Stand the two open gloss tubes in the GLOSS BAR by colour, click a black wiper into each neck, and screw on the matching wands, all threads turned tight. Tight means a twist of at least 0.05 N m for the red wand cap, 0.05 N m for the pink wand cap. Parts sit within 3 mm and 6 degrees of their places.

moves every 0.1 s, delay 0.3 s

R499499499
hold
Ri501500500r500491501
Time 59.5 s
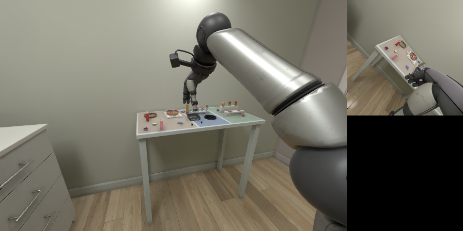C519 R514521350500600500481500598081t513490603i518589604m503590605r489590602e548524277 E489519

Rm501500500r500464495
Ri502500500m502500500r502446473
Rr502456456
Rr502479460
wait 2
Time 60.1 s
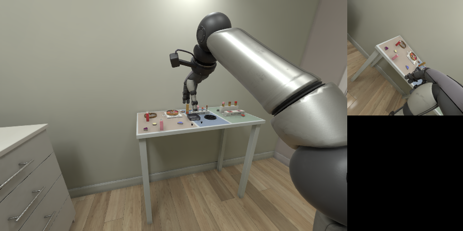C519 R514521350500600500481500598081t513490603i519589604m504590605r489555597e548524277 E489519

Rr500500497
hold
R499496500e500496500
R499492500e500492500
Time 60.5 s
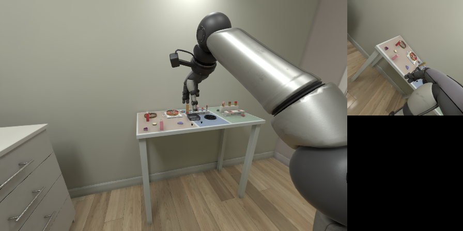C519 R514521350500600500481500598081t513489603i520589604m505590605r491534557e548524277 E489519

R499487499e500487500
R499483499e501483500
R499478499e501479500
R499474499e500475500
R499470500e497473501
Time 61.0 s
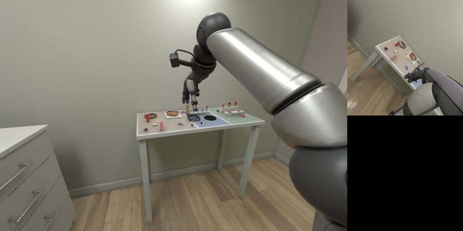C519 R514521350500600500481500598081t513489603i520589604m505590605r491534556e547524277 E489519

R499466499e493472502
R499467499e493472502
R499469499e496473501
R499470499e497473501
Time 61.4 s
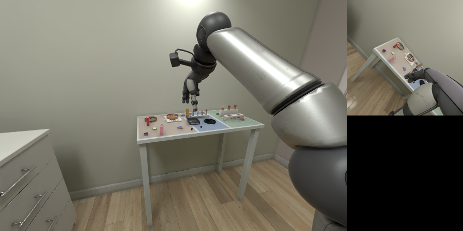C519 R514521350500600500481500598081t513489603i520589604m505590605r491534556e547524277 E489519

R499471500e498473500
R499472500e501472500
R499471499e500472500
R500472499e501472500
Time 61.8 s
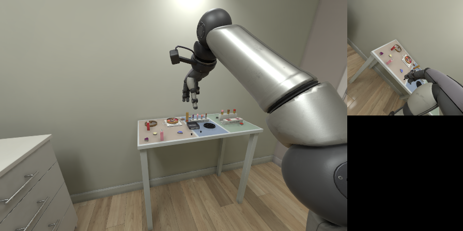C519 R514520350500600500481500598081t513489603i520589604m505590605r491534556e545524277 E489519

R499473499e501473499
R499474499e502473499
R499474499e502473500
R499472499e499473500
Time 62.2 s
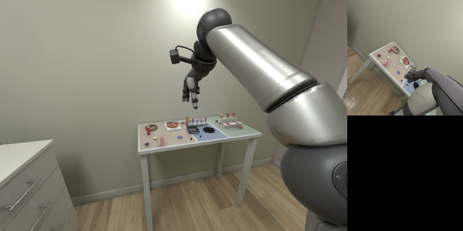C519 R514519350500600500481500598081t513489603i520589604m505590605r491534556e545524277 E489519

R499471499e499473501
R499472499e500473500
R499473500e501473500
R499472500e499473500
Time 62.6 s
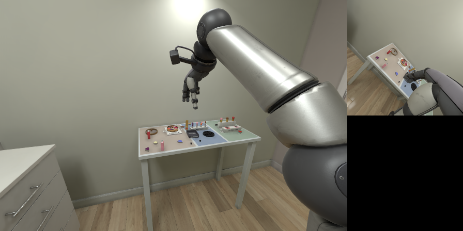C519 R514520350500600500481500598081t513489603i520589604m505590605r491534556e546524277 E489519

R499471499e499473500
R499472499e500473500
R499473499e502473500
R499472499e500473500
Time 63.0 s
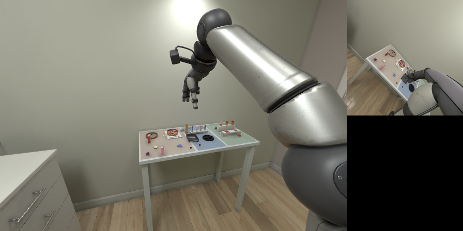C519 R514520350500600500481500598081t513489603i520589604m505590605r491534556e545524277 E489519

R499473499e500473500
R498473499e500473500
R498473499e501473500
R499472499e501472500
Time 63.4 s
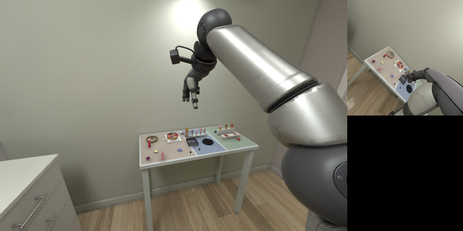C519 R514520350500600500481500598081t513489603i520589604m505590605r491534556e545524277 E489519

R499472499e501472500
R499471499e499472500
R499472499e500472500
R499472499e500473500
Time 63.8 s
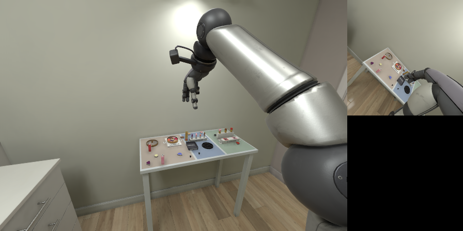C519 R514520350500600500481500598081t513489603i520589604m505590605r491534556e545524277 E489519

R499473499e501473500
R499472499e500473500
R499472499e499473500
R499472499e500473500
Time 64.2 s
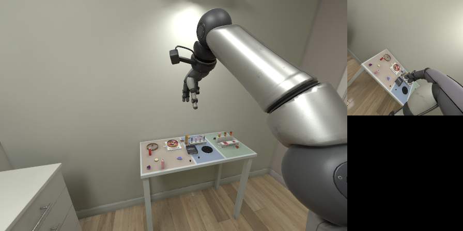C519 R514520350500600500481500598081t513489603i520589604m505590605r491534556e545524277 E489519

R499474499e502473499
R499477499e506473499
R499480499e509474498
R499485499e507480499
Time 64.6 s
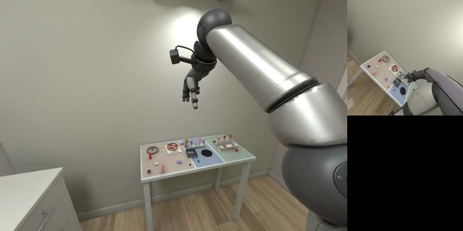C519 R514519350500600500481500598081t513489603i520589604m505590605r491534556e545524277 E489519

R499489499e503487499
hold
hold
hold
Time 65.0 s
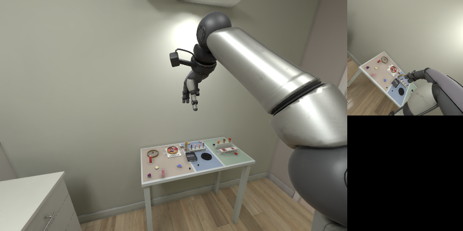C519 R514521350500600500481500598081t513489603i520589604m505590605r491534556e548524277 E489519

hold
R499500500
R496504502499501499500
R490515507498502497500
R481531514496505495500e491509515
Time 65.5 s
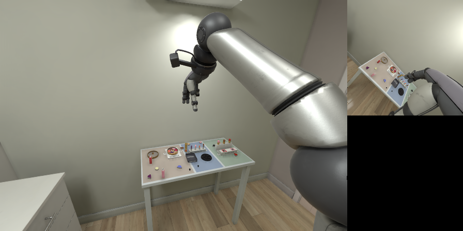C519 R514521350500600500481500598081t513489603i520589604m505590605r491534556e548524276 E489519

R471551521495507492500e488516523
R462569526494509489500e483523530
R452586527494509487500e478530535
R444599524496508487500e474537538
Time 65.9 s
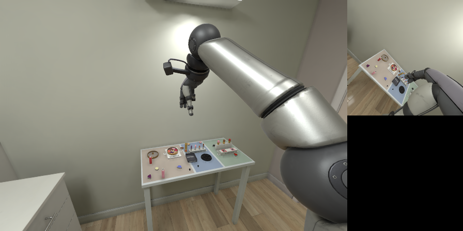C519 R510527353503600497484503599081t513489603i520589604m505590605r491534556e546525278 E489519

R437609517498507488500e473545538
R432614508501505491500e472553538
R428613497504502495500e472558535
R426608486506500500500e472562530
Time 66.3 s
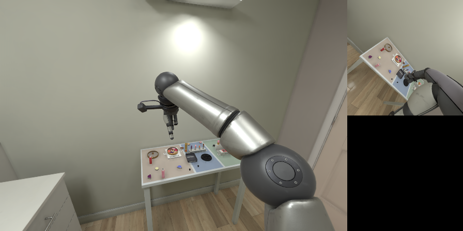C519 R496556361517598490495511599081t513489603i520589604m505590605r491534556e539534289 E489519

R427598475507498505500e474562524
R430585467506498510500e479560517
R436570463505498513500e480557512
R444555464504499514500e485550506
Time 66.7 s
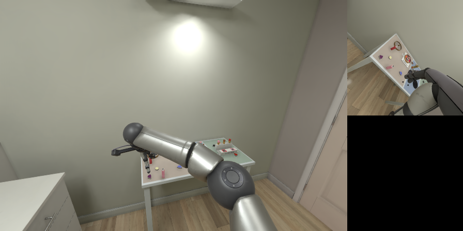C519 R473593361522597493498508600081t513489603i520589604m505590605r491534556e530552300 E489519

R455540468503499514500e486542504
R466527474502499512500e493530501
R479515483502500508500e495520501
R489507490501500504500
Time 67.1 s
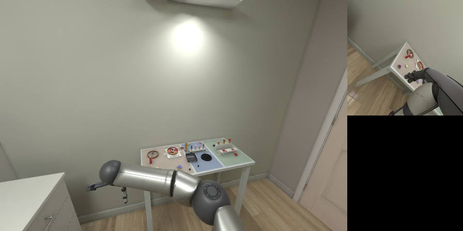C519 R452616350509600498496502600081t513489603i520589604m505590605r491534556e523570305 E489519

hold
hold
R500500499
hold
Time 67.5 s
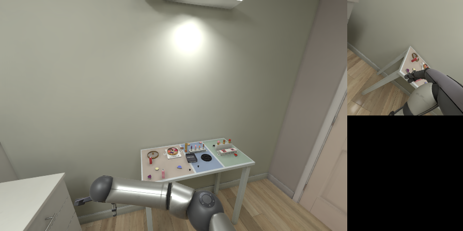C519 R445623344500600500495500600081t513489603i520589604m505590605r491534556e521580306 E489519

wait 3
R500498499
hold
R500498498
hold
hold
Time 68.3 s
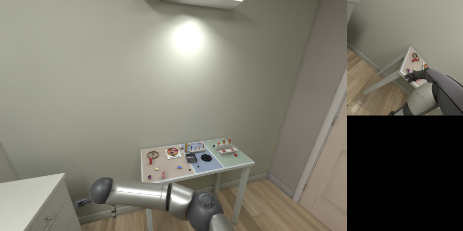C519 R444623344500600500495500600081t513489603i520589604m505590605r491534556e521580306 E489519

hold
hold
B505498500
B512495501
B520492502
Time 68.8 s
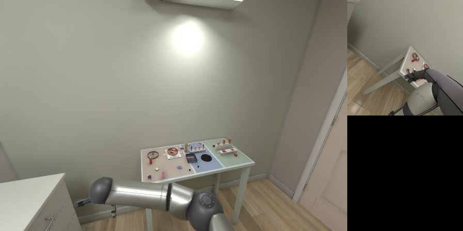C519 R444623344500600500495500600081t513489603i520589604m505590605r491534556e521580306 E489519

B528489502
B536487503
B542484504
B547482504
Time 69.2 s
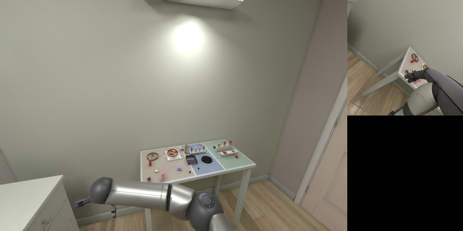C519 R445623344500600500495500600081t513489603i520589604m505590605r491534556e520580305 E489519

B553479504
B557478504
B561477505
B563476505
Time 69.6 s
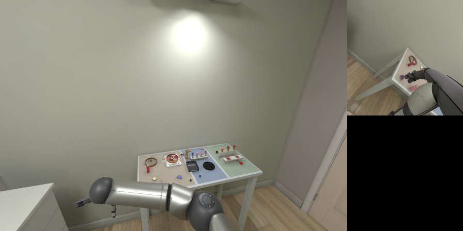C519 R445623344500600500495500600081t513489603i520589604m505590605r491534556e520580303 E489519

B565475506
B565475506
B565475505
B563476505
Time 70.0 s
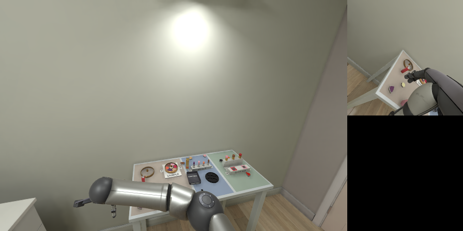C519 R445623344500600500495500600081t513489603i520589604m505590605r491534556e520580302 E489519

R500499499 B561477505
B557478505
B553479504
B548481504
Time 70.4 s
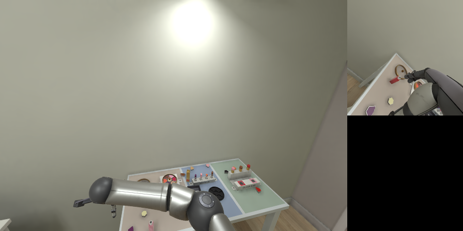C519 R444623344500600500495500600081t513489603i520589604m505590605r491534556e520580302 E489519

B542484504
B535487503
B528489502
B521492502
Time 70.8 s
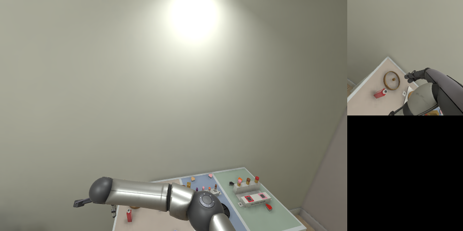C519 R445623344500600500495500600081t513489603i520589604m505590605r491534556e520580303 E489519

B513495501
hold
hold
hold
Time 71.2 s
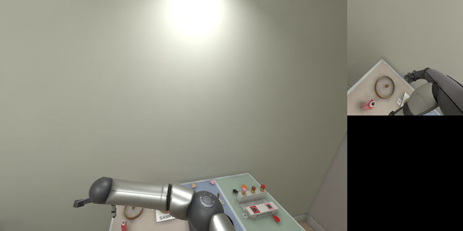C519 R445623344500600500495500600081t513489603i520589604m505590605r491534556e520580304 E489519

B501500500 E498509
E493532
E485565
E479594
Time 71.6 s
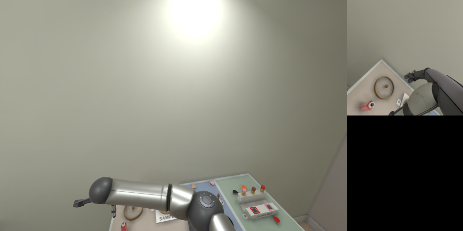C519 R445623344500600500495500600081t513489603i520589604m505590605r491534556e521580306 E489519

E476609
E477603
E483578
hold
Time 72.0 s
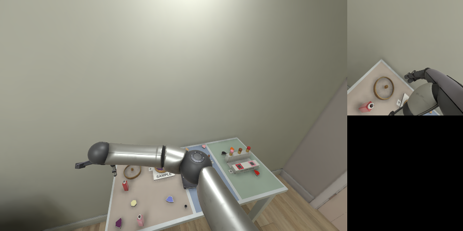C535 R437616343500600500489500599081t513489603i520589604m505590605r491534556e516574309 E486535

hold
hold
hold
hold
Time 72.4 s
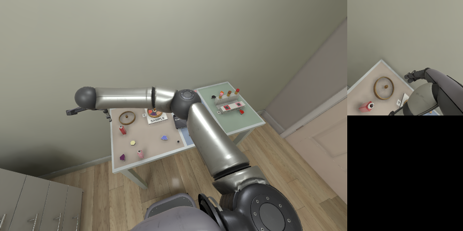C554 R430610343500600500482500598081t513489603i520589604m505590605r491534556e510567315 E482554

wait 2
R502505496t500507501i500490501m500493500
R504514492t500512501i500485501m500488500
R505529491t500512501i500487500m500488500
R504542493t500512500i500489500m500488500e504521501
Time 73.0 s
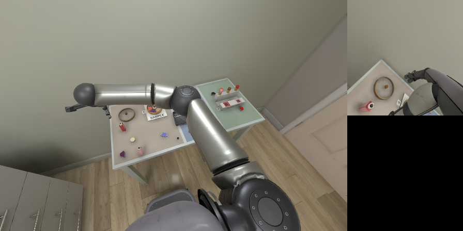C554 R429610343500600500482500598081t513490603i520589604m505589605r491534556e510567315 E481554

R503551495t500510500i500495500m500489500e502527499
R502553497t500506500i500495500m500495500e500527498
R501544498t500501500i501500500e499523497
R500533499t500505500i500497500m500499500r500500499e499517497
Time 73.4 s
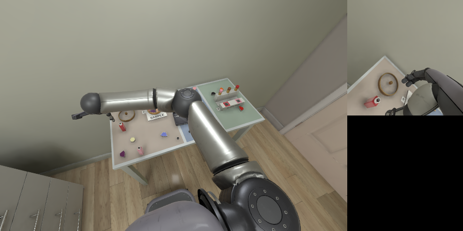C554 R431620341500600500482500598056t513504605i520572605m505575605r491534556e511570316 E481554

R500518499t500502500i500499500m500498500r501500500e499510498
R500509499t500504500i500498500r500500499e500505499
Rt500499500i500501500r500500501e500501500
Rt500499500i500501500
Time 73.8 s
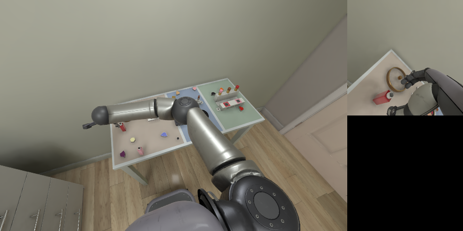C554 R431634341500600500482500598048t513510605i520569605m505570605r491534555e511579315 E481554

Rt500499500i500501500
hold
R499502500t500505500i500495500m500495500
R498507501
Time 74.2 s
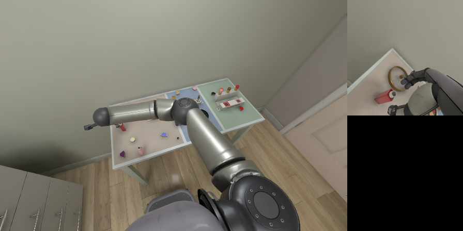C554 R431635341500600500482500598046t513510605i520569605m505569605r492534556e511579314 E481554

R497515502i500495500m500495500
R498521503t500504500i500495500m500495500
R498524502500500501500t500504500i500495500m500495500
R499522501t500504500i500495500m500495500
R500517500t500504500i500495500m500495500
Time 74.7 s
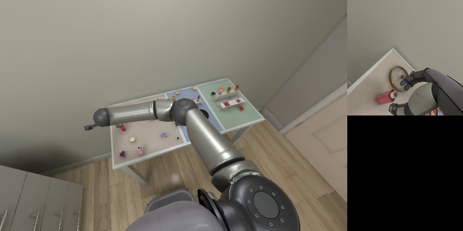C554 R430637341500600500482500598038t513514605i520564605m505564605r492534556e510580314 E481554

R500511499t500504500i500495500m500495500
R500506499t500505500i500495500m500495500
Rt500505500i500495500m500495500
Rt500505500i500495500m500495500
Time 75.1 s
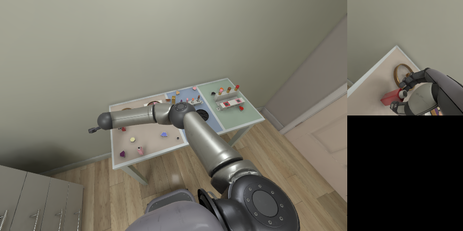C554 R430644342500600500482500598028t513518605i520558605m505558605r492534556e509583313 E481554

Rt499505500i500494500m500495500
Rt500502499i500499499m500499499
Rt500507498i499498499m500498498r500500499
Rt501511497i499497499m500497498r500500497
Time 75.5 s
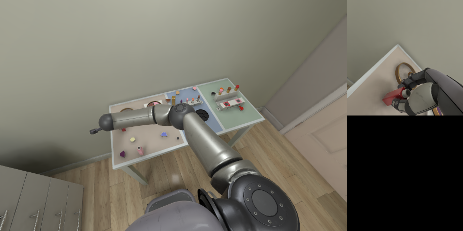C554 R430646342499600500482500598017t513523605i520553606m505553606r492534556e509584313 E481554

Ri499496499
R500498499t501509498i499495499m500495499
R500491499i499495498r500500498
R500482499m500495498r500500498e502493503
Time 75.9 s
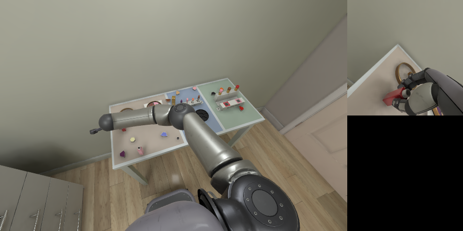C554 R430646342499600500482500598016t513524604i520552605m505552605r492534555e509584313 E481554

R500466499e504486505
R500452499r500500498e506480506
R503440500e508474507
R508436501501499500500r500500498
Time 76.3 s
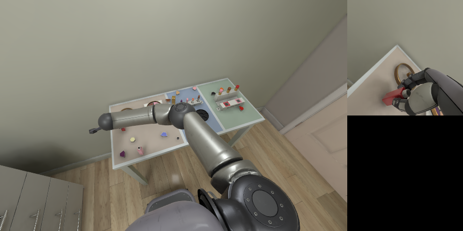C554 R430644342499600500482500598015t513524605i520552605m505552606r492534552e509583313 E481554

R523443505501498501500
R539455510501498502500r500501498
R555471514501498502500e559486515
R563484515501498502500e567494511
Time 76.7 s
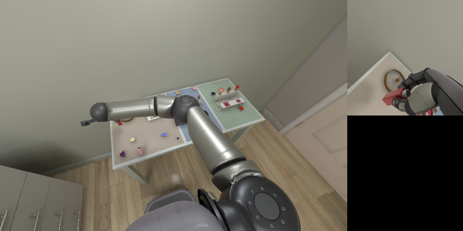C554 R431627342499600500482500598015t513524605i520552605m506552605r492534550e512576315 E481554

R567493516e570499505
R568497516500498502500i500496499r500501499e570500500
R568499516e570500494
R569500516501498502500e569501488
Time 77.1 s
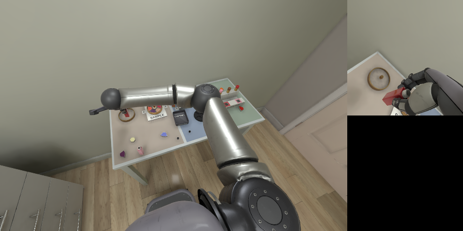C554 R446615346497600502480498598015t513524605i520552605m506552605r492535548e528569320 E481554

R569500516e567501483
R568500516501498502500e566501477
R568499516e562501473
R568499516501498501500e558501469
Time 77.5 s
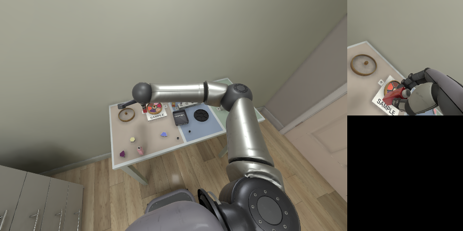C554 R468615352494600502478497597015t513524605i520552605m506552605r492536547e551569319 E481554

R568499516501498501500
R568499517501498502500
R568499517
R568499517501499502500
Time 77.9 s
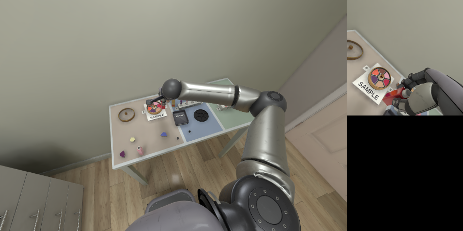C554 R490615358492600503476495597015t513524605i520552605m506552605r492536547e572570311 E481554

R568499517502499502500
R568499517502498502500
R568499517
R568499517501498501500
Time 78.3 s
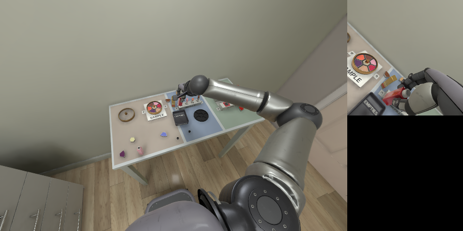C554 R513615364490599504474494596015t513524605i520552605m506552605r492536547e587569299 E481554

R568499517502498502500
R568499517
R568499517502499502500
R568499517502498501500
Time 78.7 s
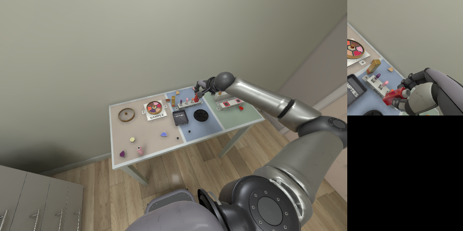C554 R535615370488599505472492596015t513524605i520552605m506552605r492536547e596569288 E481554

R568500517502498501500
R567503517501498501500
R562514516501499501500
R554527514501499501500
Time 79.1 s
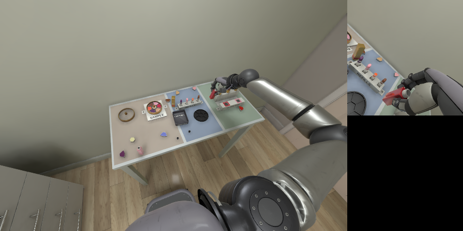C554 R558615376485599506471490595015t513524605i520552605m506552605r492536547e599569282 E481554

R539540509
R524545506
R511540502
R504529500
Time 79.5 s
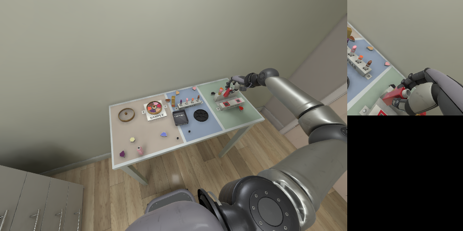C554 R578619381483598507469488594015t513524605i520552605m506552605r492536547e599570284 E481554

R501516499
hold
R499502499
hold
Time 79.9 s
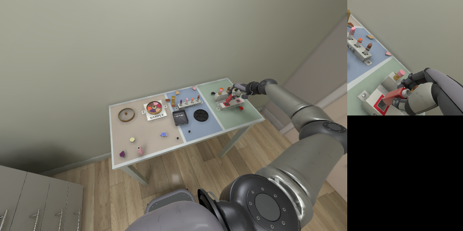C554 R585632383483598507469488594015t513524605i520552605m506552605r492536547e596572287 E481554

hold
hold
hold
hold
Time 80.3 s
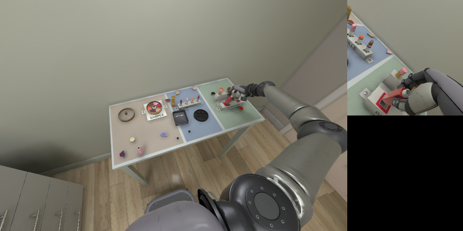C554 R585634383484598507469488594015t513524605i520552605m506552605r492536547e596572288 E481554

R498498499
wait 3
R500504501
R501508503
R501510503
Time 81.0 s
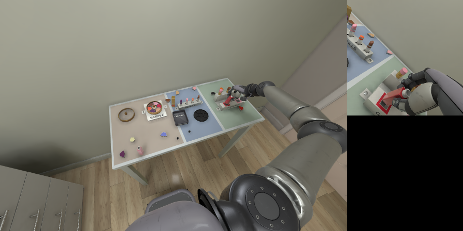C554 R585634383484598507469488594015t513524605i520552605m506552605r492536547e596572288 E481554

R500507501
R499504500t502510497m499496499r500501499
R500502499
R501501498
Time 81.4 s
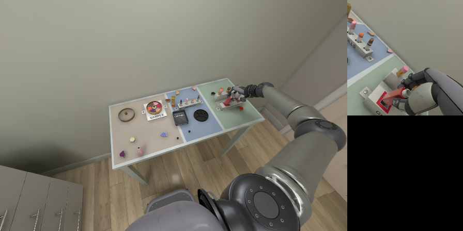C554 R585637384484598507469488594015t513524605i520552605m506552605r492536547e595573289 E481554

R502500498
R501500498
R500501499499500499500t500508498
R498502500498500497500
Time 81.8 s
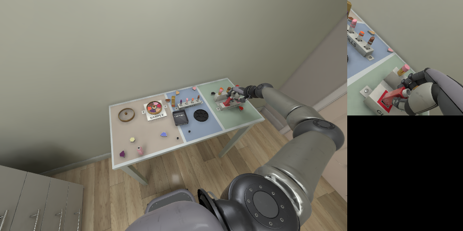C554 R585638384484598507469488594015t514525604i520553605m505552606r492537546e595573289 E481554

R495504501497500494500
R493506502496500491500
R492508503495500489500
R493510503495500490500
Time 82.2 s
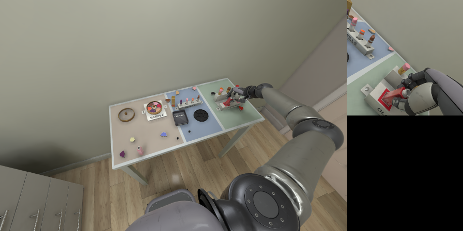C554 R586639383485599506469490594015t514525604i520553605m505552606r492537546e595574290 E481554

R495511502496500492500
R497511500
R498509499499500497500
R498506499
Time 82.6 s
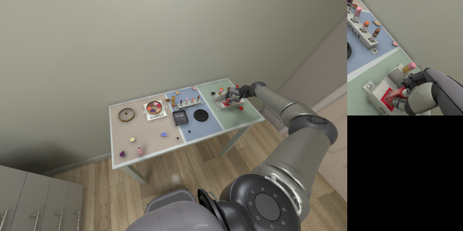C554 R584642384496600501468498595015t514525604i520553605m505552606r492537546e593573292 E481554

hold
hold
hold
R499500499t500506498i499496499m500497498
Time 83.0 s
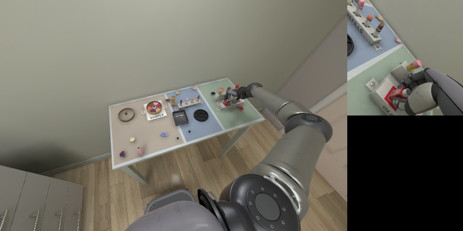C554 R584645384499600499468500595015t514525604i520553605m505552606r492537546e591574294 E481554

Rt500502500i500499500m500499500
Rt500499500i500501500m500501500
R499497499t500498500i500503500m500503500
R499491499t500497500i500504500m500504500
R499481500t500496500i500505500m500505500
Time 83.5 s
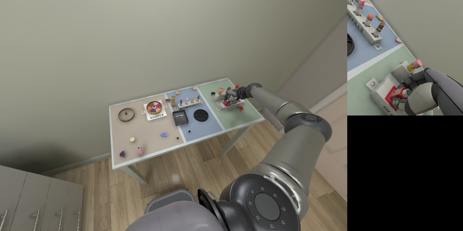C554 R584645384500600499468500595016t513524604i520552605m505552605r492537546e591574294 E481554

R499464499t500489500i500512500m500513500r500499504
R495450497t500489500i500512500m500513500
R483446489500502500500r500499504
R469452480500503500500t499496500r500499505
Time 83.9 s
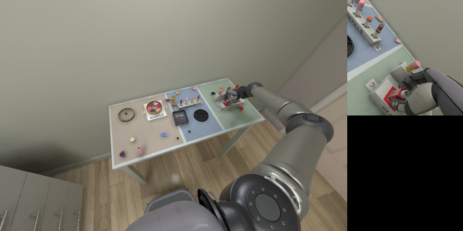C554 R584643384500600499468500595023t513521605i520556605m505556605r492537546e592573294 E481554

R454466471500504500500
R445480466500504500500r500499504
R440491463500504500500
R438497462500504500500
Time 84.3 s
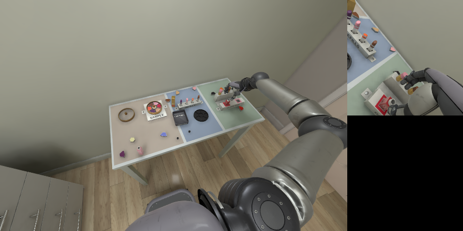C554 R579628382499600499469501595045t513510605i520568605m505568606r492535551e596569288 E481554

R437499462500504500500
R437499462500504500500
R437499462500504500500
R437499461500504501500
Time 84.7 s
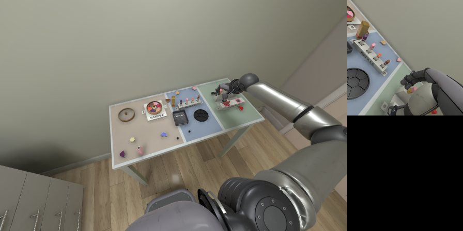C554 R561623370500600499474501596046t512510605i520568605m505569606r492534555e600569282 E481554

R437499461500504501500
R437499461500504501500e487497525
R437499462500504500500e481497532
R437500462500504500500
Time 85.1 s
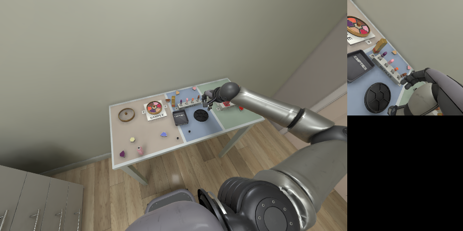C554 R541623358500600499478501598046t512510605i520568605m505569606r492534555e599569283 E481554

R437500462500504500500
R437500461500504500500
R437499461500504500500
R437499461500504500500e442497546
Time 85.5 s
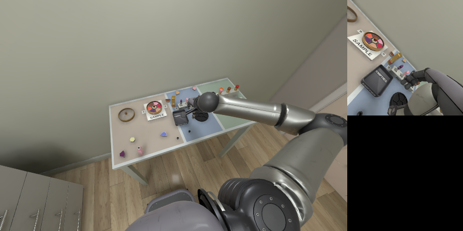C554 R520623346500600499482501598046t512510605i520568605m505569606r492534555e593568292 E481554

R438499462500504501500
R437499461500504501500
R437500461500504501500
R437500461501504500500
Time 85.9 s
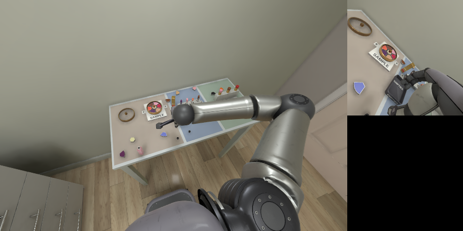C554 R500623333501600500487500599046t512510605i520568605m505569606r492534555e578566307 E481554

R438502461501504500500e416507516
R440506462500503500500e419503508
R450519467e430505501
R462530475
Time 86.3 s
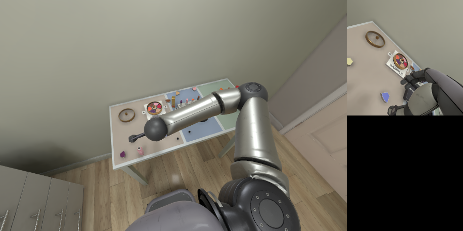C554 R480624321500600500492500600046t512510605i520568605m505569606r492534555e554566319 E481554

R477534485
R488528492
R496517497
hold
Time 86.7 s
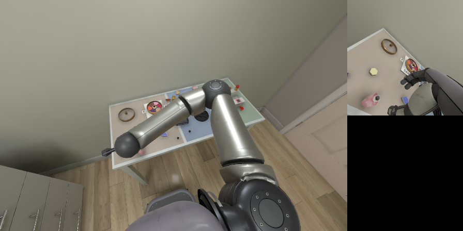C554 R463627310500600500495500600046t512510605i520568605m505569606r492534555e530566320 E481554

hold
hold
hold
hold
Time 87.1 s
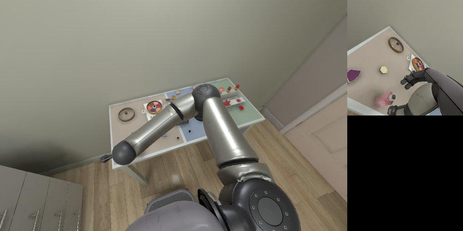C554 R460635308500600500494500600046t512510605i520568605m505569606r492534555e525570320 E481554

hold
hold
R500500500
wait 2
R500505499t500505500i500495500m501495500
R500510499
R500518499t500505500i500495500m500495500
R500523499t500504500i500494500m500494500
R500523499501500500500t500505500i500494500m500494500
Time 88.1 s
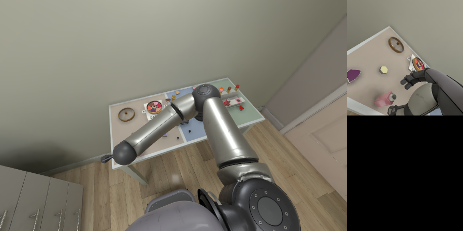C554 R460635308500600500494500600045t512510605i520567606m505568606r492534555e525570320 E481554

R500519499i500494500m500494500
R500513500t500505500i500494500m500494500
R500508500t500505500i500494500m500494500e500507499
Rt500505500i500494500m500494500e501507499
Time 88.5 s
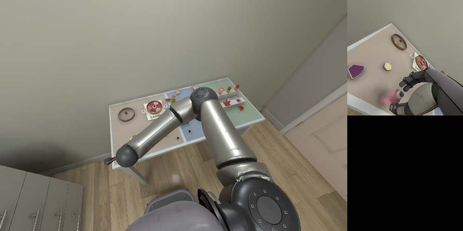C554 R460642308500600500494500600032t513516605i520560606m505560606r492534555e524573319 E481554

Rt500505500i500494500m500494500
Rt500505500i499494500m500494500
Rt500503499i499498499m500498499
Rt501508498i499497499m500498498r500500499
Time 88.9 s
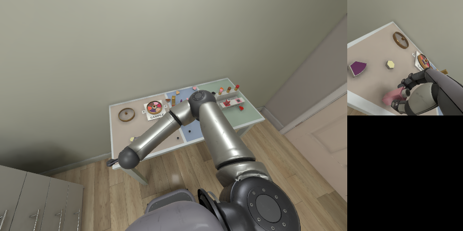C554 R460646308500600501494499600019t513522605i520553606m505553606r492534555e524576319 E481554

Rt501511497i499496498m500497498r500500497
hold
Rt501511497i499494498m499495498
R500494499r500500498
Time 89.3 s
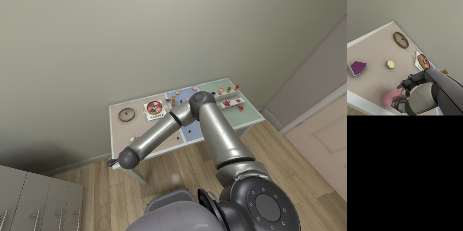C554 R460646308500600501494499600016t513522605i520551606m506551606r492534555e524577319 E481554

R500485499r500500498
R500470499
R500454499r500500498
R499442499
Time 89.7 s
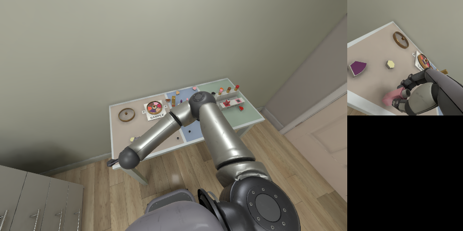C554 R460646308500600500494499600015t513523605i520551606m505551605r492534552e524576319 E481554

R499436499
R500441499500500499500r500501498e506459498
R500453499e505464497
R500468499e503476497
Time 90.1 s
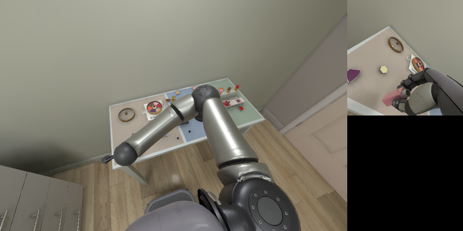C554 R460633308500600501494499600015t513523605i520551606m505551605r492534550e526569320 E481554

hold
Rt500510497r500501499
hold
hold
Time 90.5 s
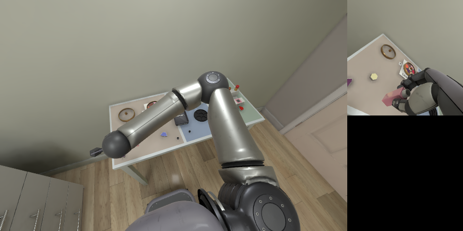C554 R461617308500600501494499600015t513523605i520551606m505551605r492535548e527557319 E481554

B500499500
B500494500
R500499499 B501485500
B503473500
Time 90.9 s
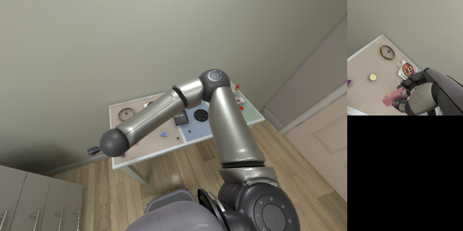C554 R461615308500600500494500600015t512523604i520551606m505551605r492536547e527556319 E481554

R503499501 B504462500
B505453500
B506446499
B506441499
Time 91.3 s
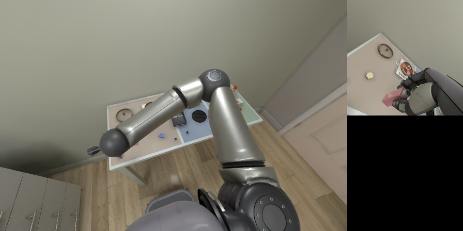C554 R461615308501600501495499600015t512523604i520551606m505551605r492536547e529556320 E481554

B506437500
B507434500
B507434500
B507436499
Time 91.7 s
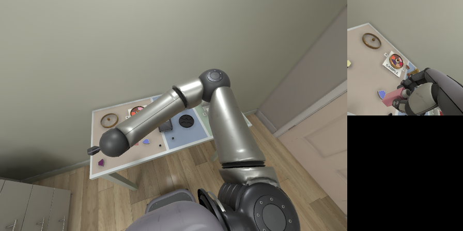C554 R461615308500600501494500600015t512523604i520551606m505551605r492536547e528556319 E481554

B506441499
B506446500
B505454500
B504462500
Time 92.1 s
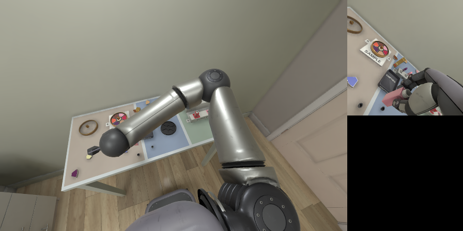C554 R460615308500600500494500600015t512523604i520551606m505551605r492536547e527556319 E481554

B503473500
B502483500
hold
hold
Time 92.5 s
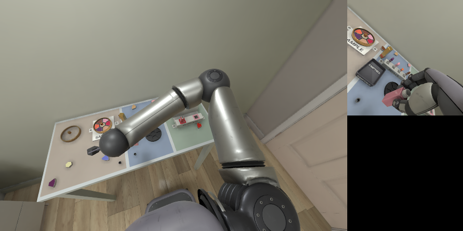C554 R460615308500600500494500600015t512523604i520551606m505551605r492536547e526556318 E481554

R500499499 B500500500
R507499504
R517499511
R529500519500499501500
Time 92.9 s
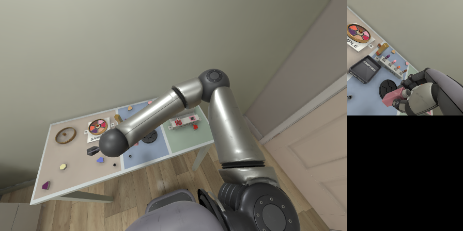C554 R460615308500600500494500600015t512523604i520551606m505551605r492536547e527556319 E481554

R540500526501497502500e558501500
R550499532501495502500e574503495
R556499536502494503500e583505487
R558499537502494503500e585507478
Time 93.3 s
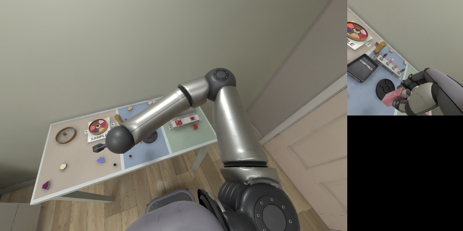C554 R465615311500600501494499600015t512523604i520551606m505551605r492536547e533555319 E481554

R558499537503494504500e585509468
R558499537503493504500e580515460
R558499538503493504500
R559499538503493503500
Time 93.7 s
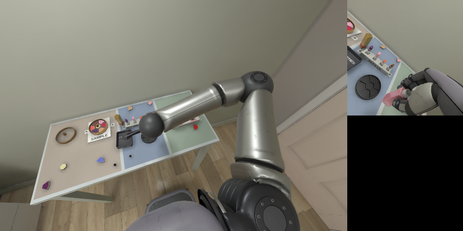C554 R482615323497600502488498599015t512523604i520551606m505551605r492536547e558557316 E481554

R559499539503493503500t502509498
R559500538503493503500
R558502538503493504500
R555512536503493504500
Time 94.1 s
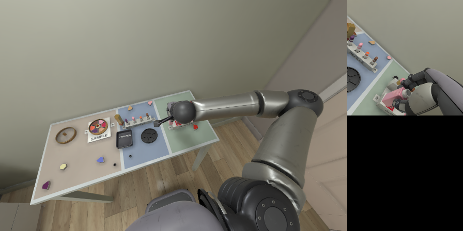C554 R500615336492600504481494598015t512523604i520551606m505551605r492536547e583562302 E481554

R550523533503494503500
R538538525503495502500
R524546516
R512543507501498501500
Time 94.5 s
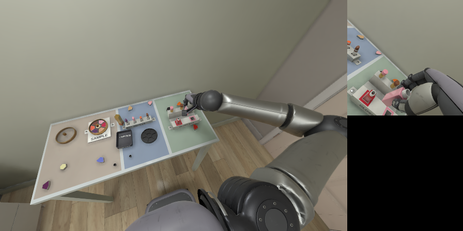C554 R519616349487599506473490596015t513523604i520551606m505551605r492536547e597567287 E481554

R504533502
R501519500
R499509499
hold
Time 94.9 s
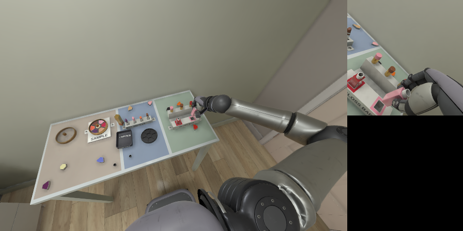C554 R529629355485598508469488594015t513523604i520551606m505551605r492536547e599570283 E481554

Rt500510498
hold
hold
hold
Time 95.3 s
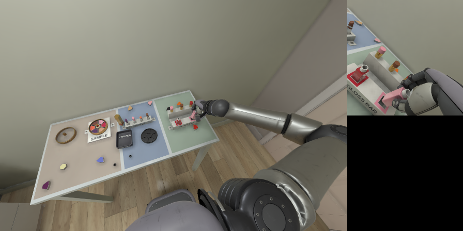C554 R530634355484598508469487594015t513523604i520551606m505551605r492536547e599570284 E481554

R499499500
hold
R498499500
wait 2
R499499500
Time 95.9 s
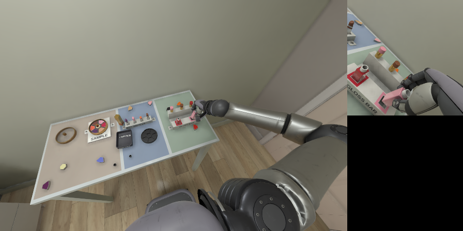C554 R530634355484598508469488594015t512523605i520550605m505551605r492536547e599570284 E481554

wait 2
R500504501500501501500
R500509502500502501500
R500511501500502501500
R499508501
R499505500
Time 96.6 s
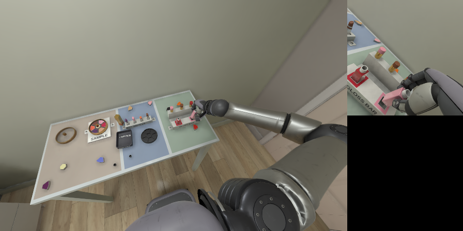C554 R529634356484598508469487594015t512523605i520550605m505551605r492536547e598570284 E481554

R500503499
R501502498
R502501498
hold
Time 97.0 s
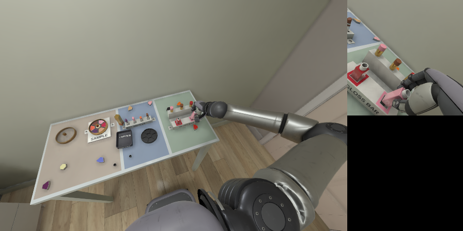C554 R529637356483598508471487595015t512523605i520550605m505551605r492536547e598571285 E481554

R501501499
R498503500498500497500
R496505501497500494500
R493507503496500490500
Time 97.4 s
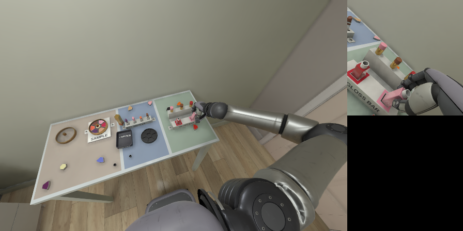C554 R530638356483598508471487595015t512523605i520550605m505551605r492536547e598571285 E481554

R492508503495500489500
R493510503495500490500
R495511502496500492500
R497511501
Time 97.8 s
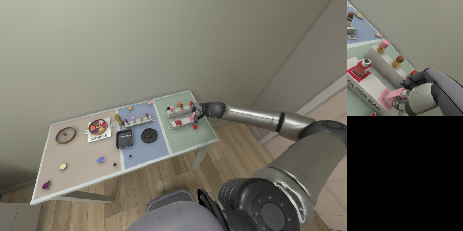C554 R530640356488599506470491595015t512523605i520550605m505551605r492536547e596570288 E481554

R498510500
hold
R499503499
hold
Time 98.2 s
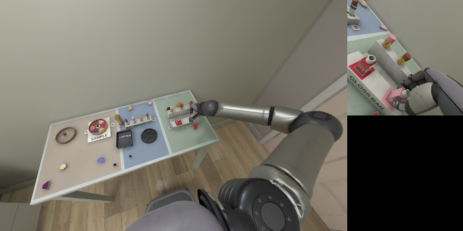C554 R528643357498600501470499595015t512523605i520550605m505551605r492536547e592569294 E481554

hold
hold
Rt501505499i500497499m500498499
R499500500t501500500i500499500m500499500
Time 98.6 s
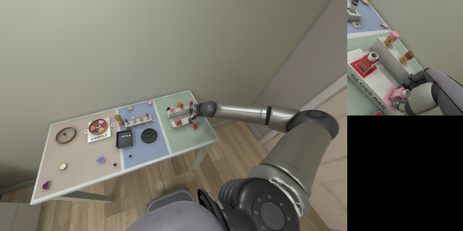C554 R528645357499600501470499595015t512523605i520550605m505551605r492536547e591570295 E481554

Rt500498500i500502500m500502500
R499498499t500497500i500503500m500503500
R499491499t500497500i500504500m500504500
R499481499t500493500i500510500m500509500r500499502
R498464499i500511500m500510500r500499504
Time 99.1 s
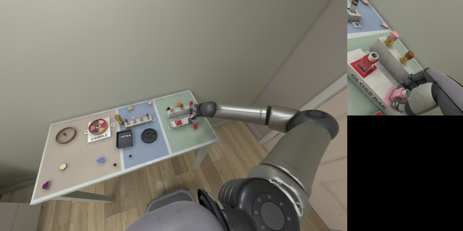C554 R528645357499600501470499595018t512521605i520551606m505552605r492536547e591570295 E481554

R495452497r500499504
R484447489t501499500r500499505e505493493
R470453480r500499504e500495501
R456467470r500499504e491494512
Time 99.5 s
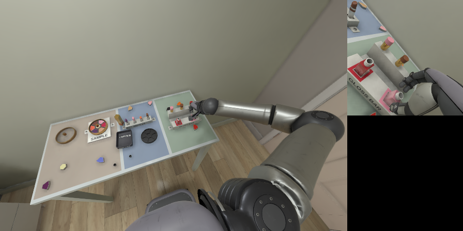C554 R528638357499600501470499595034t512515605i520562606m505561605r492535550e593569293 E481554

R447481465501499500500e482491522
R442492462e473490530
R440497460e465490535
R439499460e457491538
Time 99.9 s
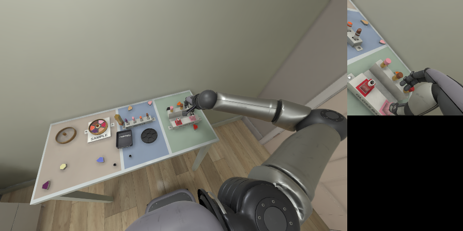C554 R518624350499600501470499595037t513515605i520564606m505564605r492534555e593566293 E481554

R439500459501500500500e449492539
R439500459e442493538
R440500459501499500500e435494534
R440499459e432495530
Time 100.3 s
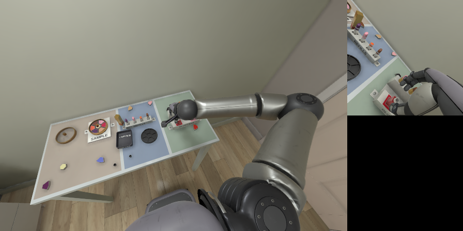C554 R499623338499600502469498595037t513515605i520564606m505564605r492534555e582563304 E481554

R440500460e427498524
R439499460501499500500e423501518
R439501459e422504512
R439503459e422506505
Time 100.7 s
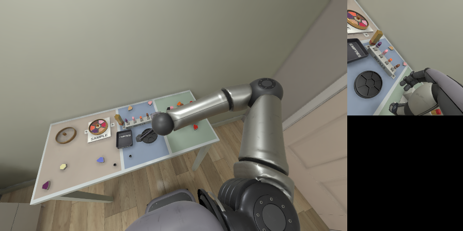C554 R480623325499600503468497595037t513515605i520564606m505564605r492534555e562561315 E481554

R442509460e424510498
R450525466e434519494
R461540472501499500500e446527492
R475552482
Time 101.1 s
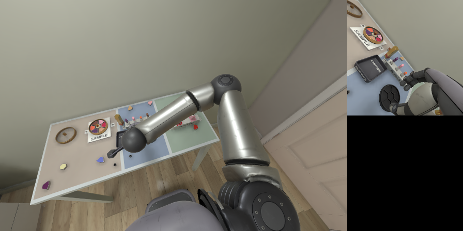C554 R460624312499600503468496595037t513515605i520564606m505564605r492534555e537561320 E481554

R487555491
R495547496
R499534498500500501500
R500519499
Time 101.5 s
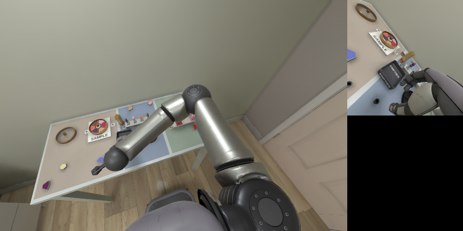C554 R448637304500600504467496594037t513515605i520564606m505564605r492534555e518569318 E481554

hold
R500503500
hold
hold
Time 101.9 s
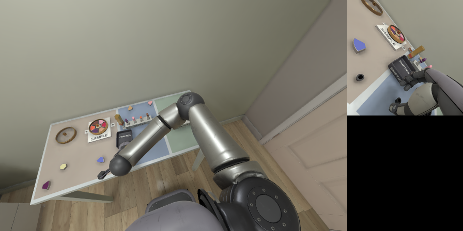C554 R447648303499600504467496594037t513515605i520564606m505564605r492534555e514575317 E481554

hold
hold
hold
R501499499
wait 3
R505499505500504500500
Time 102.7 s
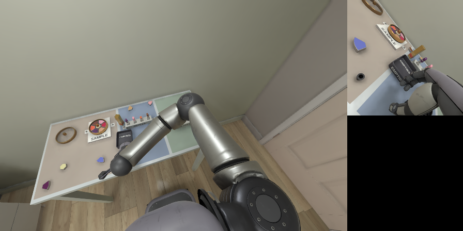C554 R447648303499600504467496594037t513515605i520564606m505564605r492534555e514576317 E481554

R510498511500509500500e508504502
R516497517500514500500
R520498521500517500500
R520500521500517500500
R517501518500515500500
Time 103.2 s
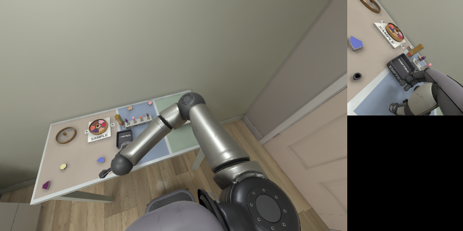C554 R449648304499600504471496596037t513515605i520564606m505564605r492534555e516576317 E481554

R511501511
hold
hold
hold
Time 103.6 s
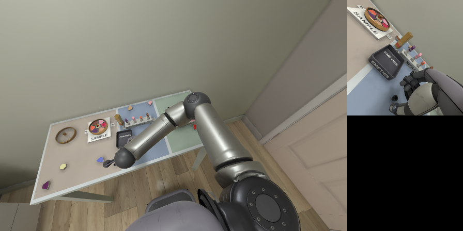C554 R455648311499600504489496599037t513515605i520564606m505564605r492534555e520576318 E481554

hold
R499504499t500503500i500498500m500499500
R499508499
R499513499501500499500
R499516499t500502500i500498500m500498500
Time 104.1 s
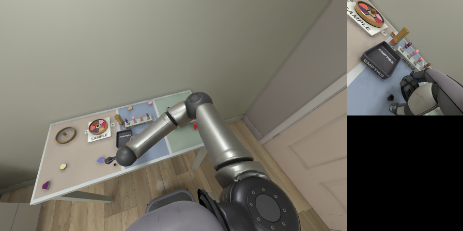C554 R456648313500600504493496600037t513515605i520564606m505564605r492534555e521576318 E481554

R500515499i500497500m500497500
R500513499t500502500i500498500m500499500
R500509499m500498500
R500506500
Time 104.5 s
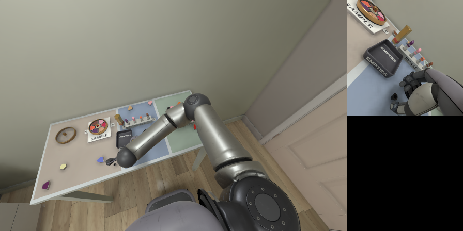C554 R456651312500600505493495600032t513517605i520562606m505563605r492534555e520578318 E481554

hold
hold
hold
R500499500t500506500i500494500m500495500
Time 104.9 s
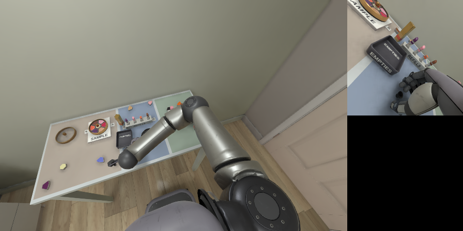C554 R456655312500600505493495600029t513519605i520560606m505560605r492534555e519580317 E481554

R500498500
R500497500i500494500m500495500e502502500
Rt500506500i500494500m500495500
Rt500505500i500494500m501495500
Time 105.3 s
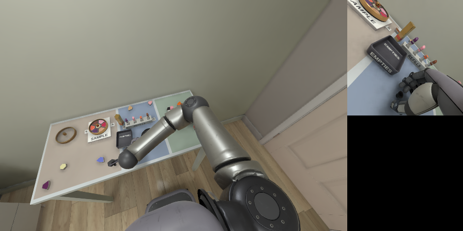C554 R456655313500600505493495600024t513521605i520557606m505557605r492534555e519580317 E481554

Rt500506500i500494500m501495500
Rt500506500i500493500m500495500
Rt500503500i500493500m500494500
Rt500502499i499498499m500499499
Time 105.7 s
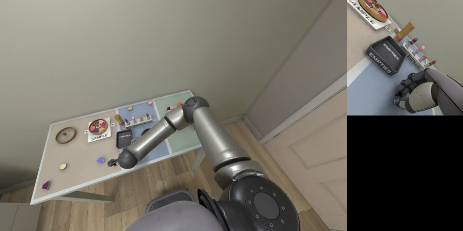C554 R456654313500600505493495600010t513528605i520550606m505551605r492534555e520581317 E481554

Ri499500499r500500499
R500496499i499500499
R500488499i500502499
R499474500i500502499
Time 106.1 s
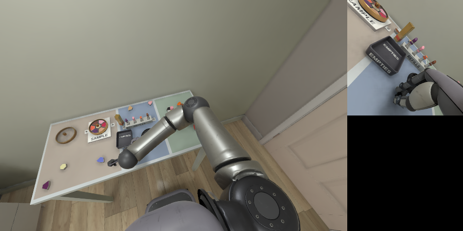C554 R456654313500600505493495600007t513528605i520546607m506548606r492534555e520581317 E481554

R499458500500499501500i500502499
R501445500500497501500i500502499e514469506
R503436501500495500500i500502499
R512439507500494500500t501504499i500502499
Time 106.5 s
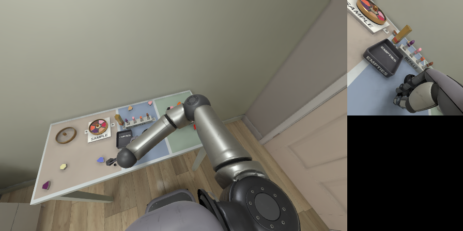C554 R456650312500600505493495600007t512528605i520545606m506549605r492534554e520579318 E481554

R525448517500493500500i500502499e545468504
R539463527500493500500i500501499e562477502
R550478533500493500500i501501499e572486497
R555490537500494500500i501501499e576492491
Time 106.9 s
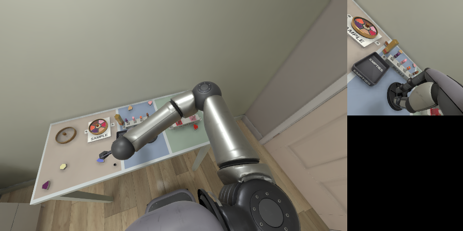C554 R458630314499600505487495599007t512528605i519545606m506549605r492534554e526567320 E481554

R557496538500494500500i500502499e577497484
R557498539500494500500i500502499
R557499539501494500500
R557500538501494500500
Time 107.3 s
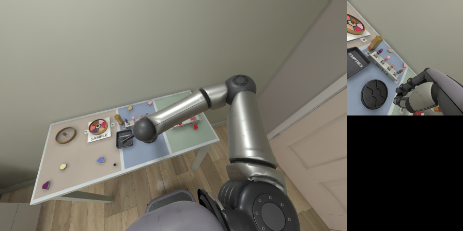C554 R474623325499600505480495598007t512528605i520545606m506549605r492534554e547561319 E481554

R557500538501493500500
R553506536500494500500
R545517531
R532525522500497500500
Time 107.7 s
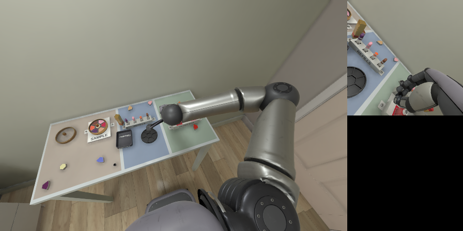C554 R492623338498600505473495596007t513529605i520548606m506550605r492534554e571561311 E481554

R519527513
R508521506
hold
hold
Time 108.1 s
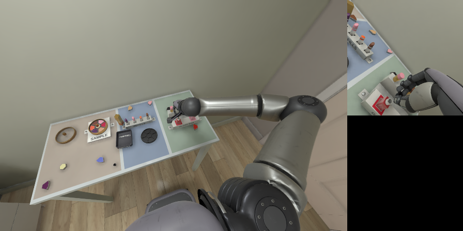C554 R506628348498600505468495595007t513529605i520548606m506550605r492534554e584564302 E481554

hold
hold
hold
hold
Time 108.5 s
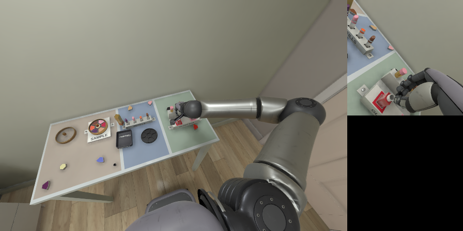C554 R508632349498600505468495594007t513529605i520548606m506550605r492534554e585566302 E481554

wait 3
R498503499
R498507499499500499500
R498509499
R498508499
R499506499
hold
R500503500
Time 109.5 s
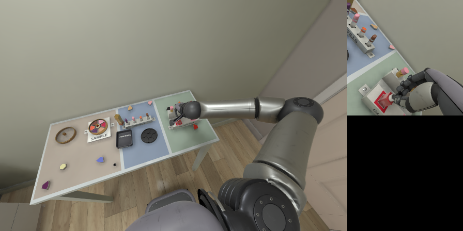C554 R507634349498600504468496595007t513529605i520548606m506550605r492534554e584566303 E481554

R499502500
R499502499
R499502499
hold
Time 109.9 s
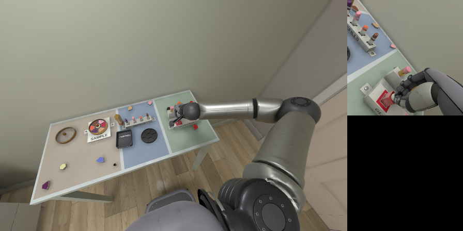C554 R507636349499600504468496595007t513529605i520548606m506550605r492534554e583566303 E481554

hold
hold
Rt501502500
R499500499t500501500
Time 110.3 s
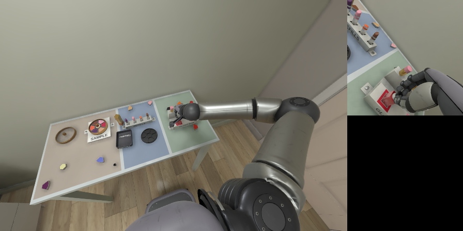C554 R507637349499600504468496595007t513529605i520548606m506550605r492534554e583567303 E481554

Rt500499500i500501500m500501500
R499498499t500498500i500503500m500503500
R500494498498500501500t500496500i500504500m500504500
R501489496497500502500t500495500i500505500m500505500
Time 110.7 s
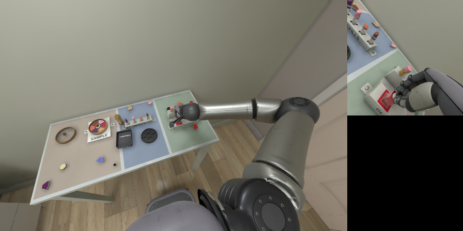C554 R507637349499600504468496595008t513529605i520548606m506550605r492534554e583567303 E481554

R503489492496500503500t500497500i500505500m500502500
R504491489496500503500i500503500r500500501
R504494490
R502497494
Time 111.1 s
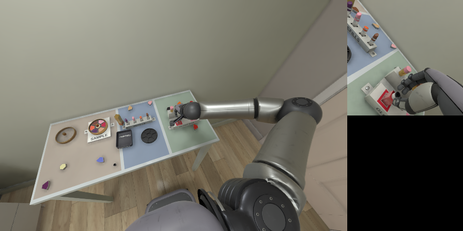C554 R508635348497600502468497595016t513525605i520553606m506554605r492534554e584566303 E481554

hold
hold
hold
hold
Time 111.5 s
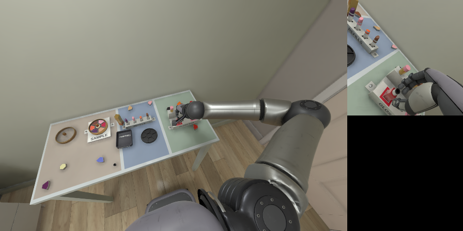C554 R509633345495600499468499595018t513524605i520555606m506554605r492534555e587566300 E481554

hold
R500500500
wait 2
R500503499
R500506499
R500507500
R499507500
R499507500e500506501
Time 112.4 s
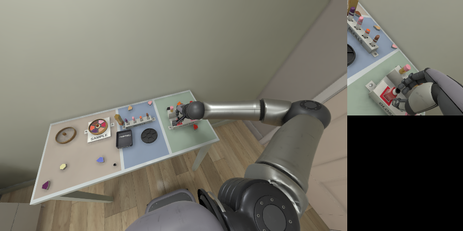C554 R509634345495600499468500595018t513524605i520555606m506554605r492534555e587566300 E481554

R499507499
R500508499
R500511499
R501513499m500501501
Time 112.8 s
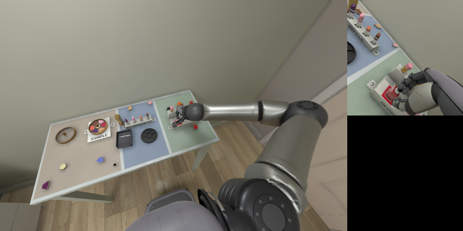C554 R509636346495600499468499595017t513524605i520554605m506554605r492534555e586567300 E481554

R501516499m500502501
R502518499
R502520499m500504502
R502521498m500505503
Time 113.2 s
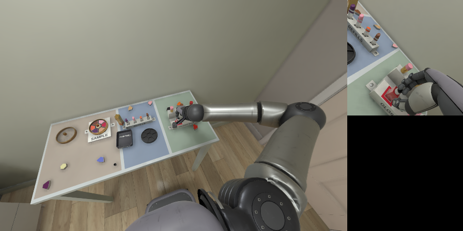C554 R509637347494600501468497595016t513524605i520553605m505552604r492534555e586568301 E481554

R502519498i500505502m500506503
R499501503500500500500t500501500m500507504
hold
R499502503i501505503m500508504
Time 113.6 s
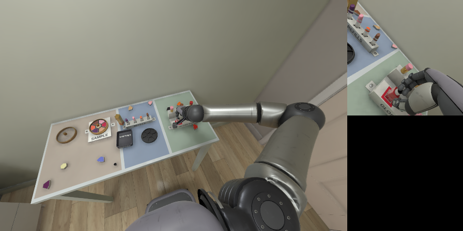C554 R509638348493600502467496594014t513524605i520551604m505551603r492534555e586569302 E481554

Ri501505502
hold
Ri501505501m500508503
R499498501t500492499i501513500m500516502
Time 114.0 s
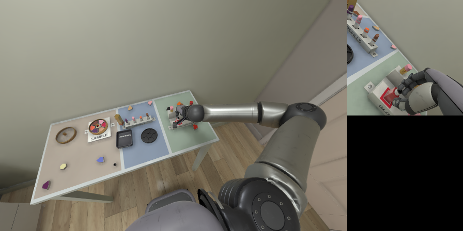C554 R509637347493600503467495594015t513525605i519553606m505552605r492534555e587568300 E481554

R499489500i501514500m500518502
R492476496499499499500i500509499m500517501
R482463488500498499500t500497500i499499499m500501499
R467464478500496499500i499495499m500493498
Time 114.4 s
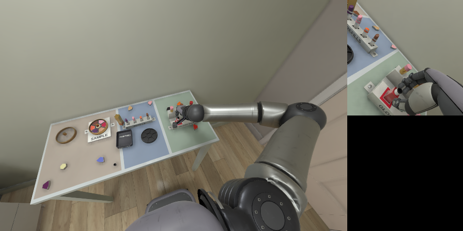C554 R509636347493600502468496594026t513522605i520561606m505560607r492534555e587568300 E481554

R454473469500494499500
R445485463500493499500m500495499
R442493460500492499500e457494531
R440497458501492499500
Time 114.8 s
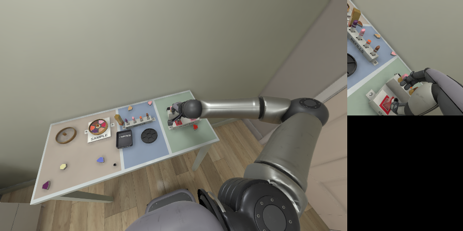C554 R502626343494600502465496594034t513517604i520563605m505565606r492534555e585565301 E481554

R440499457501492499500
R440500458501492500500
R440500458500492500500
R440500458500492499500e430501517
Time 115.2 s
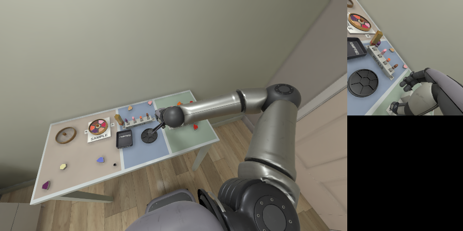C554 R484624330495600502457496590032t513517604i520562605m505562605r492534555e572562311 E481554

R440500457500492499500e430503512
R439499457501492499500e428504506
R440500457500492499500e430504500
R440501458500492499500e431504494
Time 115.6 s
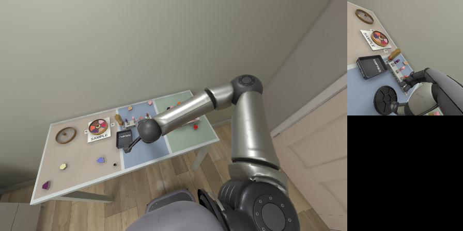C554 R464624317496600502449496586032t513517604i520562605m505562605r492534555e551561319 E481554

R441506458500492499500e433508489
R447519462501492499500
R456535468501492500500
R471549478500493500500
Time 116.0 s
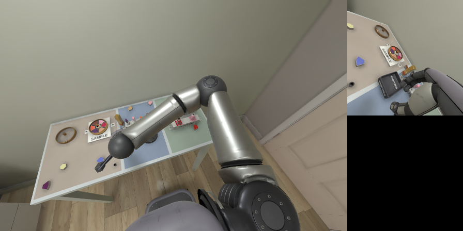C554 R445624303497600502442497581032t513517604i520562605m505562605r492534555e527562320 E481554

R484556487e478535490
R494550494
R498539497
R500524499
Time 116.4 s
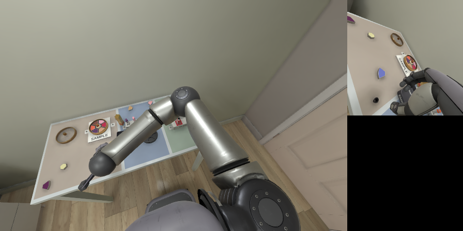C554 R432636293498600502435497576032t513517604i520562605m505562605r492534555e510568315 E481554

hold
hold
hold
R500500499
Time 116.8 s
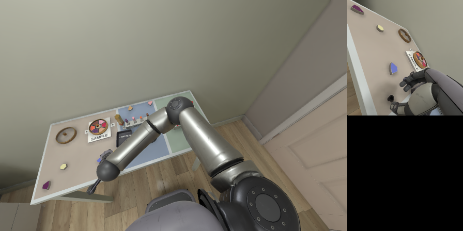C554 R431648292498600502434497575032t513517604i520562605m505562605r492534555e506576313 E481554

hold
R500501499501500500500
R500504499t500501500
R500508499502500500500t500499500
R501512499t500501500
R501514499m500499500r500500499
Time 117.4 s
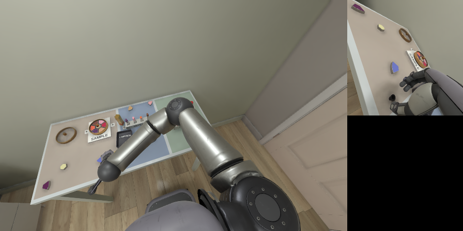C554 R431649292498600502434497575032t513517604i520562605m505562605r492534555e506577313 E481554

R501513499
R500511499
R500507500r500500501
R500505500t500501500
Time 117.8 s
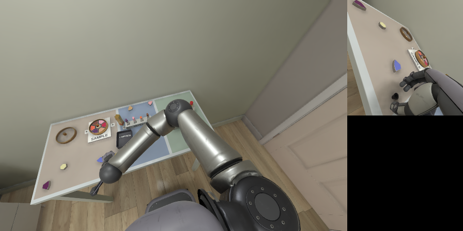C554 R431653292498600503434496575032t513517604i520562605m505562605r492534555e505579312 E481554

Rr500501500
Rr500500499
hold
hold
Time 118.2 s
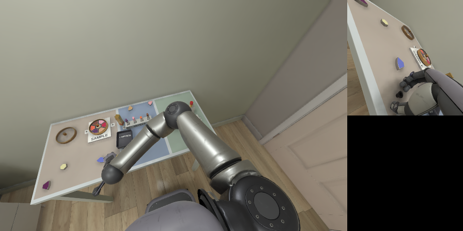C554 R431655292498600504434496575031t513518604i520562605m505561605r492534555e505581312 E481554

R500499499
R500497500
hold
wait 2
Rt500504500i500496500m500495500r500500501
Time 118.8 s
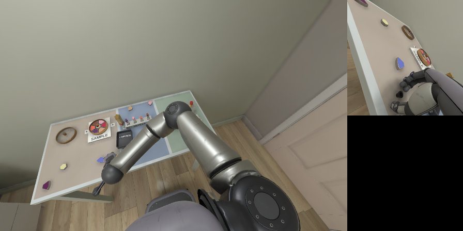C554 R431655292498600503434496575030t513519604i520562605m505561605r492534554e505580312 E481554

hold
Rt500504500i500496500m500495500
Rt500504500i500496500m500495500
Rt500504500i500496500m500495500
Ri500496500m500495500
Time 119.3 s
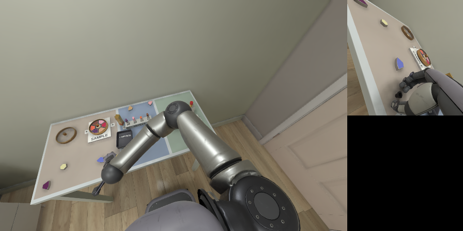C554 R431655292498600503434496575025t513521604i520559605m505558605r492534555e505580312 E481554

Rt500504500i500496500m500495500
Rt500504500i500496500m500495500
Rt500504500i500496500m500495500
Rt500504500i500496500m500495500
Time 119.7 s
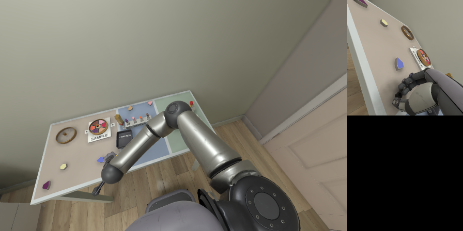C554 R431655292498600504434496575015t513525604i520554605m505552605r492534555e505580312 E481554

Rt500499500i500496500m501500500
R500497499t500501500i501500500m500499500
R500491499t500502499i500501500m500499499
R500480500r500500499
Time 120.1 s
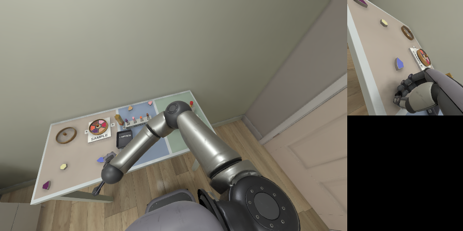C554 R431655292498600504434496575007t513529605i520550605m505547606r492534555e505580312 E481554

R499465500e505482505
R500451500i500499500e507475506
R501441501e509468507
R507438505500501500500
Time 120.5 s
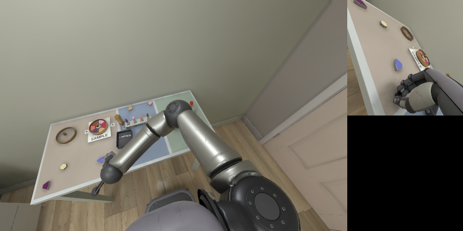C554 R431652292498600503434496575008t513529605i520550605m505547606r492534555e505579312 E481554

R519444513500502500500
R533455521500502500500e541473513
R545472529500502500500e555483515
R553485533500502500500
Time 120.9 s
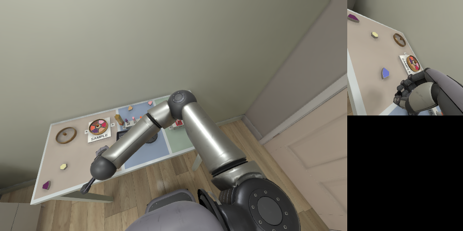C554 R431635293497600504434496575007t513529604i520550606m505547605r492534554e508569314 E481554

R557494536500502500500
R558498536500502500500
R557499536500502500500e573497498
R557500535500502500500e573500492
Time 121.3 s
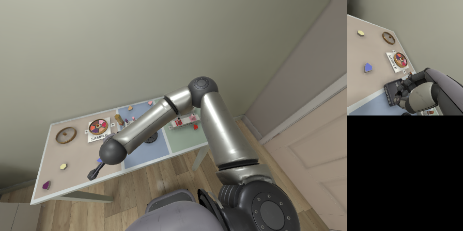C554 R444624302497600504436495577007t513529604i520550606m505547605r492534554e524562319 E481554

R557500536500503499500e571501486
R557500536
R558500536500502500500
R557499536500502500500
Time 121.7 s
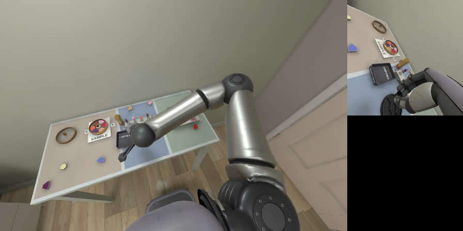C554 R463623314497600503438495578007t513529604i520550606m505547605r492534554e548560319 E481554

R557499536500502500500
R557499536500503500500
R557500536
R557500536500502500500
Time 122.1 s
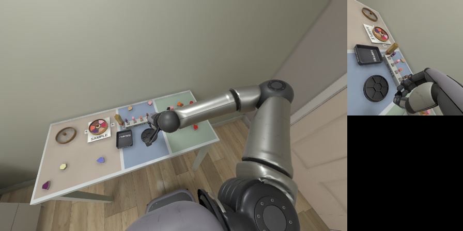C554 R482623326497600503440495580007t513529604i520550606m505547605r492534554e570560312 E481554

R557500536500502500500
R557500536500502499500
R557500536500502499500
R554504535501502499500
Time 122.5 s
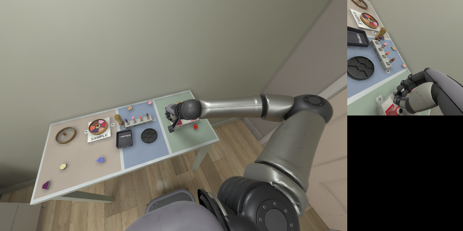C554 R500623338497600503442495581007t513529604i520550606m505547605r492534554e587562300 E481554

R546515529
R535525522
R521527513500500500500
R510523506
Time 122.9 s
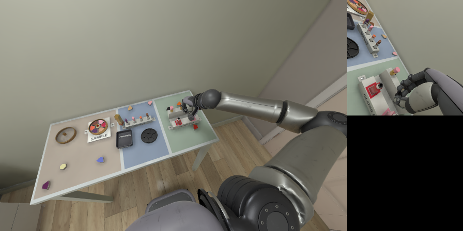C554 R519624350497600503444496582007t513529604i520550606m505547605r492534554e595566290 E481554

hold
R500506499
hold
hold
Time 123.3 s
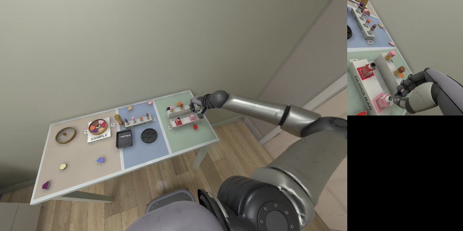C554 R528631356497600503444496583007t513529604i520550606m505547605r492534554e596568288 E481554

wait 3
R499499500
R498499500
hold
hold
R499499500
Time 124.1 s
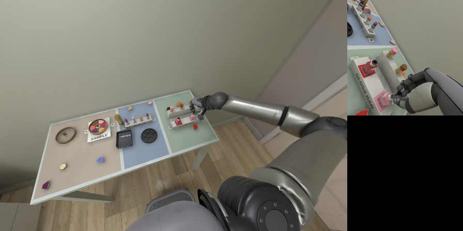C554 R529633356497600503444496583007t513529604i520550606m505547605r492534554e596568288 E481554

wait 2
R500502500500500503500
R501506500501500505500
R502507499501501505500
R501507499
R500505499
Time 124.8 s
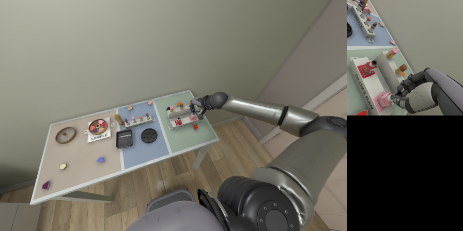C554 R528633356497600504444495583007t513529604i520550606m505547605r492534554e596568288 E481554

R499504499
R499503500
R499502500
R499502500
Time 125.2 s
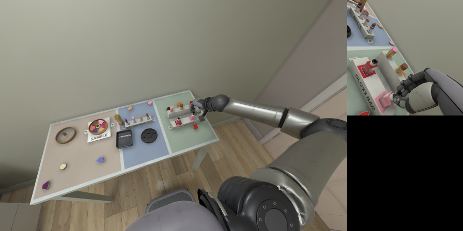C554 R529635356492600504445492583007t513529604i520550606m505547605r492534554e597569287 E481554

R499502499
hold
hold
hold
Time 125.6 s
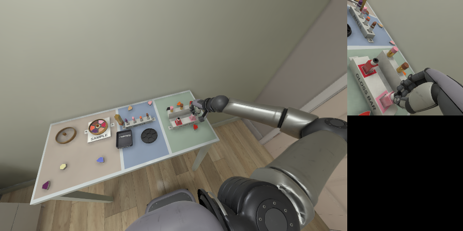C554 R529636357492600504445492583007t513529604i520550606m505547605r492534554e596569288 E481554

Rt500501500
R499500500m500499500
Rt500499500i500501500m500501500
R500498499t500498500i500503500m500503500
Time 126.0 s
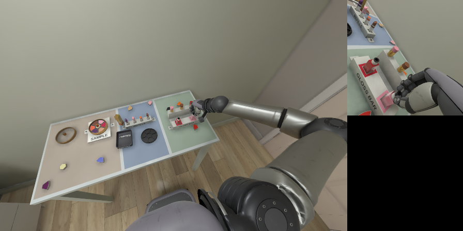C554 R529637356492600504445492583007t513529604i520550606m505547605r492534554e596569288 E481554

R501494498498500499500t500496500i500504500m500504500
R502490496496500498500t500496500i500505500m500504500
R503489493495499497500t500498500i500503500m500505500r500500501
R504491490494499497500i500501500
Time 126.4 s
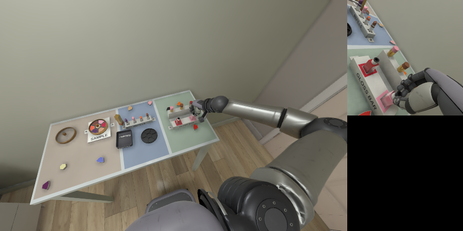C554 R529637356492600504445492583010t513527605i520551606m505548605r492534554e596569288 E481554

R503494491
hold
hold
hold
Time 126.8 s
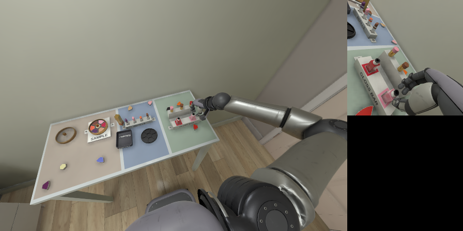C554 R530634354495600499444498583017t513524605i520555606m505554605r492534555e597568287 E481554

hold
R500503499
R500506499
R500508499
R499508499
R499507500
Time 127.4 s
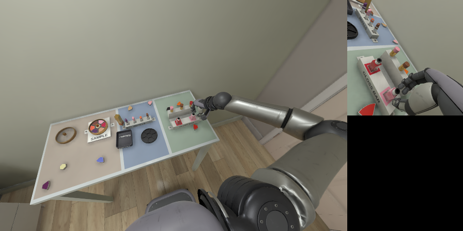C554 R531634353496600497444500583018t513524605i520555606m505554605r492534555e598568286 E481554

R499507500
R500507500
R501509499
R501512499i500501500m500502501
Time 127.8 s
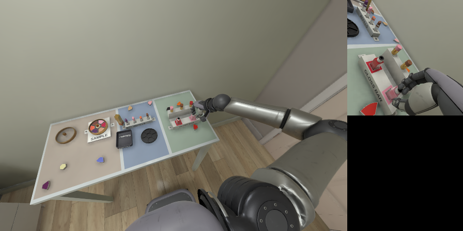C554 R531636353495600497444500583017t513524605i520555606m505554605r492534555e597569286 E481554

R502514499
R502516499m500503501
R502518499m500504502
R503519499i500503502m500505503
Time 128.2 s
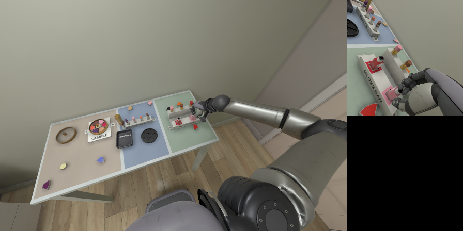C554 R530637354495600499444498583016t513524605i520553605m505552604r492534555e597569287 E481554

R503517499i500504502m501506503
R502510499i500505502m501507503
R502503498m501508504
R501496498i500506503m501508504
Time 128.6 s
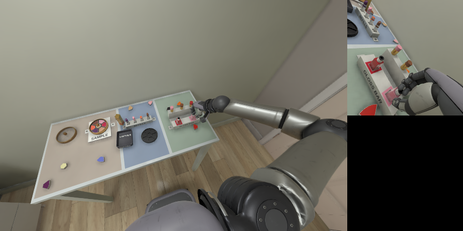C554 R530637355494600500444496583015t513524605i520552604m505551603r492534555e597569288 E481554

R501491499
R499489500
R498489500i500499499m500504501
Ri500497499m499497499
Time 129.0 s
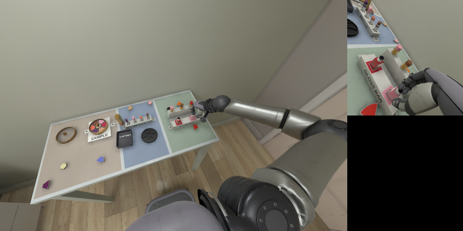C554 R531637354495600499444498583018t513524605i520555605m506554605r492534555e597569287 E481554

Ri500497499m499495498
hold
hold
R499493500500499500500t499496500i500503500m500503500
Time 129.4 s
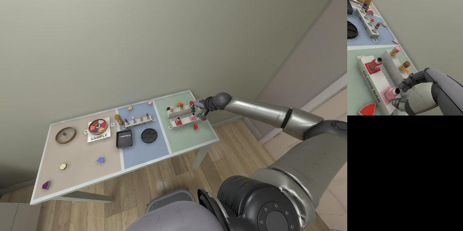C554 R531634353496600498444500583021t513524605i520556606m506559607r492534555e598568286 E481554

R499488501500496500500t499488500i500512500m500512500
R499484503500491500500t500487500i500513500m500512500
R498483505500485500500
R497484509501480500500
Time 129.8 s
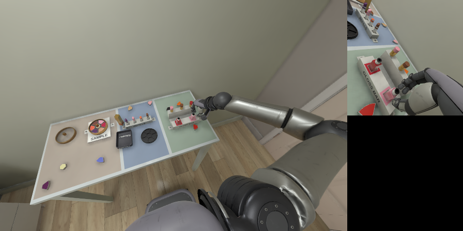C554 R531633353496600497444500583019t513524605i520555606m505555606r492534555e598568286 E481554

R496485511501478500500
R496488514501478500500
R496491515502478499500e489497518
R495494516502477499500
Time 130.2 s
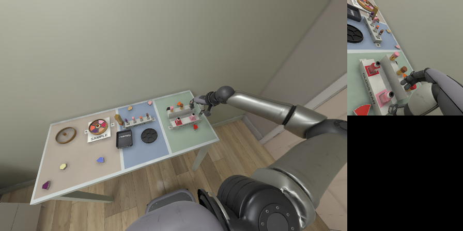C554 R530628355496600497433500574043t513512605i520568606m505567606r492534555e597567286 E481554

R495496517502477500500
R495497517501477500500
R495498517501478500500
R495499517501478499500
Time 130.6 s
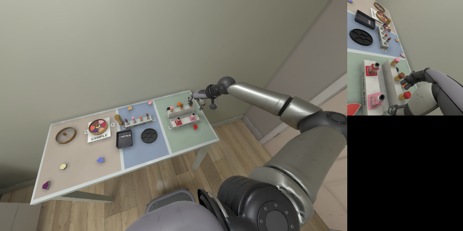C554 R529625360498600497417499555044t513511605i520568606m505567606r492534555e594566291 E481554

R495499517502478499500
R495499518502477499500
R495500517502477500500
R495502516501477500500
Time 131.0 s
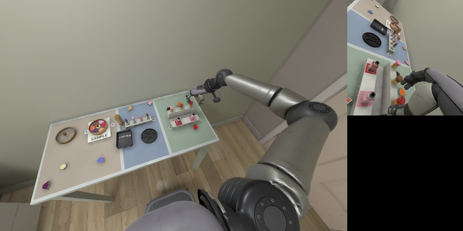C554 R528625365498600498405499532044t513511605i520568606m505567606r492534555e588565299 E481554

R495504514501479499500
R496509510501485499500
R497512506
R499510502
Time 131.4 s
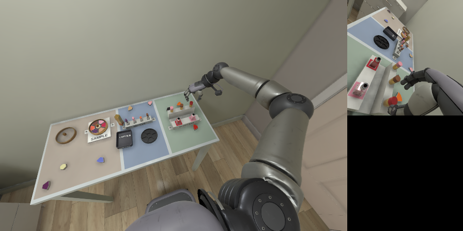C554 R527625371499600499400499507044t513511605i520568606m505567606r492534555e579566307 E481554

hold
hold
hold
hold
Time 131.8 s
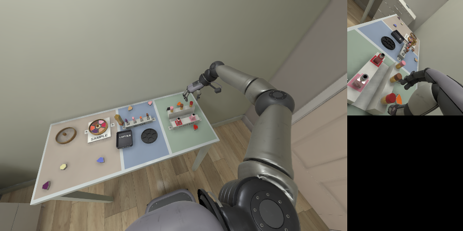C554 R526628374500600499400500494044t513511605i520568606m505567606r492534555e573568311 E481554

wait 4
R500503499500499500500t500506500i500495500m500494500
R500507499
R500514499t500506500i500494500m500494500
R499518499t500505500i500493500m500494500
R499518499501500500500t500504500i500493500m500494500
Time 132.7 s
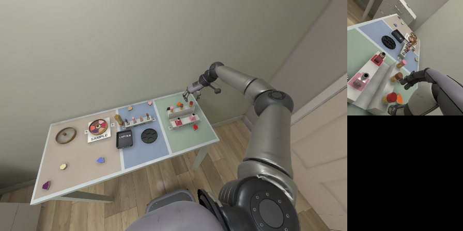C554 R526629374500600500400500494042t513512605i520567606m505566606r492534555e572568311 E481554

R499515499t500504500i500493500m500494500
R500510499t499504500i500493500m500494500
Rt499505500i500493500m500494500
Rt500505500i500493500m500494500
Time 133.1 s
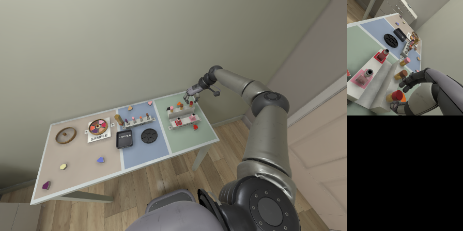C554 R526634374500600500400500493027t513519605i520559606m505558606r492534555e571570311 E481554

R499500499t500505499i500493499m500494499
Rt500501499i500497499
Rt501506498i499496498m500498498
Rt501511497i499495498m500497498r500500498
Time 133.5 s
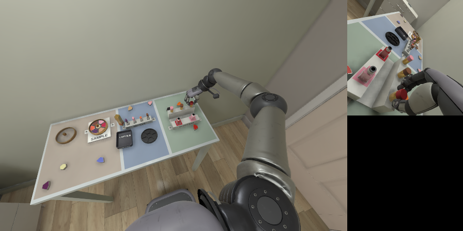C554 R526637374500600500400500493016t512523605i520551606m505551606r492534555e571571312 E481554

hold
Rr500500497
hold
R499495499r500500498
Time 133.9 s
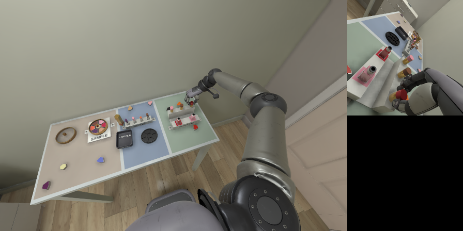C554 R526637374500600500400500493014t512523604i520549605m505549605r492534555e571572312 E481554

R500487499r500500498
R500479499500492500500
R499474499500480500500r500500498
R498471499500468500500
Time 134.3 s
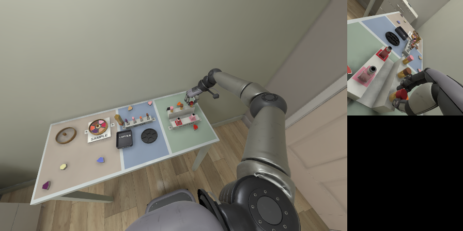C554 R526637374500600500400500493013t512524604i520549606m506550605r492534552e571571312 E481554

R498470500500462500500r500501498
R498470499500459500500
R498470498500458500500
R496472494500458500500t502510498r500501499
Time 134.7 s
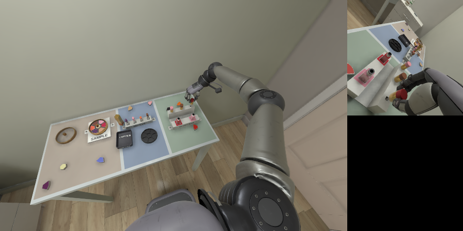C554 R526630374500600500403500476013t512524604i520549606m506550605r492534550e567569314 E481554

R491476488500458500500
R486482482500458500500
R484487478500458499500
R483492476499458499500e497491499
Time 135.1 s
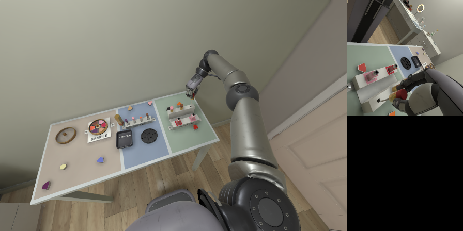C554 R526621374500600501424500434013t512524604i520549606m506550605r492535548e550569319 E481554

R483495476499458499500
R482497476500459500500
R482498476500459500500
R482498475500459500500
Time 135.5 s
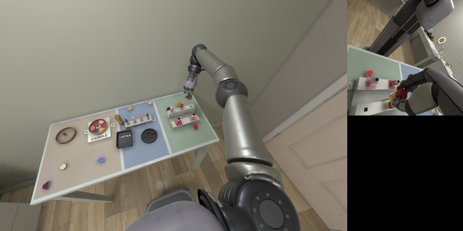C554 R521616368500600500463500407013t513524604i520549606m506550605r492536548e544566320 E481554

R482498475500458500500e499484498
R482498475500460500500e498483498
R482499475500463500500
R483501477500471500500
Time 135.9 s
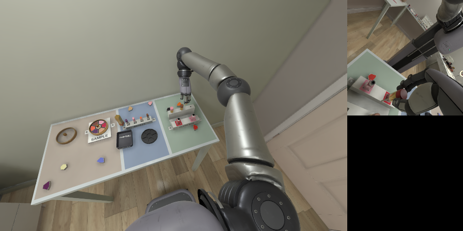C554 R516616361500600500510500400013t513524604i520549606m506550605r492536548e545563320 E481554

R486505481
R490506486499492500500
hold
hold
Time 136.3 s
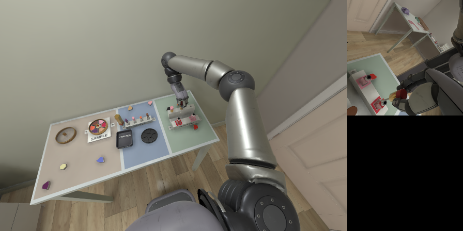C554 R510615353500600500550500413013t513524604i520549606m506550605r492536548e544557319 E481554

hold
R499500498
hold
R499500498501500500500
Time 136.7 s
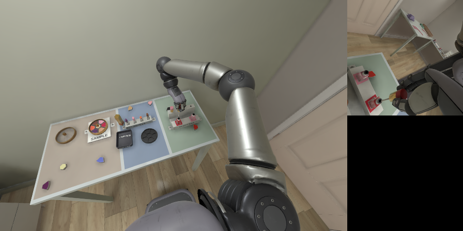C554 R508617350500600499556500417013t513524604i520549606m506550605r492536548e544557319 E481554

R499503497503500499500
R499507495506501498500
R499508495
R500508496
R500509498
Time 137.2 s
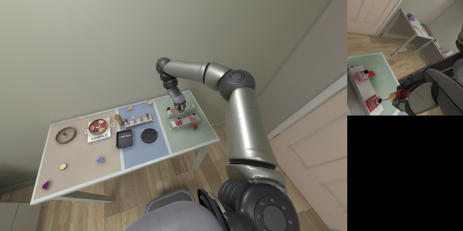C554 R508618349500600501556501417013t513524604i520549606m506550605r492536548e544557319 E481554

R500512498
R499516499
R499519499
R499522499
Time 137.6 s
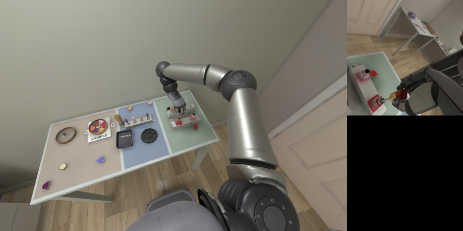C554 R508621349501600505555503417013t513524604i520549606m506550605r492536548e545557319 E481554

R499522498
R499519498
R500515498
R500510499
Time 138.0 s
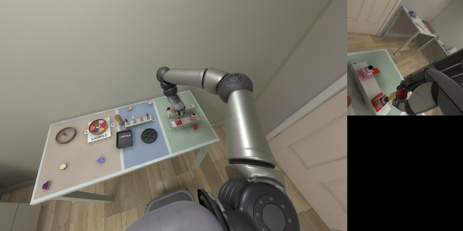C554 R508628349501600505555503417013t513524604i520549606m506550605r492536548e544560320 E481554

R500508499
R499506499
R499506499
hold
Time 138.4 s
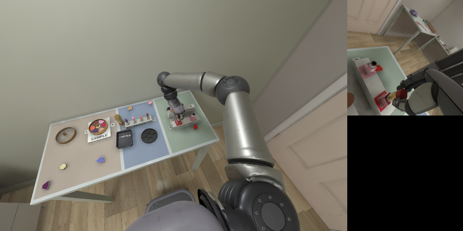C554 R508633348501600505555503417013t513524604i520549606m506550605r492536548e543562320 E481554

hold
hold
Re502504500
Re506512500
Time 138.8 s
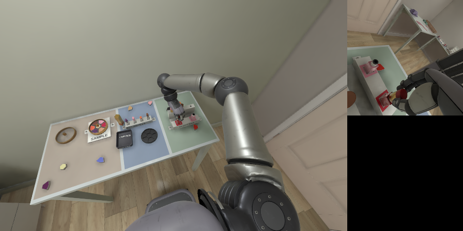C554 R508635349501600505555503417013t513524604i520549606m506550605r492536548e543564320 E481554

Re509519500
hold
hold
hold
hold
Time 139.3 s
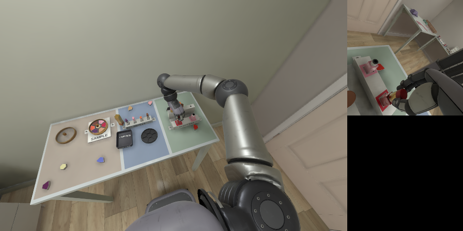C554 R508635348501600505556503417013t513524604i520549606m506550605r492536548e544566320 E481554

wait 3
R500500499498500501500t501511497i498493498r500501499
R500500500496502501500t501512497m500496499
R500501500496513502500
R499501500498528501500t502513496
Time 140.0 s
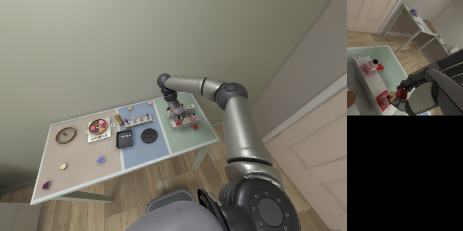C554 R508635349501600505555503417013t513524604i520549606m506550605r492536548e545569320 E481554

R499501499499546501500
R500501499500560501500e527507496
R500501499500568501500
R500501499500572500500
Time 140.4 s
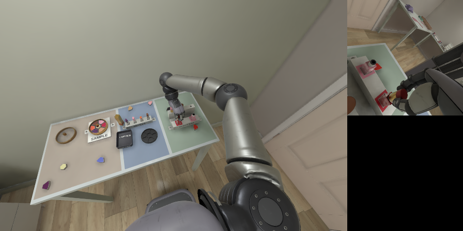C554 R508635349500600501545501411013t512524604i520549606m506550606r492536547e545570320 E481554

R500501499499573500500e553501482
R500501499499574501500
R500501500499574501500
R500501499499574501500e555496469
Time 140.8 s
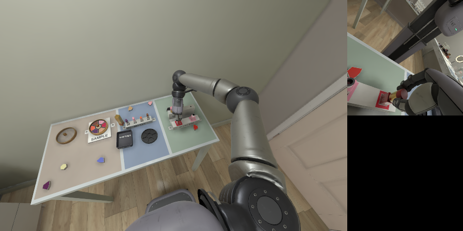C554 R508635349500600502477502403012t512525604i520549606m506550606r492537547e556571318 E481554

R500501499500574501500
R500501499500572502500
R500501499500565502500
R499501499500556502500
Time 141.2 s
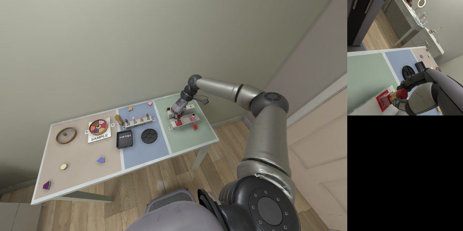C554 R508635349501600501413502451012t512525604i520549606m506550606r492537547e573570311 E481554

R499502498500549502500
R499502498500546502500
R499502498500545502500
R499502498500547501500
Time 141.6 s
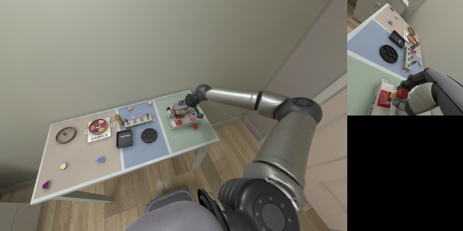C554 R508635349502600501403502523012t512525604i520550606m506550606r492537547e584566302 E481554

R499502499501551501500
R499502500501560501500
R499501500501567501500
R499501500501571501500e461505530
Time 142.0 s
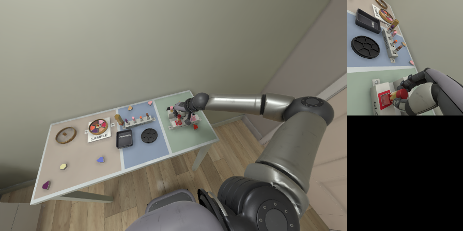C554 R508635349501600500427501568012t512525604i520549606m506550606r492537547e586563300 E481554

R499501500502573500500
R499501499502573500500
R499501499501574499500
R499501498501574499500e447513524
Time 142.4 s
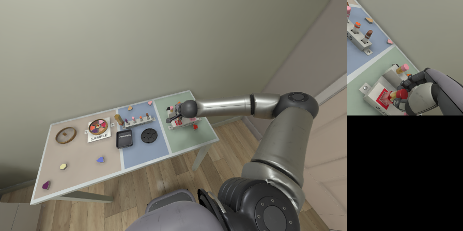C554 R508635349500600499488501599012t512525604i520549606m506550606r492537547e579564306 E481554

R499501498500570499500
R499501497500561499500
R499501497500548499500
R499501498500530499500
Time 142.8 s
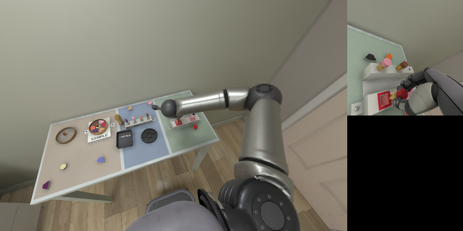C554 R508635349499600500564500576012t512525604i520550606m506550606r492537547e563566316 E481554

hold
Rt502511497i499492497m499495498
hold
hold
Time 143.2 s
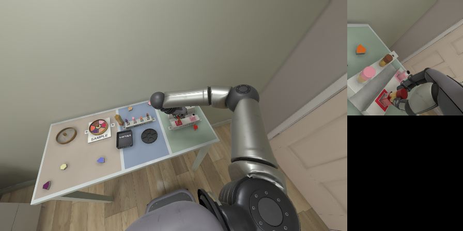C554 R508636349500600501596500528012t513525604i520550606m506550606r492537547e553570319 E481554

R499501498500499500500t502510497i499493497m500496498
R499501499500496500500t501504499i499497499m500498499
R499501499500486500500t500499500i500501500m500501500
R499500499500473500500t500498500i499502500m500502500
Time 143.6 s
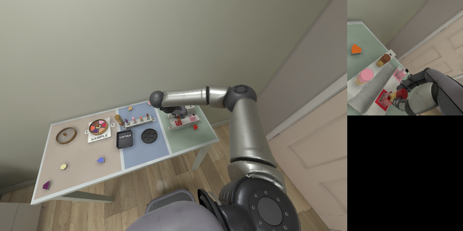C554 R508636349500600501597500524012t513525604i521549606m505550605r492537547e552570319 E481554

R499500499500457500500t500497500i500503500m500504500e517473494
R499500499500445500500t500496500i500504500m500505500
R500499498500438500500t500495500i500508500m500507500r500499503
R500499498500436499500t500498500i500506500m500505500r500498505e543487482
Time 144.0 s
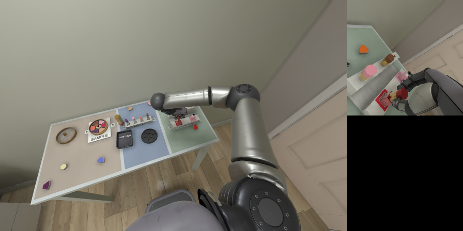C554 R508636349500600501591500541016t513523604i520551606m505551605r492537547e554569319 E481554

R500499498500435499500t500501500i499503500r500498506
R499499498500434499500r500499505
R499499498500434499500r500499504
R499499498500434500500e543503470
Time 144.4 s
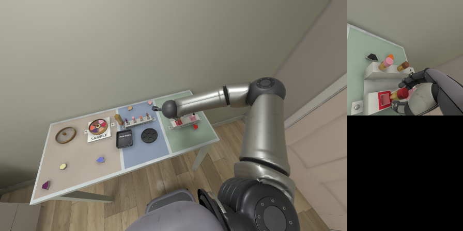C554 R508635349500600501544500590027t513519604i520558606m505558605r492535550e563560315 E481554

R499499498500436500500
R499499498500439500500
R499498500501446501500
R498498501501453501500
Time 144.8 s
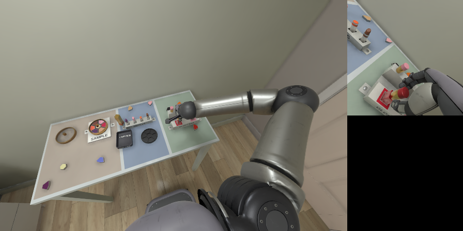C554 R508636348501600499472501596025t513521604i520558606m505558605r492534555e578559306 E481554

R499497502501459501500e497492501
R499497502502462501500
R499498501501461501500
R499499500501455501500
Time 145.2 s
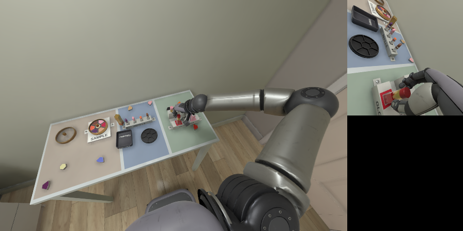C554 R508636348501600499422501563025t513521604i520558606m505558605r492534555e583557302 E481554

R498499499500448501500e492527511
R497498499500441501500
R497498498500439502500
R497497498500444502500
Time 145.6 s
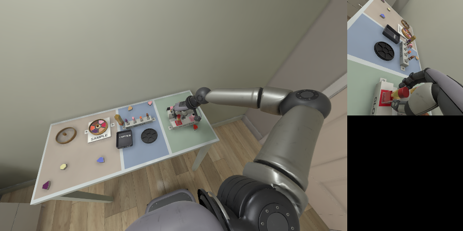C554 R508636349502600500403502522025t513521604i520558606m505558605r492534555e583559303 E481554

R497498498500456502500
R498498498500473501500
R499499499500487500500
R500499499
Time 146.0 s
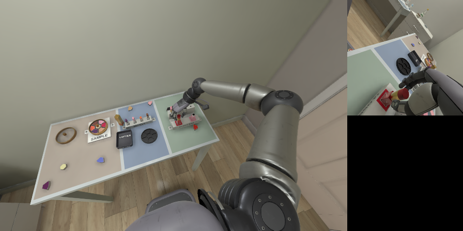C554 R508636349500600501409501459025t513521604i520558606m505558605r492534555e576566309 E481554

hold
hold
R500499499500501500500t500502500i500496500m500497500
R499499499500502500500t500504500i500494500m500495500
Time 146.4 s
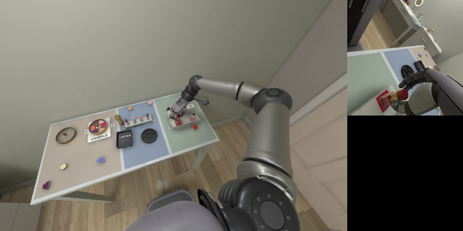C554 R508636349500600501417500444025t513521604i520558606m505558605r492534555e571567312 E481554

R500499499500504500500i500493499m500495500
R499500499500507500500t500504500i500493499m500495500
R500500499500517500500t500503500i500494500m500495500
R500500499500529500500t500499500i500499500m500495500
R500500499500544500500t500502499m500499499
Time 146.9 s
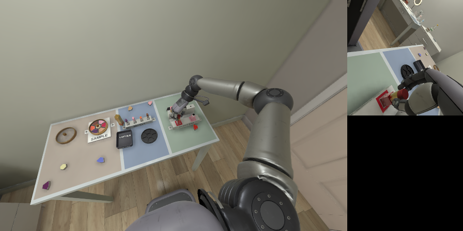C554 R508635348500600500416500447016t513524604i520552605m505554605r492534555e571566311 E481554

R500500499500556500500t501507498i500498498m500498498r500500499e530490477
R499500499500559500500t501512497i499496499m500497498r500500497
R498500499501556501500t501512497i499495498m500495498
R498499499501548502500
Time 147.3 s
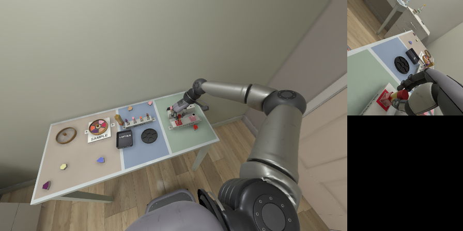C554 R508636349501600501402501479015t513524604i520550605m505551605r492534555e577565308 E481554

R498499499500540502500t501510497r500500498
R498499498500534502500r500500498
R499500498499532501500r500500498
R499500498500534501500
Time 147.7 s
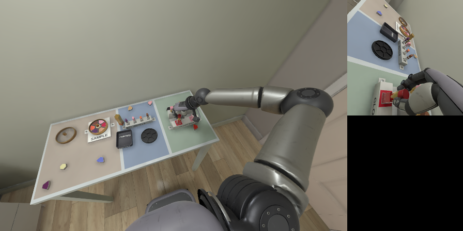C554 R508636349501600501408501539012t513526604i520550605m505552605r492534552e582558303 E481554

R499500500500543500500t501508498i499496499r500500498
R499500501501553501500t501509498i499495499
R500500502501562501500r500501498
R500499502502567501500
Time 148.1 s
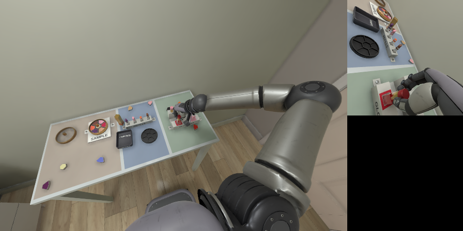C554 R508636348501600500428501570012t513526604i520550605m505552605r492534550e581553303 E481554

R500500501502569500500
R499500500502570500500
R499500500501570500500t501510497r500501499
R499500499501570500500e450509523
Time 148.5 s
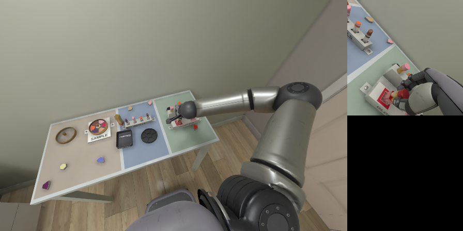C554 R508636349500600499488501599013t513526604i520550605m505552605r492534548e577557307 E481554

R499500499500569500500
R499500498500567499500
R499500498500560499500e467514510
R498500498500550499500
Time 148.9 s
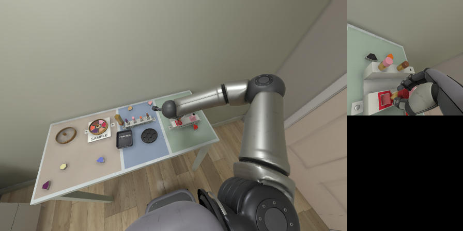C554 R508636349499600500562500578012t513526604i520550605m506552605r492535547e562557315 E481554

R499500498500532500500
R499500498500517500500
hold
hold
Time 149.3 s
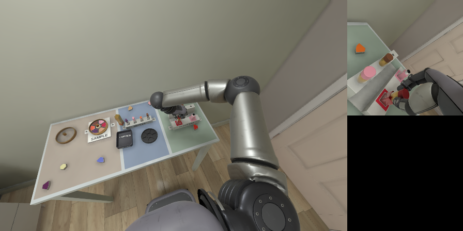C554 R508636349500600500597500524012t513526604i520550605m506552605r492536547e550562319 E481554

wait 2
R499500499500498500500t501505499i500497499m500497499
R499500499500495500500t501500500i500499500m500499500
R500500499501484500500t500498500i500502500m500502500
R500500500501470500500t500497500i500503500m500503500e514495497
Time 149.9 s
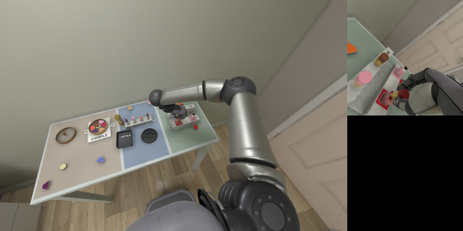C554 R508636349500600500599500515012t513526604i520550605m506552605r492536547e548563319 E481554

R500500500500453500500t499497500i500504500m500504500
R499499500500440500500t499497500i500504500m500504500
R500498499500432499500t500499500i500505500m500503500r500499502e541489486
R499498498500428499500t500499500r500499504
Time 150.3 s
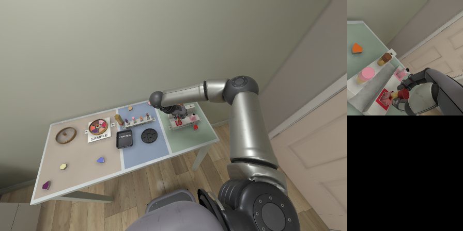C554 R508636348500600501596500529016t513524604i520552605m506553605r492536547e550562319 E481554

R499499497500427499500r500499506
R499499498500427500500
R499499498500427500500r500499504
R499498498501428500500
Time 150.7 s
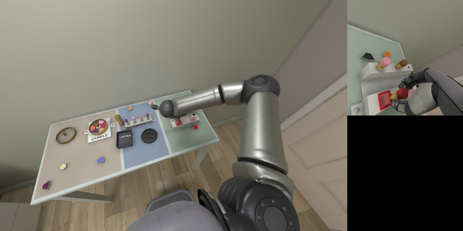C554 R508637349500600500553500585023t513521604i520557605m506557605r492535549e562558315 E481554

R499499498501433500500r500500502e531497476
R498499498501439501500
R498498499501449501500e494473496
R499497502501460501500e488472501
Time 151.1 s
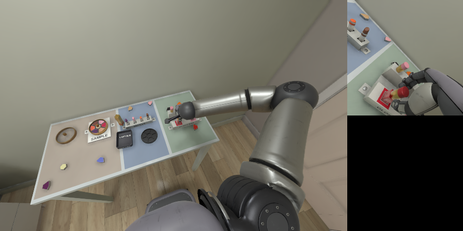C554 R508637349501600499474501596024t513521604i520558605m506558605r492534554e578557306 E481554

R499496504502468501500e492486502
R499497503502471501500e505512500
R499498501501470501500
R500500499500465500500
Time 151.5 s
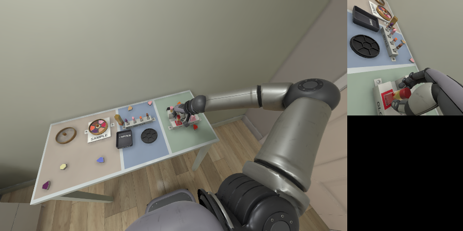C554 R508637348501600499422501563024t513521604i520558605m506558605r492534555e579550303 E481554

R500499499500456500500
R499498499500448500500
R498498499500439501500
R497498498500434502500
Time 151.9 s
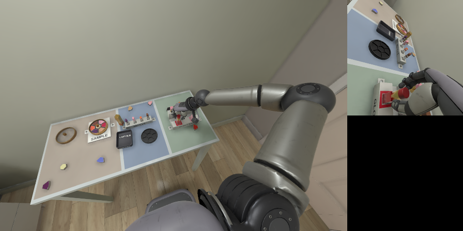C554 R508637349501600500406501534024t513521604i520558605m506558605r492534555e581556303 E481554

R497498498499437502500
R497498498499447501500
R498498498500465501500
hold
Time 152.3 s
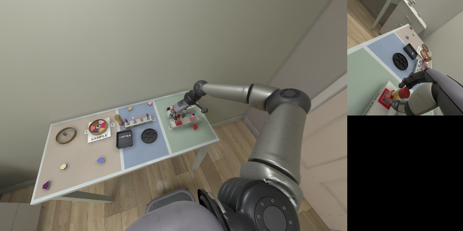C554 R508637349502600501404502472024t513521604i520558605m506558605r492534555e576564309 E481554

R500499499500493500500
hold
hold
hold
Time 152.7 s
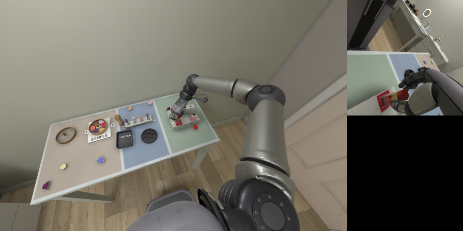C554 R508636348500600500427500431024t513521604i520558605m506558605r492534555e567565314 E481554

Re503507499
Re507514498
hold
hold
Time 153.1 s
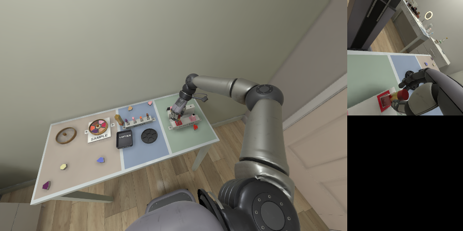C554 R508636348500600500429500430024t513521604i520558605m506558605r492534555e566565314 E481554

hold
hold
hold
hold
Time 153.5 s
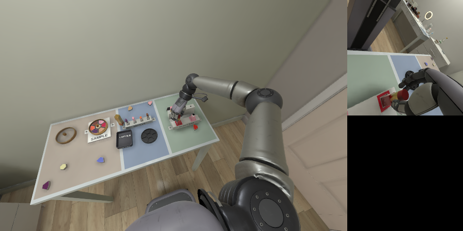C554 R508636348500600500429500430024t513521604i520558605m506558605r492534555e567569314 E481554

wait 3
R500499499500501500500t500504500i500495500m500495500
R500499499500502500500
R499499499500503500500t500504500i500494500m500495500
R499499499501506500500t500504500i500494500m500495500
R499499499501517500500t500499500i500494500m500499500
R500500499500531500500i500494500
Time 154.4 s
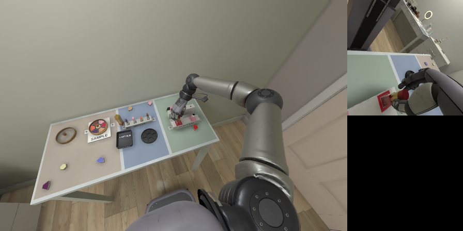C554 R508636348500600500428500431018t513523604i520554606m506554605r492534555e567569314 E481554

R500500499500547500500t500502499i500498499m500498499
R500500499500558500500t501509498i499498499m499495498
R500499499500561501500t501513497i499498499m499494498r500500497e535491474
R499499499500559501500t501513497i499496499m499493498
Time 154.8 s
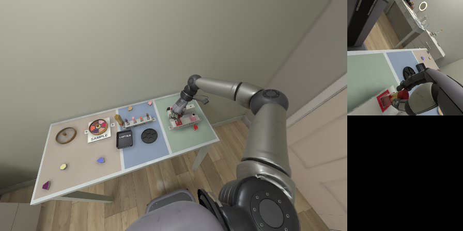C554 R508636349500600501418501443015t513523605i520548606m506552606r492534555e571568312 E481554

R499499499500554502500t501513496i499495498m500492497
R498499499500547502500t501513496i499494497m500491496r500500498
R498499499500542502500t500513496r500500498e500477496
R498499499500539501500r500500498
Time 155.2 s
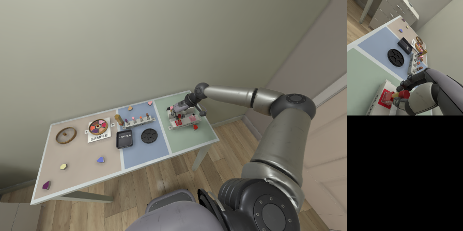C554 R508637349502600501400502505011t513526604i520548605m505552606r492534553e582565304 E481554

R498499498500538501500r500500498
R499499499500543501500
R499499500501549501500i499496499r500500498
R499499502502551501500
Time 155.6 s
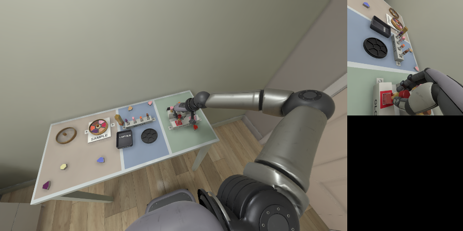C554 R508637349501600500415501553011t513526604i520547605m505552605r492534551e583558302 E481554

R499499502502549501500
R499499501502545501500r500501499
R499499500501541501500
R499499500501537500500
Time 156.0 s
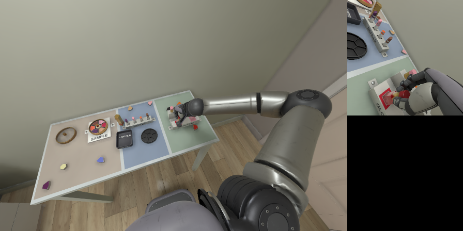C554 R508637348501600499451501587011t513526604i520547605m505552605r492534549e582560303 E481554

R499499500500535500500
R499499499500534500500t500513496r500501499
R499499499500533500500e475504514
R500500499500533500500
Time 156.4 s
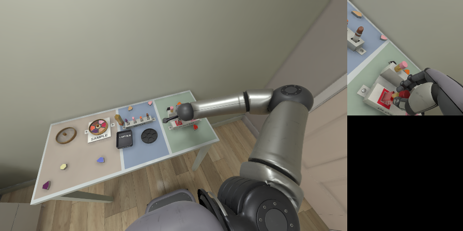C554 R508637349500600500497500600011t513526604i520547605m505552605r492535548e575560308 E481554

R500500499500533500500
R500500498500533500500
R500500498500533500500t503512496m499489495
R500500498500533500500
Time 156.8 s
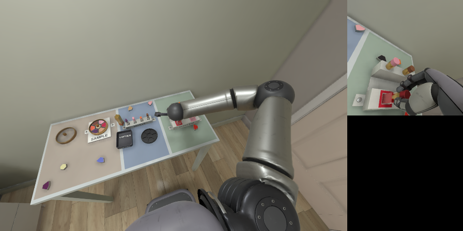C554 R508637349500600500534500594010t511527604i520546605m505553606r492536547e567561313 E481554

R500500498500533500500t506512496m499488495e478509508
R500500497500534500500
R500500496500533500500
R500500496500530500500i499500500m499489496
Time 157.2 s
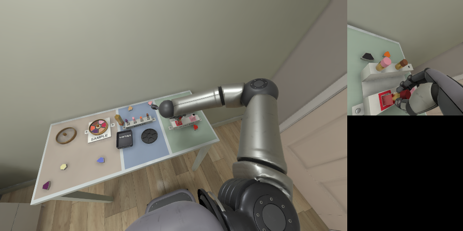C554 R508637349499600501566500575010t509527604i520545604m505554606r492536547e560562316 E481554

R500500496500525500500t504510497m499487495
R500500495499517500500i500501500
Rt502508498
Rt500506498
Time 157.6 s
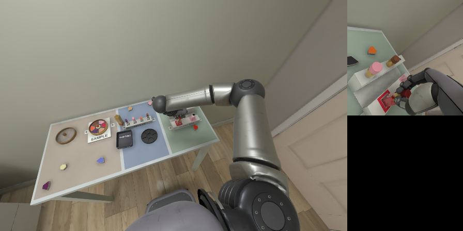C554 R508637349500600501589500546007t513530603i519543604m506555606r492536547e554564318 E481554

Rt499506498i500502501m499487495
hold
hold
R500500495499499500500t499503499i500501500m499492497
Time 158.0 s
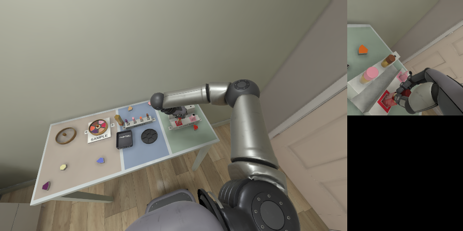C554 R508637349500600501595500532005t515531603i519543603m506555606r492536547e551565318 E481554

R500500495499496500500t500501500i500500499m500499500
R500499495499487500500t500499500i500501500m500501500e508499498
R500499495500477500500t500497500i500503500m499502500e512499497
R501499496500464500500t500496500i500504500m499503499
R501499496500454500500t499493501i501509501m499504499r500499502
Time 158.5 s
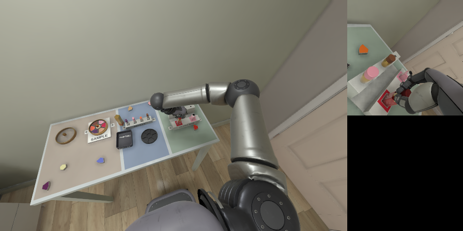C554 R508637349500600501594500534007t515531603i519543603m507557607r492536547e551565318 E481554

R501499497500447499500t499494501i501512501m499502499r500499504
R501499498500445499500t498495501i500513501m499499499r500498505e538492485
R500499499500450499500t498496501i499509501r500499505
R499499499500459500500i499502501r500499504
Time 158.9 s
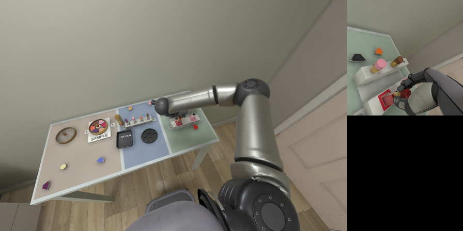C554 R508637349500600501574500568017t515526603i520550604m506560606r492535548e557563317 E481554

R498498498500473500500m500499500r500500503
Ri500497500r500500502
R499499499m500499500
hold
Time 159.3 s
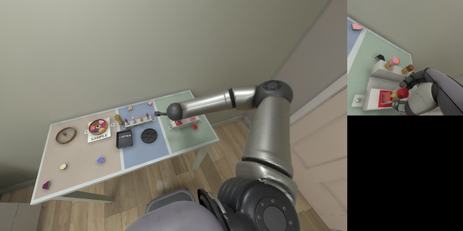C554 R508637349500600500529500596026t513521605i520560605m505559605r492534554e567561313 E481554

hold
hold
R499499499500501500500t500506500i500495500m500495500
R499499499500502500500
R499499499500504500500i500495500m500495500
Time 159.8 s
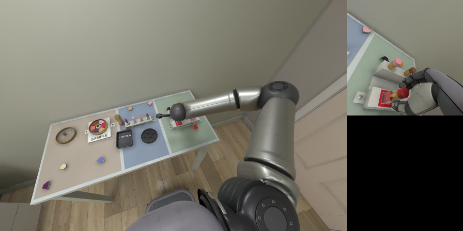C554 R508637349500600500521500598025t513521605i520558605m505558605r492534555e570560312 E481554

R499500499500506500500t500505500i500495500m500495500
R500500499500510500500t500501500i500499500m500495500
R500500499500515500500t500504498i500498499m500499499
R499500499500522500500t501510497i499496499m500497498r500500499
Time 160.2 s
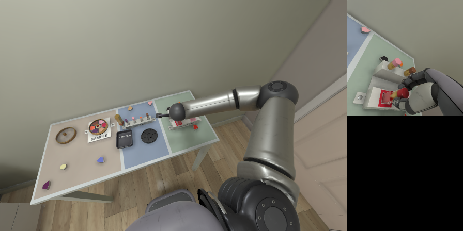C554 R508636349500600500524500597016t513525605i520553606m505553605r492534555e570560312 E481554

R499500499500527500500t502515495i499495498m500496497r500500497e479505510
R499500499500531500500t502513496m500494497
R500500499500532500500i499494498
R500500499500533500500m499493497r500500498
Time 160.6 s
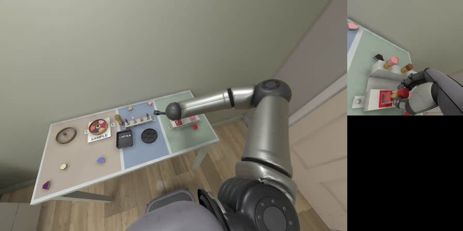C554 R508637349500600500541500591013t512527604i520552605m505553605r492534555e566560313 E481554

R500500499500533500500t505510497m499494498r500500498e480507507
R500500499500533499500t506512497m499493498r500500498
R500499498500533499500t508513496i499494498m500492497r500500498
R500500498500529499500t509514496r500500498
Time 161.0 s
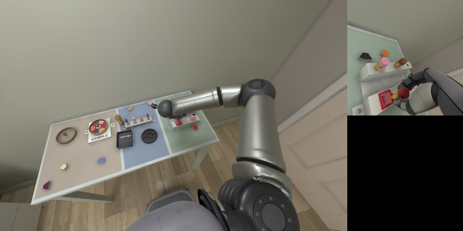C554 R508637349499600500571500571012t509528604i520551605m505553605r492534552e560562317 E481554

R499499498500524500500t510514496m500494497r500500498e490508503
R499499499500515500500i498493498r500501498
hold
hold
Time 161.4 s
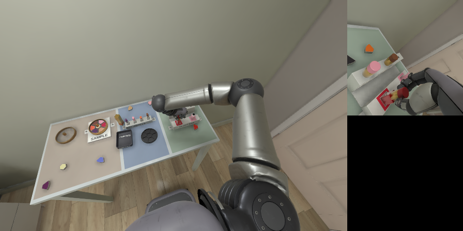C554 R508636349500600500591500542011t508528604i521551605m505551605r492534549e553563318 E481554

Rt511513496r499501499
R500500499501501500500
hold
hold
Rt512514495i497492497m500495498r500501500
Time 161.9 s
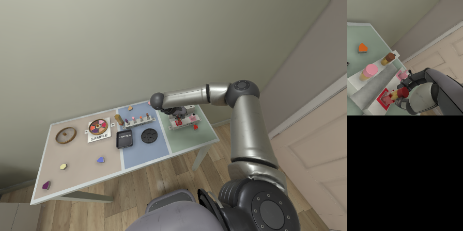C554 R508637349500600500594500533010t508529604i521551605m505551604r492535547e552565319 E481554

R500499499500503500500t512515495i497491497m500494498
R500499499500506500500
R500500499500511500500
R500500499500516500500e489496502
R499500500500518500500
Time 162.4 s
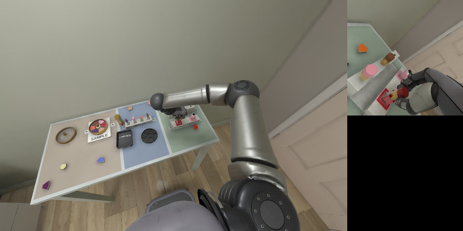C554 R508637349500600501595500532010t508529604i521551605m505551604r491536547e552565319 E481554

R499499500500517500500e488488501
R499499500500513500500
hold
hold
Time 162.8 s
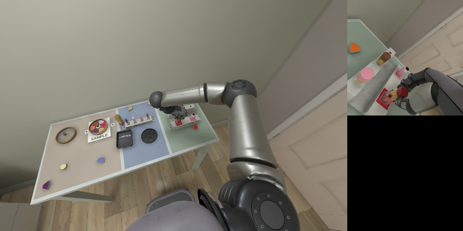C554 R508637349500600501598500518009t509529604i521552605m505549604r491537547e549565320 E481554

Ri497489496m500497499
hold
hold
R497500500t506507498i499494498m500499500
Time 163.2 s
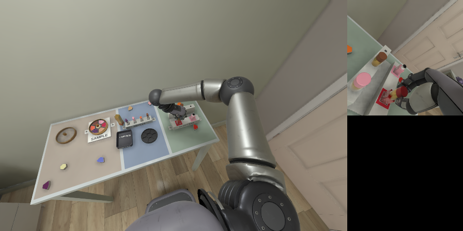C554 R508637348500600501600500507008t509529604i521552605m505548604r491537547e546563320 E481554

R495500500t501500500i501500500m500500499
R495499500t500498500i500501500m500501500
R496497500t501497500i500502500m500503500
R500493500500498500500t501496500i499504500m500504500
R503487500500493500500t502491501i500508500m500509501r500499502
R504483499500483500500t503484500i499514499m500516501r500499504
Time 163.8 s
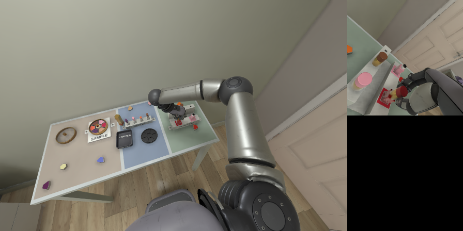C554 R507637348500600501600500507010t508529604i521553606m505548603r491537547e546563320 E481554

R502481499500473500500t503487500i500510499m500514501r500499504
R500481500500465500500m500510501r500499505
R498481502500462500500t502496500r500499504
R496483505500461500500r501499504e521485492
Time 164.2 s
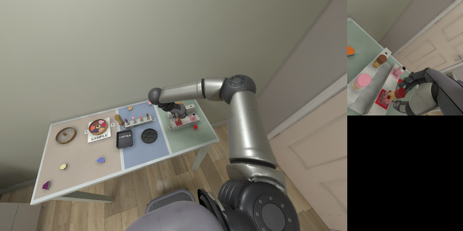C554 R508634349500600501599500514027t510520604i521562606m505558605r491536549e548560319 E481554

R494485508500461499500e519491493
R492488511500461499500
R490491513500461499500
R490494514500461500500
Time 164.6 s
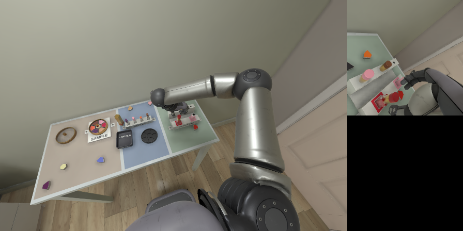C554 R507628350499600500585500552044t512511604i520567605m505567605r491534554e554554317 E481554

R489497515500461500500
R490498516500461500500e519502493
R489499516500461500500i499500501
R490499515501461500500
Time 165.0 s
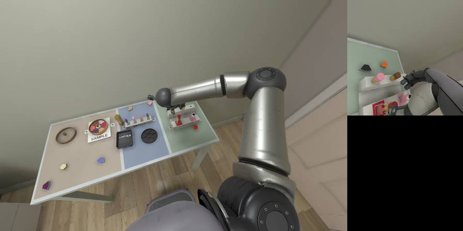C554 R505625354500600500555500584044t513511604i520567605m505567605r492534555e559552315 E481554

R490500515501460500500
R490501515501460500500
R491504514500463500500
R493509510500473500500
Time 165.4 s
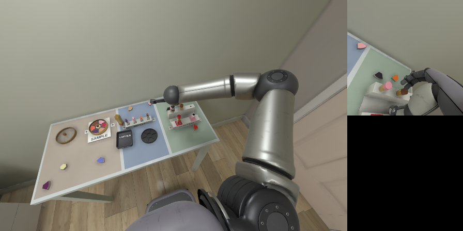C554 R501625359500600500513500599045t513511604i520568606m505567605r492534555e565553313 E481554

R495512506
R497510502
R498506500
hold
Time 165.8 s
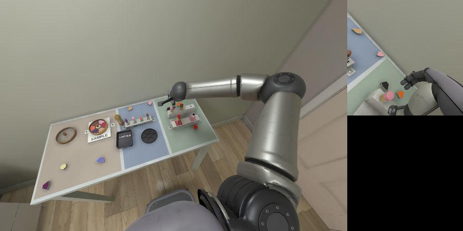C554 R499626364500600500472500596044t513511604i520567606m505567605r492534555e568553311 E481554

hold
hold
hold
R500503499t500505501i500495500m500495500
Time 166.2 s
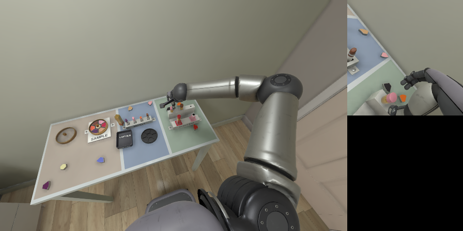C554 R498629365500600500468500595044t513511604i520567606m505567605r492534555e568555312 E481554

R500508499
R500514499i500495500m500495500e500510502
R499518499t500505500i500494500m500494500
R499517499t500505500i500493500m500495500
R499515499t500505500i500493500m500494500
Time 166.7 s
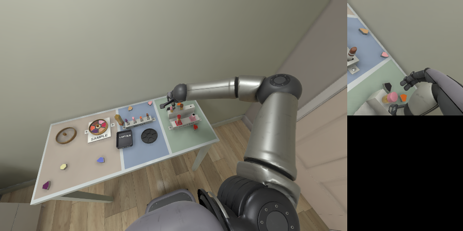C554 R498630365500600500468500595038t513514605i520564606m505564606r492534555e568555312 E481554

R499510498t500505500i500493500m500494500
R499506499t500506500i500493500m500494500
Rt500506500i500493500m500494500
Rt500506500i500493500m500494500
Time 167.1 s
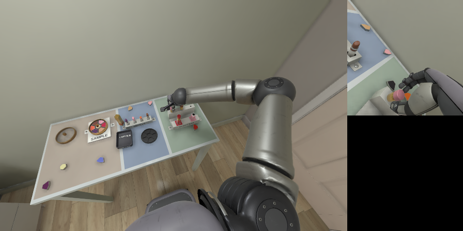C554 R498636365500600500468500595026t513519605i520557606m505558606r492534555e567558313 E481554

Rt500501499i500497499m500494499
Rt500505499i500496499m500498499
R500500499t501510497i499496498m500498498r500500499
Rt501513497i499495498m500498498r500500497
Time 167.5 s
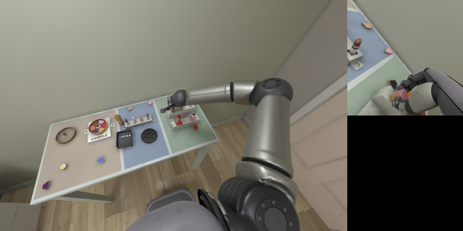C554 R498637365500600500468500595015t513524605i520550606m505551606r492534555e567559313 E481554

Rm500497498
Ri499494498m500495498
R499495499r500500498
R499488499r500500498
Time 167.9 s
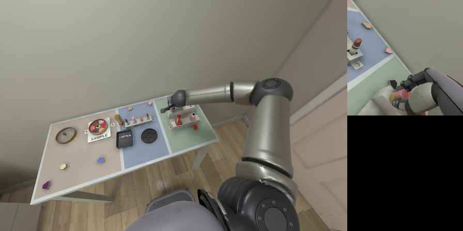C554 R498637365500600500468500595013t513524605i520549606m505551605r492534554e567559313 E481554

R499482499500494500500
R499479499500482500500r500500498
R499479499500471500500
R500480500500464500500t502510497r500500498
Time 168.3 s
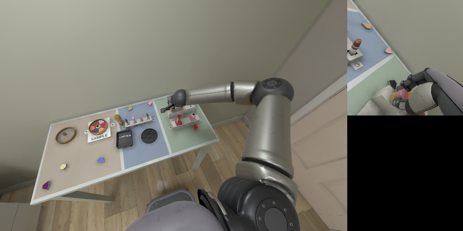C554 R498636364500600500468500595012t512525605i520549606m506551605r492534551e567558313 E481554

R500480500500461500500e511496493
R499479501501460501500e512504494
R499479500501459501500r499501499e510513497
R499479500501459501500
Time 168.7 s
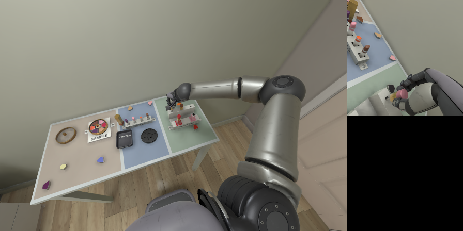C554 R498630364501600499444501583012t512525605i520549606m506551605r492534549e570555311 E481554

R500480499500458501500
R501480498500458501500
R505483496500458501500r500501499
R509485495500458501500
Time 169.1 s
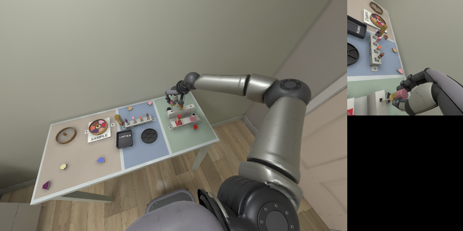C554 R498624365501600500414501551012t513525605i520549606m506550605r491535548e573557309 E481554

R513489494500458501500
R515491494500458500500
R516494494501459500500
R516495494500459500500e481507509
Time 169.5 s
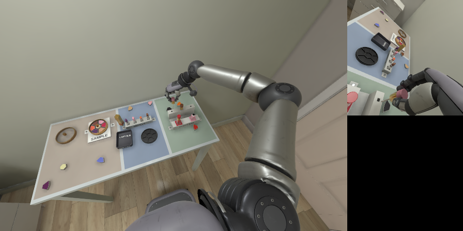C554 R500618364500600500400500507012t513525605i520549606m506550605r491536547e571561311 E481554

R517496494500459500500
R518497494500459500500
R518498493500459500500
R518499493500459500500
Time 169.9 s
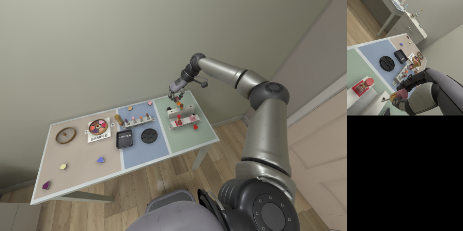C554 R505616363500600500408500461012t513525605i520549606m506550605r491536547e566563314 E481554

R517499493500459500500
R517498494500459500500
R517498494500459500500
R518498494500459500500
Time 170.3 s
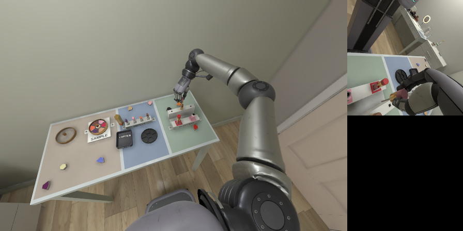C554 R511615361500600500435500424012t513525605i520549606m506550605r491536547e559564317 E481554

R518499493500459499500
R518499493500459499500e495490500
R518499493500462499500e499487499
R519498493500466500500e505485497
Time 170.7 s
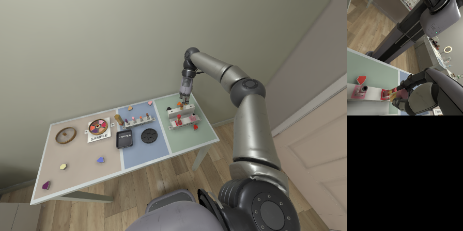C554 R517615359499600500476500403012t513525605i520549606m506550605r491536547e554563318 E481554

R518501493500475500500e509490497
R517505493500485500500e512496497
R512506495e511502497
Re506502499
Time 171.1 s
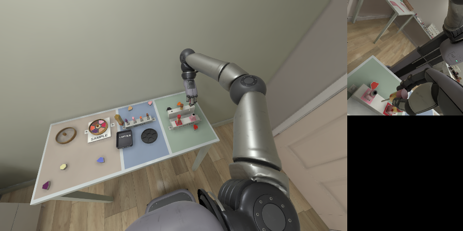C554 R524615357500600500520500402012t513525605i520549606m506550605r491536547e553560318 E481554

R502502498
hold
hold
hold
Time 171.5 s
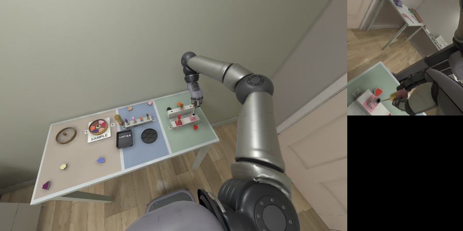C554 R528617356500600500533500405012t513525605i520549606m506550605r491536547e556559317 E481554

R500503499500500499500
R501507498
R500509498500500498500
R500509499e499507500
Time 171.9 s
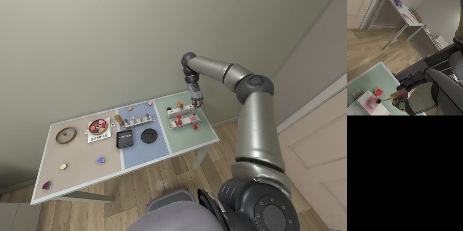C554 R528618356500600500533500405012t513525605i520549606m506550605r491536547e557559317 E481554

R500509499e499509501
R500511499
R499515499
R499519498
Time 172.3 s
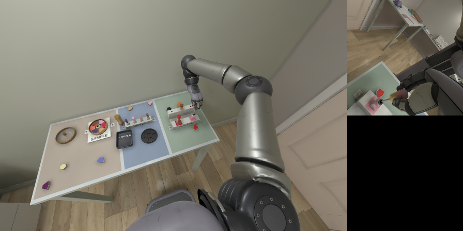C554 R529620356501600500533500405012t513525605i520549606m506550605r491536547e556560317 E481554

R499523498
R499523499
R500519499
R500515499
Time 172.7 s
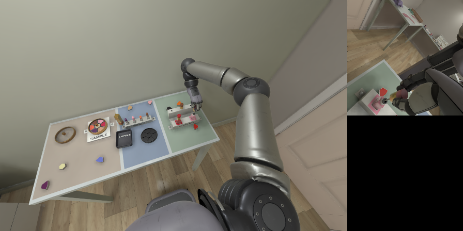C554 R529625356502600500533499405012t513525605i520549606m506550605r491536547e556562318 E481554

R500510499
R499508499
R499506499
R499505499
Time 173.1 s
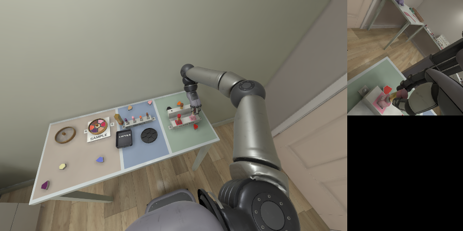C554 R529631356502600500533499405012t513525605i520549606m506550605r491536547e555565318 E481554

R500505499
hold
hold
R499504499
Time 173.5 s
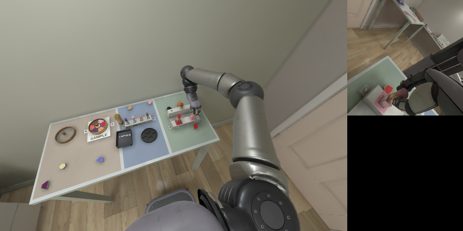C554 R529632356502600500533500405012t513525604i520549606m506550605r491536547e554566319 E481554

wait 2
R499501499
R499498499t502510498i499493498m500497499
R499497499
R499496499
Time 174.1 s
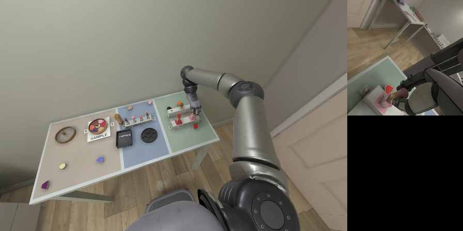C554 R529633356502600500533500405012t513525604i520549606m505550605r491536547e554566319 E481554

R499496499
hold
hold
hold
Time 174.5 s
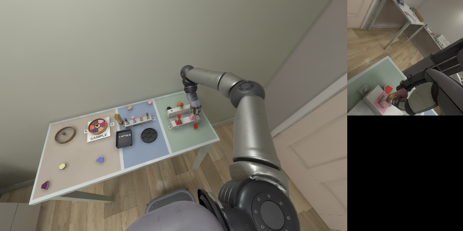C554 R529632355502600500533500405012t514525605i521549606m506550605r491536547e555565318 E481554

hold
R498499500500500498500
R497499500499500497500
hold
R498500499500500498500
R499501499
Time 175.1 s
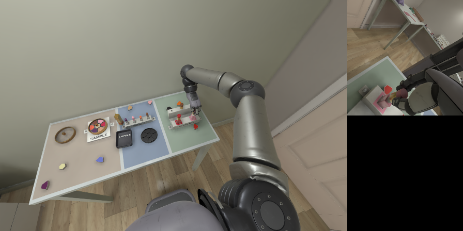C554 R529631356502600500533499405012t514525605i521549606m506550605r491536547e554565318 E481554

R499502499
R499503499
R499503499
R500503499
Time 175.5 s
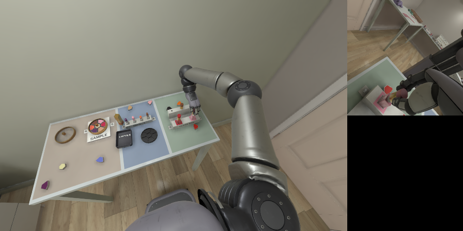C554 R528632356505600500532498405012t514525605i521549606m506550605r491536547e553565319 E481554

R500503499
hold
Rt500511497
hold
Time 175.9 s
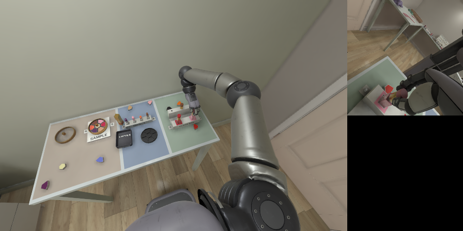C554 R528633356505600500533498405012t514525605i521549606m506550605r491536547e552566319 E481554

hold
hold
R500500499500500503500t502512497i498492497m499496499
R500500500500503505500t502513496m499495499
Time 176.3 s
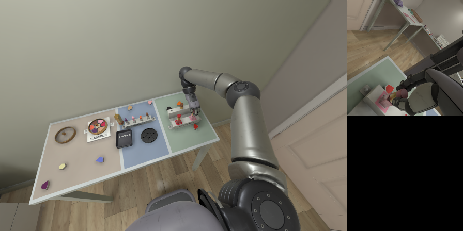C554 R528633356505600500533498405012t513525605i521548606m506550605r491536547e552566319 E481554

R500500500500514505500t502514496
R500500499500527503500m500495498
R500500499501544501500
R500500499501557500500e529506492
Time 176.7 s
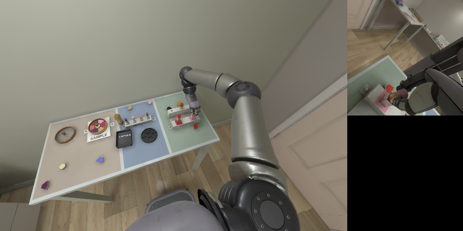C554 R528633356502600500532499405012t513525605i521548606m505550605r491536547e553566319 E481554

R500500499500565500500
R500500499500569500500
R500500500499570500500
R500500500499570500500
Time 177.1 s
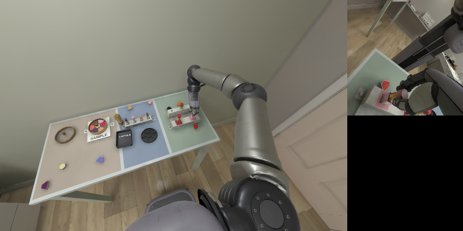C554 R528634356500600500491500400012t513525605i521548606m505550605r491536547e559567317 E481554

R500501499500570500500e553498464
R500501499500570500500
R500501499500570501500
R499501499500568501500
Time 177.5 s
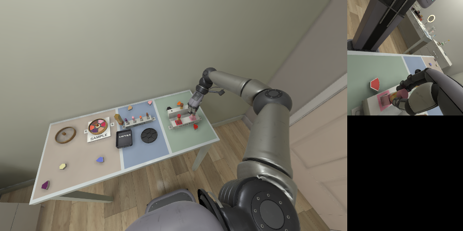C554 R528634356501600500424501435012t513525605i521548606m505550605r491536547e573567310 E481554

R499501499501563501500
R498501498501557501500
R498501498501551501500e515502481
R498501499501546501500
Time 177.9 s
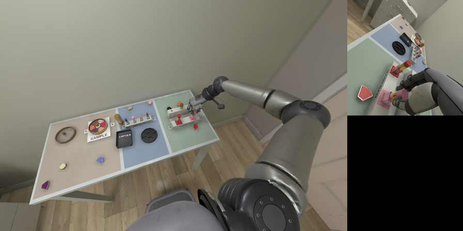C554 R529634356501600499400502508012t513525605i521548606m505550605r491536547e588566298 E481554

R499501499501544500500
R499501499501545500500
R499501499501550500500
R499501500501555500500
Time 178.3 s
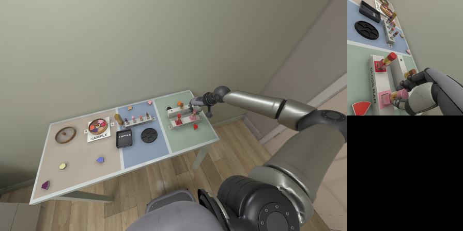C554 R529634356501600499423501564012t513525605i521548606m505550605r491536547e594566291 E481554

R499501501501561499500
R499501501501566499500
R499501501502569499500e462493539
R499501500502570498500t504514496i497492497
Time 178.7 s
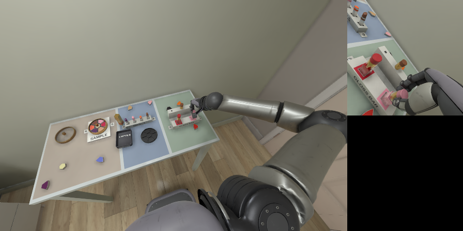C554 R528634356500600498467502594012t513525605i521548606m505550605r491536547e593565292 E481554

R500501499501570498500
R499500499500570498500
R499500498500570498500e454505529
R498500498500569498500
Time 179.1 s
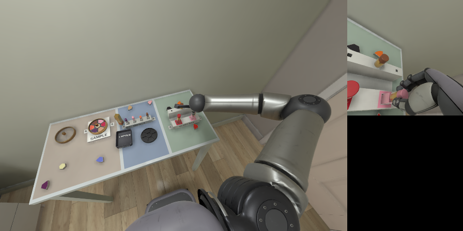C554 R528634356498600499541502591012t513525605i521548606m505550605r491536547e583562303 E481554

R498501498500561498500
R498500498499550498500t501514496m500497499e470503513
R498500498499533499500
hold
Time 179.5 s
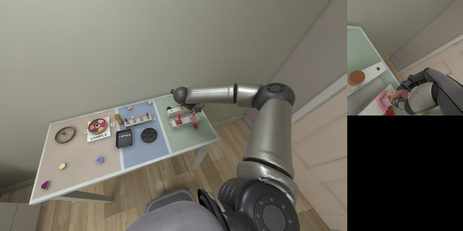C554 R529634356499600500594501535012t514525605i519549606m505550605r491536547e568563313 E481554

hold
hold
hold
R499500499500499499500t501510497i499494498
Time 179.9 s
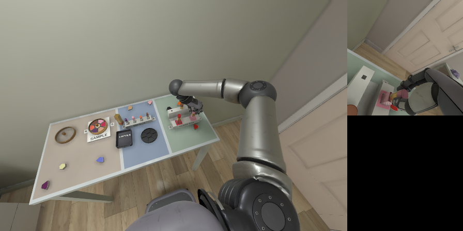C554 R528634356499600500600501491012t514525605i519549606m505550605r491536547e561564316 E481554

R499500499500496499500t500504499i500498499m500499499
R499500499500485500500t500499500i500501500m500501500
R499500499500471500500t500498500i500502500m500502500
R500500499500455500500t500497500i499503500m500503500
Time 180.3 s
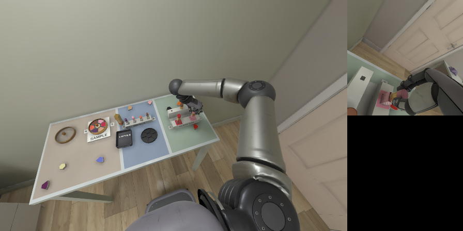C554 R528634356500600500599500489012t514525605i520549606m505550605r491536547e560564316 E481554

R500500499500443500500t500496500i499504500m500505500e531491485
R500499499500436500500t499495500i500508500m500506500r500499504
R499499498500432500500t499498500i501506500
R499498498500431500500t499500500r500499504
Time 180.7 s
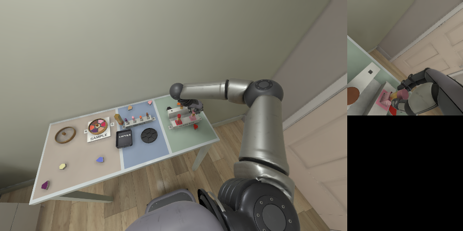C554 R529635356500600500597500523018t514522605i519552606m505553605r491536547e563562315 E481554

R498499498500431500500t499502500r500499504e549507464
R498499498500432500500r500499504
R499499498501432500500r500499504
R499498499501434501500
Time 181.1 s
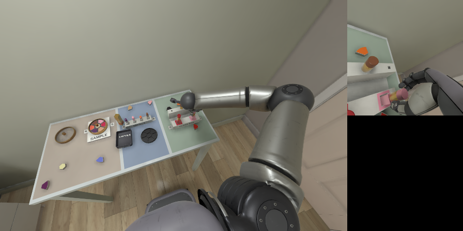C554 R529635356500600499555501584026t513519605i520558606m505558605r491535551e576559308 E481554

R499499499501437501500
R499499500501443501500
R499499501501449501500
R499498501502454501500
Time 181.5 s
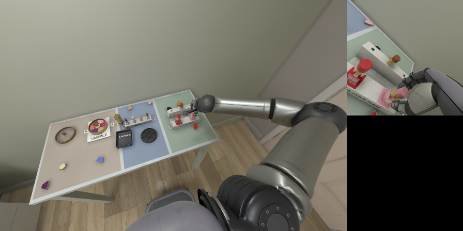C554 R528635356500600498482502598025t512521605i520558606m505558605r491534555e590563296 E481554

R499497502502457501500
R500498501501457501500
R499498501501455501500
R499499500500448501500
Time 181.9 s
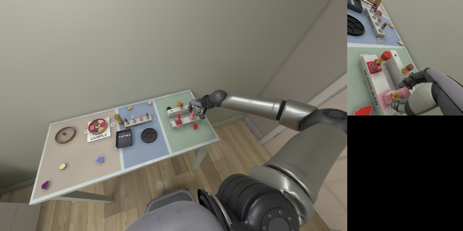C554 R528635355500600498431501573025t512521605i520558606m505558605r491534555e594564291 E481554

R497498499501443501500e480506524
R496497499501445502500
R496498499500452502500
R497498499500468502500
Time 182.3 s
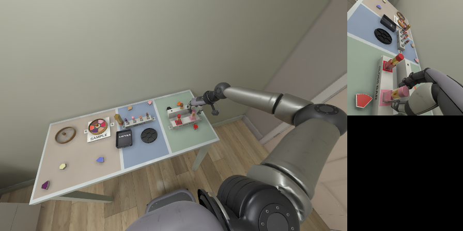C554 R529635356502600499404502529025t512521605i520558606m505558605r491534555e591564295 E481554

R498498499500482501500
hold
hold
hold
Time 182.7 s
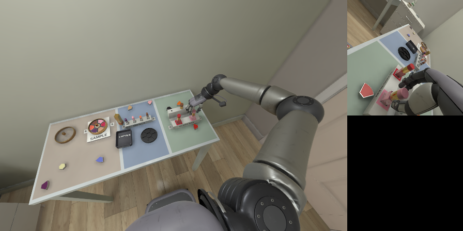C554 R528634356500600499402500480025t512521605i520558606m505558605r491534555e584565302 E481554

hold
R500500499500501500500t500506500i500493500m500495500
R500500499500503500500
R500500499500504500500t500506500i500493500m500495500
R499499499500507500500t500506500i500493500m500495500
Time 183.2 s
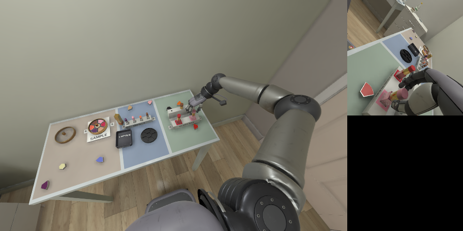C554 R528634356500600500403500476025t512521605i520558606m505558605r491534555e583565303 E481554

R499499499500517500500t500501500i500498500m500495500
R499500499500529500500t501506498i499496498m500498499
R500500499500542499500t502511497i499495498m500497498r500500498
R500500499500551499500t502515495i499494497m500496497
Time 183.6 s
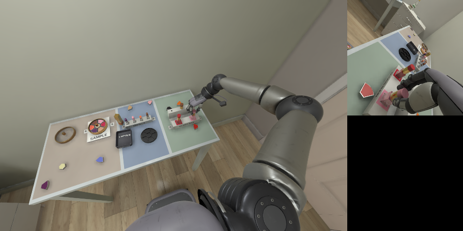C554 R528634356500600499402500481014t512525605i521551607m505553606r491534555e583565303 E481554

R499500499501553500500t502513496r500500497
R498500499501551501500e516499480
R498499499501546502500i498493498r500500498
R498499499500542501500r500500498
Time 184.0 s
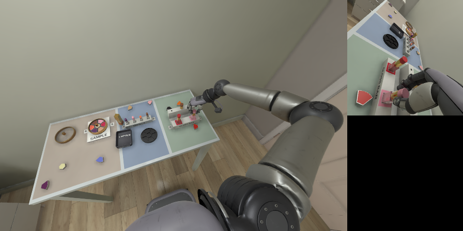C554 R529634356502600499404502528012t512527605i521551606m505553605r491534554e589564297 E481554

R498500500500542501500
R499500500500544500500m499494498r500500498
R499500501501549500500
R499500501501555500500r500501498
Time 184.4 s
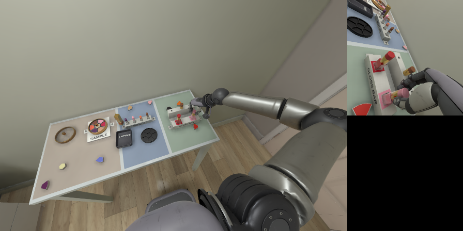C554 R528634356501600499430501572012t513527605i520551606m506553605r491534551e594563291 E481554

R499500501502561500500
R499500501502566500500e469491533
R500500501502568499500m500495498r500501498
R500500501501569499500
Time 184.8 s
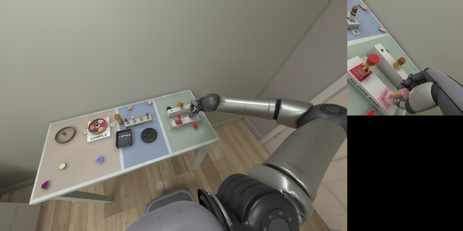C554 R528635356500600498478502598012t513527605i520551606m505552605r491534549e592562293 E481554

R499500500501569499500
R499500499500569499500e452501532
R498500499500569499500
R498500499500567499500
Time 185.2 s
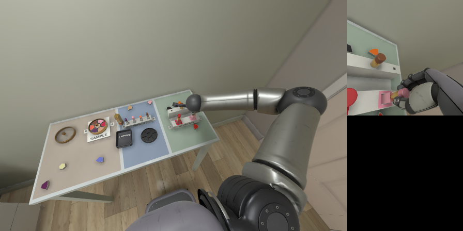C554 R529635356499600499552501586012t513527605i520551606m505552605r491535547e581559304 E481554

R498500498500559499500e467510516
R499500498500549499500
R499500498500532499500
Rt500512496r500501500
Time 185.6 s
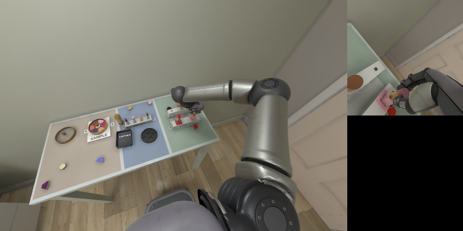C554 R529635356499600499597501525012t513527605i520551606m505552605r491535547e566559314 E481554

hold
hold
hold
R500500499500499500500t501509498i499495499m500496499
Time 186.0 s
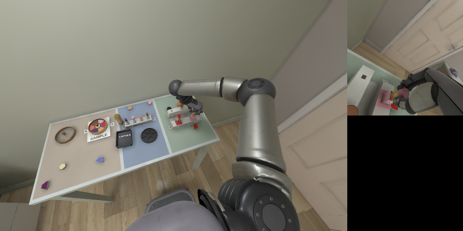C554 R528635356500600499599500490012t512527605i520551606m505552605r491536547e559562317 E481554

R500500499500496500500t500503499i500498499m500499499
R500500499500485500500t500499500i500501500m500501500
R500500500500472500500t500498500i500502500m500502500e515497494
R500499500500456500500t500497500i500504500m500503500
R499499499500443501500t500496500i500504500m500505500
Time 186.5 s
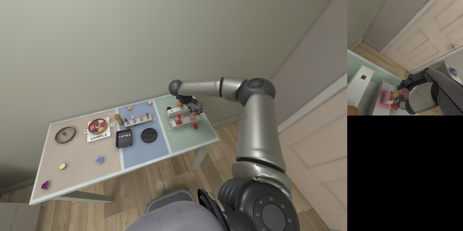C554 R528635356500600499600500490013t512527605i520551606m505553605r491536547e559562317 E481554

R499499499501435501500t500496500i500505500r500499504e538493480
R498498498501432501500m500502500r500498505
R498498498500431500500r500498506
R498498498500431500500r500499504
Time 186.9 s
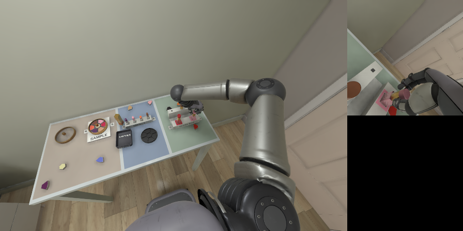C554 R529635356500600499595500532019t512523605i520554606m505556605r491536547e565560314 E481554

R499499498500431500500r500499503e547511461
R499499498501431500500r500500502
R499499499501434500500
R499499499501437501500
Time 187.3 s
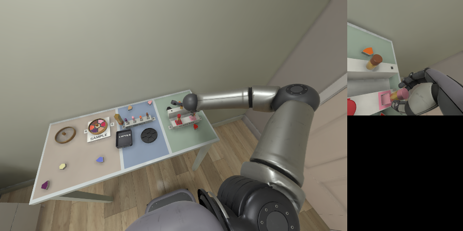C554 R528635356500600499546501589025t512521605i520558606m505558605r491534553e580558305 E481554

R499499500501444501500
R499498501501450501500
R499498501502455501500
R499498501502458501500
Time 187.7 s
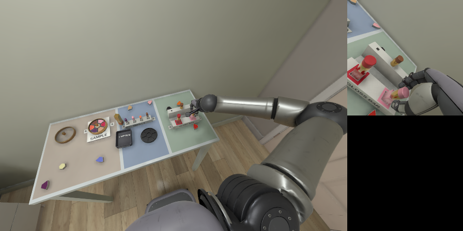C554 R528635356501600498472502596025t512521605i520558606m505558605r491534555e592562294 E481554

R499498501501458501500
R499498501501455501500
R498498500501449501500
R497498499501443501500
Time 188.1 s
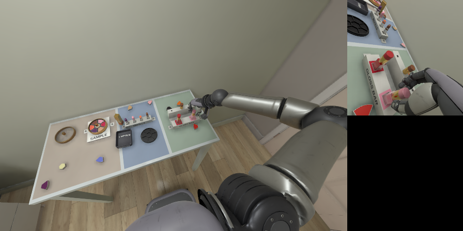C554 R528635356500600499427501568025t512521605i520558606m505558605r491534555e593562292 E481554

R497498499500444502500
R496498499500451502500e475507526
R497498499500467502500
hold
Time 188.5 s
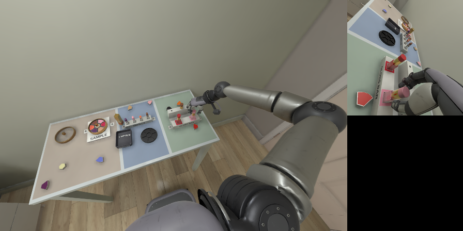C554 R529635356502600499402502521025t512521605i520558606m505558605r491534555e589563297 E481554

hold
hold
hold
hold
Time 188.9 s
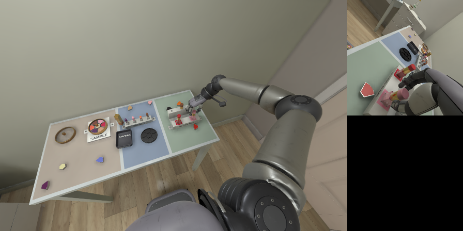C554 R528635356500600500403500478025t512521605i520558606m505558605r491534555e583565303 E481554

R499499500500501500500t500506500i499494500m501496500
hold
R500499499500503500500i500493500m500496500
R500499499500504500500t500505499i500493499m500495500
R500499499500506500500t500500499i500498499m500495500
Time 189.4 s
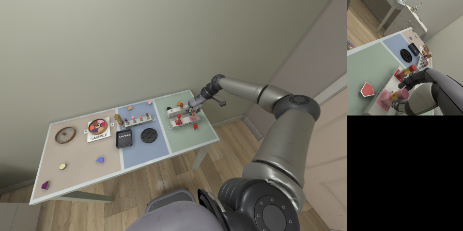C554 R528635356500600499403500476020t512523605i520555606m505556605r491534555e582565304 E481554

R499499499500510500500m500495500
R499500499500520500500t501506499i499497499m500499499
R499500499500531499500t502512498i499494499m500499499r500500498
R500500499500543499500t502514497m500498498
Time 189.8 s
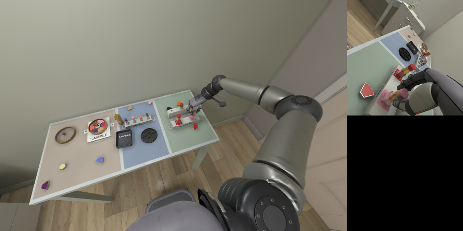C554 R528635356500600499402500481015t512524605i520551605m506552606r491534555e583565303 E481554

R500500499500551499500t501512497i499494498r500500498
R500500499501552500500i499492498m499495498r500500498
R499500499501548501500t502512496i499491497m499494498r500500498e514497482
R498499499501544502500t502513495r500500498
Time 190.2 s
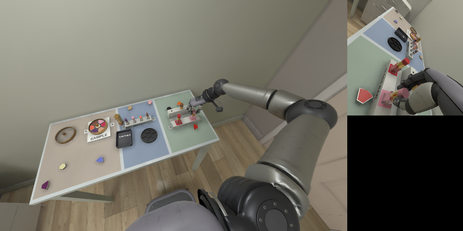C554 R529635356501600499402501518013t512527605i520551606m506553605r491534553e588564299 E481554

R498500499500541501500t503514495m500494497r500500498
R498500499500542501500i498492497r500500498
R499500500500544500500r500501498
R499499501501548500500m500494498r500501498
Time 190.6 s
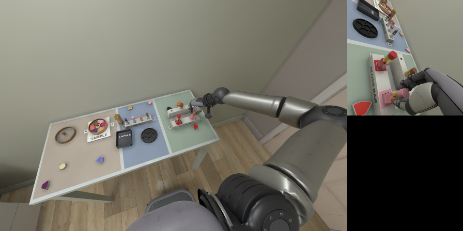C554 R529635356501600499425501566012t511527604i521550606m505552605r491534551e593562292 E481554

R499499501501550500500
R499499501502549500500
R499499501502546500500r500501498
R499499501501541500500
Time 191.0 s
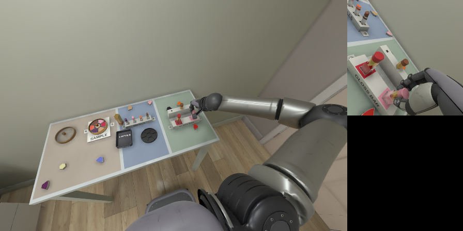C554 R528635356500600498465502594012t511527604i521550605m505552604r491535549e593561293 E481554

R499499500501537500500t503510497i498494498m499496498
R499500500500534500500e477496520
R499500499500533500500
R499500499500532499500m500496499
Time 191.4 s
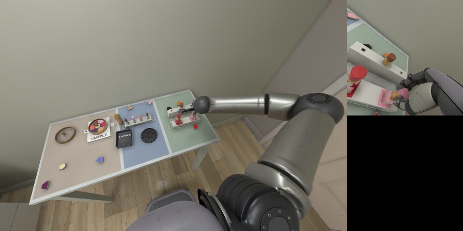C554 R528635356500600499515501599012t512527604i521550605m506552605r491536547e586559299 E481554

R500500499500532499500
R499500499500532499500
R499500499500532500500
R499500499500532500500e480504513
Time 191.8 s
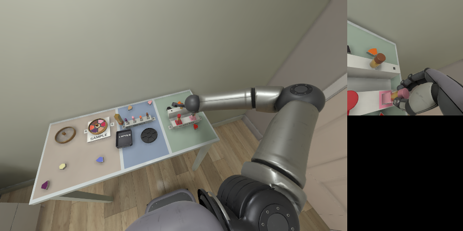C554 R528635356500600500550501587012t512526604i520550605m505552605r491536547e579557305 E481554

R500500499500532500500
R500500499500532499500
R500500499500531499500
R499500499500531499500t506512497m500495498
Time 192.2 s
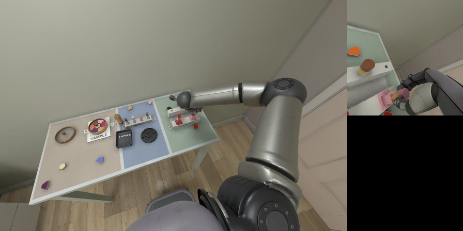C554 R528635356499600500578501563012t511526604i520550605m505552605r491536547e571557310 E481554

R499500498500531500500t507513496i498493498m500494497
R500500498500528500500t508514496m500493497
R500500498500523500500t509514496
R500500498500515500500t511514496
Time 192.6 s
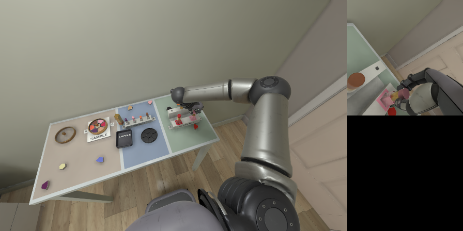C554 R528635356500600500595500532011t508527604i521549605m505552605r491536547e565558314 E481554

hold
hold
hold
Rt512515496m499492497
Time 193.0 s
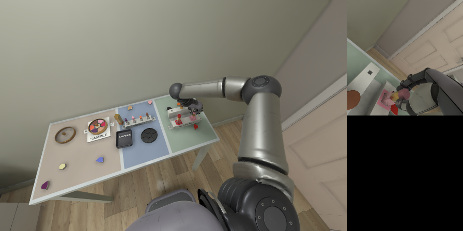C554 R528635356500600500600500508011t507527604i520548605m506553605r491536547e561559315 E481554

hold
R500500498500503500500t512516495i498494498e502506500
R500500498500508500500e499505501
R500500498500514500500
R500500498500519500500
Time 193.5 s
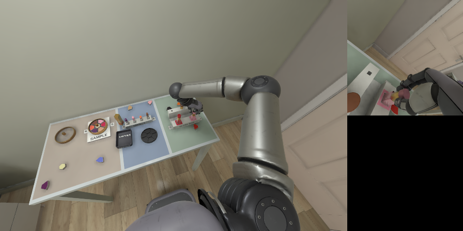C554 R528635356500600500600500507011t509527604i520548605m505553605r491536547e560559316 E481554

R500500497500521500500m499490496
R500500497500520500500t501512496m499489495
R499499498500516500500t494508497i500496499m500494498
hold
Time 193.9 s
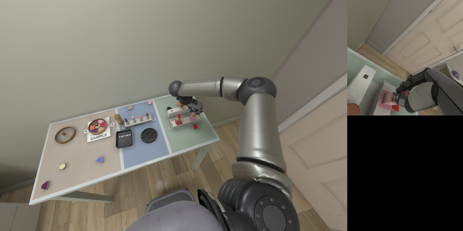C554 R528635356500600500600500491002t520533603i519544604m505552605r491536547e559561316 E481554

Rt494508497
Ri499495498m500494498
Rt495509497
hold
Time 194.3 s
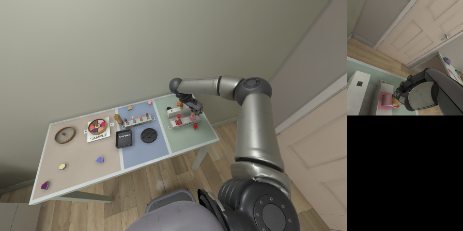C554 R529636356500600500597500474000t519535602i520544604m505550604r491536547e557562317 E481554

hold
R498500498500498500500t495503498i499499499m499497498r500499502
R498500498500496500500t494493501i500507501m500503500r500499504
R498499498500486500500t493486502i501513501m500508501r500498508
R498499498500475501500t493485502i501512501m500508501
R498499498500461501500t492484502i500508500
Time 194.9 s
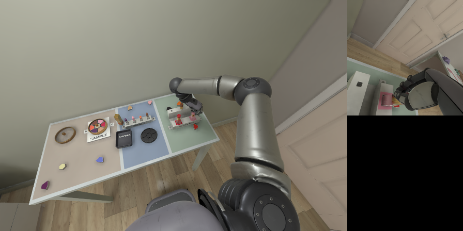C554 R529636356500600500596500474000t519535603i519545604m505550604r491536547e556562317 E481554

R499498498500451500500t492488501r500500502
R499498499500444500500t497495500e528489487
R499498499500443500500t500501500
R499499499500449500500t502504500
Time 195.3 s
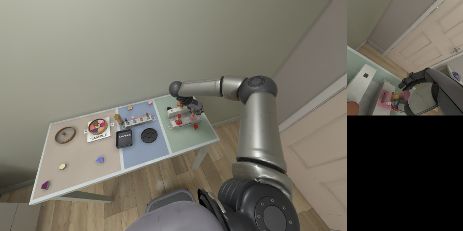C554 R529636356500600500600500502025t513520605i520557605m505558605r491534555e559560316 E481554

R499498498500458500500
R498499498500472500500
hold
hold
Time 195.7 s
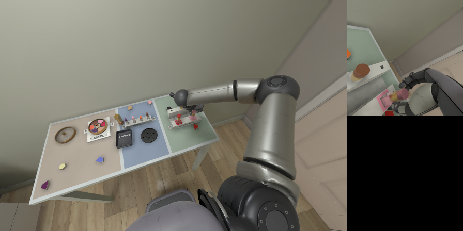C554 R529635356500600500580500559026t512519605i520558605m505558605r491534555e568556312 E481554

hold
hold
R500499500500501500500t500505500i500497500m500496500
R500499500500502500500t500506500i500496500m500495500
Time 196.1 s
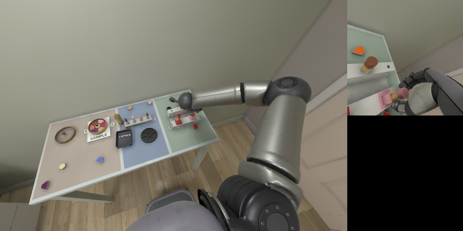C554 R528635356500600500568500573025t512521605i520558605m505558605r491534555e572555310 E481554

R500499500500503500500i500496500m500495500
R500499500500504500500t500505500i500496500m500495500
R499499499500506500500i500496500m500495500
R499499499500509500500t500502499i500499500m500499500
R499500499500512500500t501507497i500498499m500498498e493504505
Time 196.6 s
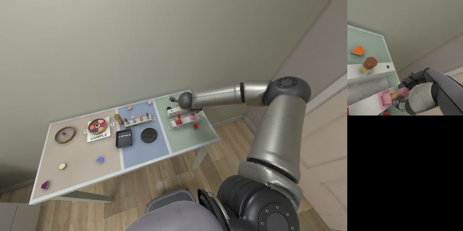C554 R528635356500600499569500572017t512525605i520555605m505554605r491534555e572555310 E481554

R500500500500516500500t502513496i499496499m500496498r500500497
R499500499500520500500t502516495i499494498m500493497
R499499499500524499500
R499499499500526499500i499494498r500500498
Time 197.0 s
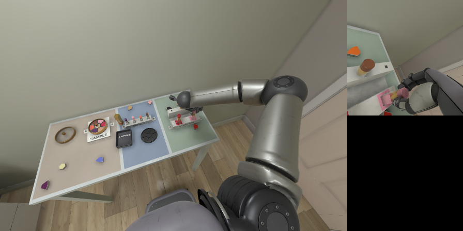C554 R528635356500600499576501566015t512526605i520553605m505552606r491534555e570555311 E481554

R500500499500528500500r500500498
R500500499501528500500r500500498e486507507
R500499499501529500500t506514496m499492497r500500498
R500499499500528499500
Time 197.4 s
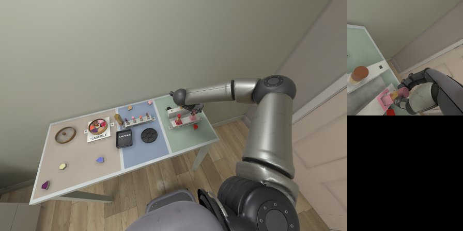C554 R528635356500600499589500545012t511528604i520552605m506552605r491534552e566557313 E481554

R500499499500528500500t509514496r500501498
R500500499500525500500
R500500500500521500500
R499500500500513500500t511514495m500495497r500501498
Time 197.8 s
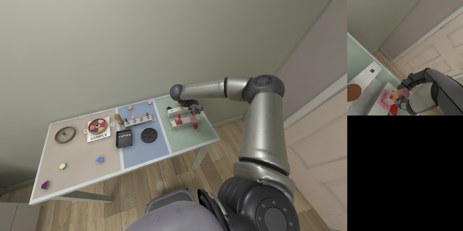C554 R529635356500600500599500514011t508528604i520551605m505552605r491534550e561558315 E481554

hold
Ri498493498m500497499
R500499500500501500500
hold
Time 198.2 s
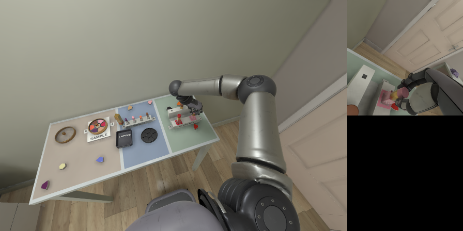C554 R529635356500600500599500490010t508529604i520552605m505549604r491535548e558559317 E481554

hold
R498500501t506506499i499496499m500498500
R496500501t500501500i501500500m500500499
R496499501t500498500i500501500m500502500
R496497500500499500500t500497500i500503500m500503500
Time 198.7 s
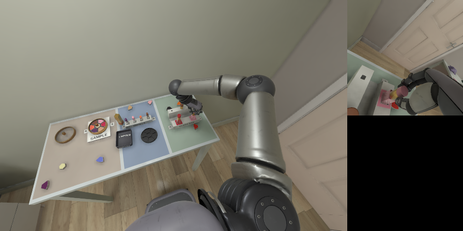C554 R528635356500600499599500487009t509529603i520553605m505549604r491536547e557559317 E481554

R499491500500496500500t501496500i499504500m500504500e506499498
R502483499500491500500t502491500i500508500m500509500r500499502
R504473499501486500500t503487501i500511500m500515501r500499504
R503465498501481500500t503488501m500512501r500498506
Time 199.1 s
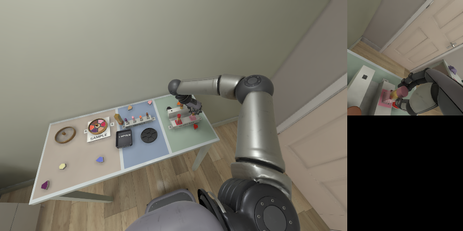C554 R528635356500600499599500487014t508527604i521555605m505551604r491536547e556559317 E481554

R504461494501479500500r500499505
R506461489500478500500i499501500r500499504
R512467481500478500500r500500503
R516474475500478499500t501499500e540493476
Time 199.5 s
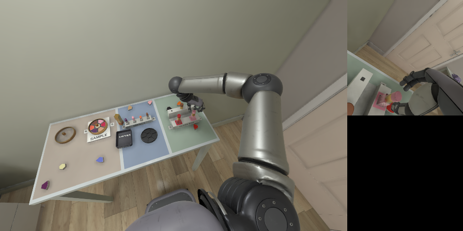C554 R528628356500600500600500501037t511516604i521565605m505565605r491534550e561556315 E481554

R516482474500481499500
R513488478500485500500
R508493485500491500500
hold
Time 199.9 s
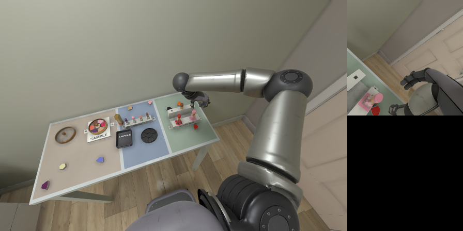C554 R532617352500600500597500526042t512512605i520567605m505567605r491534555e571550309 E481554

hold
hold
hold
hold
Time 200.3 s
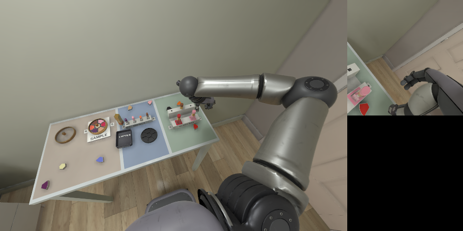C554 R535614346500600500592500539042t513512605i520566605m505567605r491534555e578551304 E481554

hold
hold
hold
hold
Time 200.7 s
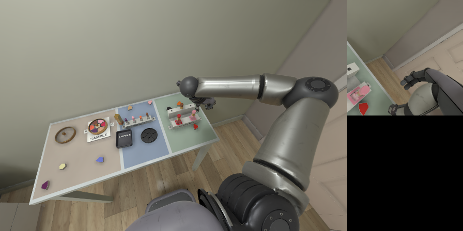C554 R535614346500600500592500539042t513512605i520566605m505567605r491534555e579551304 E481554

hold
hold
hold
hold
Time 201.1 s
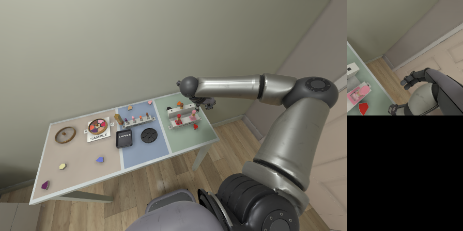C554 R535614346500600500592500539042t513512605i520566605m505567605r491534555e579551304 E481554

done
